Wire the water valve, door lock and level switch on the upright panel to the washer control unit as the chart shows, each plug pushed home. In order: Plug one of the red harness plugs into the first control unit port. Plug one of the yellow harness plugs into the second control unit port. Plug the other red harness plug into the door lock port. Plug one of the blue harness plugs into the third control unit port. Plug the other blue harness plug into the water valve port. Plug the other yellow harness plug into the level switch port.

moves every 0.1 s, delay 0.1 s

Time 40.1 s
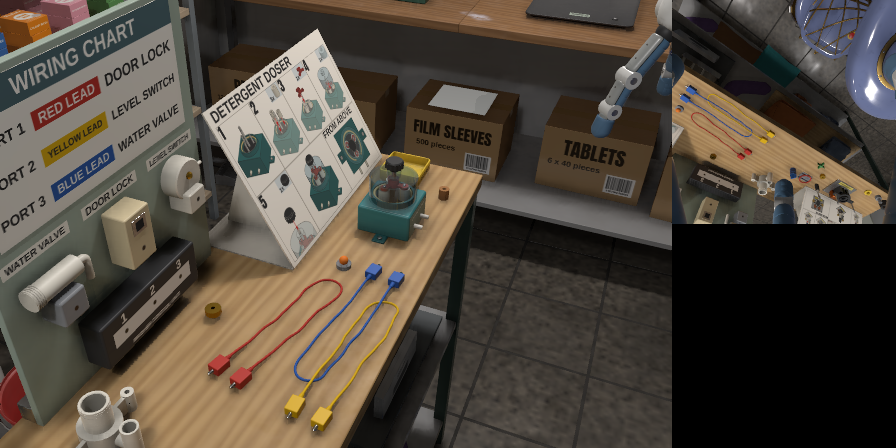C534 R585578409500600500471500404142t500418647i571541647m429541647e609529333

hold
B504497500
B513490500
B524482500
B532477500
B534475501
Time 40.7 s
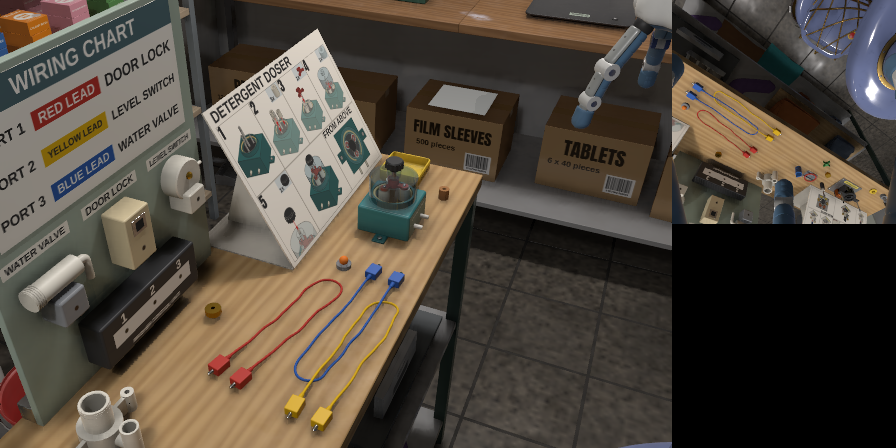C534 R579578418500600500471500404142t500418647i571541647m429541647e603529341

B530478501
B520486500
hold
hold
hold
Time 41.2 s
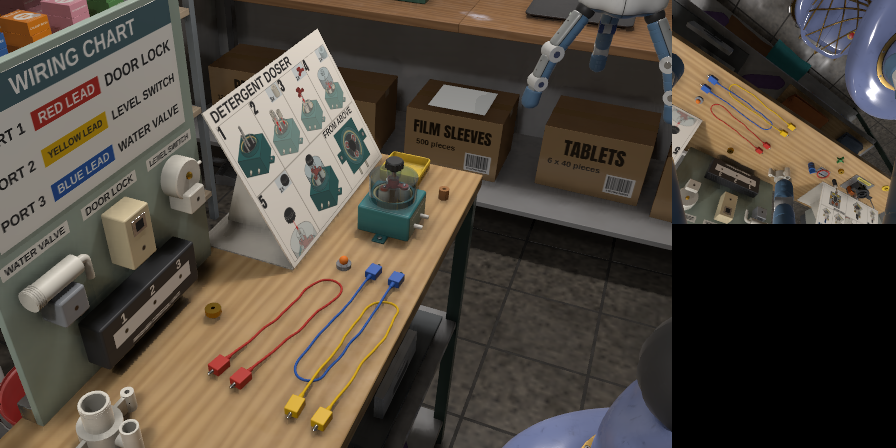C534 R572578426500600500471500404142t500418647i571541647m429541647e596529350

hold
hold
hold
hold
hold
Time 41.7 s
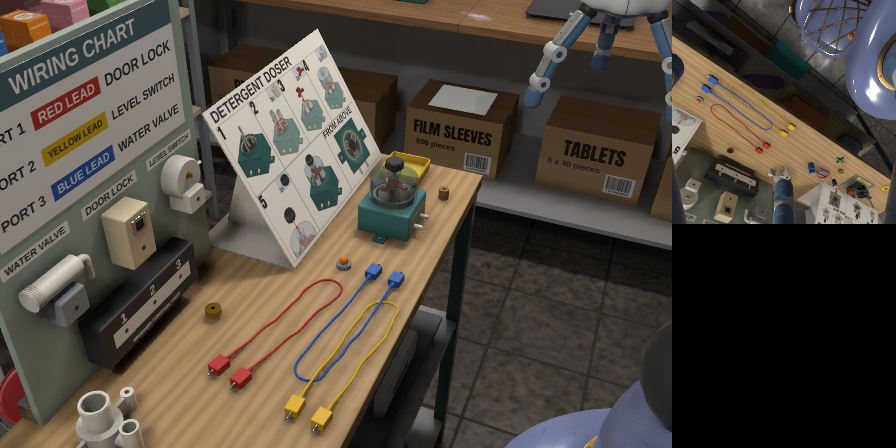C534 R572578426500600500471500404142t500418647i571541647m429541647e596529350

R493501500499502499500t500502500i499499500m501499500
R485502500498506498500t500507500i494497500m506497500
R471504501496510497500t500512500i490494500m510494500
R459506502493514496500t500511500i490495500m510495500
R446508503491519494500t500509500i491495500m509495500
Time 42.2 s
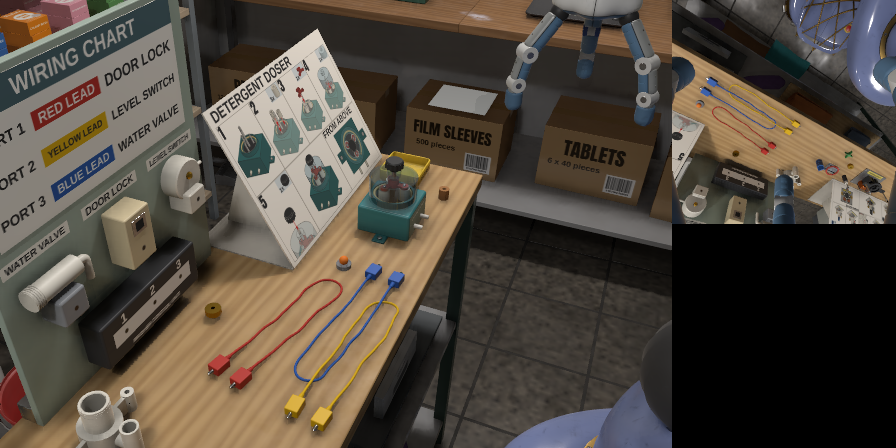C534 R564579426503600496461497408130t500427647i563536647m437536647e591528352

R436510503489523494500t500506500i491495500m509495500
R431511504488525495500t500505500i491494500m509494500
R430511504487525496500t500505500i491494500m509495500
R430512504487525497500t500506500i491495500m509495500
R430512505486526498500t500507500i490495500m509495500
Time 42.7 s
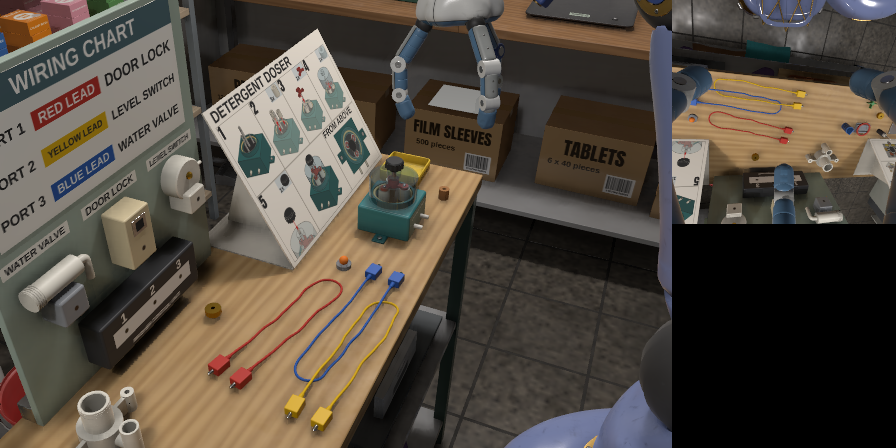C534 R527584428506595471423486438100t500438647i549528647m451528647e553533372

R431512505486526500500t500508500i490495500m509494500
R431512505486526502500t500508500i490494500m510494500e467530538
R432512505486527503500t500508500i490494500m510494500e479529538
R432511505485527505500t500508500i490494500m511494500e483529535
R433511505486527506500t500508500i489494500m511494500
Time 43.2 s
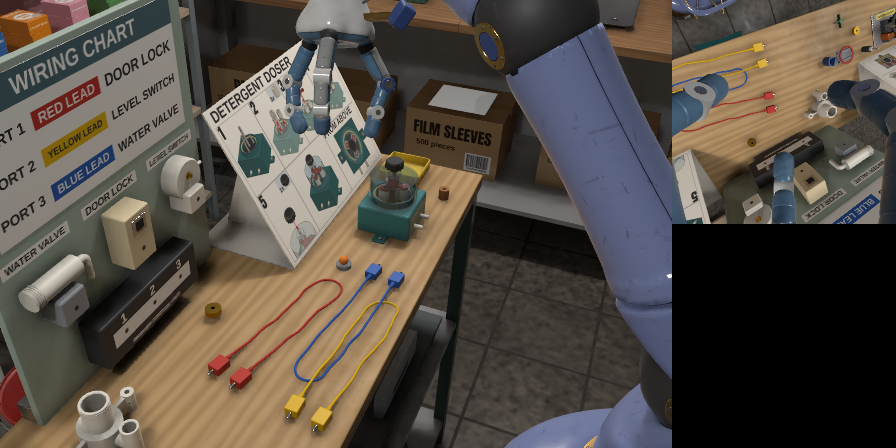C534 R494589430490587451405477478074t500449647i536521647m464521647e538546388

R434510504487526507500t500511500i489493500m511494500
R443510503489523507500t500512500i490494500m511494500
R455511501492518507500t500513499i495497499m505497499
R471511498495512505500t500513499i496498499m504497499
R484510497498507503500t500504499i497499499m503498499
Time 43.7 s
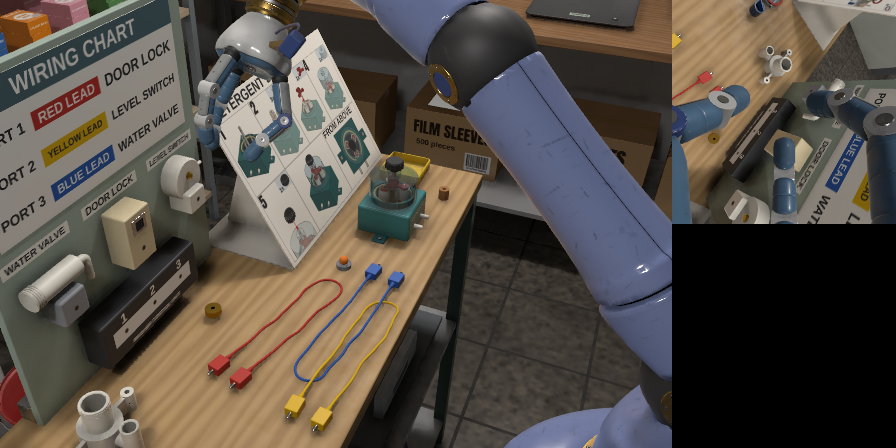C534 R463596431462574445408468521041t500468646i523513647m477513647e530558397

R493505498t500506498i489493496m511493496
R498501500t500501500i499499500m501500500
Rt500503501
Rt500502501
Rt500503501
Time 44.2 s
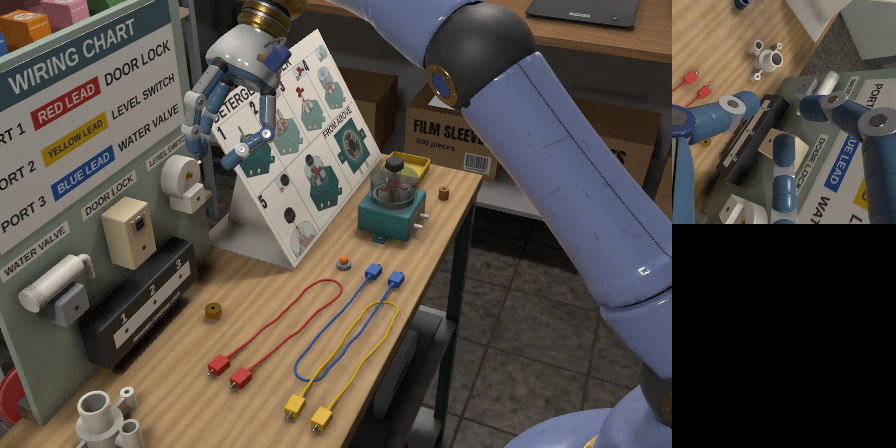C534 R461598431459573446409466523033t500472646i520511646m480511646e530558396

Rt500506498i492496497m508495497
R500501500t500502500i501501500m499500500
R500504500e499504499
R500508500e499509499
R500512500i502501501e500513499
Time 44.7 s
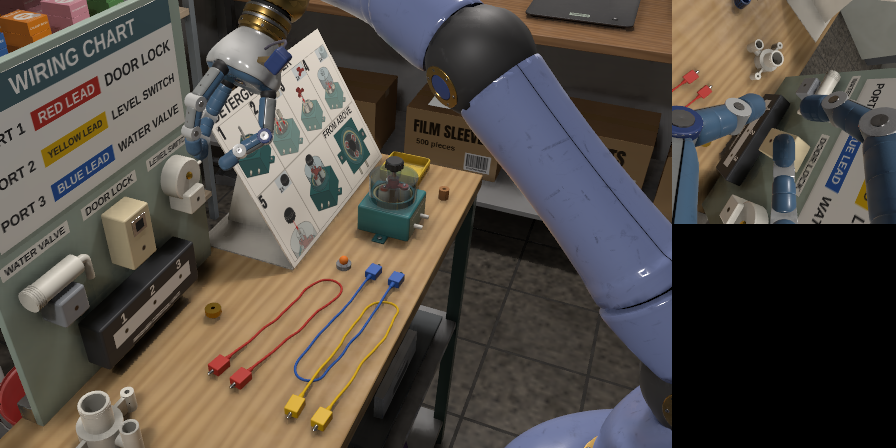C534 R461599431459573446409466523031t500476646i520512646m480511646e530558396

R500515500e501517500
R500519500e500520500
R500523500e500521499
R500526499e500520499
R500525499e500521499
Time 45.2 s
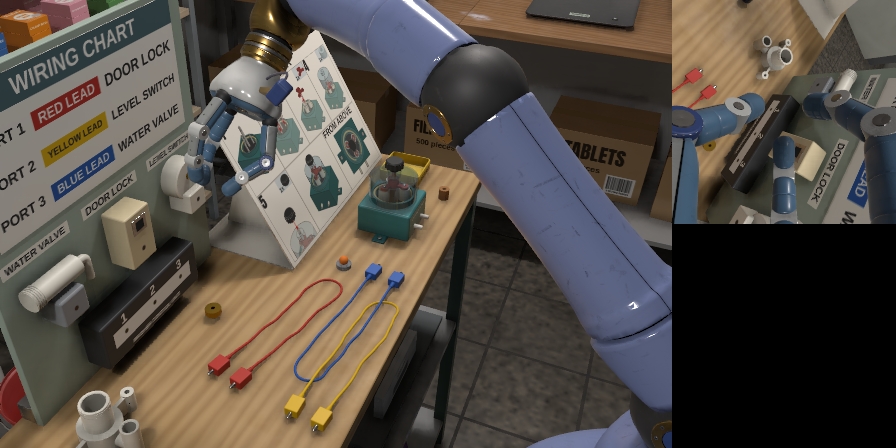C534 R461610431459573446409466523033t500475646i521512646m479512646e530569396

R500522500e500522500
R500522500e500522500
R501522500e500522500
R500522500e500522500
R500520500e500521500
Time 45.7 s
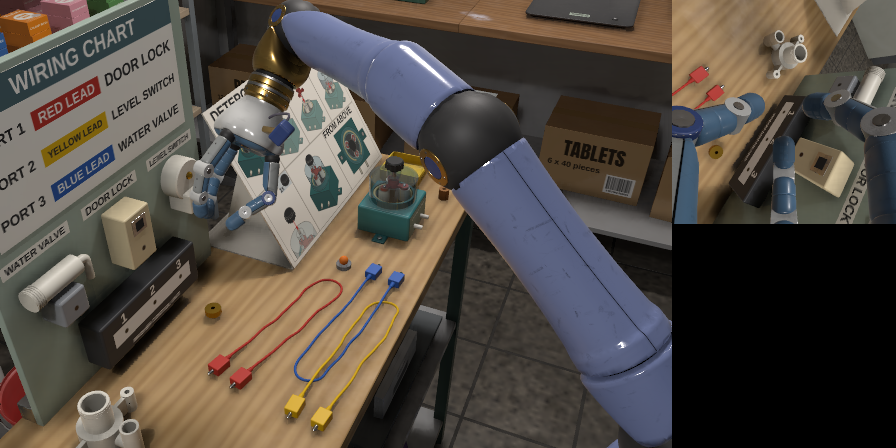C534 R461622431459573446409466523033t500475646i521512646m479512646e530581396

R500519500e500520500
R500519500e500520500
R500520500e500520500
R500520500e500520500
R501520500e500520500
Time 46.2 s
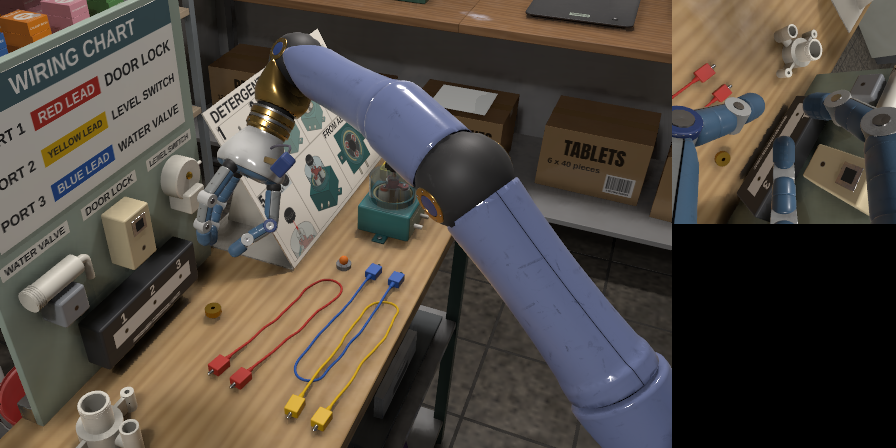C534 R461633431459573446409466523033t500475646i521512646m479512646e530591396

R500519500e500521500
R500519500e500521500
R500521500e500521500
R500521500e500520500
R500520500e500520500
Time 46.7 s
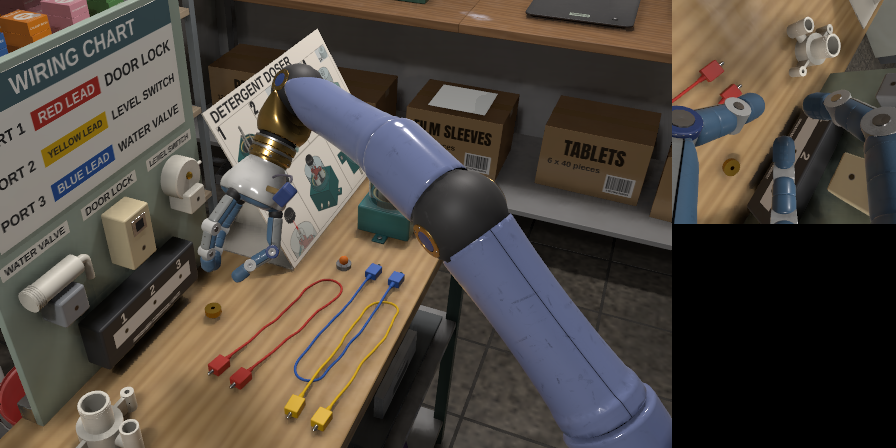C534 R461643431459573446409466523033t500475646i521512646m479512646e530602396

R500519500e500520500
R500520500e500520499
R500520500e500520500
R500520500e500520500
R501518500e501520500
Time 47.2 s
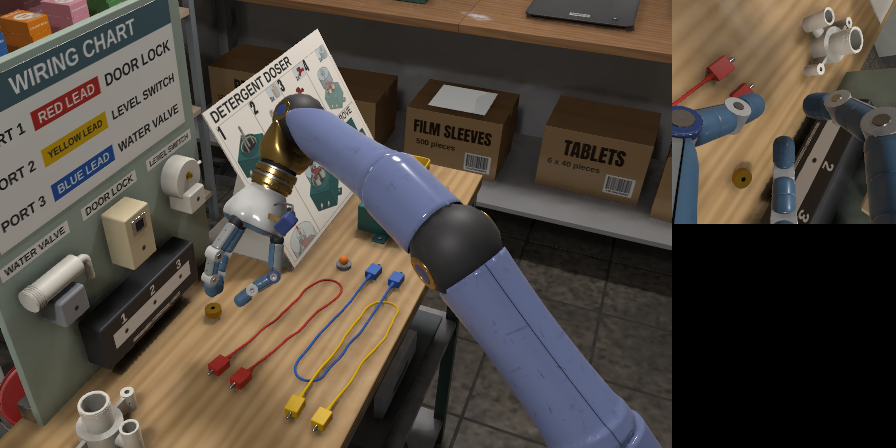C534 R461654431459573446409466523033t500475646i521512646m479512646e530612396

R500520500e500521500
R500521500e500521500
R500521500e500521500
R500521500e500521499
R500520500e500520500
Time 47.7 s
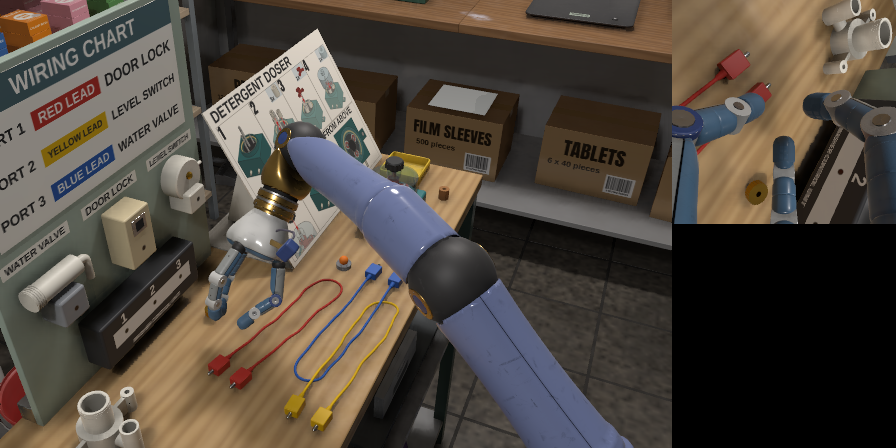C534 R461663431459573446409466523033t500475646i521512646m479512646e530621396

R500519500e500520500
R500516500e501520500
R500513500e501520500
R500508500e501513500
R500504500e500506500
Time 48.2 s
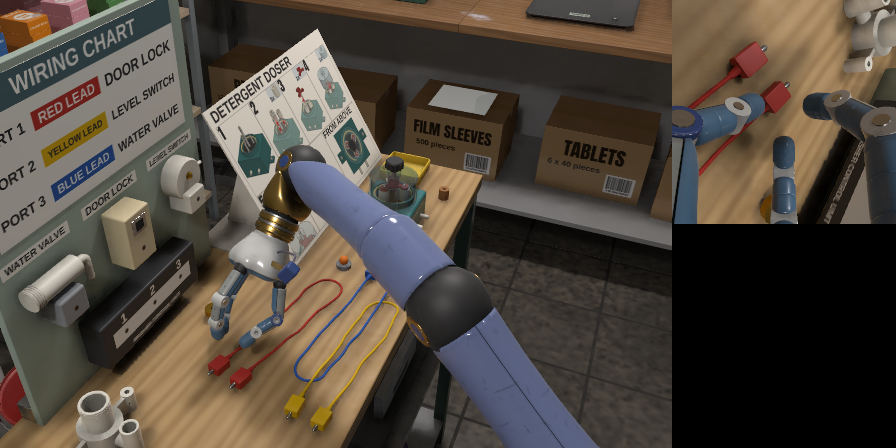C534 R461672431459573446409466523033t500475646i521512646m479512646e530631396

hold
hold
hold
R497503496
R494506491
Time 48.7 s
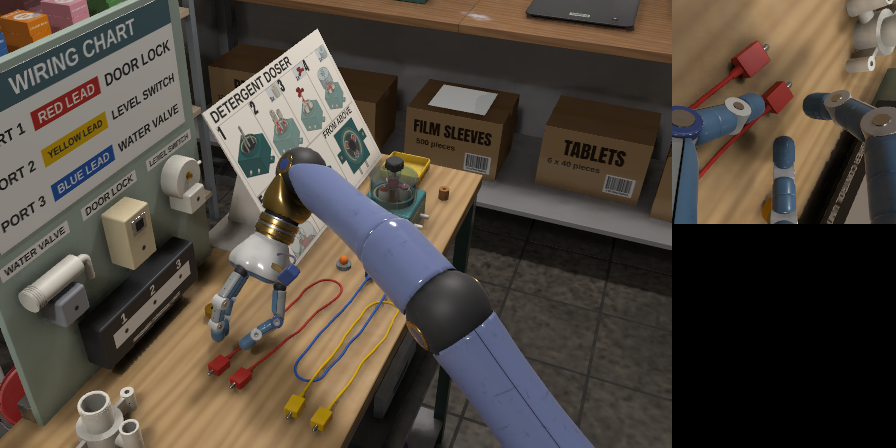C534 R461673430459573446409466523033t500475646i521512646m479512646e530633396

R491510489500500501500
R492514489
R494513492
R497509496
R499505499
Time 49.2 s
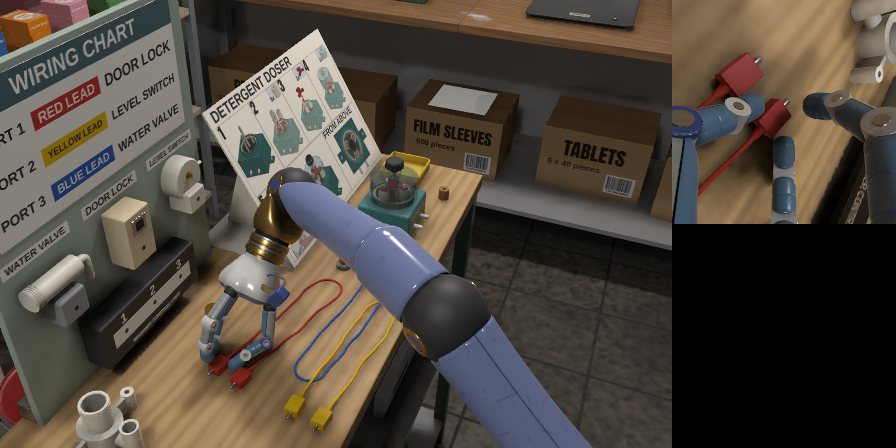C534 R457678426458573446409465523033t500475646i521512646m479512646e528631392

hold
hold
hold
R500501500t500504500i496498500m503499500
Rm503498500
R500502501t500504500i496498500
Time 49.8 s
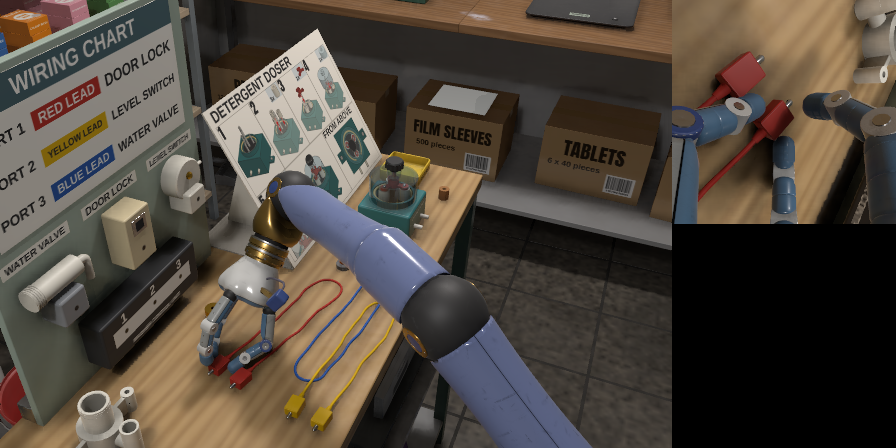C534 R457679426458573446409465523030t500478646i520511647m480512646e528631392

R500503501t500504500i496498500m503498500
Rt500504500i497498500m503498500
R500502500t500499500m501500500
Rt500507497i490494495m510493495
R499502500t500514492i481489487m520487487
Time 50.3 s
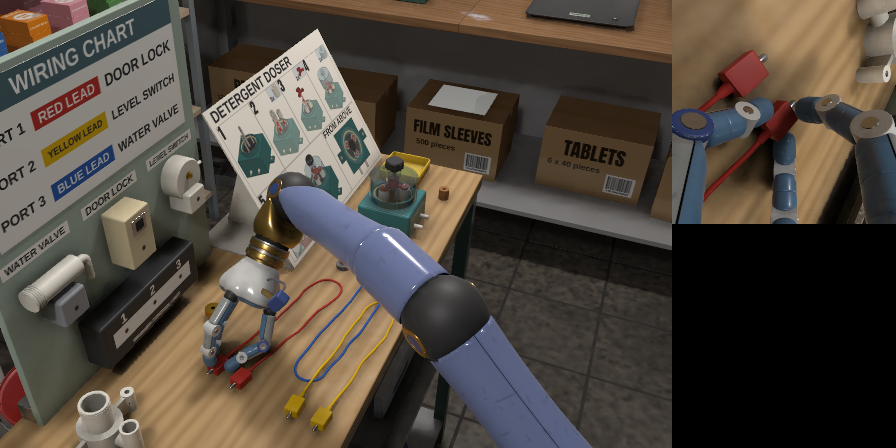C534 R458680426458573446409465523021t500482646i515509646m483511646e528631392

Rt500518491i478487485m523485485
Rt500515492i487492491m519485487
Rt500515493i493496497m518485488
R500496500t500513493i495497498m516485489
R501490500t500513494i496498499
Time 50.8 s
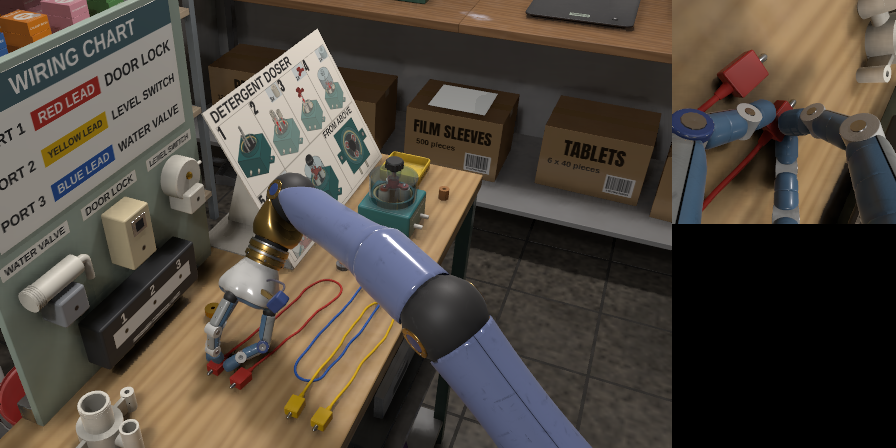C534 R457680426458573445409465523010t500484645i504502640m486511645e528632392

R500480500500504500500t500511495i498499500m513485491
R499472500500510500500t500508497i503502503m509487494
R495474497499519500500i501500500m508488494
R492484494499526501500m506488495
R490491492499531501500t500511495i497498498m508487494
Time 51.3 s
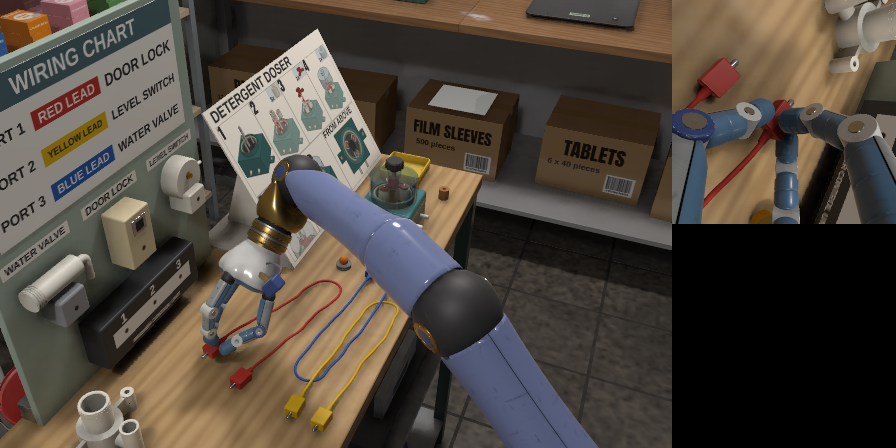C534 R456670426451573452413466536011t500483646i505503642m486511645e531626388

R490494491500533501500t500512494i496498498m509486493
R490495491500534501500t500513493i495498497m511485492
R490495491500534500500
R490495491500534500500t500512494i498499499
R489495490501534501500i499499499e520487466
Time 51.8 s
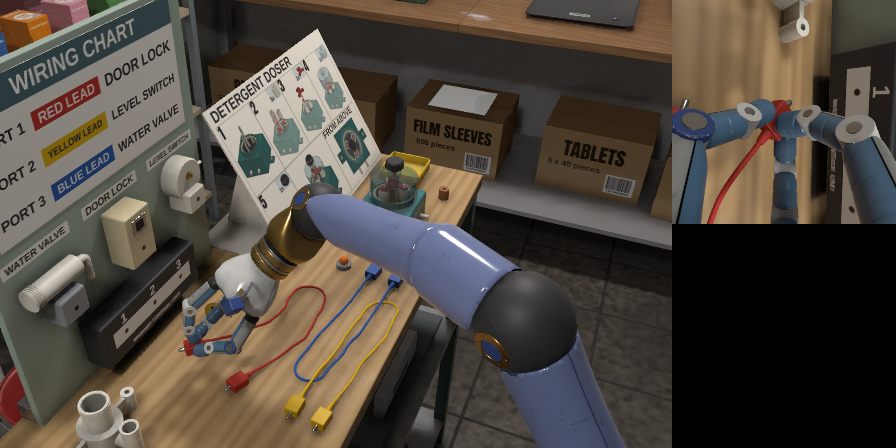C534 R450667423431571485448465578008t500484645i501501639m485510645e543611369

R489495490501534501500
R487495491501532501500
R482496496501527501500i500499500m511484491
R476499500501521501500
R477502503501513500500
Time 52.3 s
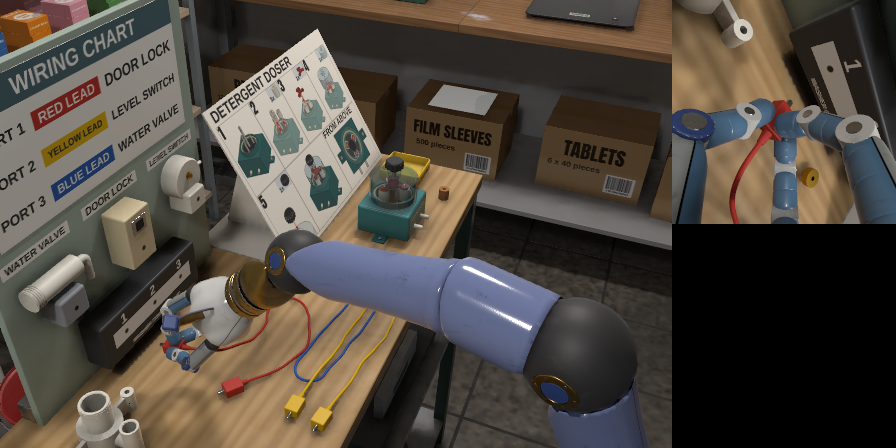C534 R442665420433569527501465594008t500484646i501501639m485510646e545609352

R482502504501506500500
R490501504t500511495i501501501m510485492
R496501502t500508496i505503503m506487494
Rt500509496
Rt500506497i506504503m503492497
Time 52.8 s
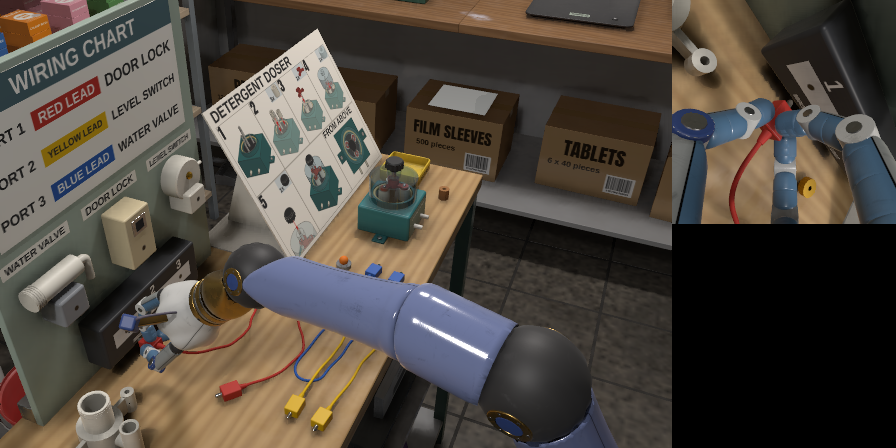C534 R436666422436569533509464593010t500483646i504502640m484509646e539612351

Rm504493497
R499499502502499503500
R496497505504496507500
R495496506504496508500
R494497506i499499500m507492497
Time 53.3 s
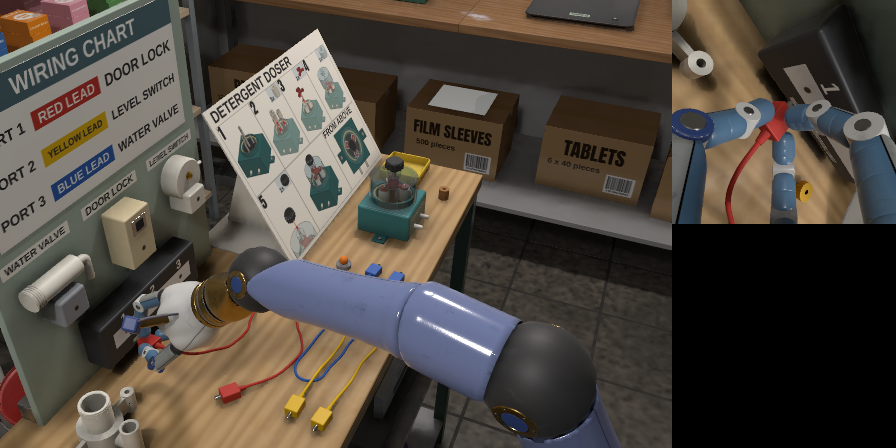C534 R435665423431564533508461592015t500483646i508505643m483509646e542611354

R493499503m506493497
R494500503t500505498
R495500502
R496500502i501500500
R497500502
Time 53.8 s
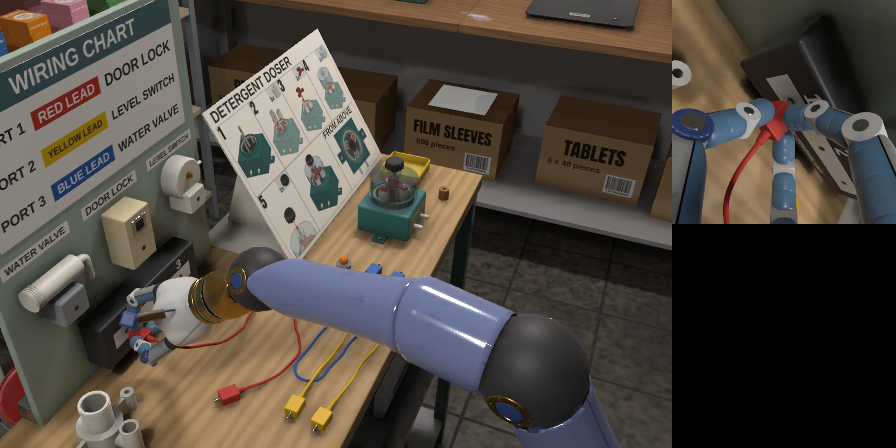C534 R432664425429562533508461592014t500483646i507504643m483510646e539612354

hold
Rt500507497i498500499m508492495
Rt500508497i497499498m510490494
Rt500509496i495498497m511489493
Rt500513493i491495494m516486489
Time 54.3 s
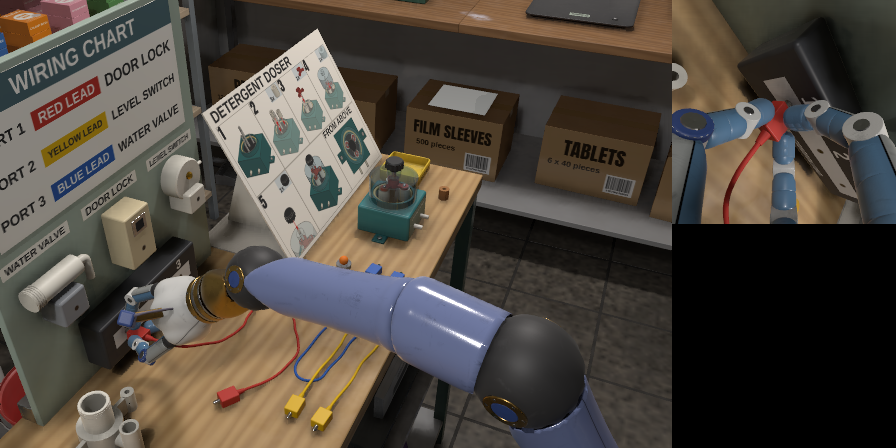C534 R431664425429562533508461592013t500483646i507504642m483509646e539612355

R499500500t500521488i484490488m526481481
Rt500524485i482490485m529479476
Ri486492489m528478477
Rt500524485
R498500501t500522487i490495493m524480480
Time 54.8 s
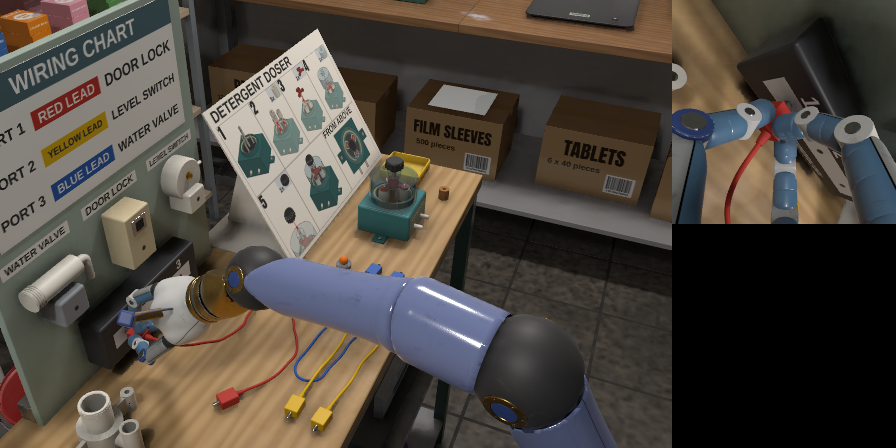C534 R431664425429562533509461592007t500484645i499500637m485510645e539612355

R496501502t500524486i488494491m526478478
R494501502t500524485m527478477
R493501503
R492502503
R492502503
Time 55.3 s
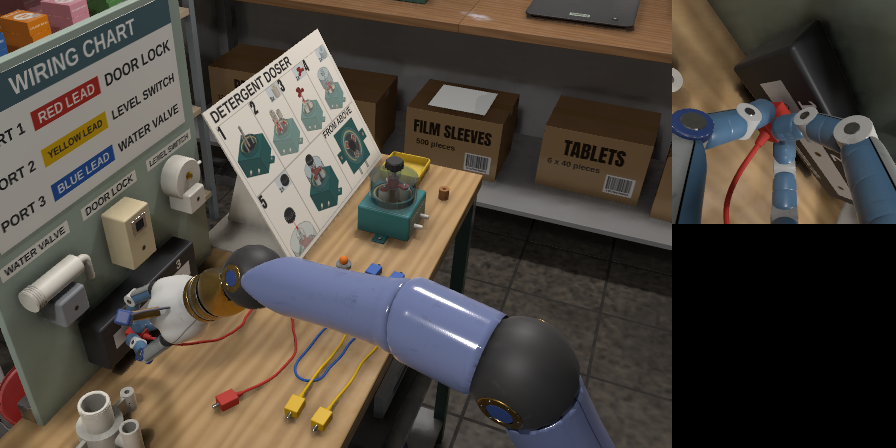C534 R430664426429562533508461592007t500484645i499499637m485509645e537613355

hold
R496502502
Ri490495492m527478477
hold
hold
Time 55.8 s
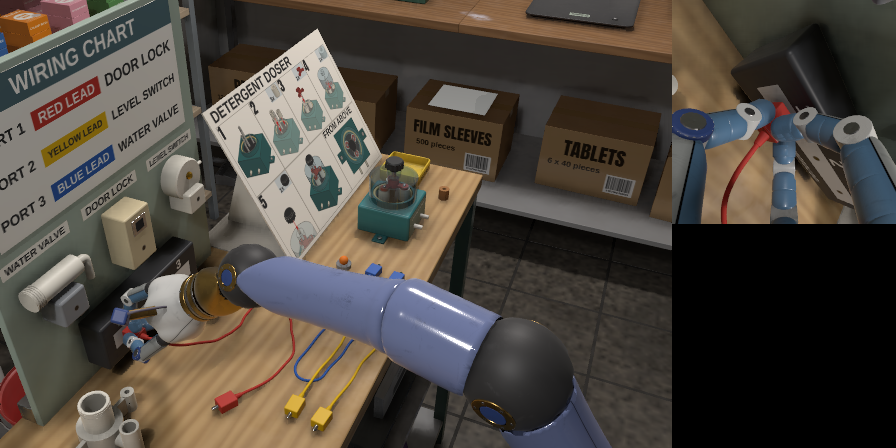C534 R429664426429562533508461592008t500484645i499499636m485509645e536613355

R498501501
R501501500
R502500499
R502500499
Rt500523487i493496496m524478480
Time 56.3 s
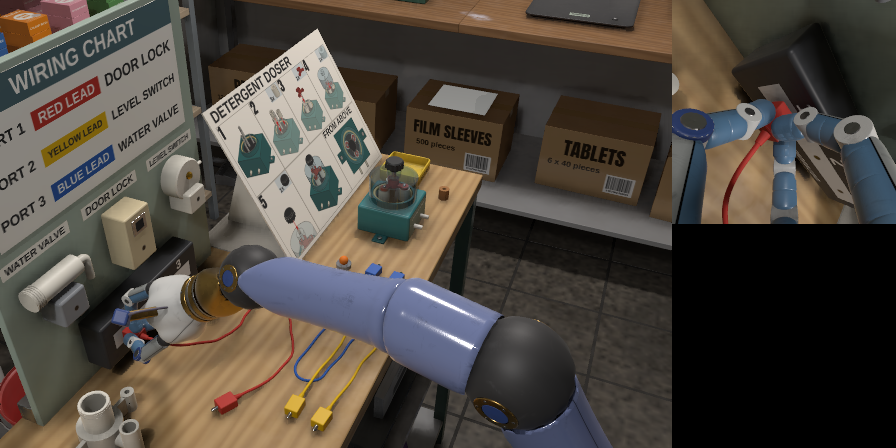C534 R430664426429562533509461592007t500484645i499499637m485509645e537613355

Rt500525485i490495494m526476477
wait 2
Rt500515492i495497496m517487489
R501499499500500500500t500501499i499500499m502498499
R506496498t500499500i501500500m499500500
R512491495t500498500i502501500m499500500
R523483491500498500500t500498500m498500500
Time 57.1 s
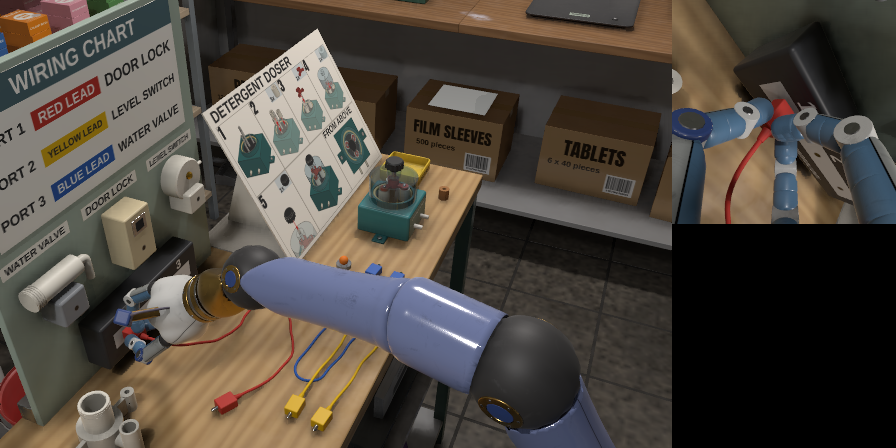C534 R431663425429562533509461592010t500482646i499499637m484511646e538612355

R533480489500494500500t500498500i503502501
R542487492500483499500t500496501i513508506m496502501
R546497496499472498500t500496501i516509508
R545504500499466498500t500496501i516509508
R542507501499463499500i511506505
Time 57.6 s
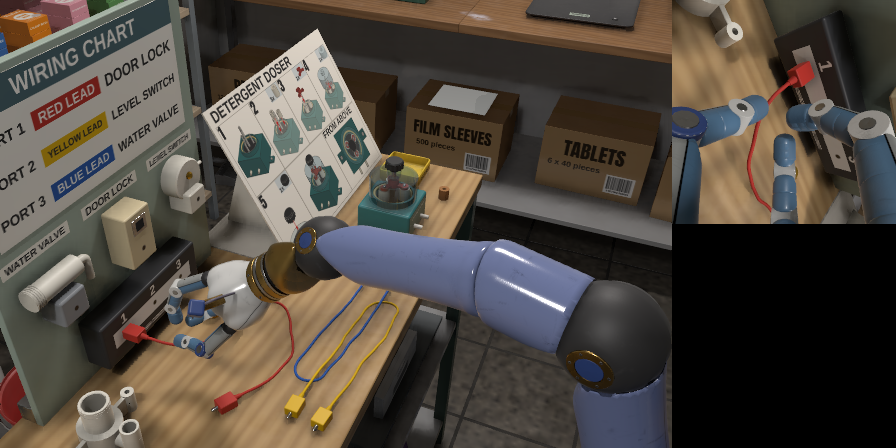C534 R452659420423563508477461589026t500477646i514508644m480512647e558605360

R540509502500462500500m499500500e484506519
R540509502499462500500i504502501m499500500
R539509501499462500500
R540510503499462499500
R539510502500463499500
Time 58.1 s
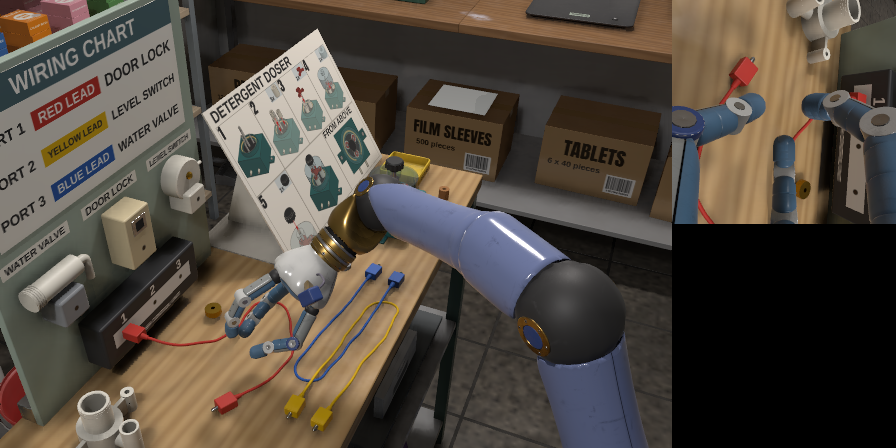C534 R473663419434563459427461556032t500476647i521512646m479512647e549610372

R538510501500464499500
R533511500500468499500
R526512499499474499500
R516513496499482500500e495509516
R507513495499490500500e499505509
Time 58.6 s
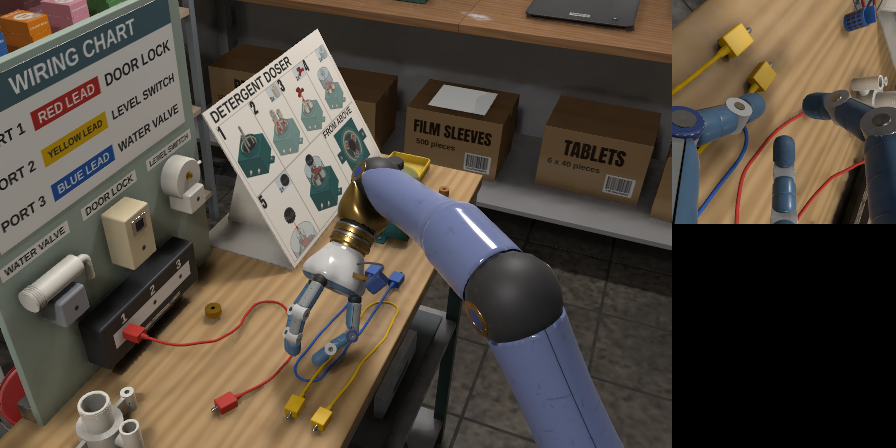C534 R489668418460564435409461517033t500476647i521512646m479512647e543616383

R502508496500495500500
hold
hold
hold
R498501496500500499500
R496503491500499499500
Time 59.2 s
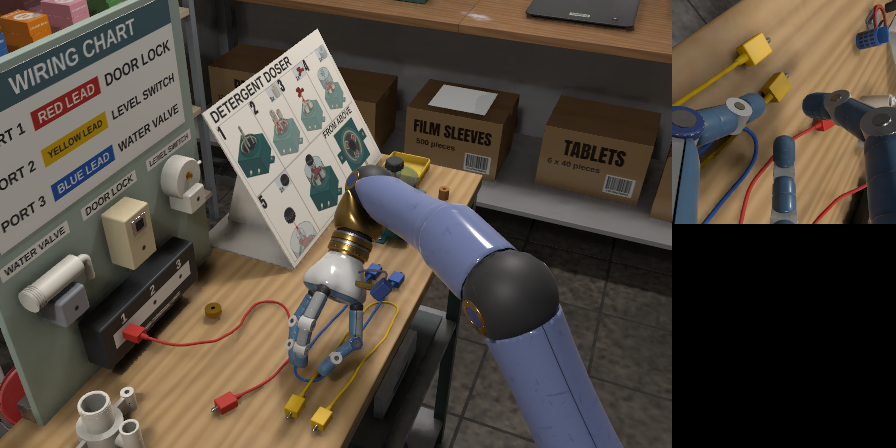C534 R490671416465564432409461511033t500476647i521512646m479512647e543618385

R494506485500498499500
R493509482500497500500
R493511483
R495513487500499500500
R497511492
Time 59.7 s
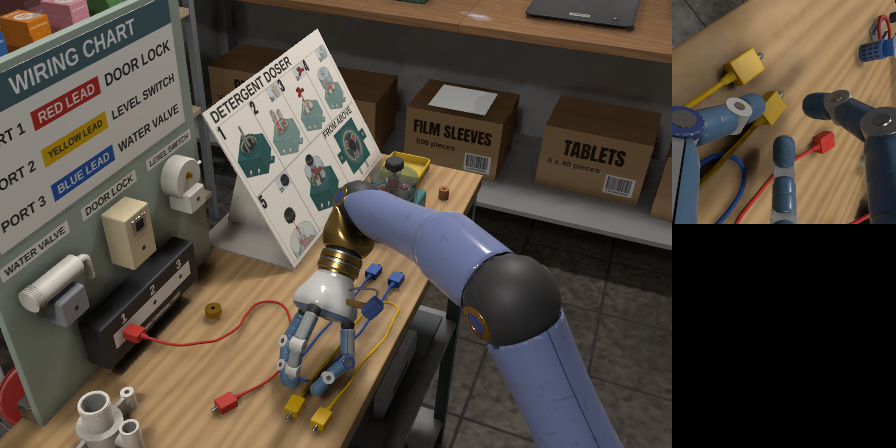C534 R487675409467564431408462508033t500476647i521512646m479512647e542616382

R498508497
R499504499
hold
hold
hold
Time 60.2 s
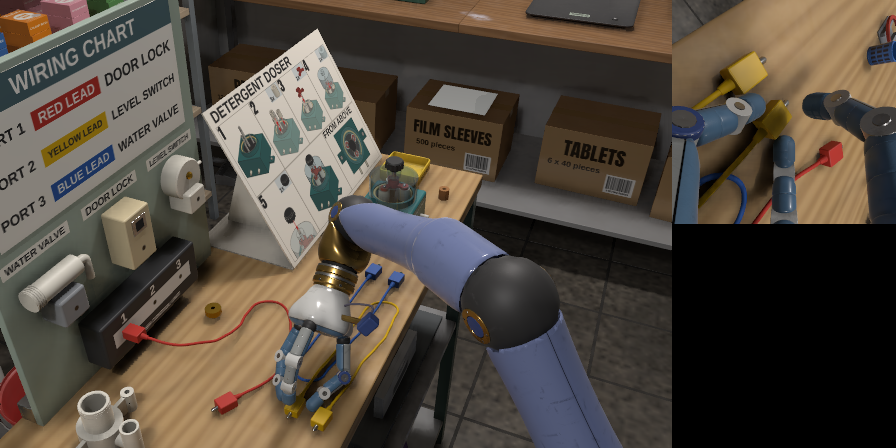C534 R485678407468564431408462508033t500476647i521512646m479512647e542616381

R500501500t500505500i496498500m504497500
R500502500
R500503500t500505500i496498500m504497500
Rt500504500i496498500m504498500
R500502500t500505498i494497498m506497497
Rt500513494i485491492m516490491
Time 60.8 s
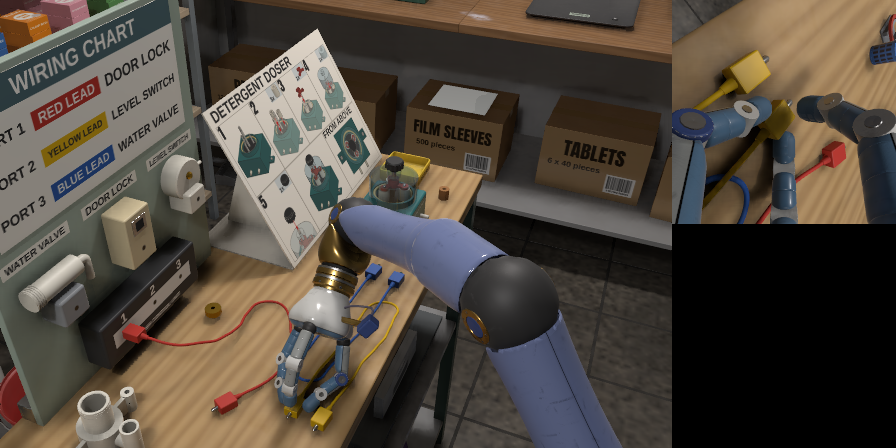C534 R485680407468564431408462508021t500482647i515509646m484510647e541616381

R500501500t500518490i479488486m522486485
Rt500514493i486492491m517487489
Ri495497498m513485491
Rt500510496i501501502m509486494
Rt500508497i503503503m506487495
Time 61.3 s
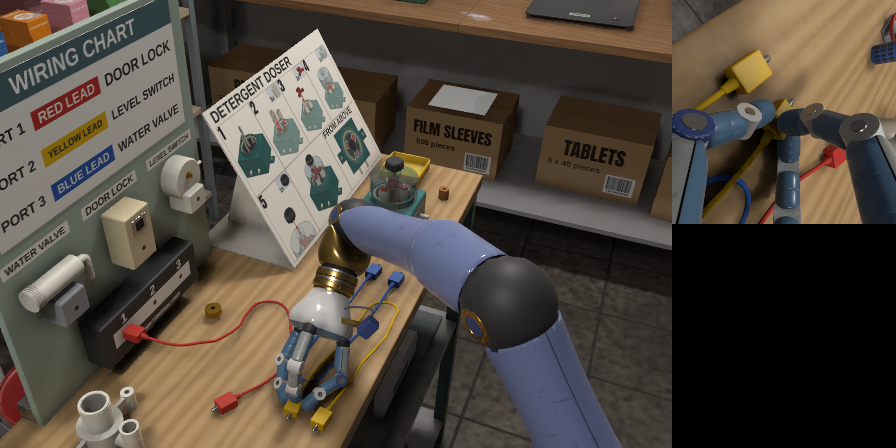C534 R485680407468564431408462508009t500484645i504502639m488512645e541617381

R500494500m507486494
R500487501t500509496i501500500
R496478505499506500500t500510495i499499499
R491471510499513501500t500511495
R484475514499522501500i498499499m508486494
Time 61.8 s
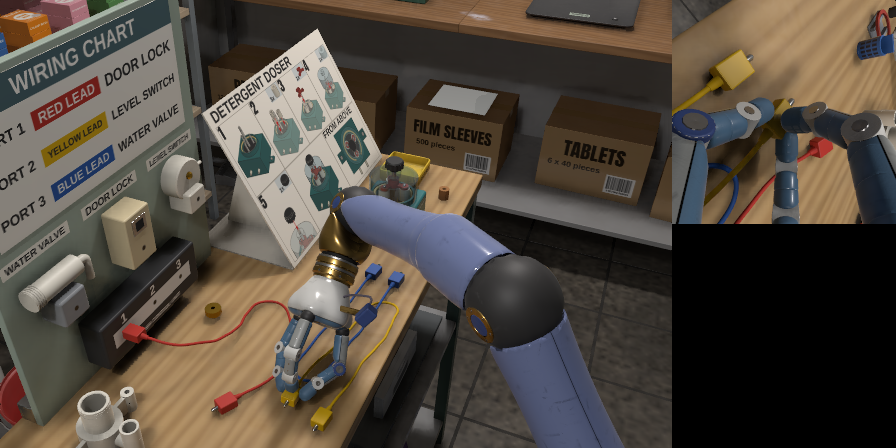C534 R484672409462564433409462516011t500483646i505503641m486510646e544615380

R478485517499530501500t500512495i498499499m509485493
R474493518498535501500t500513494i496498498m511484492
R473495518499538502500t500514493i496498497m512483490
R472496518499538502500i497498498
R473495518500538502500
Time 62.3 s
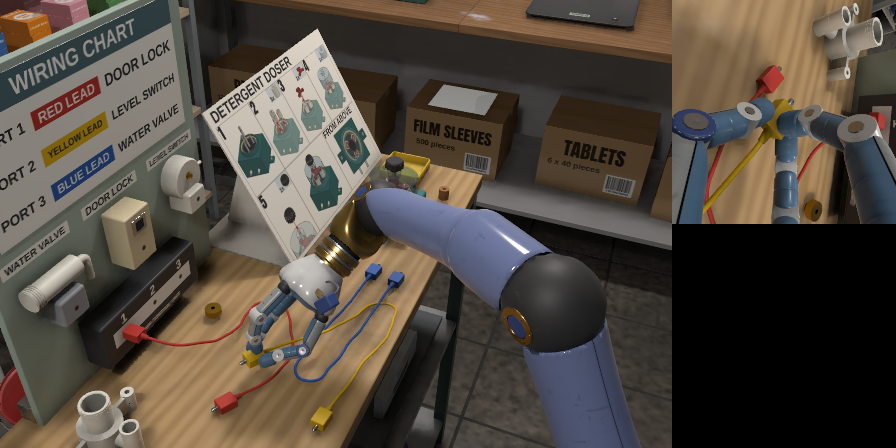C534 R471667418432562461430461560008t500483646i502501639m486510646e550610374

R472495519500538502500
R472495517501538502500i499500500
R472497517501538502500
R472497516501538502500
R469498517501532502500
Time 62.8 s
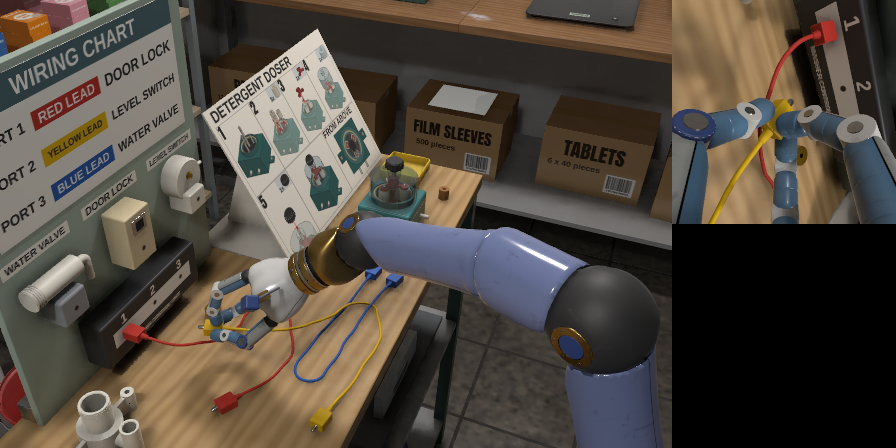C534 R455665431421559516489461591008t500483646i502501639m486510646e556606363

R466499517502525502500m512482490
R470501514502516501500
R478502509
R488502505
hold
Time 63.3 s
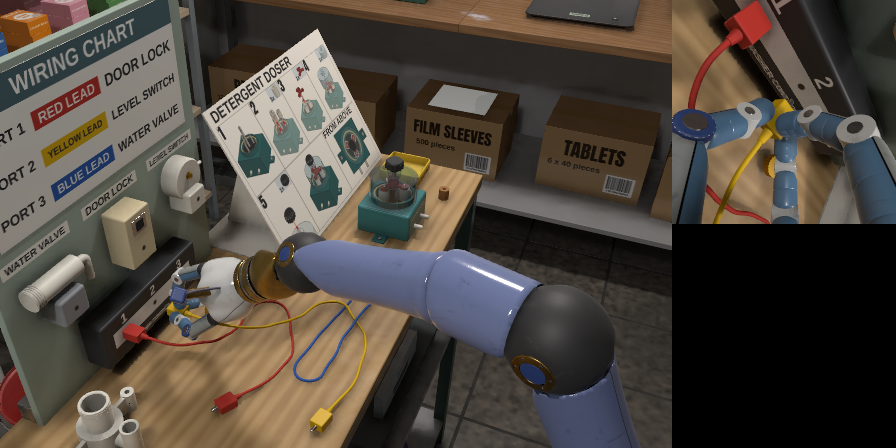C534 R442665438426558535512459591008t500483646i502501639m486510646e546609361

hold
Ri500501500m511481490
hold
R496498501500500499500e492503497
R492497503499499497500i499499499m511482490
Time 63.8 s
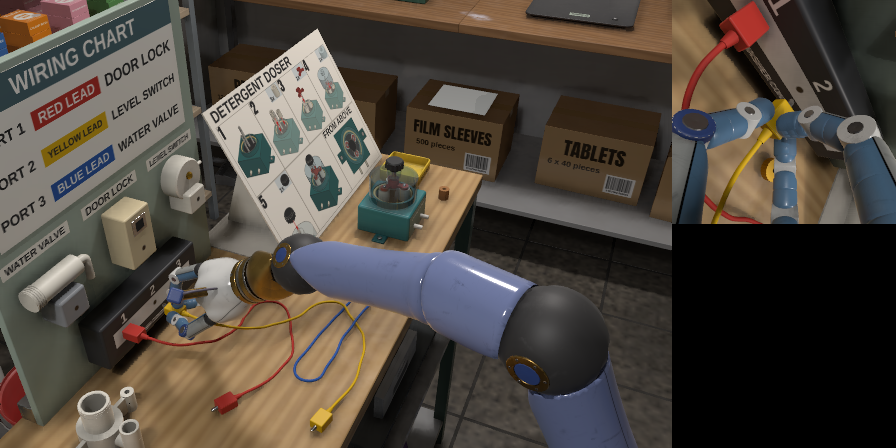C534 R442665438426557536512459590008t500483646i501502639m485509646e546609361

R491498503499498497500
R494499504
R495499502
R495499502
hold
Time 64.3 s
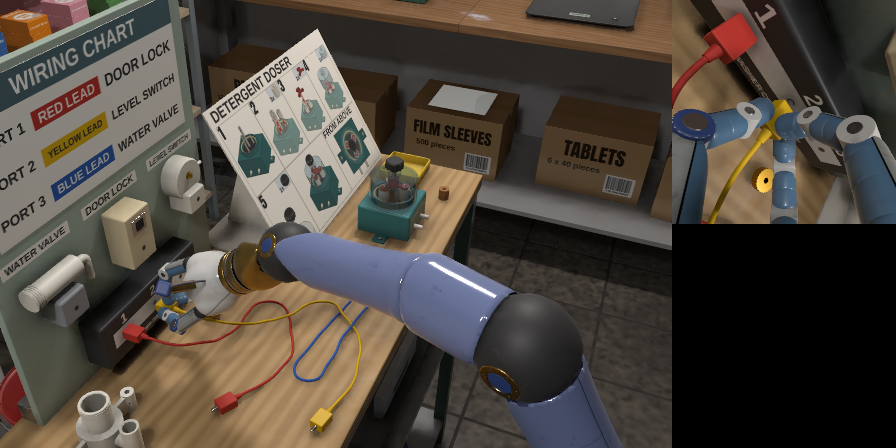C534 R439664439428560534509460591008t500483646i501501638m484509646e540612361

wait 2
Rt500518491i497498498m516481488
R500500500t500524486i491494493m524478481
Rt500524485i490494492m524478480
R499500501t500524486i492496494m524477480
R498500501t500523486i493496495
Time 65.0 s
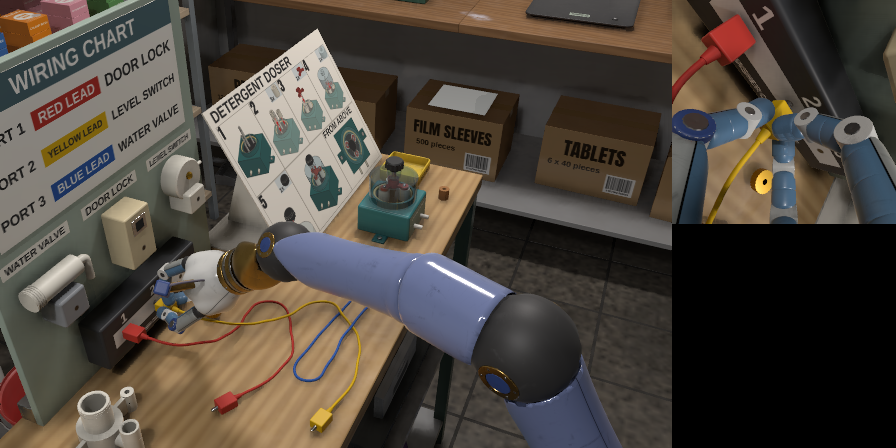C534 R438664439428560534509460591008t500484646i499500637m484508646e540612362

R496500502
R494500503
R493501503
R493501503t500524486m525477479
R492502503
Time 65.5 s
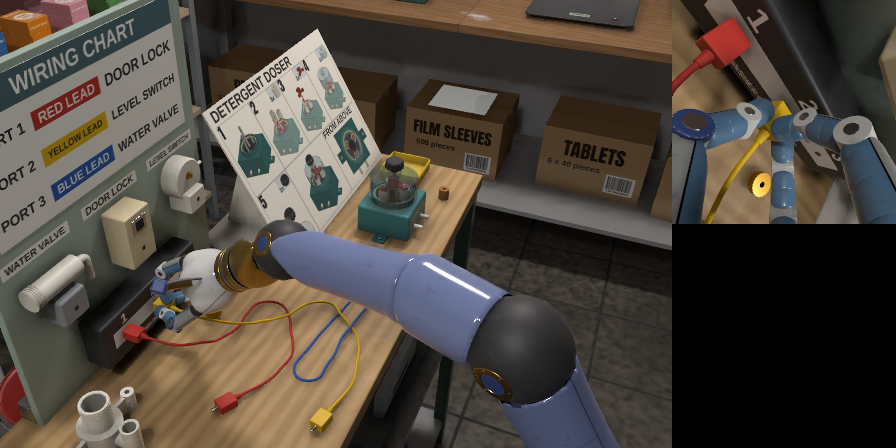C534 R437664440428560534509460591009t500483646i498499636m484508646e538613362

Rt500525485i492496495m527477478
Ri493496495
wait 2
R498501501
R501500499
R502500499
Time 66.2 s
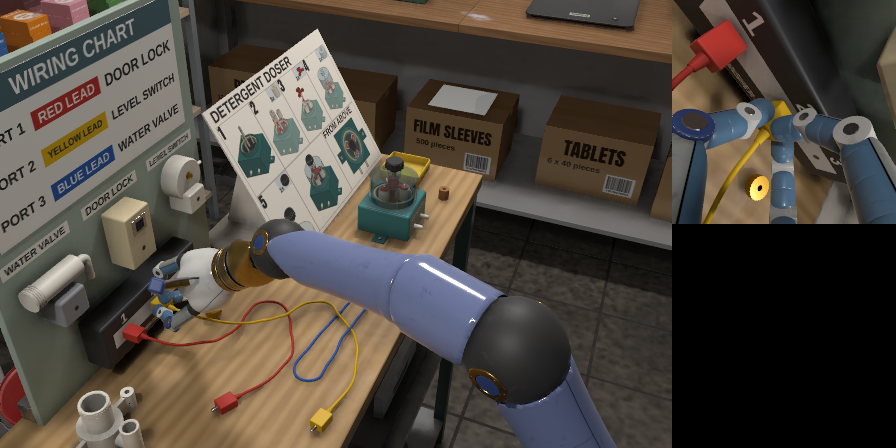C534 R437664440428560534509460591008t500483646i498499637m484508646e538613362

R502500499
Rt500520489i498499499m520479484
hold
Rt500522487i495498497m523478481
Rt500524485i492496494m526477478
Rt500519490i494497496m522484485
Rt500506497i498499499m507493496
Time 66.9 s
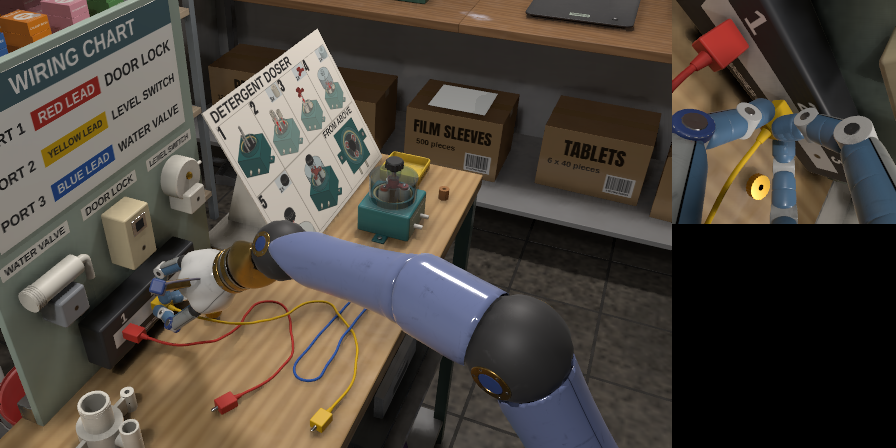C534 R437664440427560534509460591008t500484646i499500637m485509646e539613362

Rt500499500i501500500m499500500
R505496497t500498500i501501500m498500500
R511491494t500498500i502501500m498500500
R522484489500498501500t500498500i503502501m498500500
R531482484500495500500t500495500i509505503m496502499
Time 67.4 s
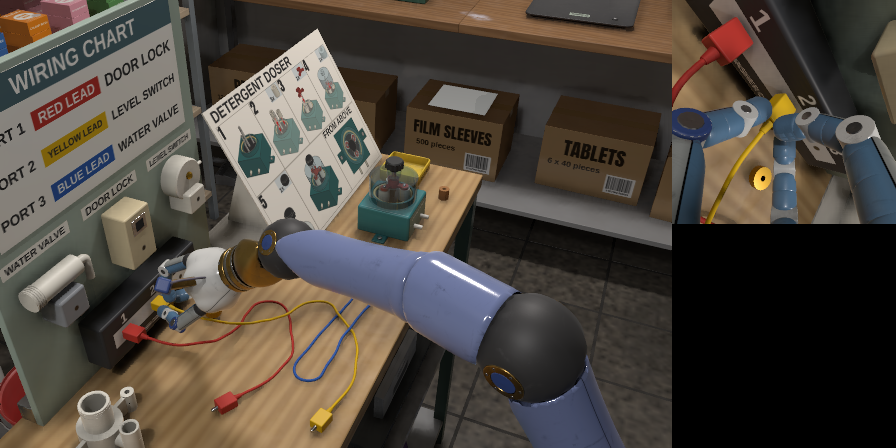C534 R442661438427559533509460591011t500481646i500501637m482510647e544610360

R540491475499486498500t500493501i516509507m495503500
R544503466499476497500t500494500i517510507
R544512463499468497500i515508506m497502500
R541517462499466497500t500498500i510505504
R533519466499469497500
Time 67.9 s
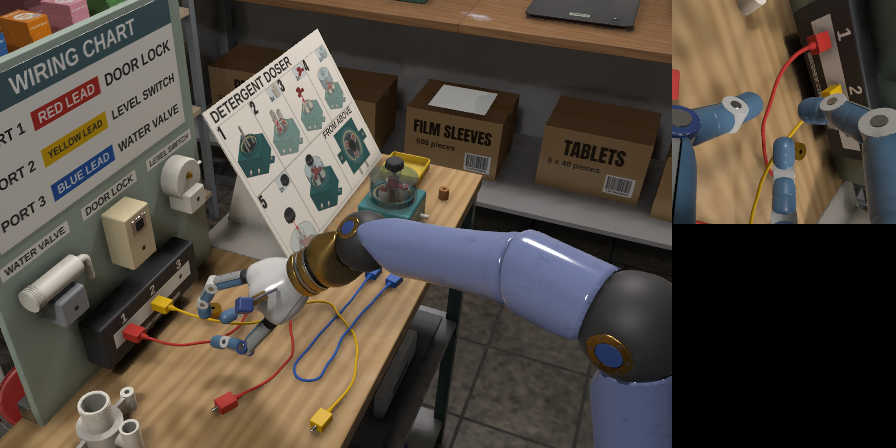C534 R463663420422562502470460587035t500474646i520512645m477513646e564604360

R526519472499474498500
R514518482499483498500i502501500
R504515490500491498500i501501500
R499509496500496499500
hold
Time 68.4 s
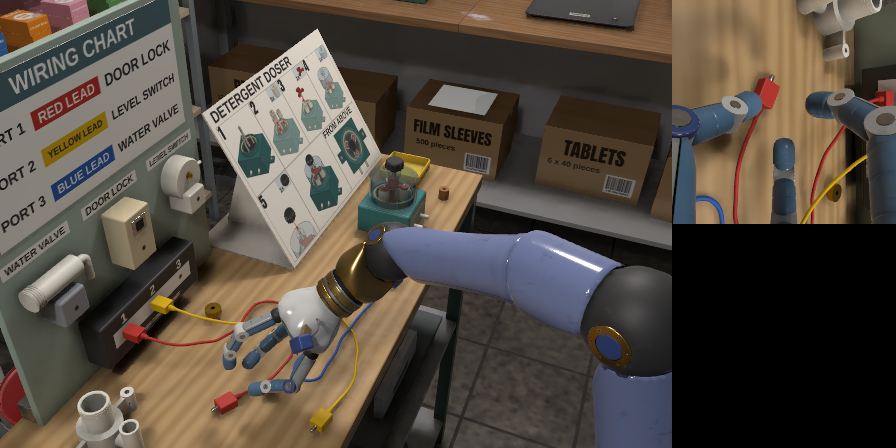C534 R469671410425564482448461576038t500473647i523513646m477513646e563604362

hold
hold
R495503498499499499500
R489507497499498499500
R484513496
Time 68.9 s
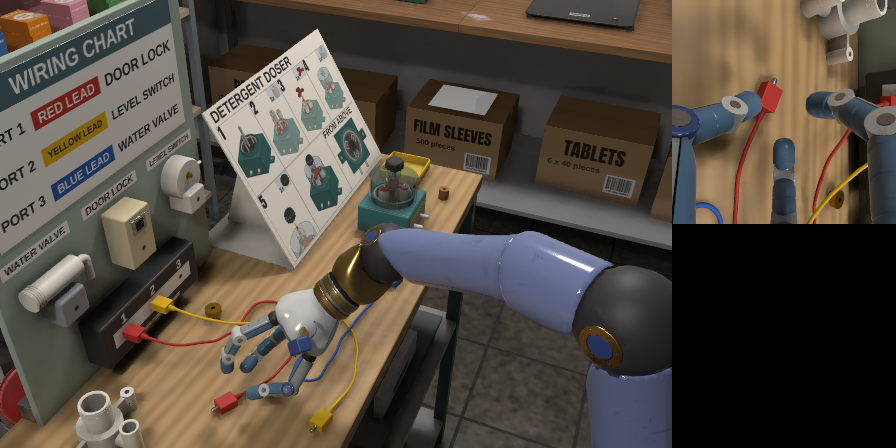C534 R468672410426564480446462575038t500473647i523513646m477513646e562604362

R484515495500498500500
R489514496
R495511498500499500500e489503499
R499506499e494501498
hold
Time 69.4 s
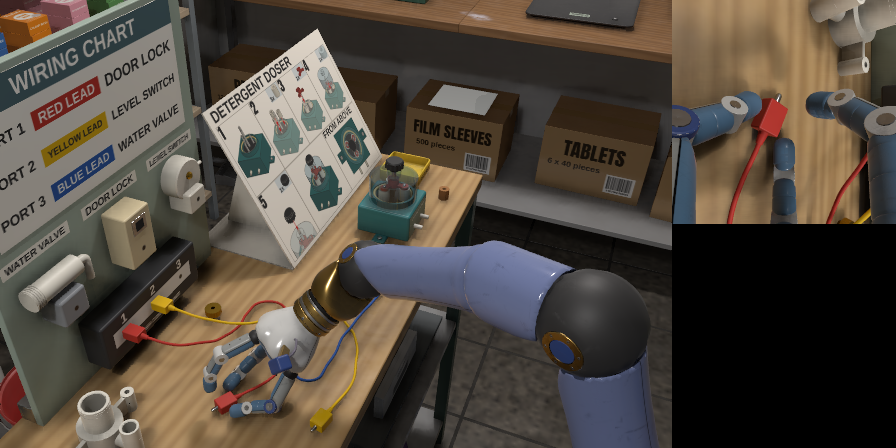C534 R462678408427565478444462574038t500473647i523513646m477513646e554606363

hold
hold
R500501500t500503500i498499500m502499500
R499503500t500508500i493496500m507496500
R499504500t500503499i497498499m502498499
R500503501t500511496i486492494m514492494
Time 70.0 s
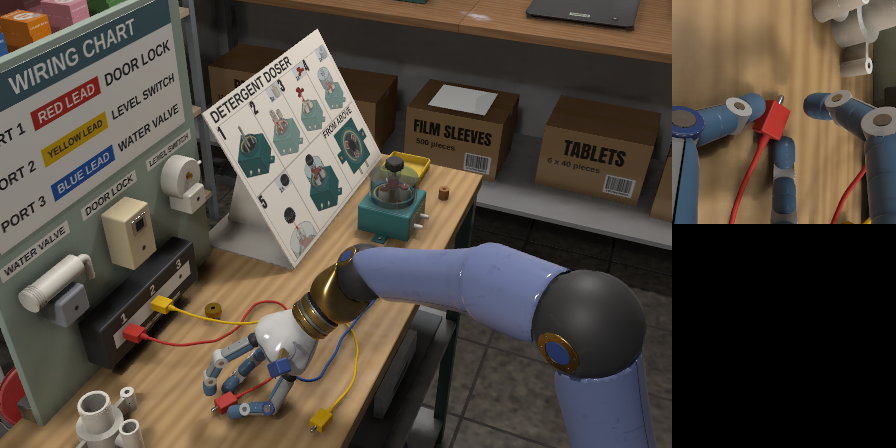C534 R462679408427565478444462574028t500478646i519511646m481511646e553607363

R501502501t500503500i498499500m502499500
R500502500t500498501i499499501m499501501
Ri502501503m495502502
Rt500506497i492495496m510493495
Rt500517492i479488487m522486487
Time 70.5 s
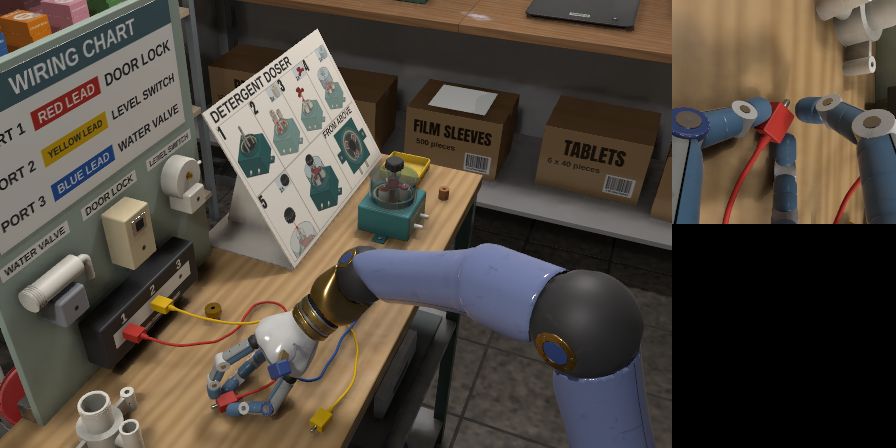C534 R462680408427564478444462574022t500481645i514508646m483511646e553607364

R500501500t500525486i471483477m531481477
Rt500519490i484491488m520485486
Rt500515492i494496496m516485489
Rt500516491i496498499m516483488
R500500500t500517491i496497498m518481486
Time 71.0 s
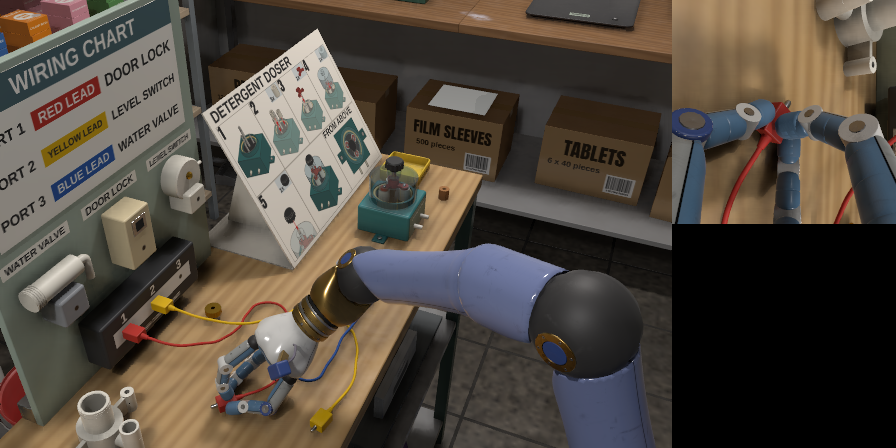C534 R462680408427564478444462574008t500484645i502501637m488512644e553607364

R500495500t500515492i498498500m515482488
R500488501t500514493i500500501m513483489
R500476504500503500500t500513494i501501502m511483490
R498466507500507500500t500512494i502501503m510483491
R493459515500516501500i502501502m509483491
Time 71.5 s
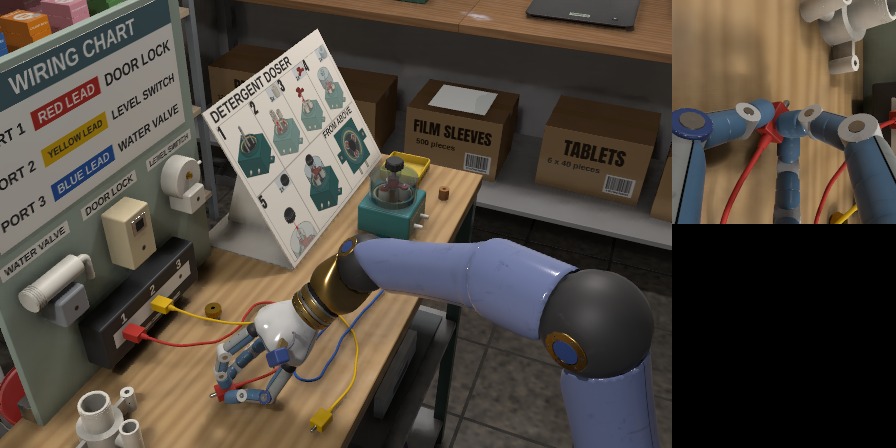C534 R462673410426565480446462576008t500483645i503501639m488511644e555606363

R486457524500525501500t500509496i506504504m503486495
R482456530501531501500
R480456532501533501500t500511494i499499498m505486494
R479457532501534502500t500513494i494497496m508486493
R478459532501533503500t500513493i493496495m510486492
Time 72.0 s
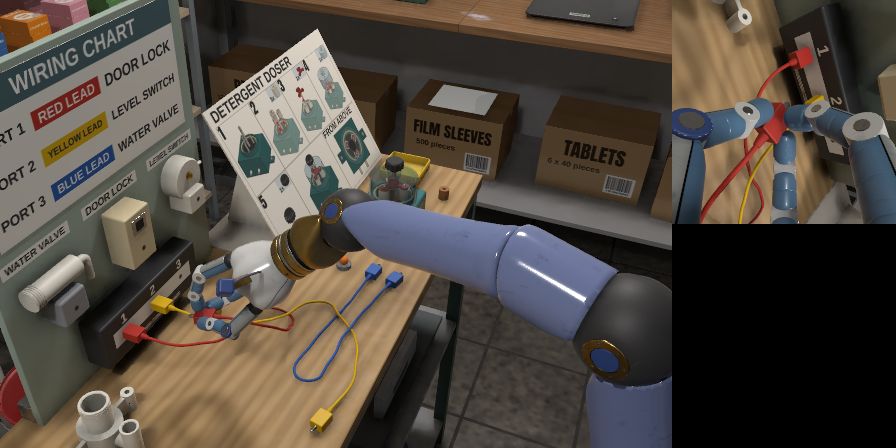C534 R454651424425564516487462592012t500483645i506504641m485509645e561604359

R475468528502526503500i496498497
R472480524502519502500i499499499
R476492517501511501500t500512494
R483499511501505500500
R491501506t500510495i503502502m508487494
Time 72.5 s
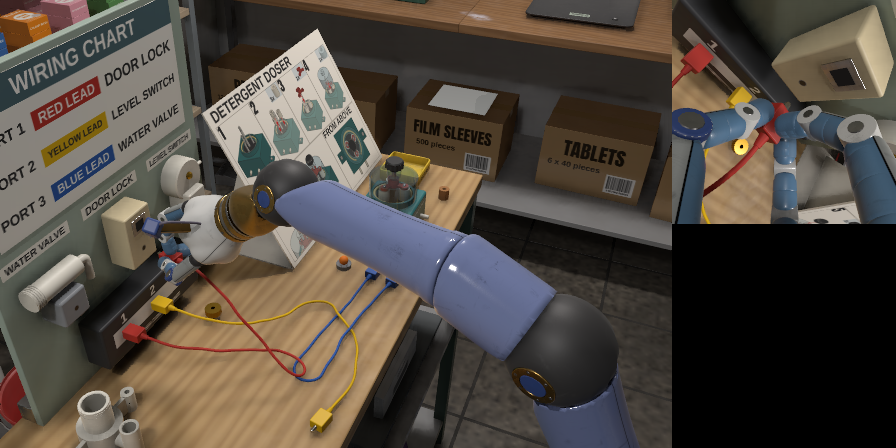C534 R443640438434562542521461590008t500483645i501501638m485509645e544609358

Rt500506498i508504505m503492498
Rt500504498i509505506m502494499
Ri507504504
hold
R499499501500496501500i501501500
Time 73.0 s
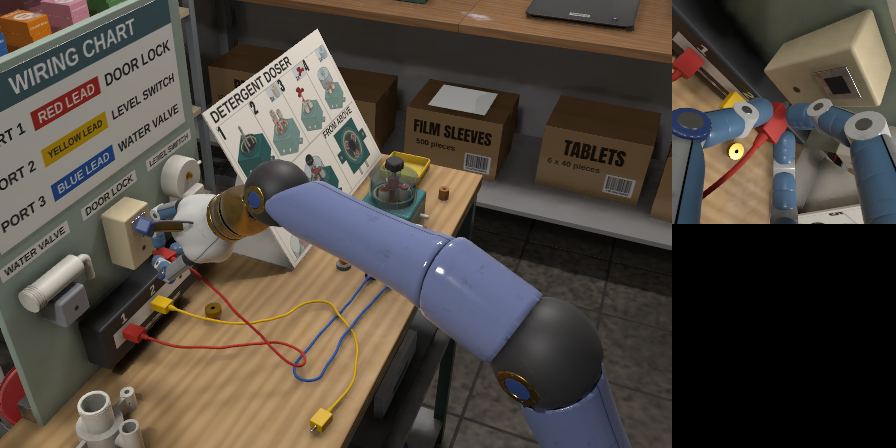C534 R441640438434562543521461589017t500482645i510506643m484509646e543610358

R498497503501490502500
R497497505501490502500
R496498503501494501500i499499499m505493496
R495500501m504494497
R496499502
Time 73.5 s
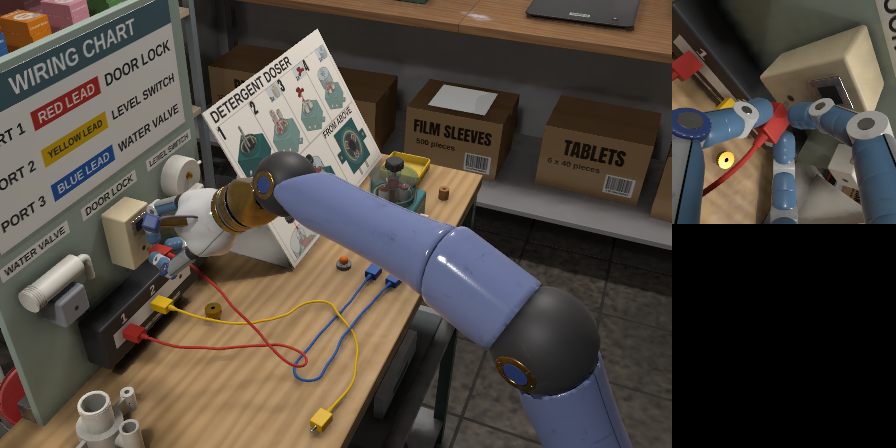C534 R440639439428560536511459591016t500482645i510506643m484509646e544610362

R496499503i500500501
R495500502
hold
R498500501
Rt500506497i498499498m506494496
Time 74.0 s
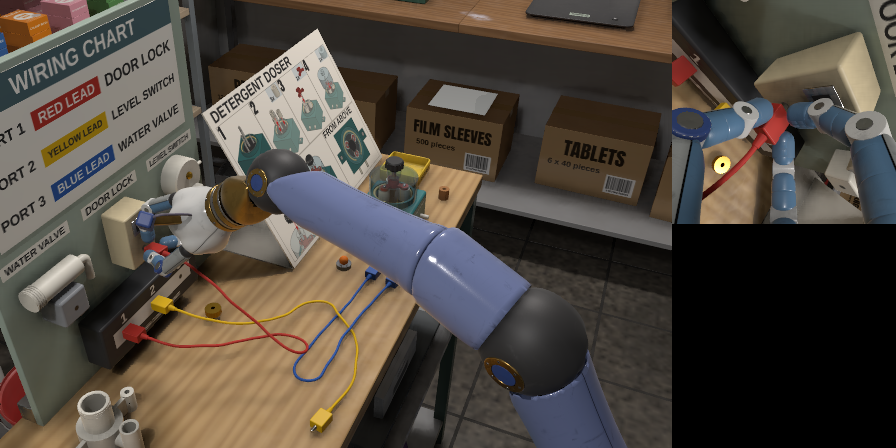C534 R438639440428560536511460591016t500482645i510506644m483509646e542611363

Rt500507497i497498498m508493496
Rt500509496i495497496m510491494
Rt500514493i490495493m516488490
R500501500t500521488i483490487m525483482
R500501500500500501500t500523486i483490486m527481479
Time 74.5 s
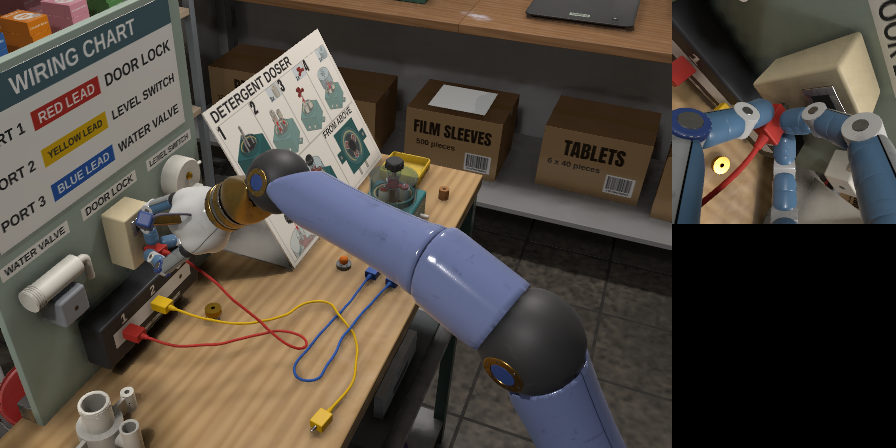C534 R438639440428560536511460591007t500484644i501500637m486511644e542611363

Ri488493492m525479481
R499500501t500517491i495498498m517483488
R497500501
R495501502t500520489i493497496m520481485
R494502503t500522487i490495493m523479481
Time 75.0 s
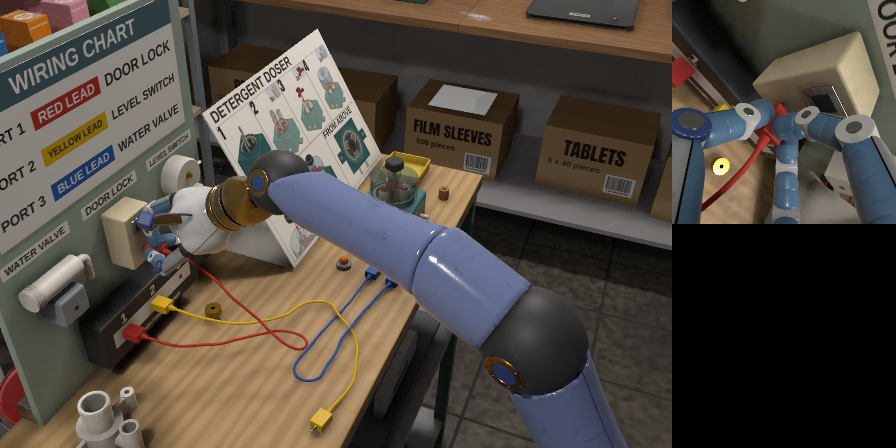C534 R438639440428559536512460591007t500483644i500500637m487510645e542611363

R493502503t500524486i488494492m525478479
R492502503i489494492m525478479
R491503504t500524485
Ri490495493
Rt500523487i490495492m528483479
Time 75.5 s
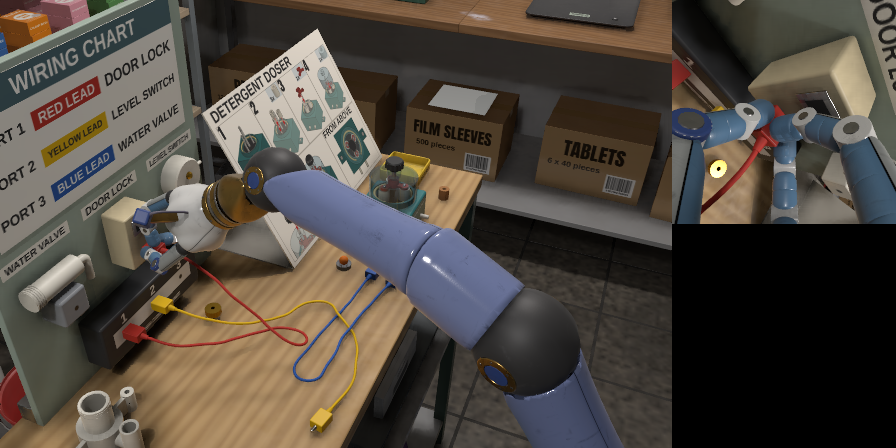C534 R437639441428560536512460591008t500483644i498498635m486509645e540612364

hold
hold
R499502501
R502501499
R503501499
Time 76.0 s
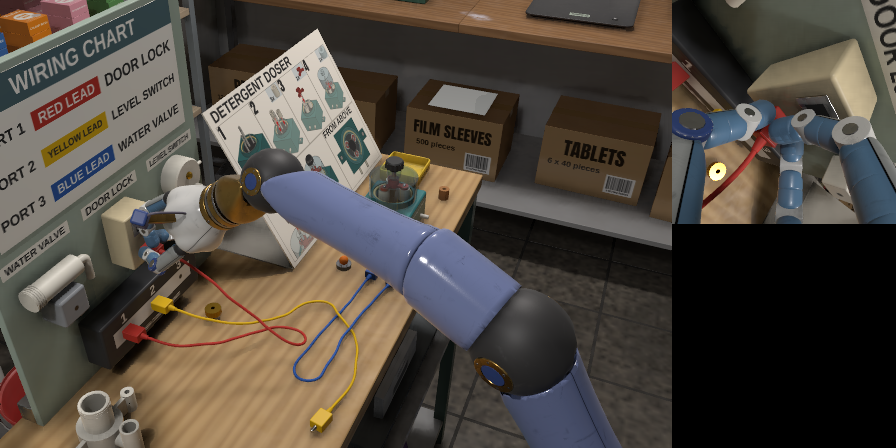C534 R436639441428559536512460591006t500485644i497499635m493513643e540612364

R503500499
hold
hold
R499500501
R497502502
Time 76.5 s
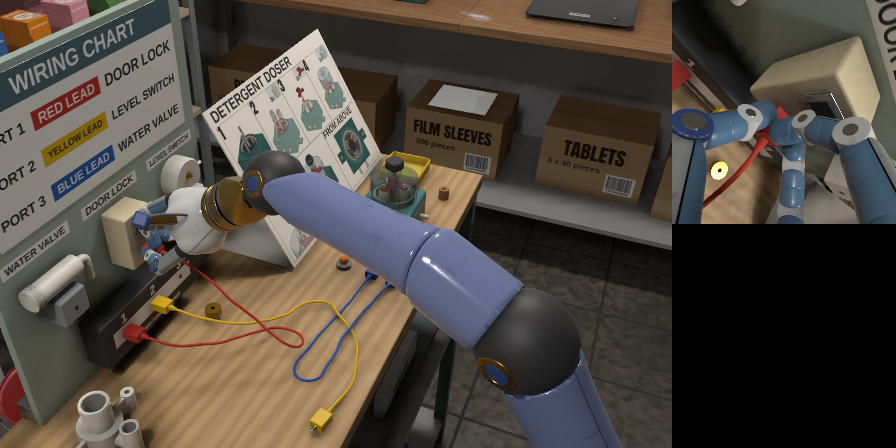C534 R436639441428559536512460591006t500485644i497499635m493513643e540612364

R495502502500500501500
R494503502
R494503502
hold
R495503502
hold
Ri493495496m521481481
R498502501t500515492i500499501m515484487
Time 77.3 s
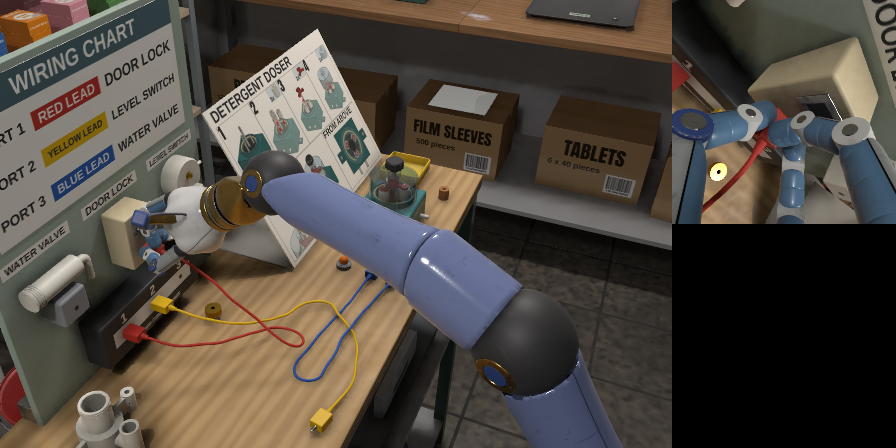C534 R436639441428559536512460591007t500485644i496498634m493513643e540612364

R500501500t500502499i514507509m501493498
R500500500t500493502i523513512m489499502
R500500500t500491502i526514512m486500503
R501500500t500491503m485501504
R499500500500499499500i519511507m487501503
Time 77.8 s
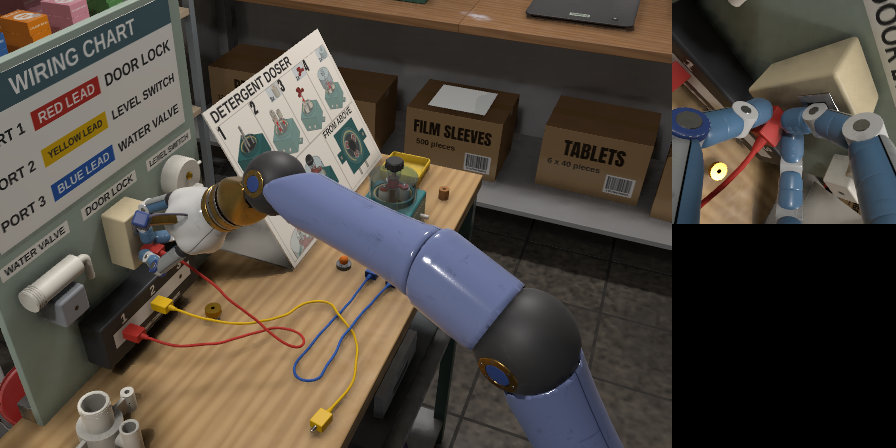C534 R437639441427559536512460591018t500478646i508505642m485513645e541612363

R499498500t500499500i519511506m495499501
R500498500499498498500i520511507m500498500
R500498500499498498500i522512507
R499499500499498498500i521511506
Ri521512505
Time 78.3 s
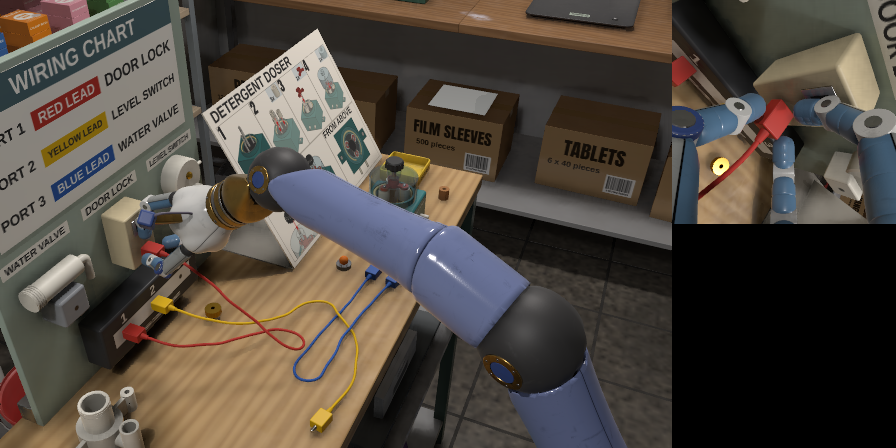C534 R438639440428560534509460591028t500476646i515509645m478512647e541611364

Ri521511505m501500500
Ri521512505
R497499501i522512505
Rt500502500i510505504m503499500
R497500501t500504500i501500502m505497500
Ri499499502
R497502501t500504500i499499501m504497499
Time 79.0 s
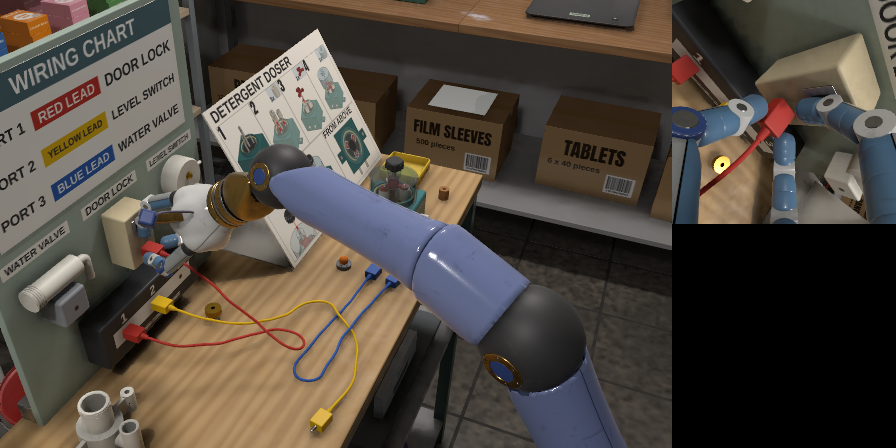C534 R438639440428561533509460591023t500479646i515509646m483510647e541611364

R498503500t500500501i501500500m502499499
R499503500t500504498i496497497m508495496
Rt500510495i489493493m515491492
R499502500t500515492i484491490m518488489
Rt500513494i488493493m515488491
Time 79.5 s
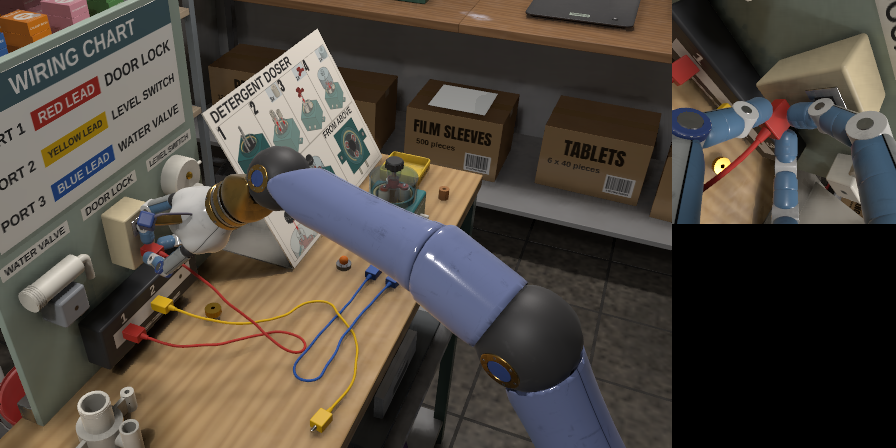C534 R438640440428561533508460591013t500482645i507504642m487510645e541612364

R499500500t500513493i492496495m516486489
Rt500510495i498499499m512486491
Rt500514493i495497496m516484488
R498500500t500521488i486492489m525479480
R497499501t500522487i485492488m526478478
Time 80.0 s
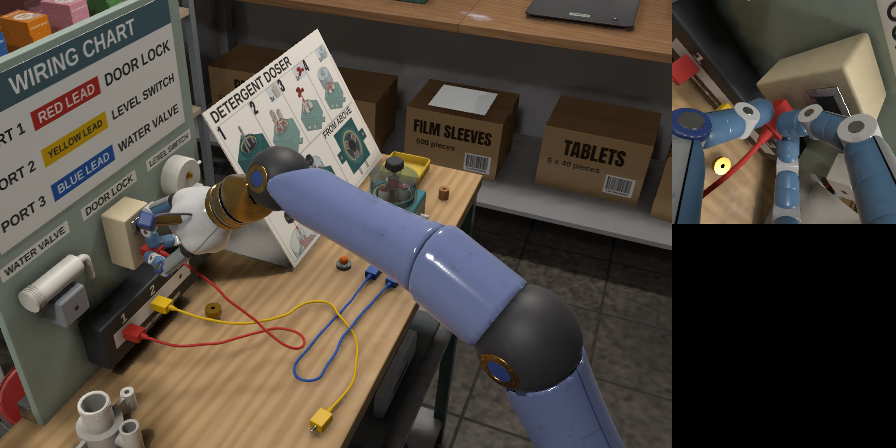C534 R438640440428561533508460591008t500483645i502501639m488511645e541612364

R496500501
R495501502t500523486i487493490m526478478
R493502502i489494491
R493503503
R493503502
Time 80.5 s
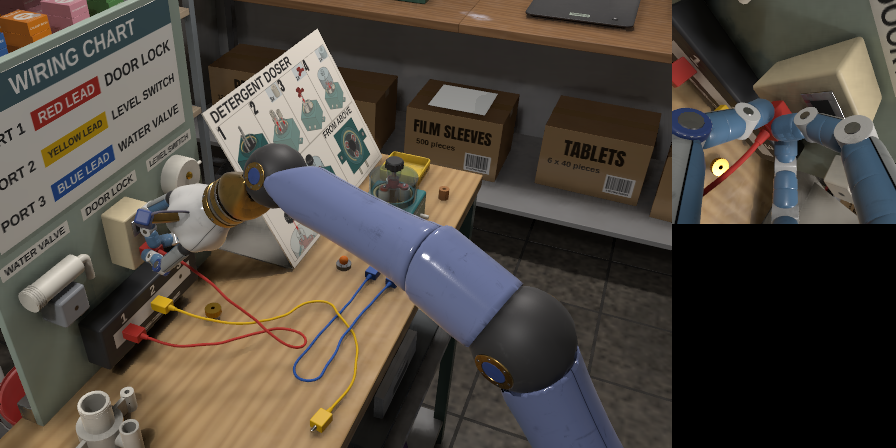C534 R437639441428561533508460591007t500483645i499499636m487509645e540612365

R493503502500500500500i490495493m526478477
R494503502
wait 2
R495502502500500500500i491496494m526477477
R497501501
R498500500500500500500
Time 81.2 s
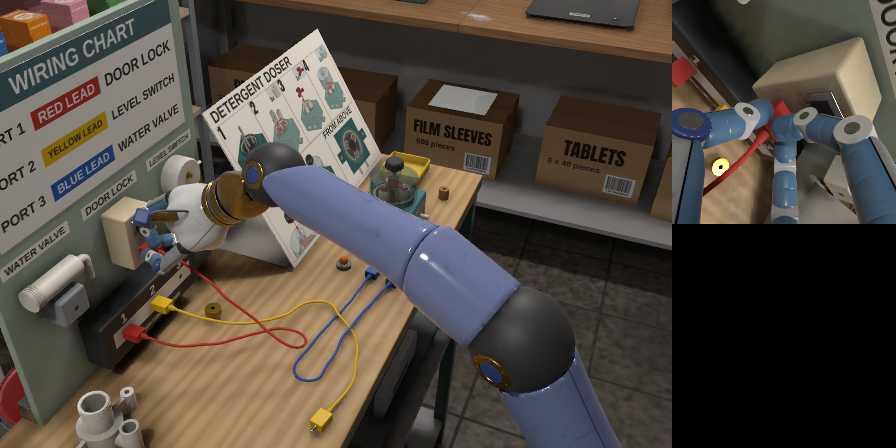C534 R437639441429562533508461592007t500483645i499499636m486509645e539613365

hold
R498500500
hold
Rt500524485i492496494m526476477
hold
Rt500520489i493497496m523481482
R498500501500500500500t500508497i497499499m509491495
R498499501t500499500i501500500m500500501
R501496499t500499500i501501500m499500500
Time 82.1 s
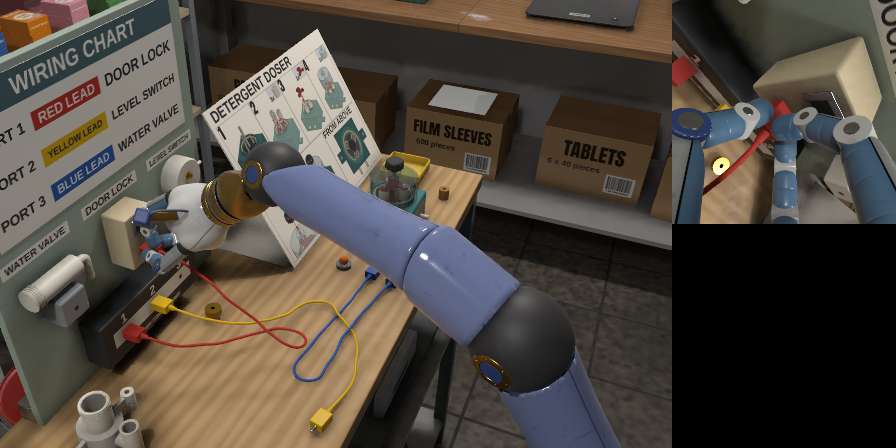C534 R437639441429562533508461592008t500483645i499499637m486509645e539613365

R507492497t500499499i503501500m499501499
R518486494500501500500t500498500i503502501m499500499
R529483492499504499500t500497500i504502501m498501499
R538491497499513499500t500496501i512507506m496502501
R546504506500523499500i515509507m496502501
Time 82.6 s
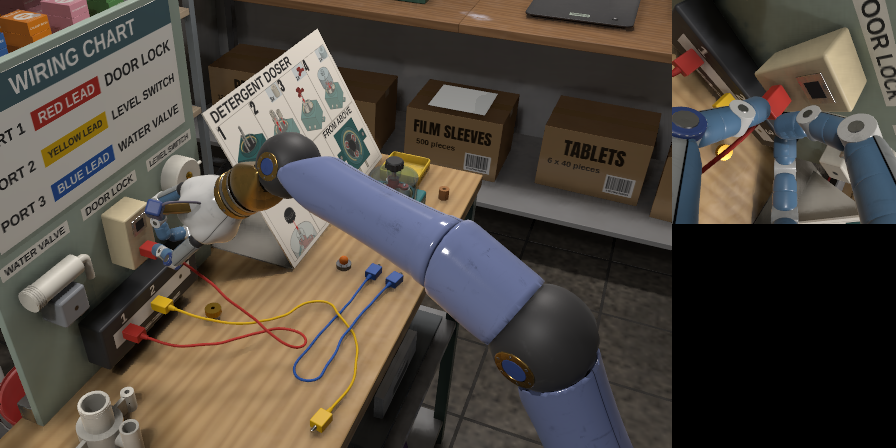C534 R445634438431563536512461591013t500479645i502501637m483511645e549608360

R547516514500530499500t500498501i515509507
R545523519500533499500i511506505m498501501e511496480
R543527521500535499500t500499501i507504503
R543527521500535499500m499500500
R543526523500535498500
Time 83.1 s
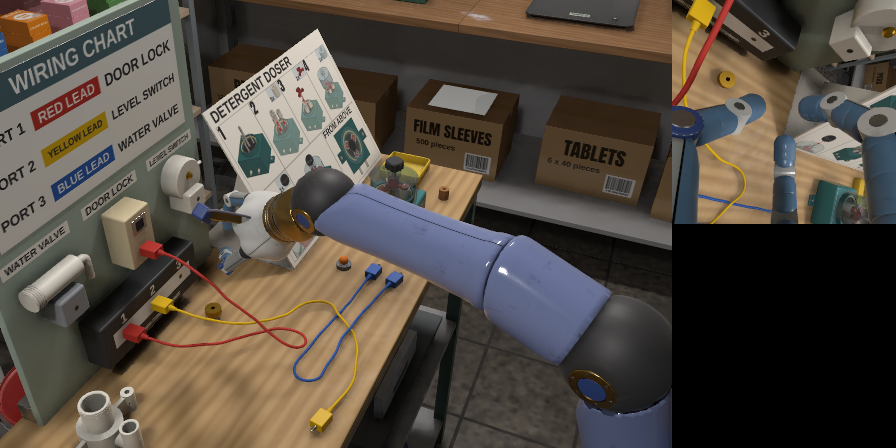C534 R470644447459563566557462573031t500476646i520511646m480512647e554606350

R543526523500536498500
R543526522500536499500
R543527523500536499500
R542527523500535499500
R540527523500533499500
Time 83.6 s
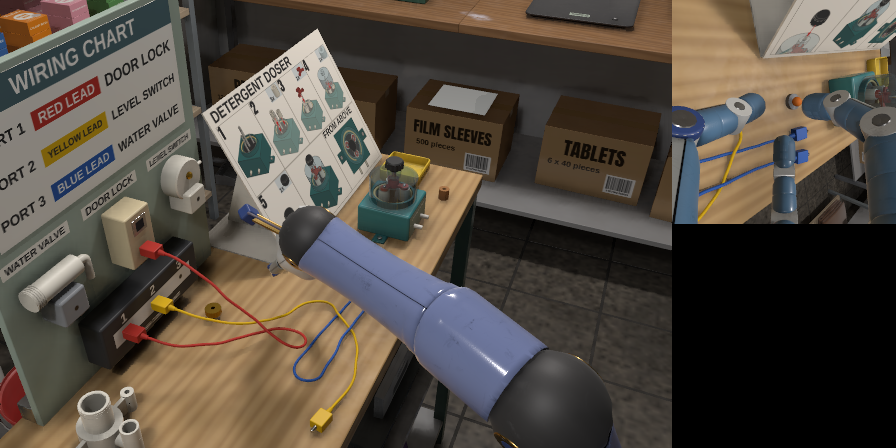C534 R491656458500564577587462532032t500476647i521512646m479512646e538613343

R536525521500529499500
R529523518500523499500
R520518513500514500500
R511514509500507500500
R505508504
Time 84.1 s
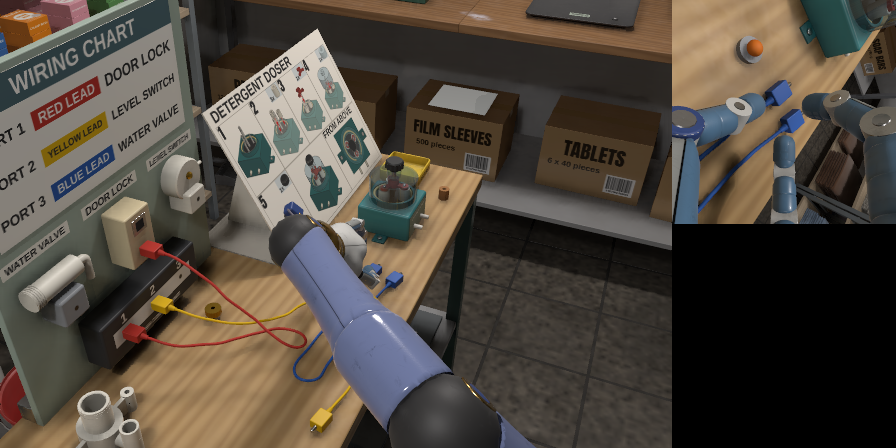C534 R509669467534564568592461491032t500476647i521512646m479512646e520625350

hold
hold
hold
R502502505500501500500
R505504509500502500500
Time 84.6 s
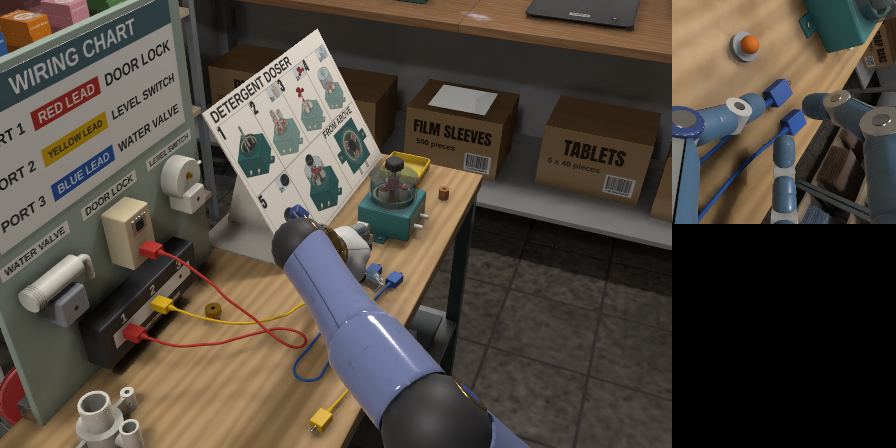C534 R510670468535564568592461490032t500476647i521512646m479512646e520626350

R507508514500504500500
R509509517501505500500
R508512516501505500500
R507514512500503501500
R504512507
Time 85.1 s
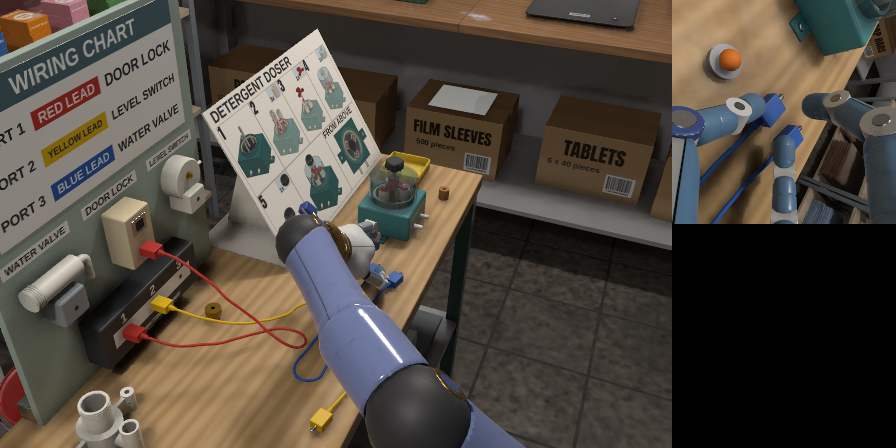C534 R514675475540564566590461482032t500476647i521512646m479512646e515630358

R502508504500500500500
R501504501
hold
hold
hold
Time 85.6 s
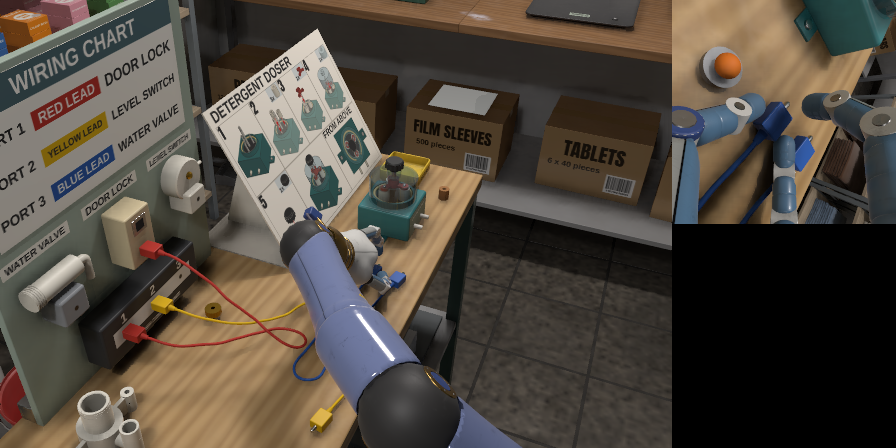C534 R515678477540564565591461482032t500476647i521512646m479512646e515631358

R500501500t500503500i498499500m502499500
R500502500t500505500i496498500m504498500
R500503500t500505500
R500502500t500505500i496498500m504498500
R500502500t500501500i499500500m500499500
Rt500508496i490495495m510494495
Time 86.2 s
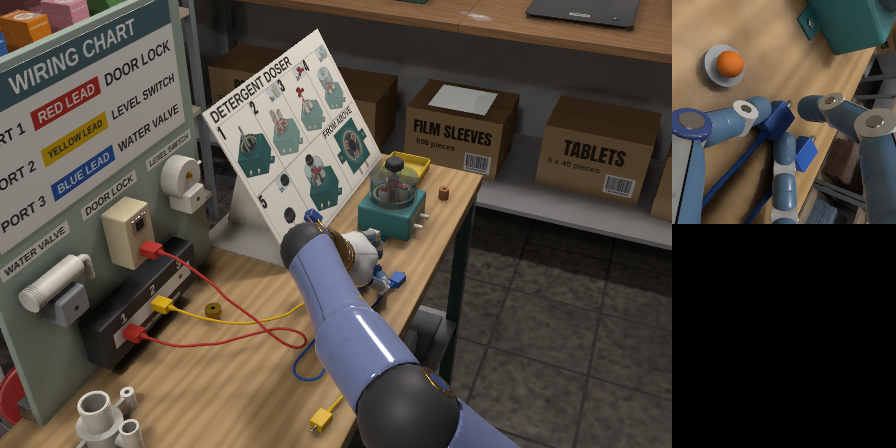C534 R515679476540564565590461482024t500481647i517510646m483511646e514631358

Rt500514492i483490490m518489489
Rt500516491i481489488m520487487
R500500500t500510496i493496497m511489494
Rt500507497i502501502m506489496
R500499500t500509496i501501501m508487494
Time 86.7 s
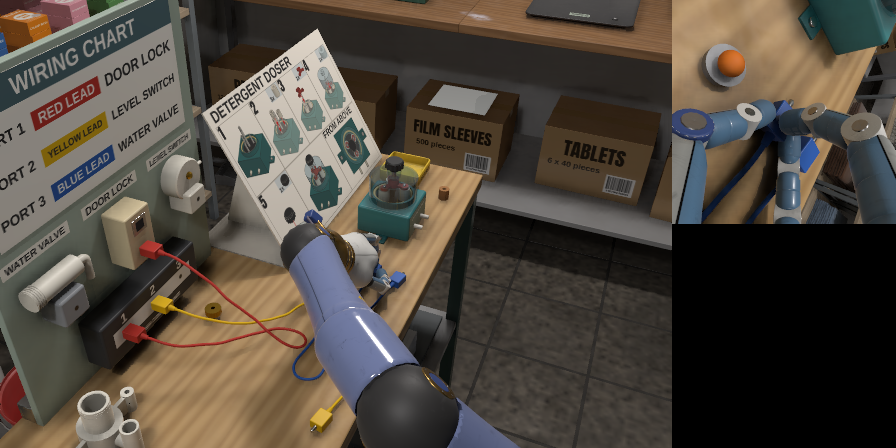C534 R515680476540564565591461482010t500484645i504502639m488512645e514631358

R500493500t500509496i501501501
R498485499500499500500i499500499m507487494
R492475495500495500500t500505498i504502502m502490497
R485468490501489500500
R475468485502479499500
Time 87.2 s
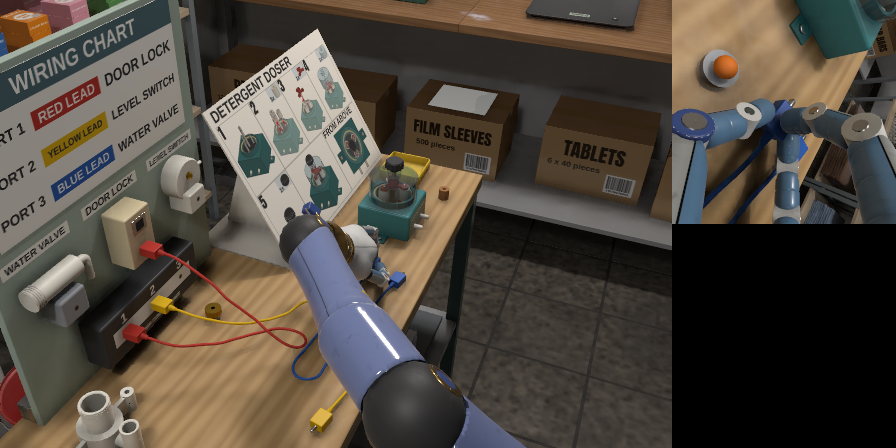C534 R513674476538564566591462485011t500483646i505503640m487511645e516629357

R466474481502471499500
R461481479502466499500
R460485479502465500500t500507497i499499500m506491496
R460489480502464500500t500508497i497498499m508490495
R460493480502464501500t500509496i495498498m510489494
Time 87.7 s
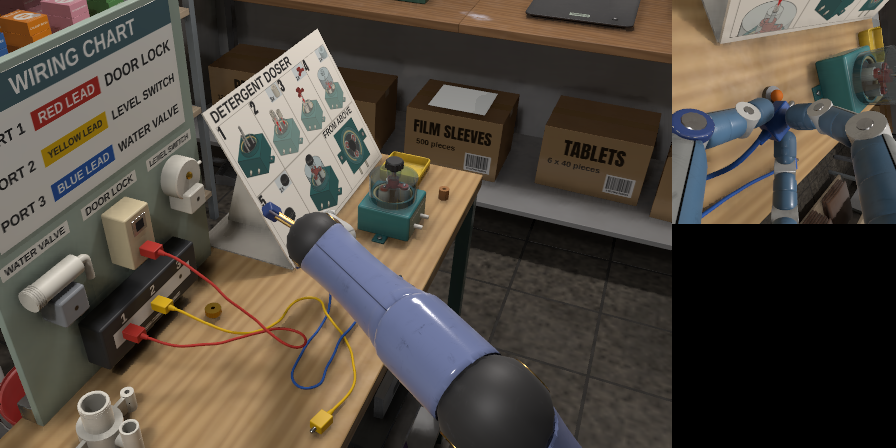C534 R493661466497561579585460534014t500483646i509505642m485510646e538613347

R460495480502464501500t500511495i495497497m511488493
R460496480501464501500t500512494i495497496m512487492
R463495482501465502500t500513494i496497497m513486492
R466494484501468503500
R468495484501470502500
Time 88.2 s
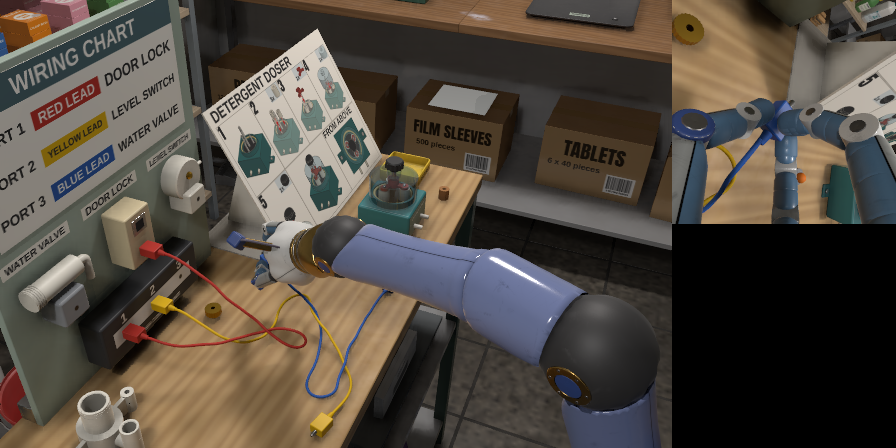C534 R473659457454559566554459574009t500483646i503501639m486510645e554606356

R467498485501470502500i499500500m512485491
R468504488500473503500
R471515497500482503500e485508522
R475522504499491502500
R479517507
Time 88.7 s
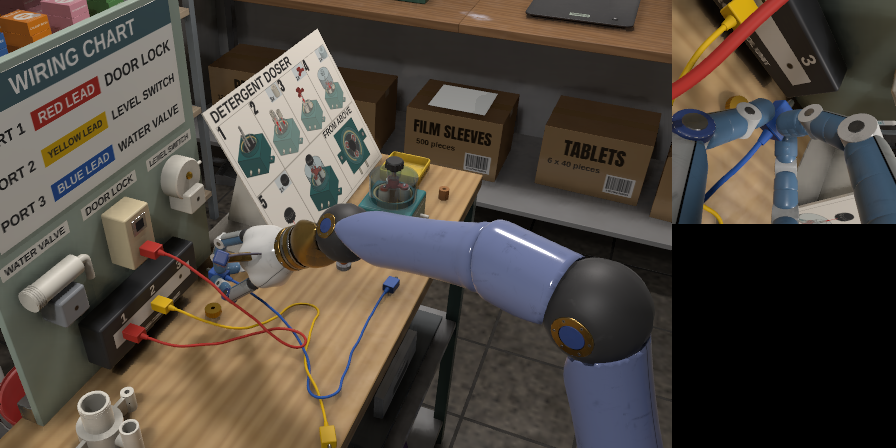C534 R454662451427556540516458589009t500484646i502501639m486510646e553608370

R486508506
R493502503t500511495i500501501m510485492
Rt500508496i504503503m506487494
hold
Ri504502502m505489495
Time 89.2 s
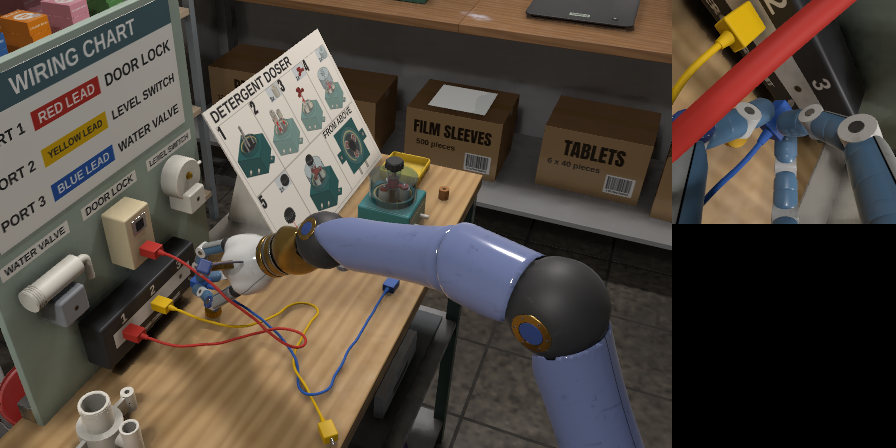C534 R449665453426556538515459590010t500483646i503502640m485510646e550610372

Rt500506497i505503502m504493497
R495498502499497496500m504493497
R490497503497494493500t500506498
R491498504497496494500
R494499503
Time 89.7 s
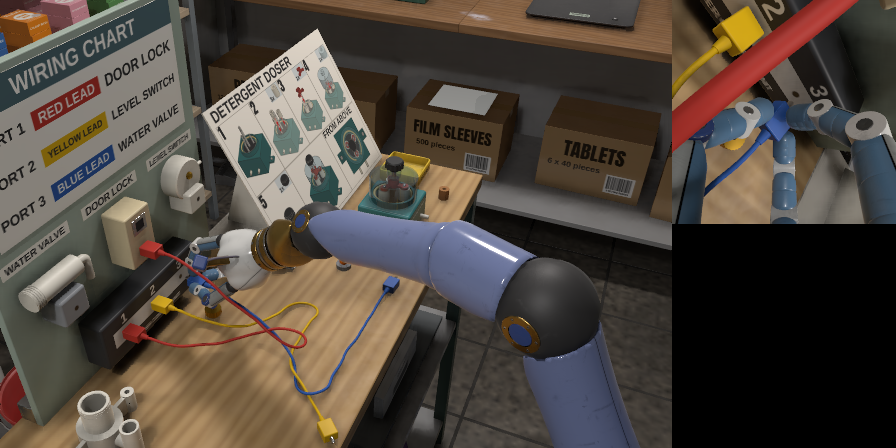C534 R447665453428561533508460591016t500483646i509506643m484509646e545612374

R496499502
R496500502
hold
hold
Rt500507497i498499499m508492496
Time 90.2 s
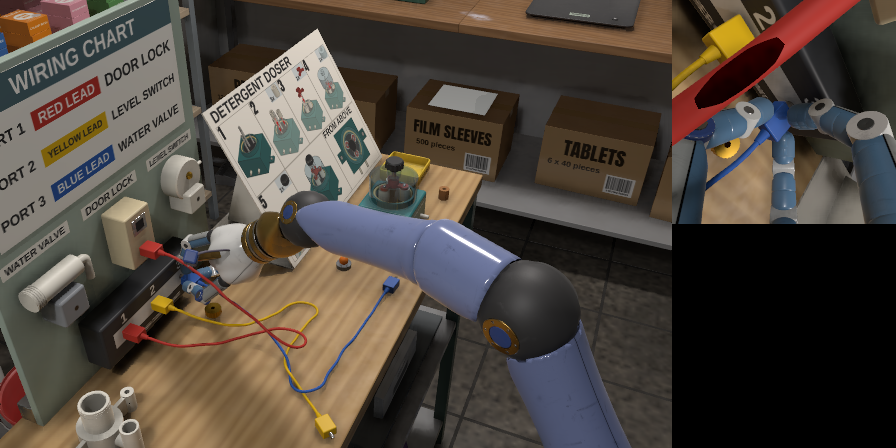C534 R445664454428562532507461592016t500483646i510506643m483509646e544613375

Rt500508496i496498498m509491494
Rt500512495i492495496m514489492
Rt500519490i485491490m523484485
Rt500525485i481488484m529480477
Ri485491487m528478477
Rt500522487i490494492m525480480
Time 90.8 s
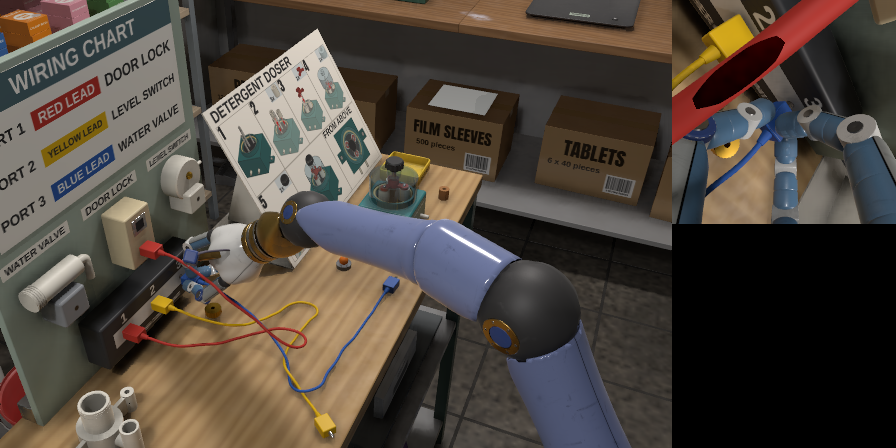C534 R445664454428562532508461592007t500484646i501501638m486510645e544613375

R498500501t500517491i497498499m519483486
R496500502t500518490i496498498m521482484
R494501503t500521488i493496496m524480481
R493501503t500523486i491495494m527478478
R492502503t500525485i490495493m528478477
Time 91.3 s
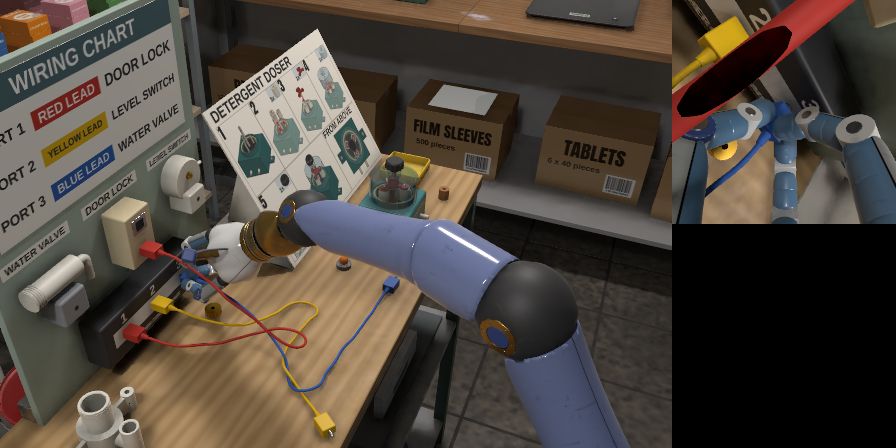C534 R444664455428562532507461592007t500484646i500500637m485510645e543613375

R492502504
R493502503
hold
hold
R499501501i491496495
R501501499
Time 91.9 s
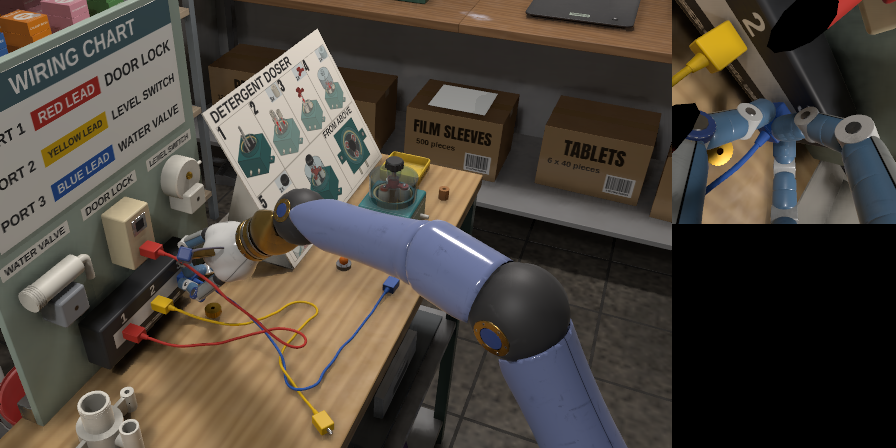C534 R443664455429562532507461592007t500484646i499499636m485509645e542614376

R502500499i491496494m528477476
R502500499
Rt500522487i493497496m525478479
Rt500524485i491496494m527476476
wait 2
Rt500513493i495498497m515488490
Rt500499500i499500500m501500500
R505496497i501500500m499500500
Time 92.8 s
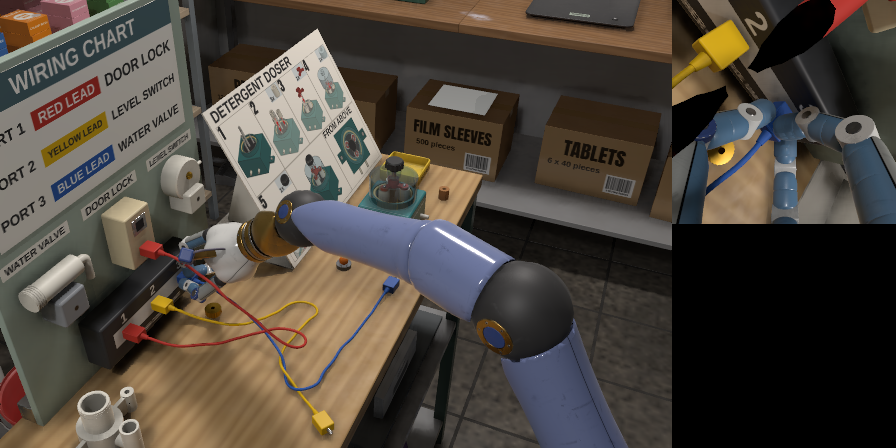C534 R443664455428562532508461592007t500484646i500500637m485510646e543614376

R511490495t500498500i502501500m499500500
R520479492i503501500m498500499
R524469489t500498500i503502501
R521453490t500492500i514508505m493503500
R516441493500501500500i517510507m494502501
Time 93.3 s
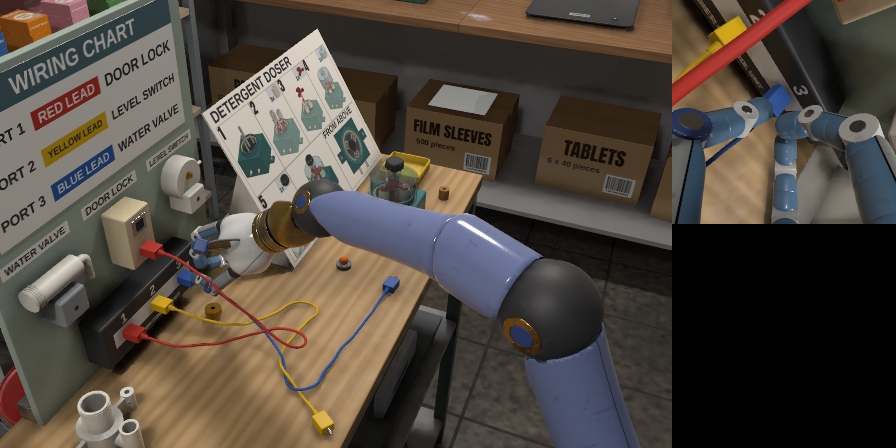C534 R451657452428561533508461592012t500482646i502501637m483511645e549610371

R517438498500506499500t500494500i517510507
R522445501500513499500t500497501i511506505
R534472504500524499500i507504503
R546499506499532499500
R552513506499536499500m499500500
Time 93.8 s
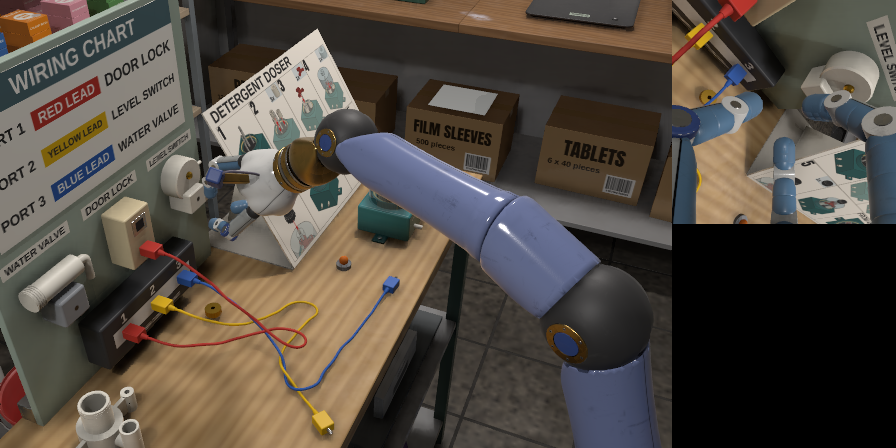C534 R465632451439562549530461587036t500473647i522513646m477513646e561605361

R552517508500537499500
R551517508500537499500
R551518508499537499500
R551526509499537499500
R550536509500537498500
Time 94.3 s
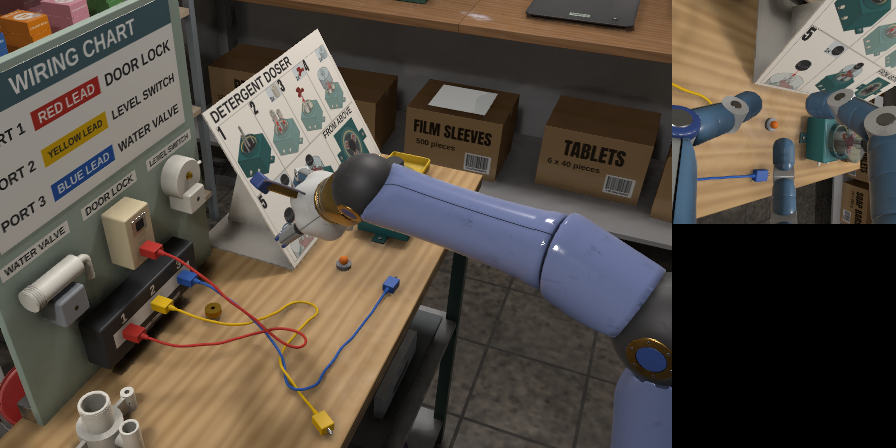C534 R494640456479563575576462553038t500473647i523513646m477513646e569603358

R546546508500534498500
R541551507499530499500
R535549507499524499500
R527541507499519499500
R517530507500512499500
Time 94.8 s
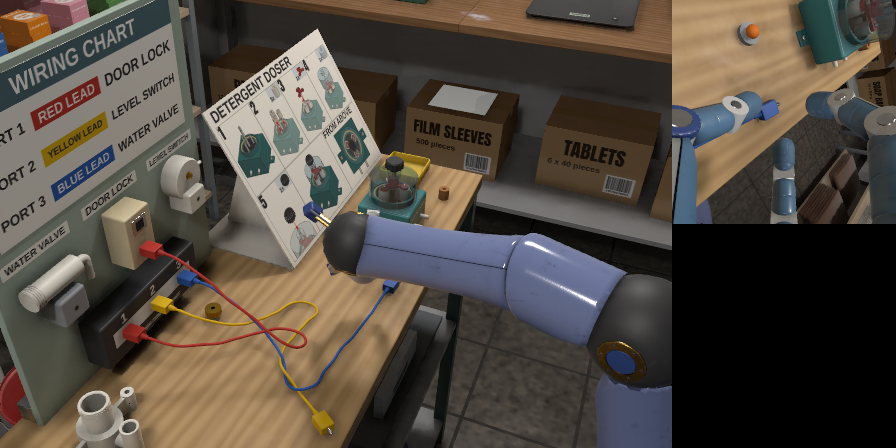C534 R516663460519564574592462509038t500473647i523513646m477513646e560605359

R509519506
R504509503500502500500
R502503501
hold
R500500500
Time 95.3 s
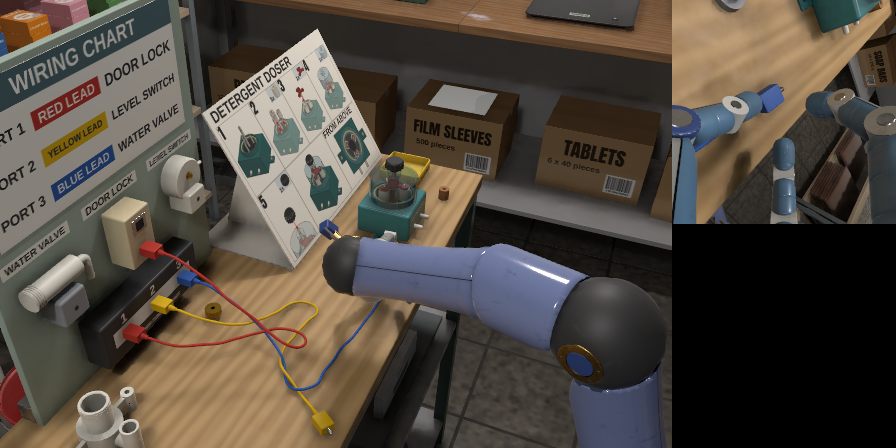C534 R520671462526564573592462501038t500473647i523513646m477513646e556605359

R500500501t500502499i498499500m502499500
R500504505500505500500t500504499i497498499m503499499
R501507511499510500500t500508497i492495497m508495497
R501513514499513500500t500501500i499499500m501499500
R503516515500512500500t500504499i494497498m506497498
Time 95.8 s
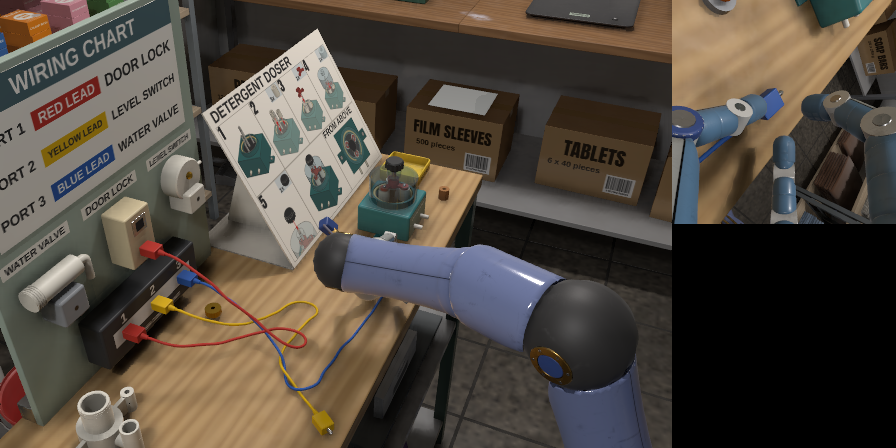C534 R520673464532565569592462493027t500478645i518511645m481511645e551607361

R503515511500508500500t500497502i503502502m497502502
R502511506
R501505501500501500500
hold
R500500500t500499500
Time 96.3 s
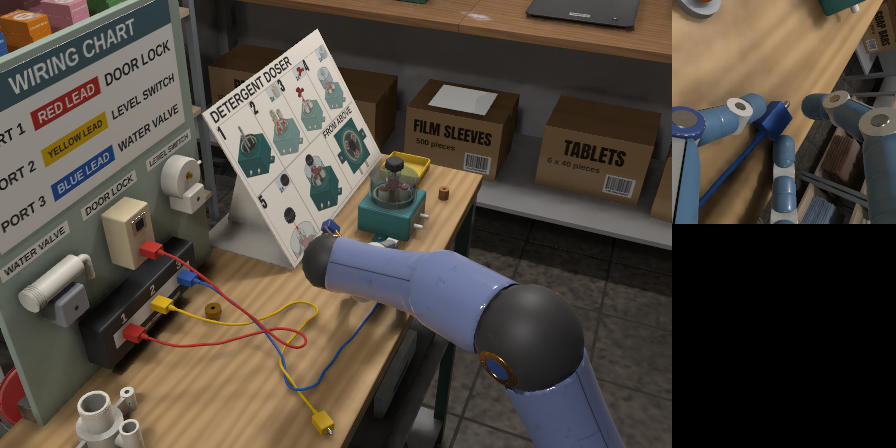C534 R521678468539565566591462484032t500476647i520512646m479512646e541612364

hold
Rt500503500i498499500m502499500
R500501499t500505500i496498500m504498500
R500502499t500505500
R500502500t500505500i496497500m504497500
R500502500t500501499i499499499m501499499
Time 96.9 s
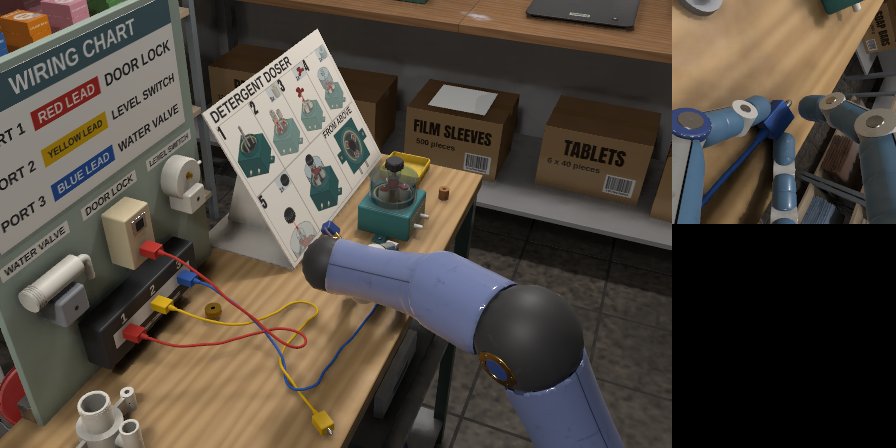C534 R522679468539565566591461484024t500481647i517510647m482510647e541612364

R500502500t500508496i490494495m510494495
R500502500t500515492i482490489m518489489
Rt500517491i480489487m521487487
Rt500517491m519485487
Rt500515492i493496496m516483488
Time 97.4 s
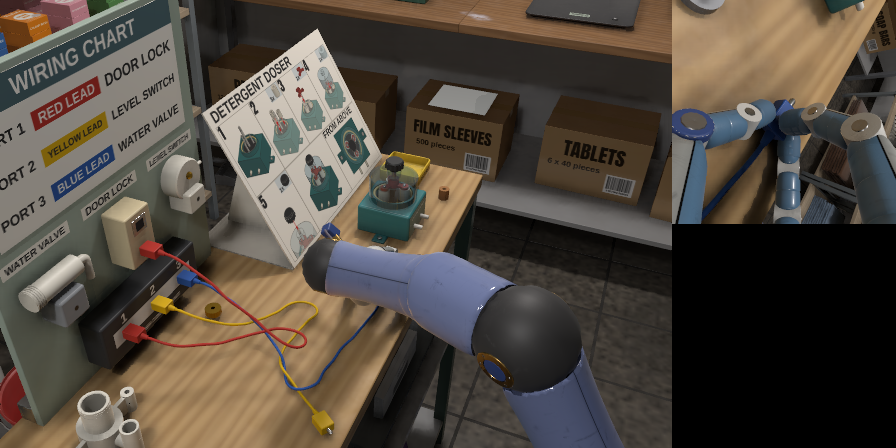C534 R522680468539565566591461484009t500484645i504502639m487512645e541612364

Rt500510496i500500502m510486493
R500499500t500508497i502502503m508487494
R499493499i503502503m508487494
R498485498500499500500m508487494
R495472494500497500500i500500499m507487495
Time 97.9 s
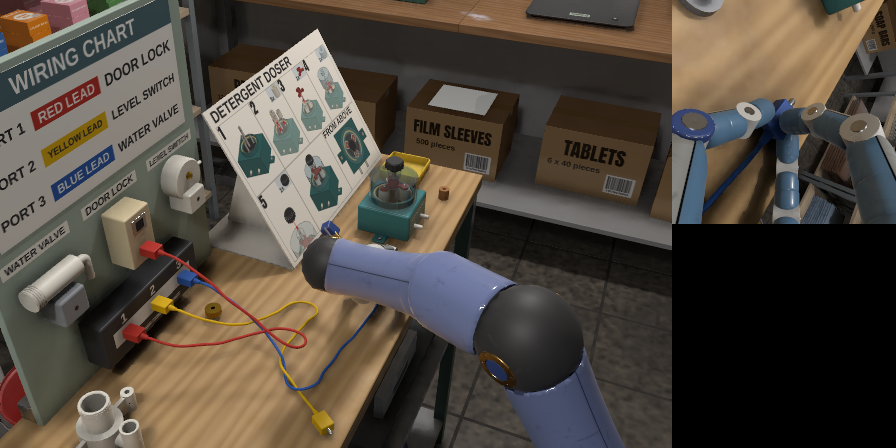C534 R521677467539565566591462484011t500483646i505503641m486511645e542611364

R491462488500493500500i499499499m507487494
R481455477501486500500
R471453467501480500500t500510495i498499499m509486493
R463457460501475499500t500512494i497498498m511485492
R458462458501472499500i496498498m511485491
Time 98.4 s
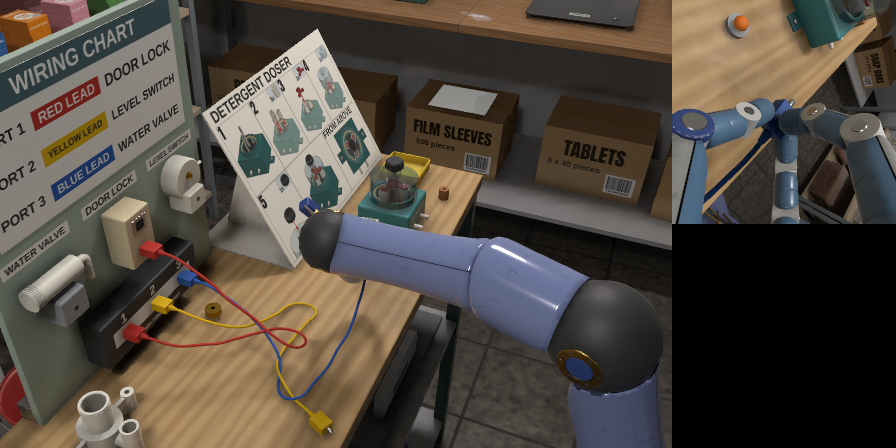C534 R511657457523564573592462505010t500483646i504502640m486510645e555606359

R453466457502470500500
R451470457502470500500i499499499
R449476458501469500500
R447482458501469501500
R445485458501469501500m510484492
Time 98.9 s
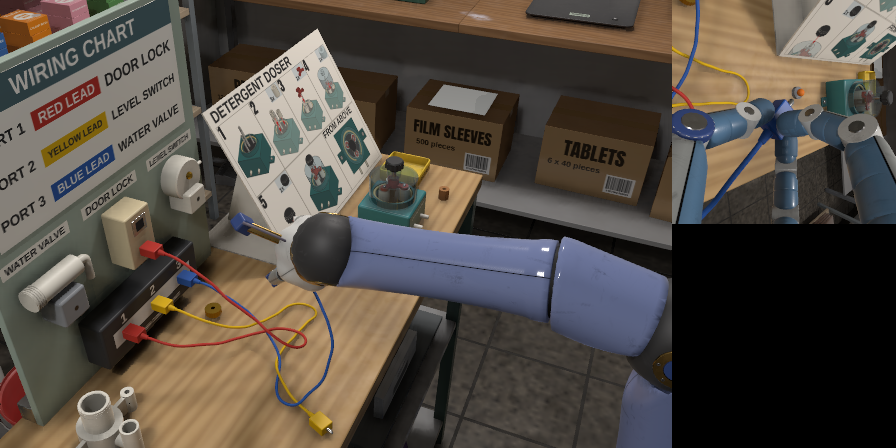C534 R485641435482562576577460550009t500483646i503501639m486510645e570603356

R442488458501468501500
R441493460501468501500
R441498461501468502500
R440500462500469502500
R442502466500471502500
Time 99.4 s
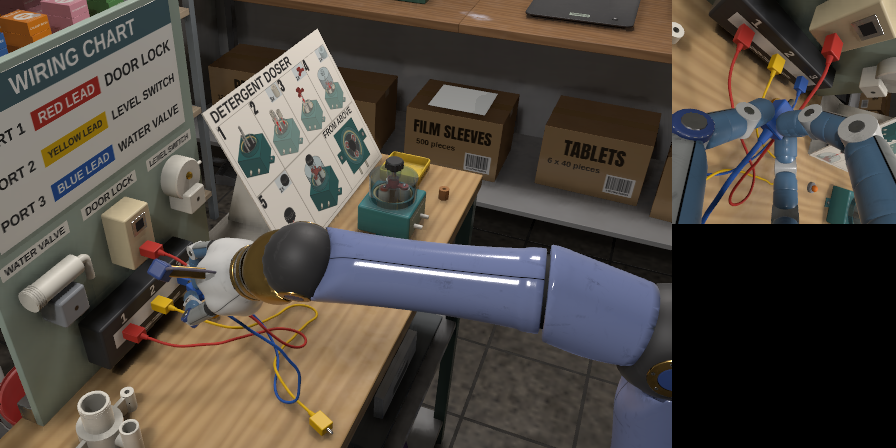C534 R451637412441560554535460584009t500483646i502501639m486510645e565603354

R446504477500476502500
R454505489500483502500
R466505499500490502500
R478504503t500513494i499500500m510483492
R489503504
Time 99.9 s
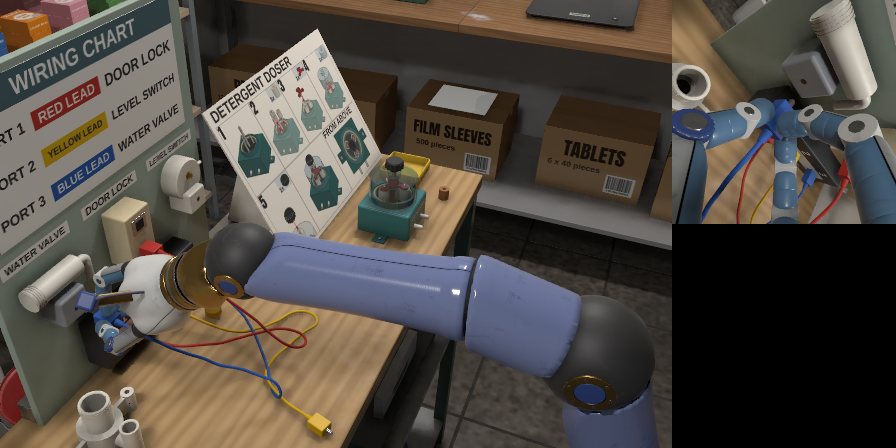C534 R430639406428559537513459591009t500483646i502501639m486510645e552606354

hold
R499500501
hold
hold
R497500503499499498500
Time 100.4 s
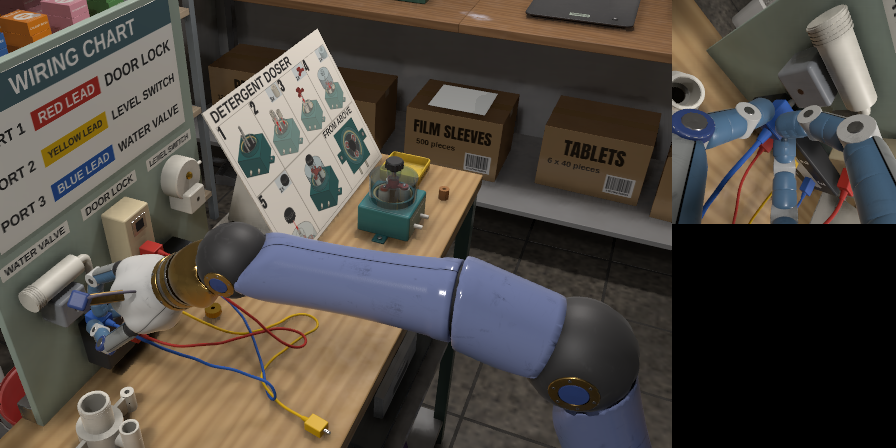C534 R428639407427559536513460591009t500483646i501501638m485509646e549607355

R492500508497497494500
R490500509497496493500
R492500506
R495499502
R496500502
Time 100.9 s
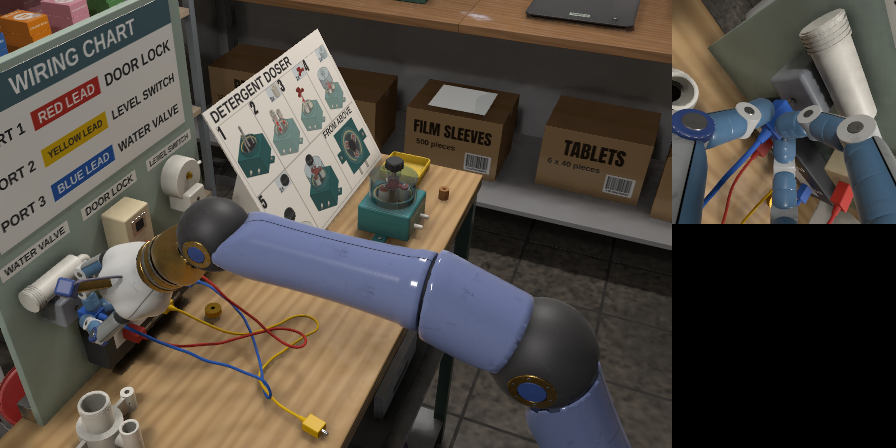C534 R425639409431565532506462592009t500483646i501501638m485509646e543610358

R497500502
hold
R498500501
hold
hold
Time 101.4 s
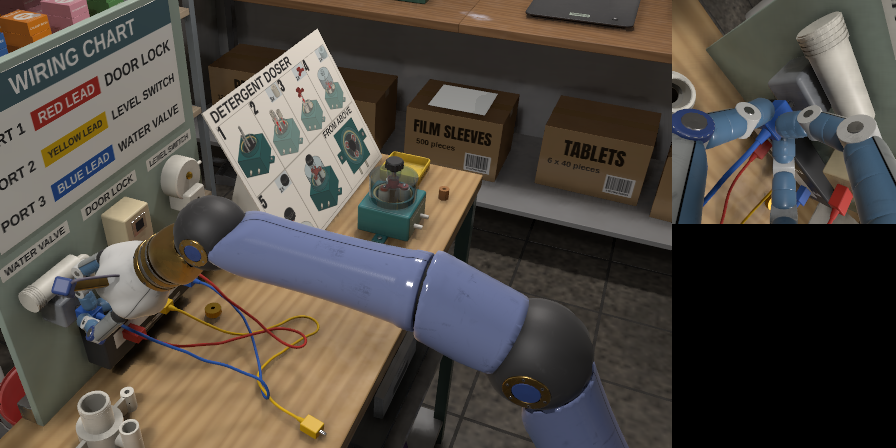C534 R424639410431565531506462592009t500483646i501501638m484509646e541611359

R499500501t500516492i497498498m515483488
R500500501t500523486i488493490m525478479
Rt500525485i487492489m526477477
R499500501i488493490
R498500501i490494492m526477477
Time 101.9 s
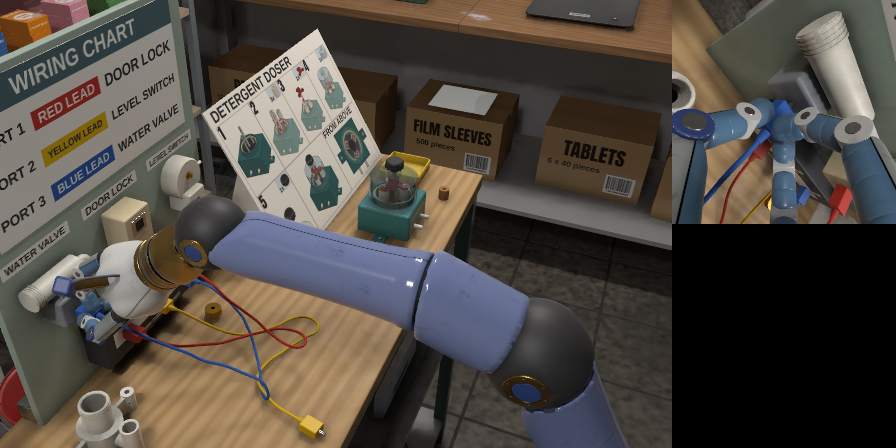C534 R424639410430565531506462592008t500483646i499499636m485508646e542611359

R496500502
R494501503t500525484i492495494
R493502503
R493502504i493496496
R492502504
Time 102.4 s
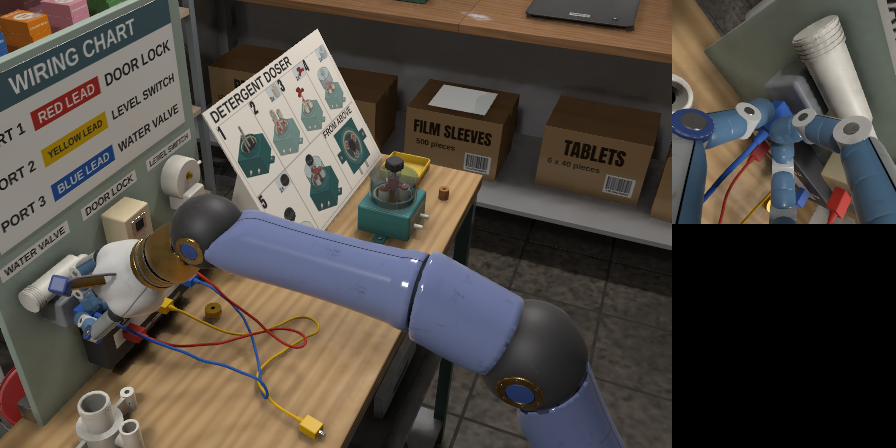C534 R423639410431565531506462592009t500483645i498499635m484508645e540611359

hold
Ri494497497
hold
hold
R498502501
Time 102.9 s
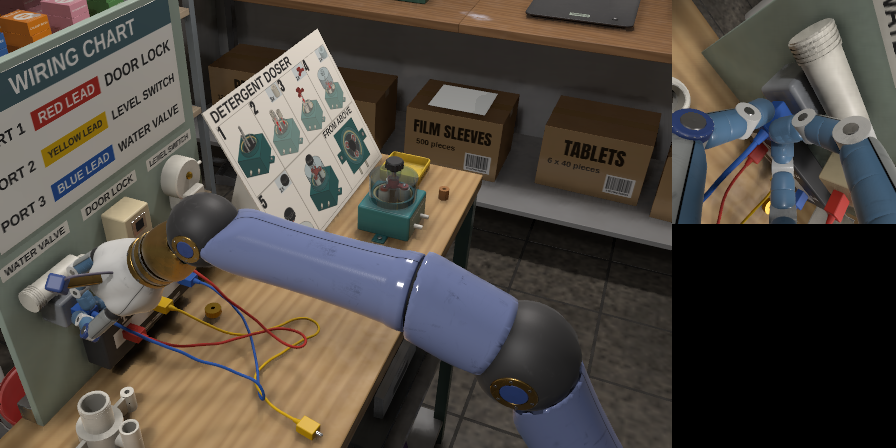C534 R422639410431565531506462592009t500483645i498499635m484508645e539612359

R501501500t500526484i495497498m528477476
R501501500
R502501500
Rt500524486i497499499m524478479
R501500500t500526484i495497497m527477476
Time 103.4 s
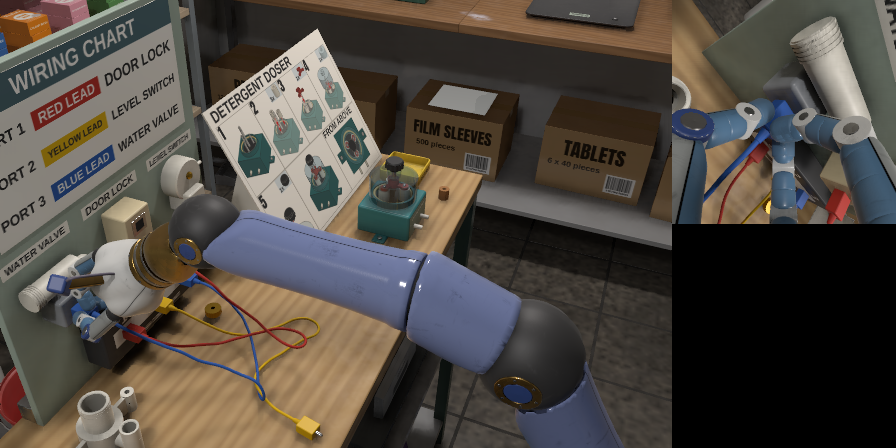C534 R423639410430564532506462592008t500483645i498499636m485508646e540611359

hold
hold
Rt500517491i497498498m519486487
R501499500t500503499i499500500m503497499
R505495498t500499500i501500500m499500500
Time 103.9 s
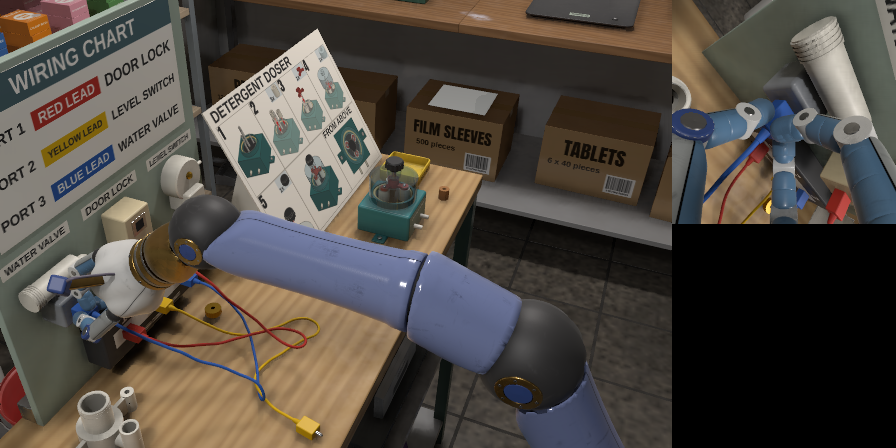C534 R423639410430564532506462592008t500483646i498499636m485509646e540611359

R512490495t500498500i501501500m498500500
R523483490500498500500t500498499i502501500m498500499
R533480487499494498500t500498500i503502501m498500500
R540485488498484493500t500495500i514508506m496502500
R542493489497475488500t500495501i517510509m496502501
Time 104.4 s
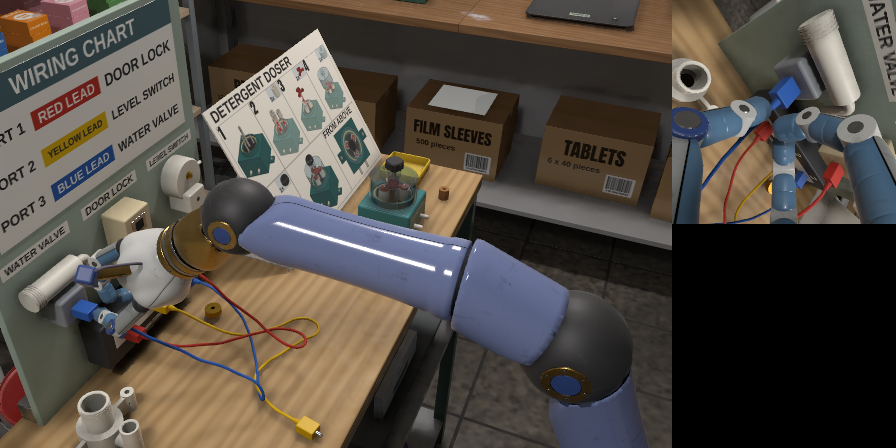C534 R434633406430566527500462593012t500480646i501501636m482510646e549608358

R540500490497468485500i517509509
R537504489498466485500i511506506
R534507491500465486500i507504502m499501500
R533508492502464486500i504502501
R530512494503464488500
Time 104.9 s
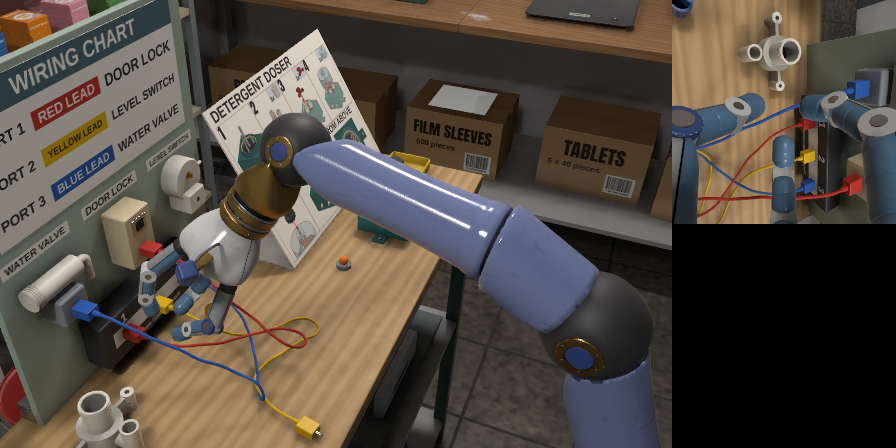C534 R455635399446583487437471572032t500475646i520512646m479512646e554607364

R528515495503464490500
R525517497504463492500
R523518498504463493500i501501500
R522519499504463494500
R523519499505463495500
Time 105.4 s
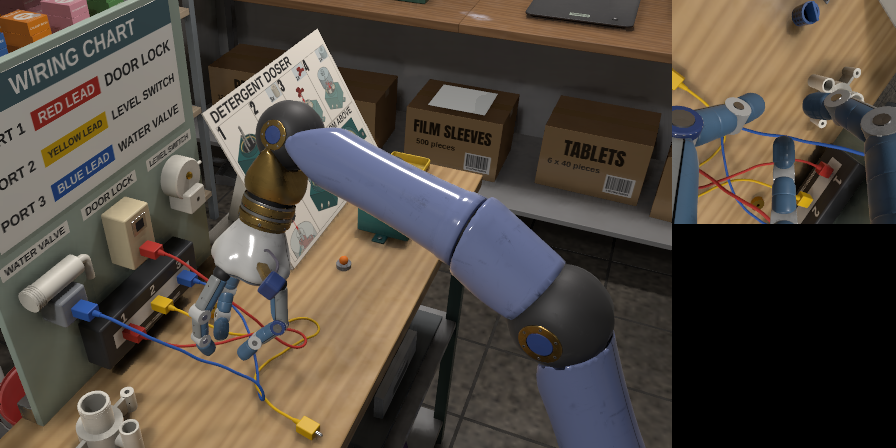C534 R469644396473591468404478517034t500475646i522512646m478512646e548610370

R523520499505463497500
R523520499505463497500
R521522501505464498500
R518525503504464499500
R514530507502464499500
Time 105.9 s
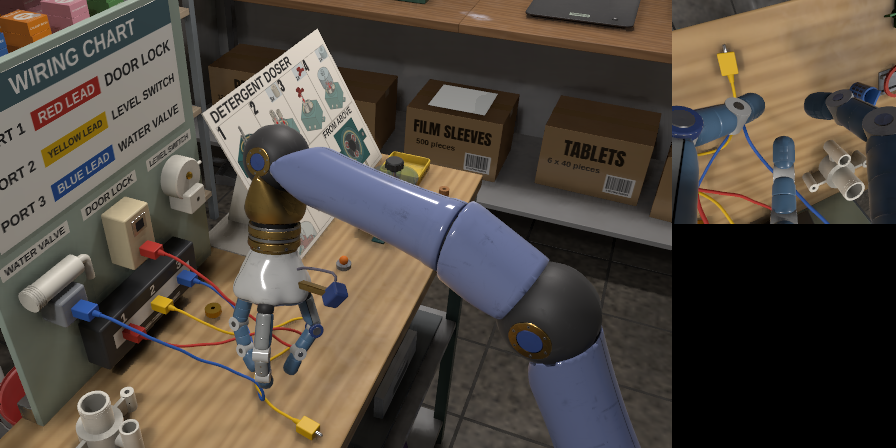C534 R480653396496594467410482459034t500475646i522513646m478512646e547610371

R509533509501465499500
R506531509500469500500
R504527508499474500500
R503519506499482499500
R502512504500489499500
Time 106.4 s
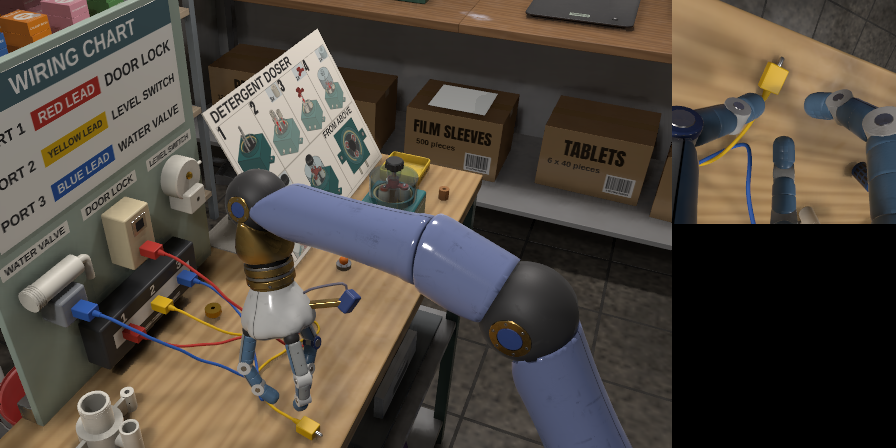C534 R485670400516594470447482417034t500475646i522513646m478512646e543614375

R501505502500495500500
hold
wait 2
R500500500
Re498498496
hold
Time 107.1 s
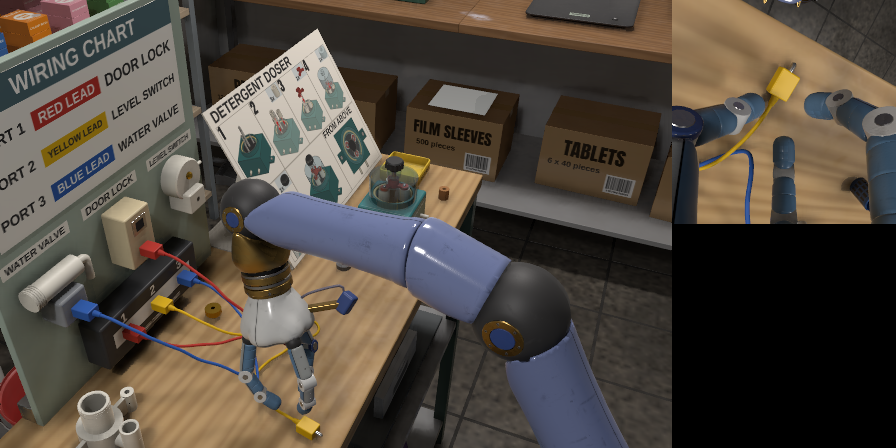C534 R485671401517594471450482415034t500475646i522513646m478512646e542614376

Re499493498
R501501500e500490500
Re500487500
Re500486500
Re499484500
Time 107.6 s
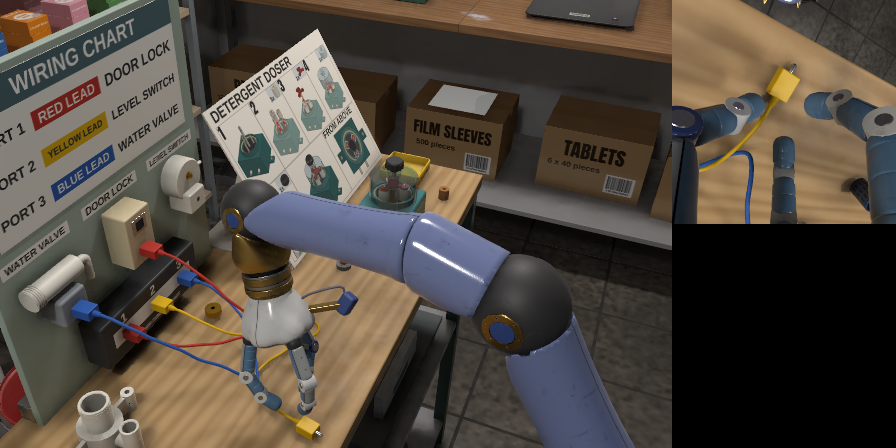C534 R485671401517594470450482415034t500475646i522513646m478512646e542609375

Re499483501
Re499482501
Re498481501
Re498480501
Re498480501
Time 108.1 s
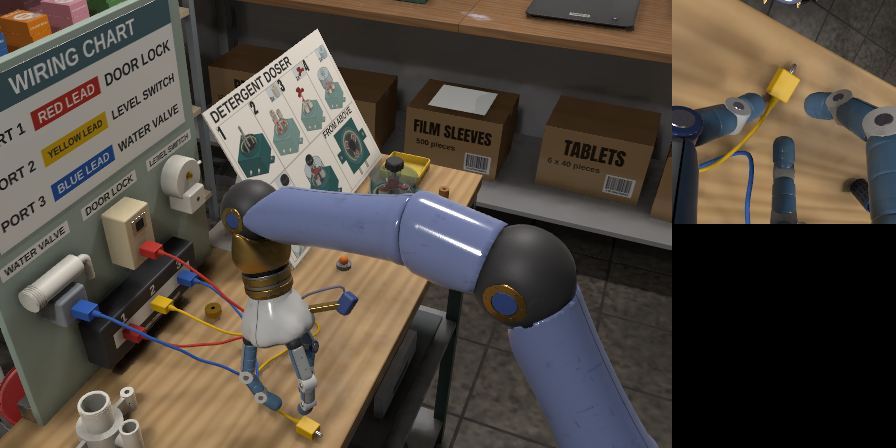C534 R485671401518594470450482415034t500475646i522513646m478512646e541601375

Re497480502
Re497480502
Re496480502
Re496481502
R500500500501500500500e496481502
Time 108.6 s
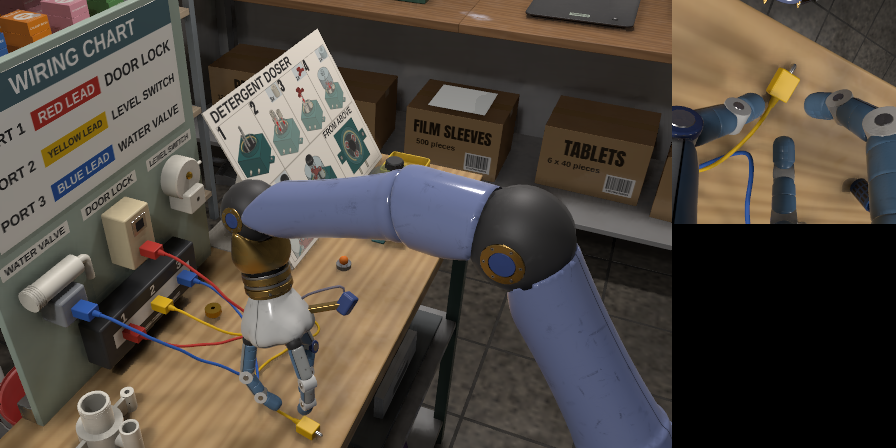C534 R485671401518594470450482415034t500475646i522513646m478512646e539591376

Re496481503
R500499500e496483503
Re496486502
Re497488502
Re497490501
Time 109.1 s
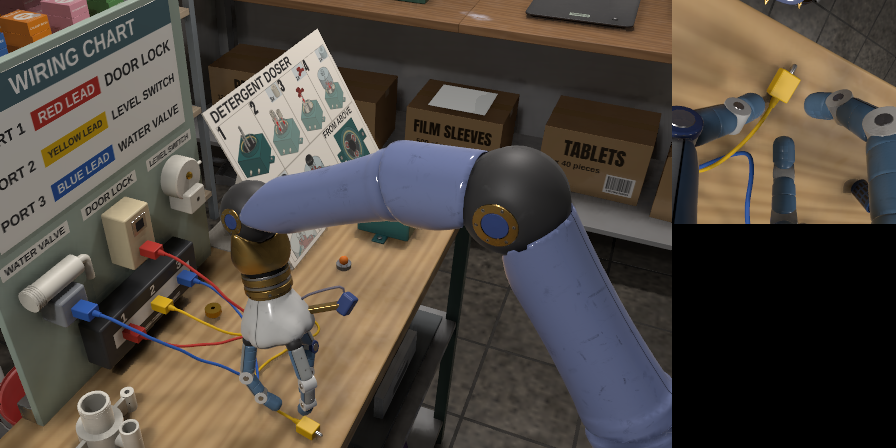C534 R485671401518594471451483415034t500475646i522513646m478512646e536581378

R501499500e498492501
Re499494501
R500498500
R500499500
hold
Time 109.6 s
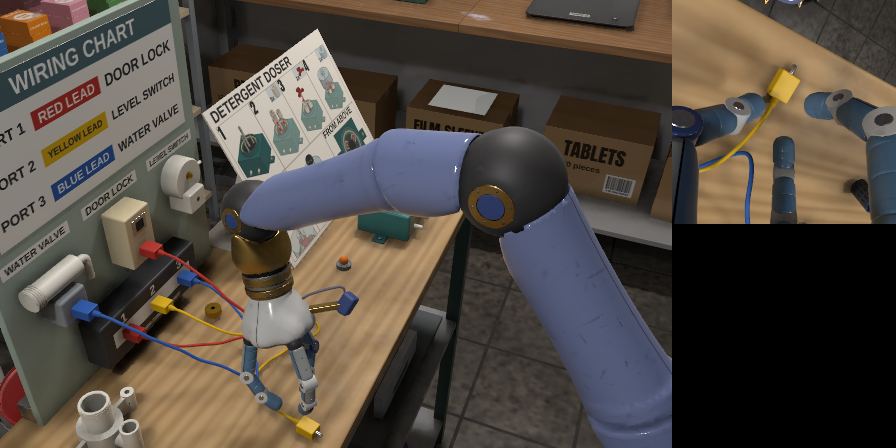C534 R485671401518594471451483415034t500475646i522513646m478512646e536579378

hold
R500499500499500500500
R500500500497497498500i499500500
R501502499494494496500
R502503499491490493500
R502504498488487491500
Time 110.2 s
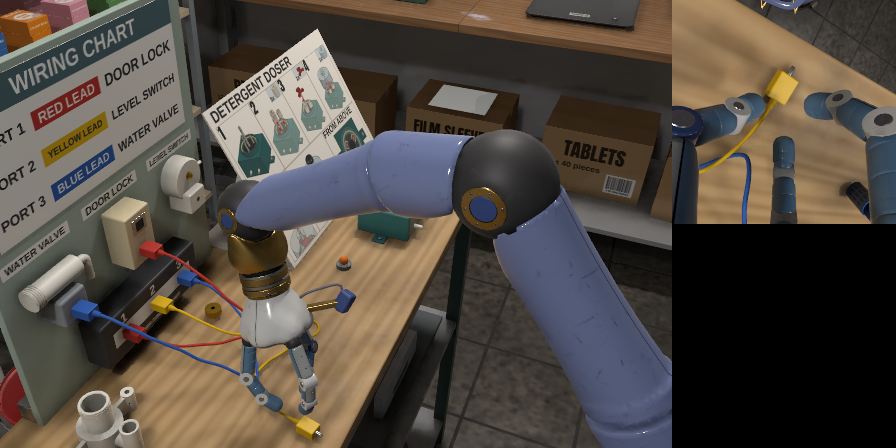C534 R485671401521592468454481414034t500475646i521513646m478512646e534581380

R502506497486484488500
R502508496485482486500
R503511496487485487500
R503513496491489490500
R503512497496494494500
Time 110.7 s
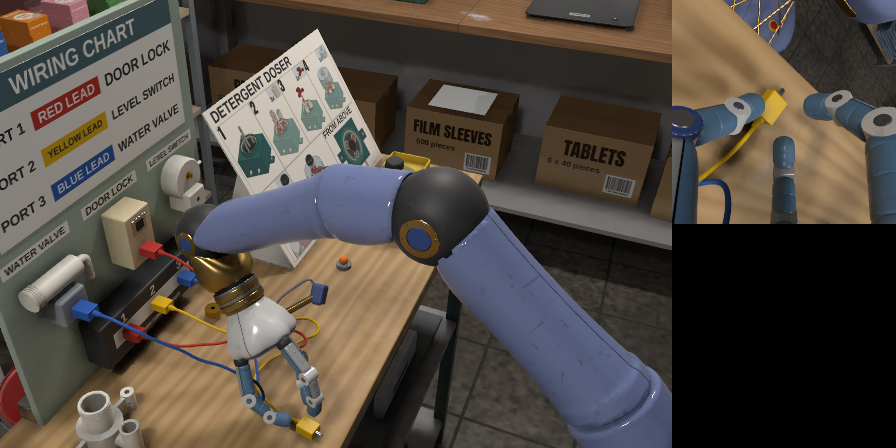C534 R487674399549576457472467410034t500475646i521513646m478512646e521595388

R502509498
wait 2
R500500500
hold
R500500500499500500500t500503500i499499500m502499500
R500501500t500505500i497498500m504498500
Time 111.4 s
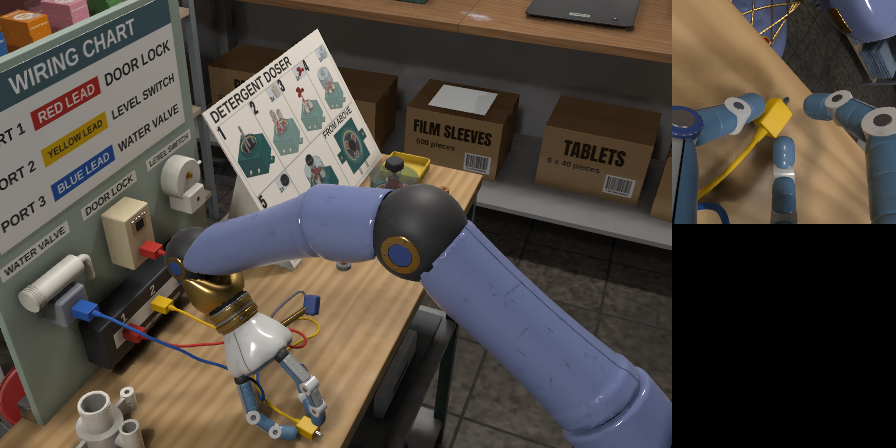C534 R488678398555572457475466410034t500475646i521513646m478512646e518600389

R500503499
R500503499t500505500i497498500m504498500
R500503500t500504500i497498500m504498500
Ri497498500
R501501500t500504498i496497498m505496497
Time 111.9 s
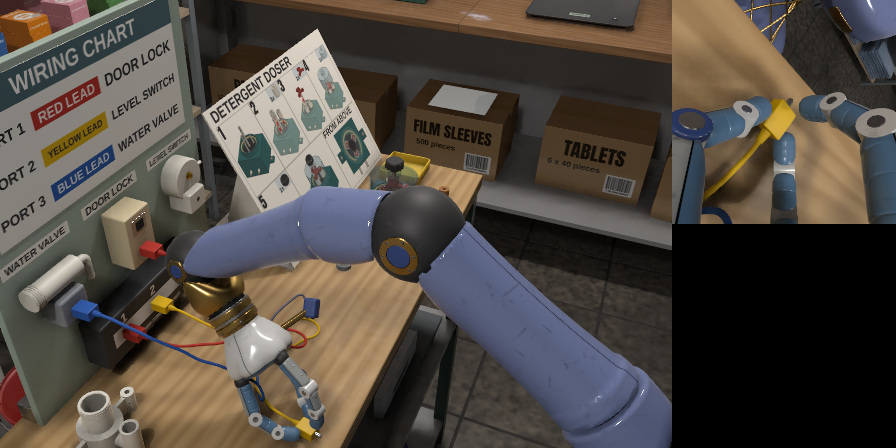C534 R488679398555572457475465410023t500482647i517510646m483511647e518600389

Rt500512494i486492492m516489491
Rt500518490i479488486m523485484
R500500500t500515492i485491490m519486488
Rt500515493i493496497m515484490
Rt500513494i498499501m513484491
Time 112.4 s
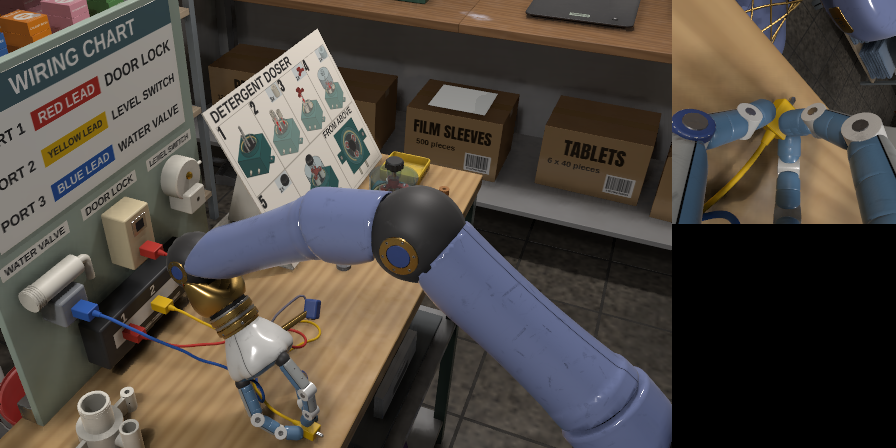C534 R488680398555572457475465410009t500484645i504502638m488512645e518600389

Ri500500501m512484491
R499494500m513483490
R499486501500501500500
R500474504501505500500m513483490
R500466507501511501500
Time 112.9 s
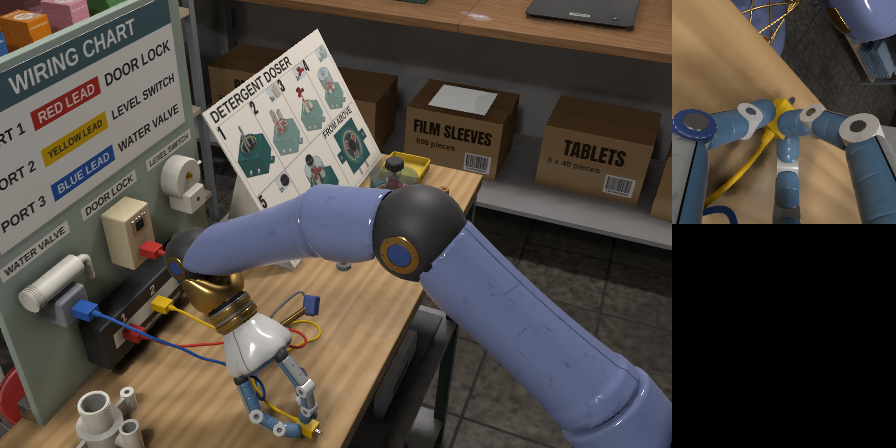C534 R488677398555572457474465410009t500484646i503502639m487512646e519599389

R502465510500521501500m512482490
R505471512500530501500
R507475514501534500500
R506475515501536500500i500501501m511481490
R505477517501536500500
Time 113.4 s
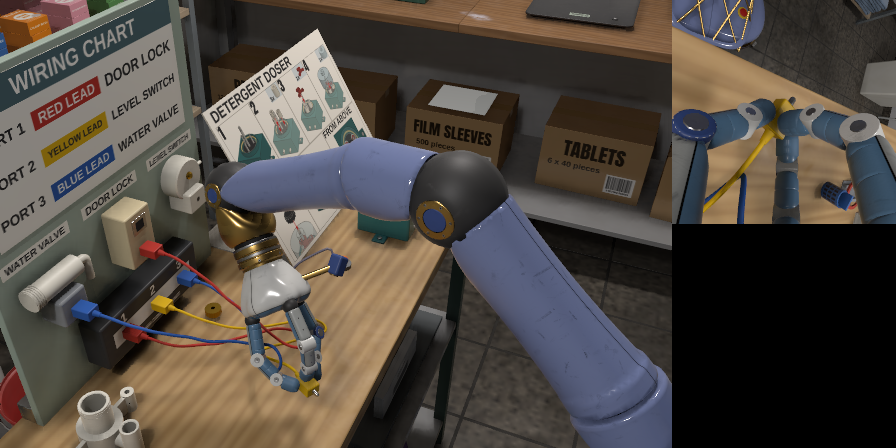C534 R489660403529574439437466430009t500484646i503502639m486511646e532588392

R504478521500536500500
R502479525500536500500i498498499m512482490e521485500
R501479528500536500500t500514493i496497498m517488490
R501479529500536500500
R501480529500536500500
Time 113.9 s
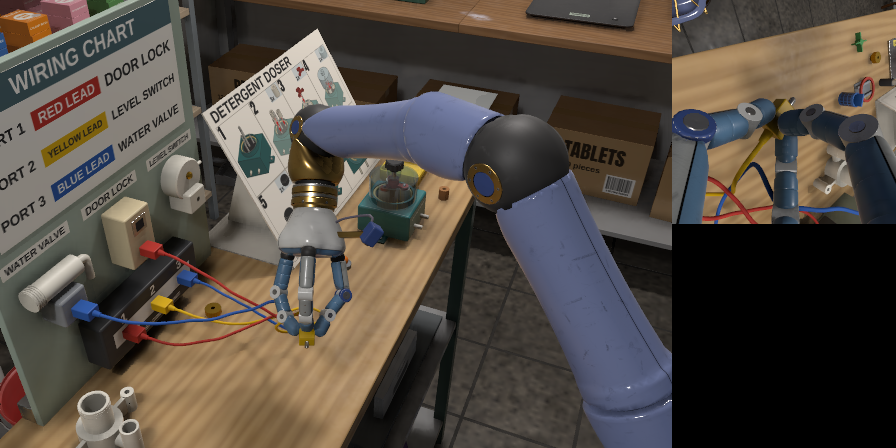C534 R490649415486574435407467482009t500484646i503502640m486511646e544580391

R499482530499536500500
R497484531499535500500
R494487532499535501500
R491490532500536501500
R490492532500536501500
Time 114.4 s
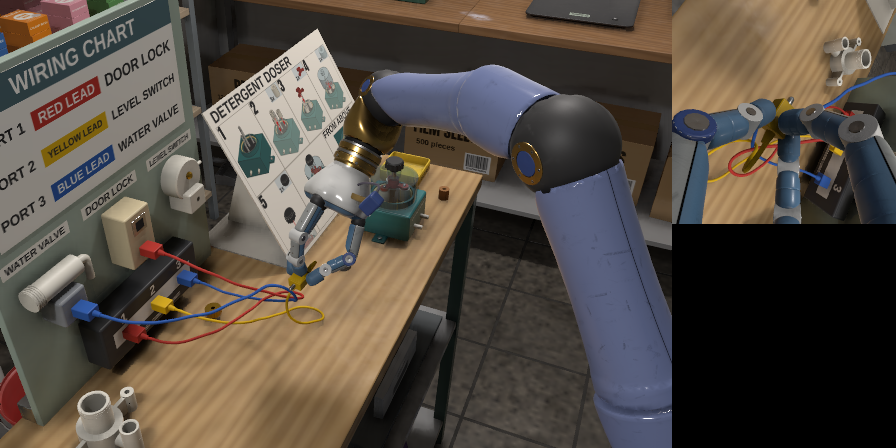C534 R487641432449573455415467541009t500484646i503502640m487512646e552575388

R489492532500536501500
R487493532500536501500
R485494532500536502500
R479497530501536502500
R473500529501536502500
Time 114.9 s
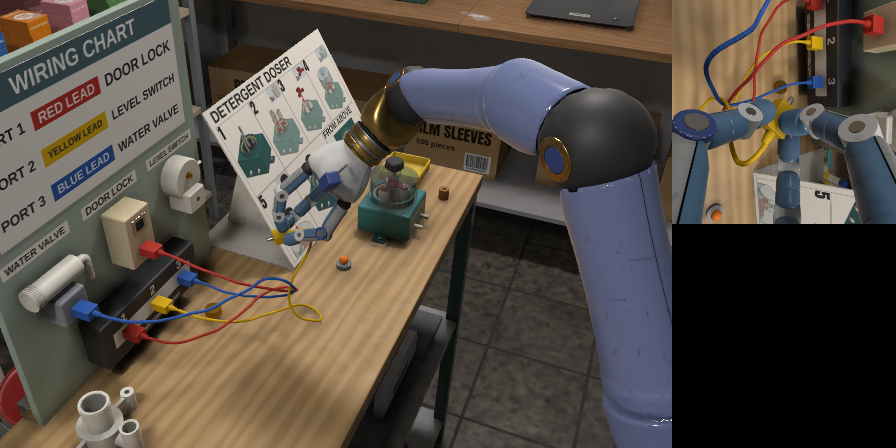C534 R480637450430571494458466584009t500484646i503502640m487512646e554571381

R467503527502536503500
R466505526502535503500
R464505523503528502500
R464505520503520502500
R470505515502512501500
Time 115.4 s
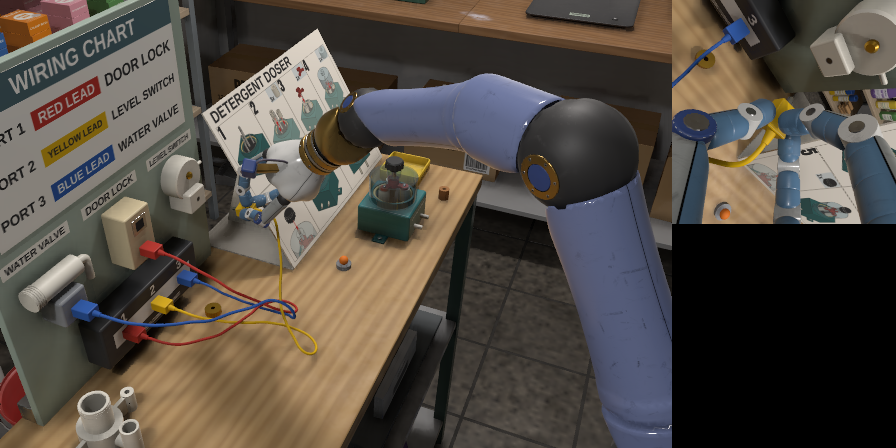C534 R464639465435568534511464593009t500484646i503502640m488512646e544574378

R478504509
R488502504
hold
hold
hold
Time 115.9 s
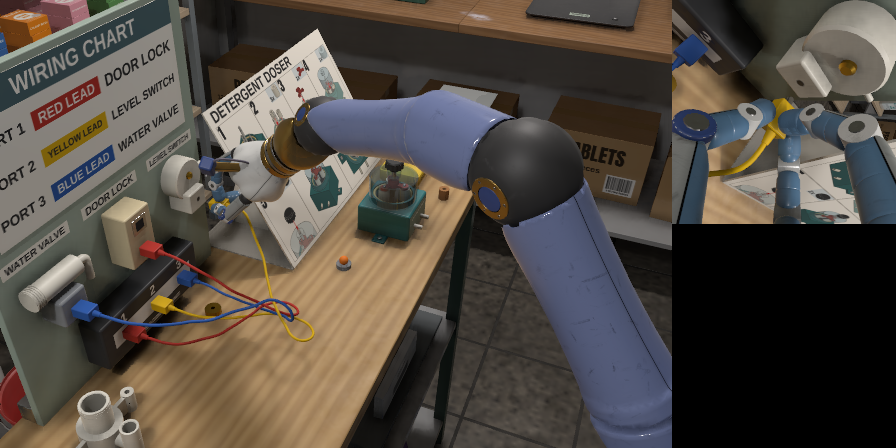C534 R456640469438568539518464591009t500484646i503502640m488512646e539577379

hold
hold
hold
hold
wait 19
R497499499503500505500m514485490
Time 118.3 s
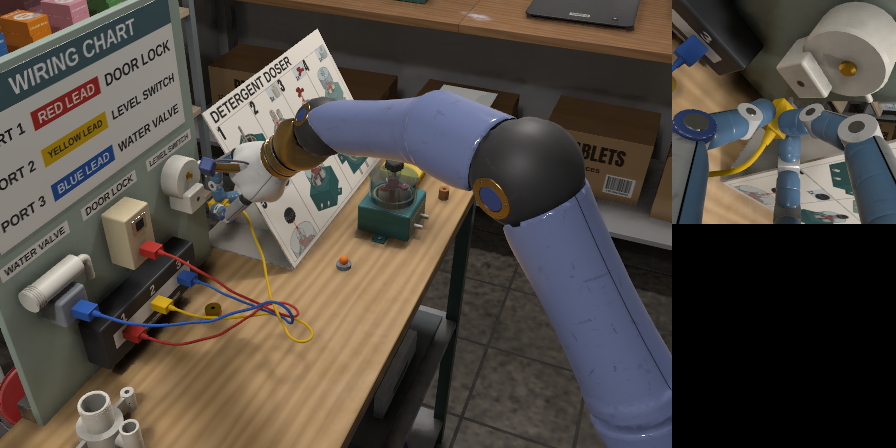C534 R456640469438568539518463591009t500484646i503502640m488512646e539577379

R496499499506499508500
R497499500505500506500
R496499501
R495500501
R495500502
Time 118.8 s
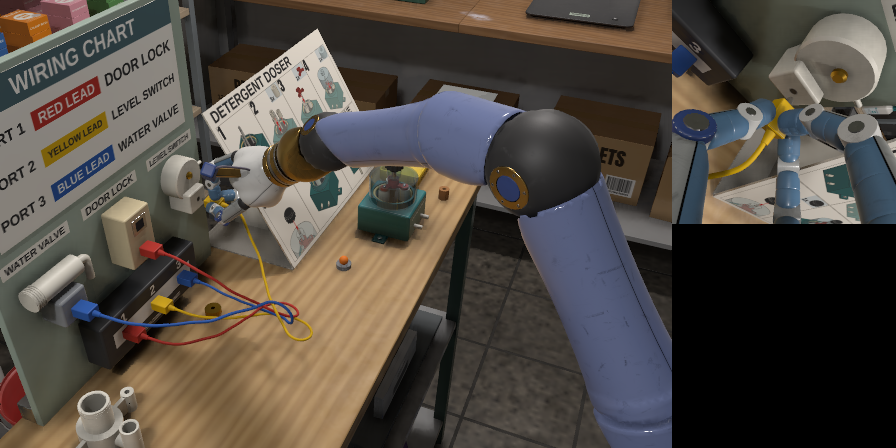C534 R454639469433560543521459589009t500484646i503502640m487512646e542576380

R495500502
R495500502
hold
hold
hold
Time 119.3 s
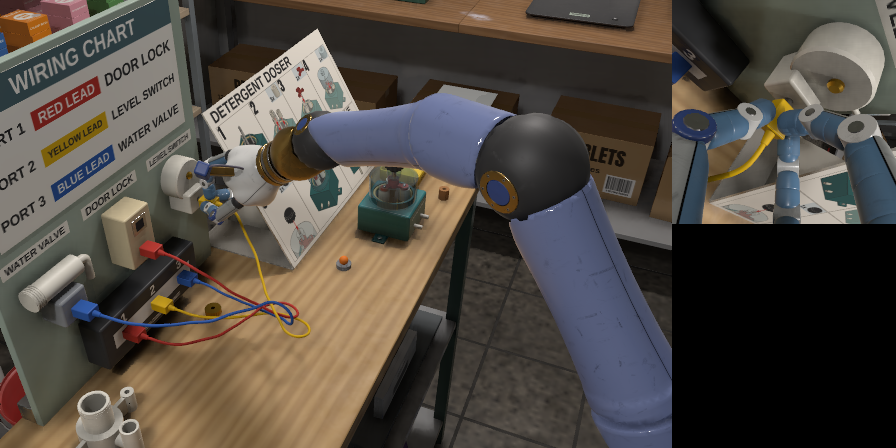C534 R453639470433560543521460589008t500484646i503502640m487512646e540577381

R499500500t500517492i494497497m518484488
Rt500521488i490494492m523481482
R499500500500501501500t500522488i489494492m524481482
R498500501t500521488
R497500501500500500500i490494493m523481483
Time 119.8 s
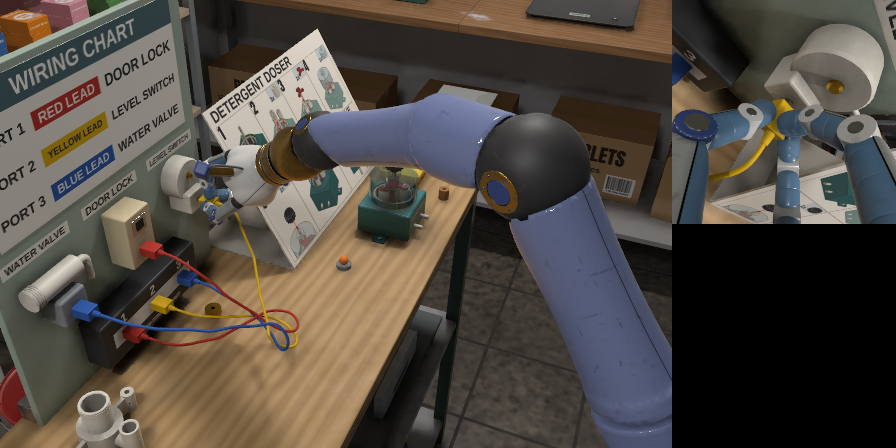C534 R452639470433560543521460589008t500485646i502502640m487512646e541577381

R496501502
R494502503t500520489i492495494
R493502503
R493502504
R492502504
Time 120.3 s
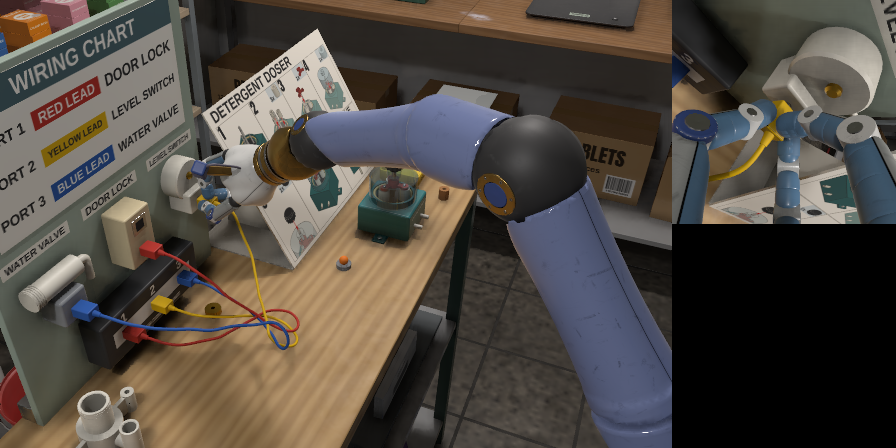C534 R451639470433560543521460589007t500485646i501502639m487512646e540577381

hold
hold
R498501501
R500501500
R501500499
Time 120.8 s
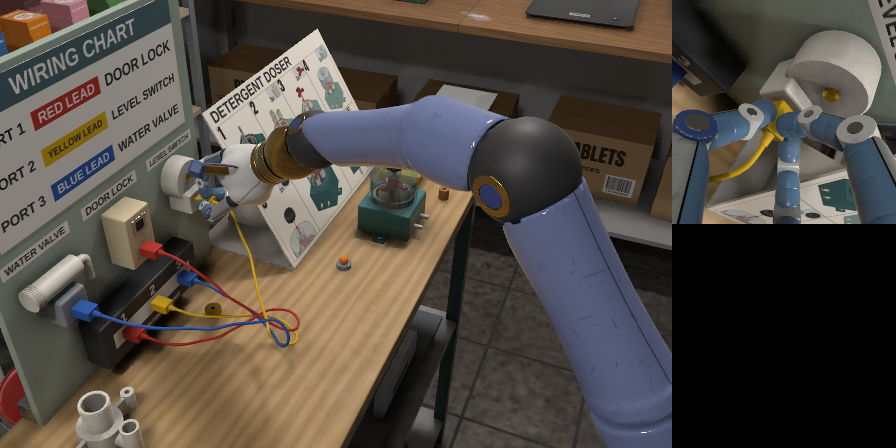C534 R451639470433560543521460589007t500485646i502502639m487512646e539578381

R501500499
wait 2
Rt500510495i496497497m512489492
R500499499t500499500i499500500m501500500
R504496497i501500500m499500500
R511490494t500498500i502501500m499500500
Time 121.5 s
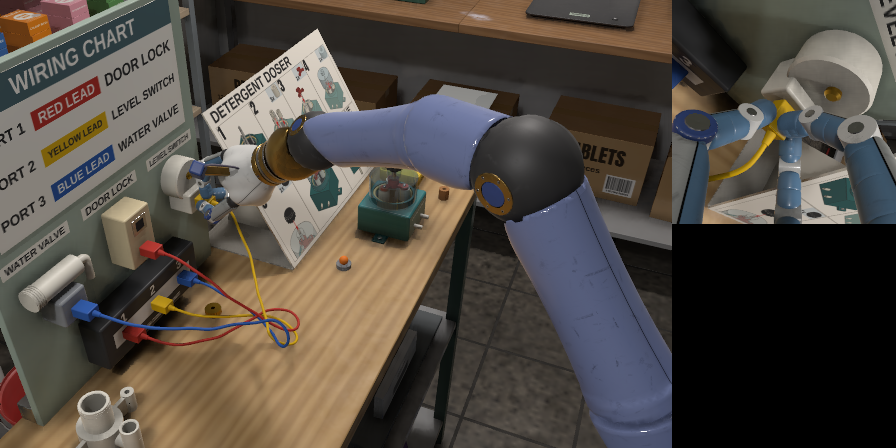C534 R451639470433560543521460589009t500484646i502502639m487514647e540577381

R523481490i503502500m498500499
R534475485t500497500i504503501m498500500
R546470480t500491500i514508504m491502500
R553468477500500500500t500485501i520511506m487504501
R551471478i520510505m488503500
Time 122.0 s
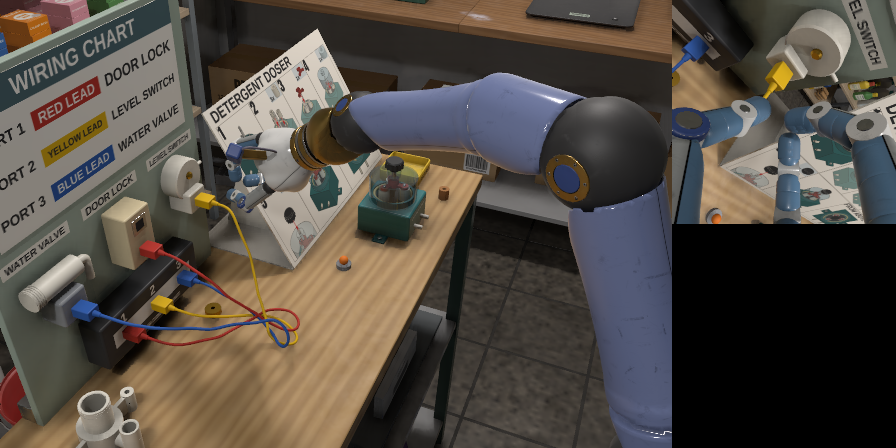C534 R467628462432559544522459589022t500478646i510507642m482515646e552569373

R544477481i514507503m492502500
R531484486t500497500i508504502m496500500
R520490491
R509495496
hold
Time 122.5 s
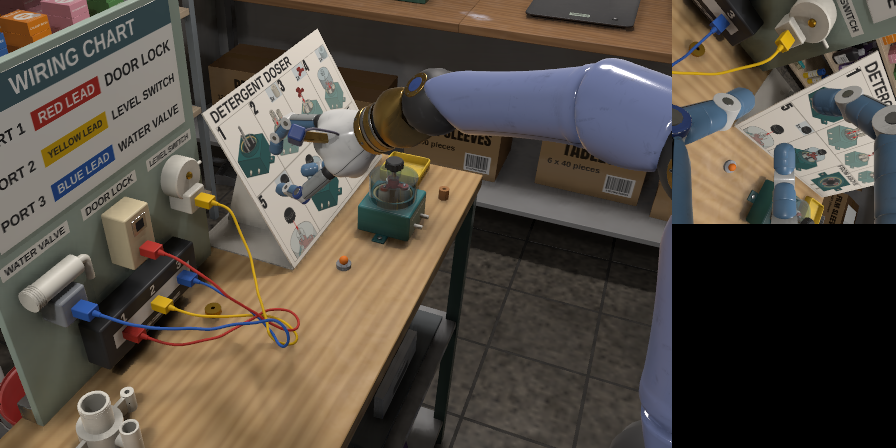C534 R485618454432559544522459589049t500467647i528516646m472517647e571563361

Ri501500500
hold
hold
hold
hold
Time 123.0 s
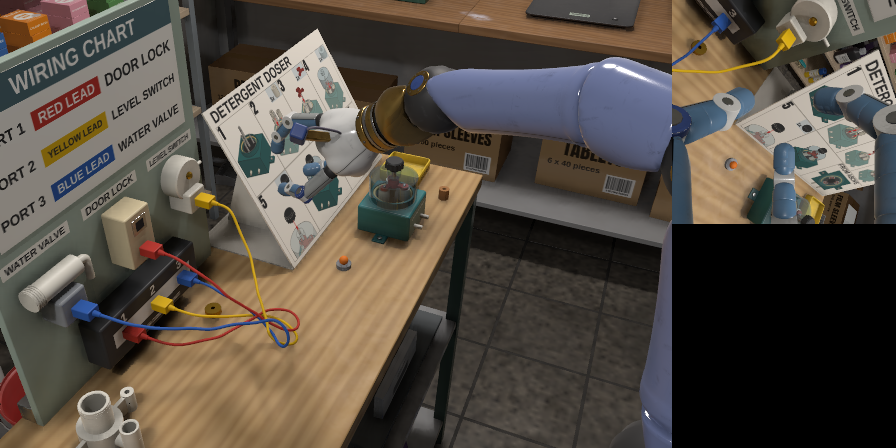C534 R485618454432559544522459589050t500467647i528516646m472517647e571563361

hold
hold
hold
hold
hold
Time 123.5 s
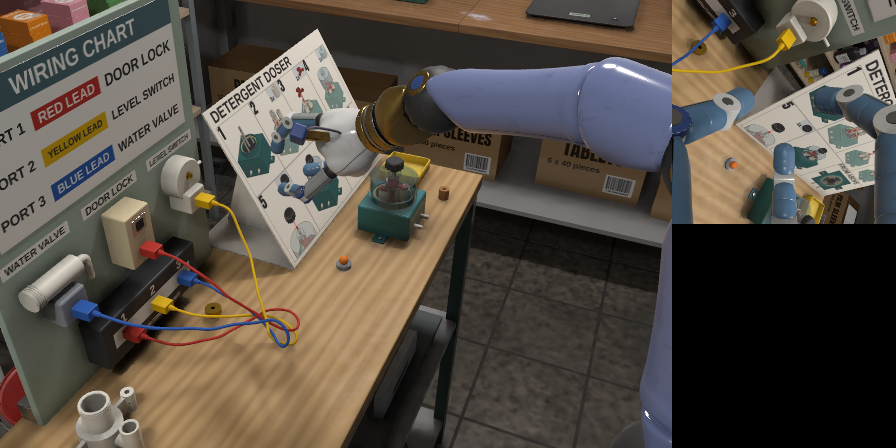C534 R485618454432559544522459589050t500467647i528516646m472517647e571563361

done
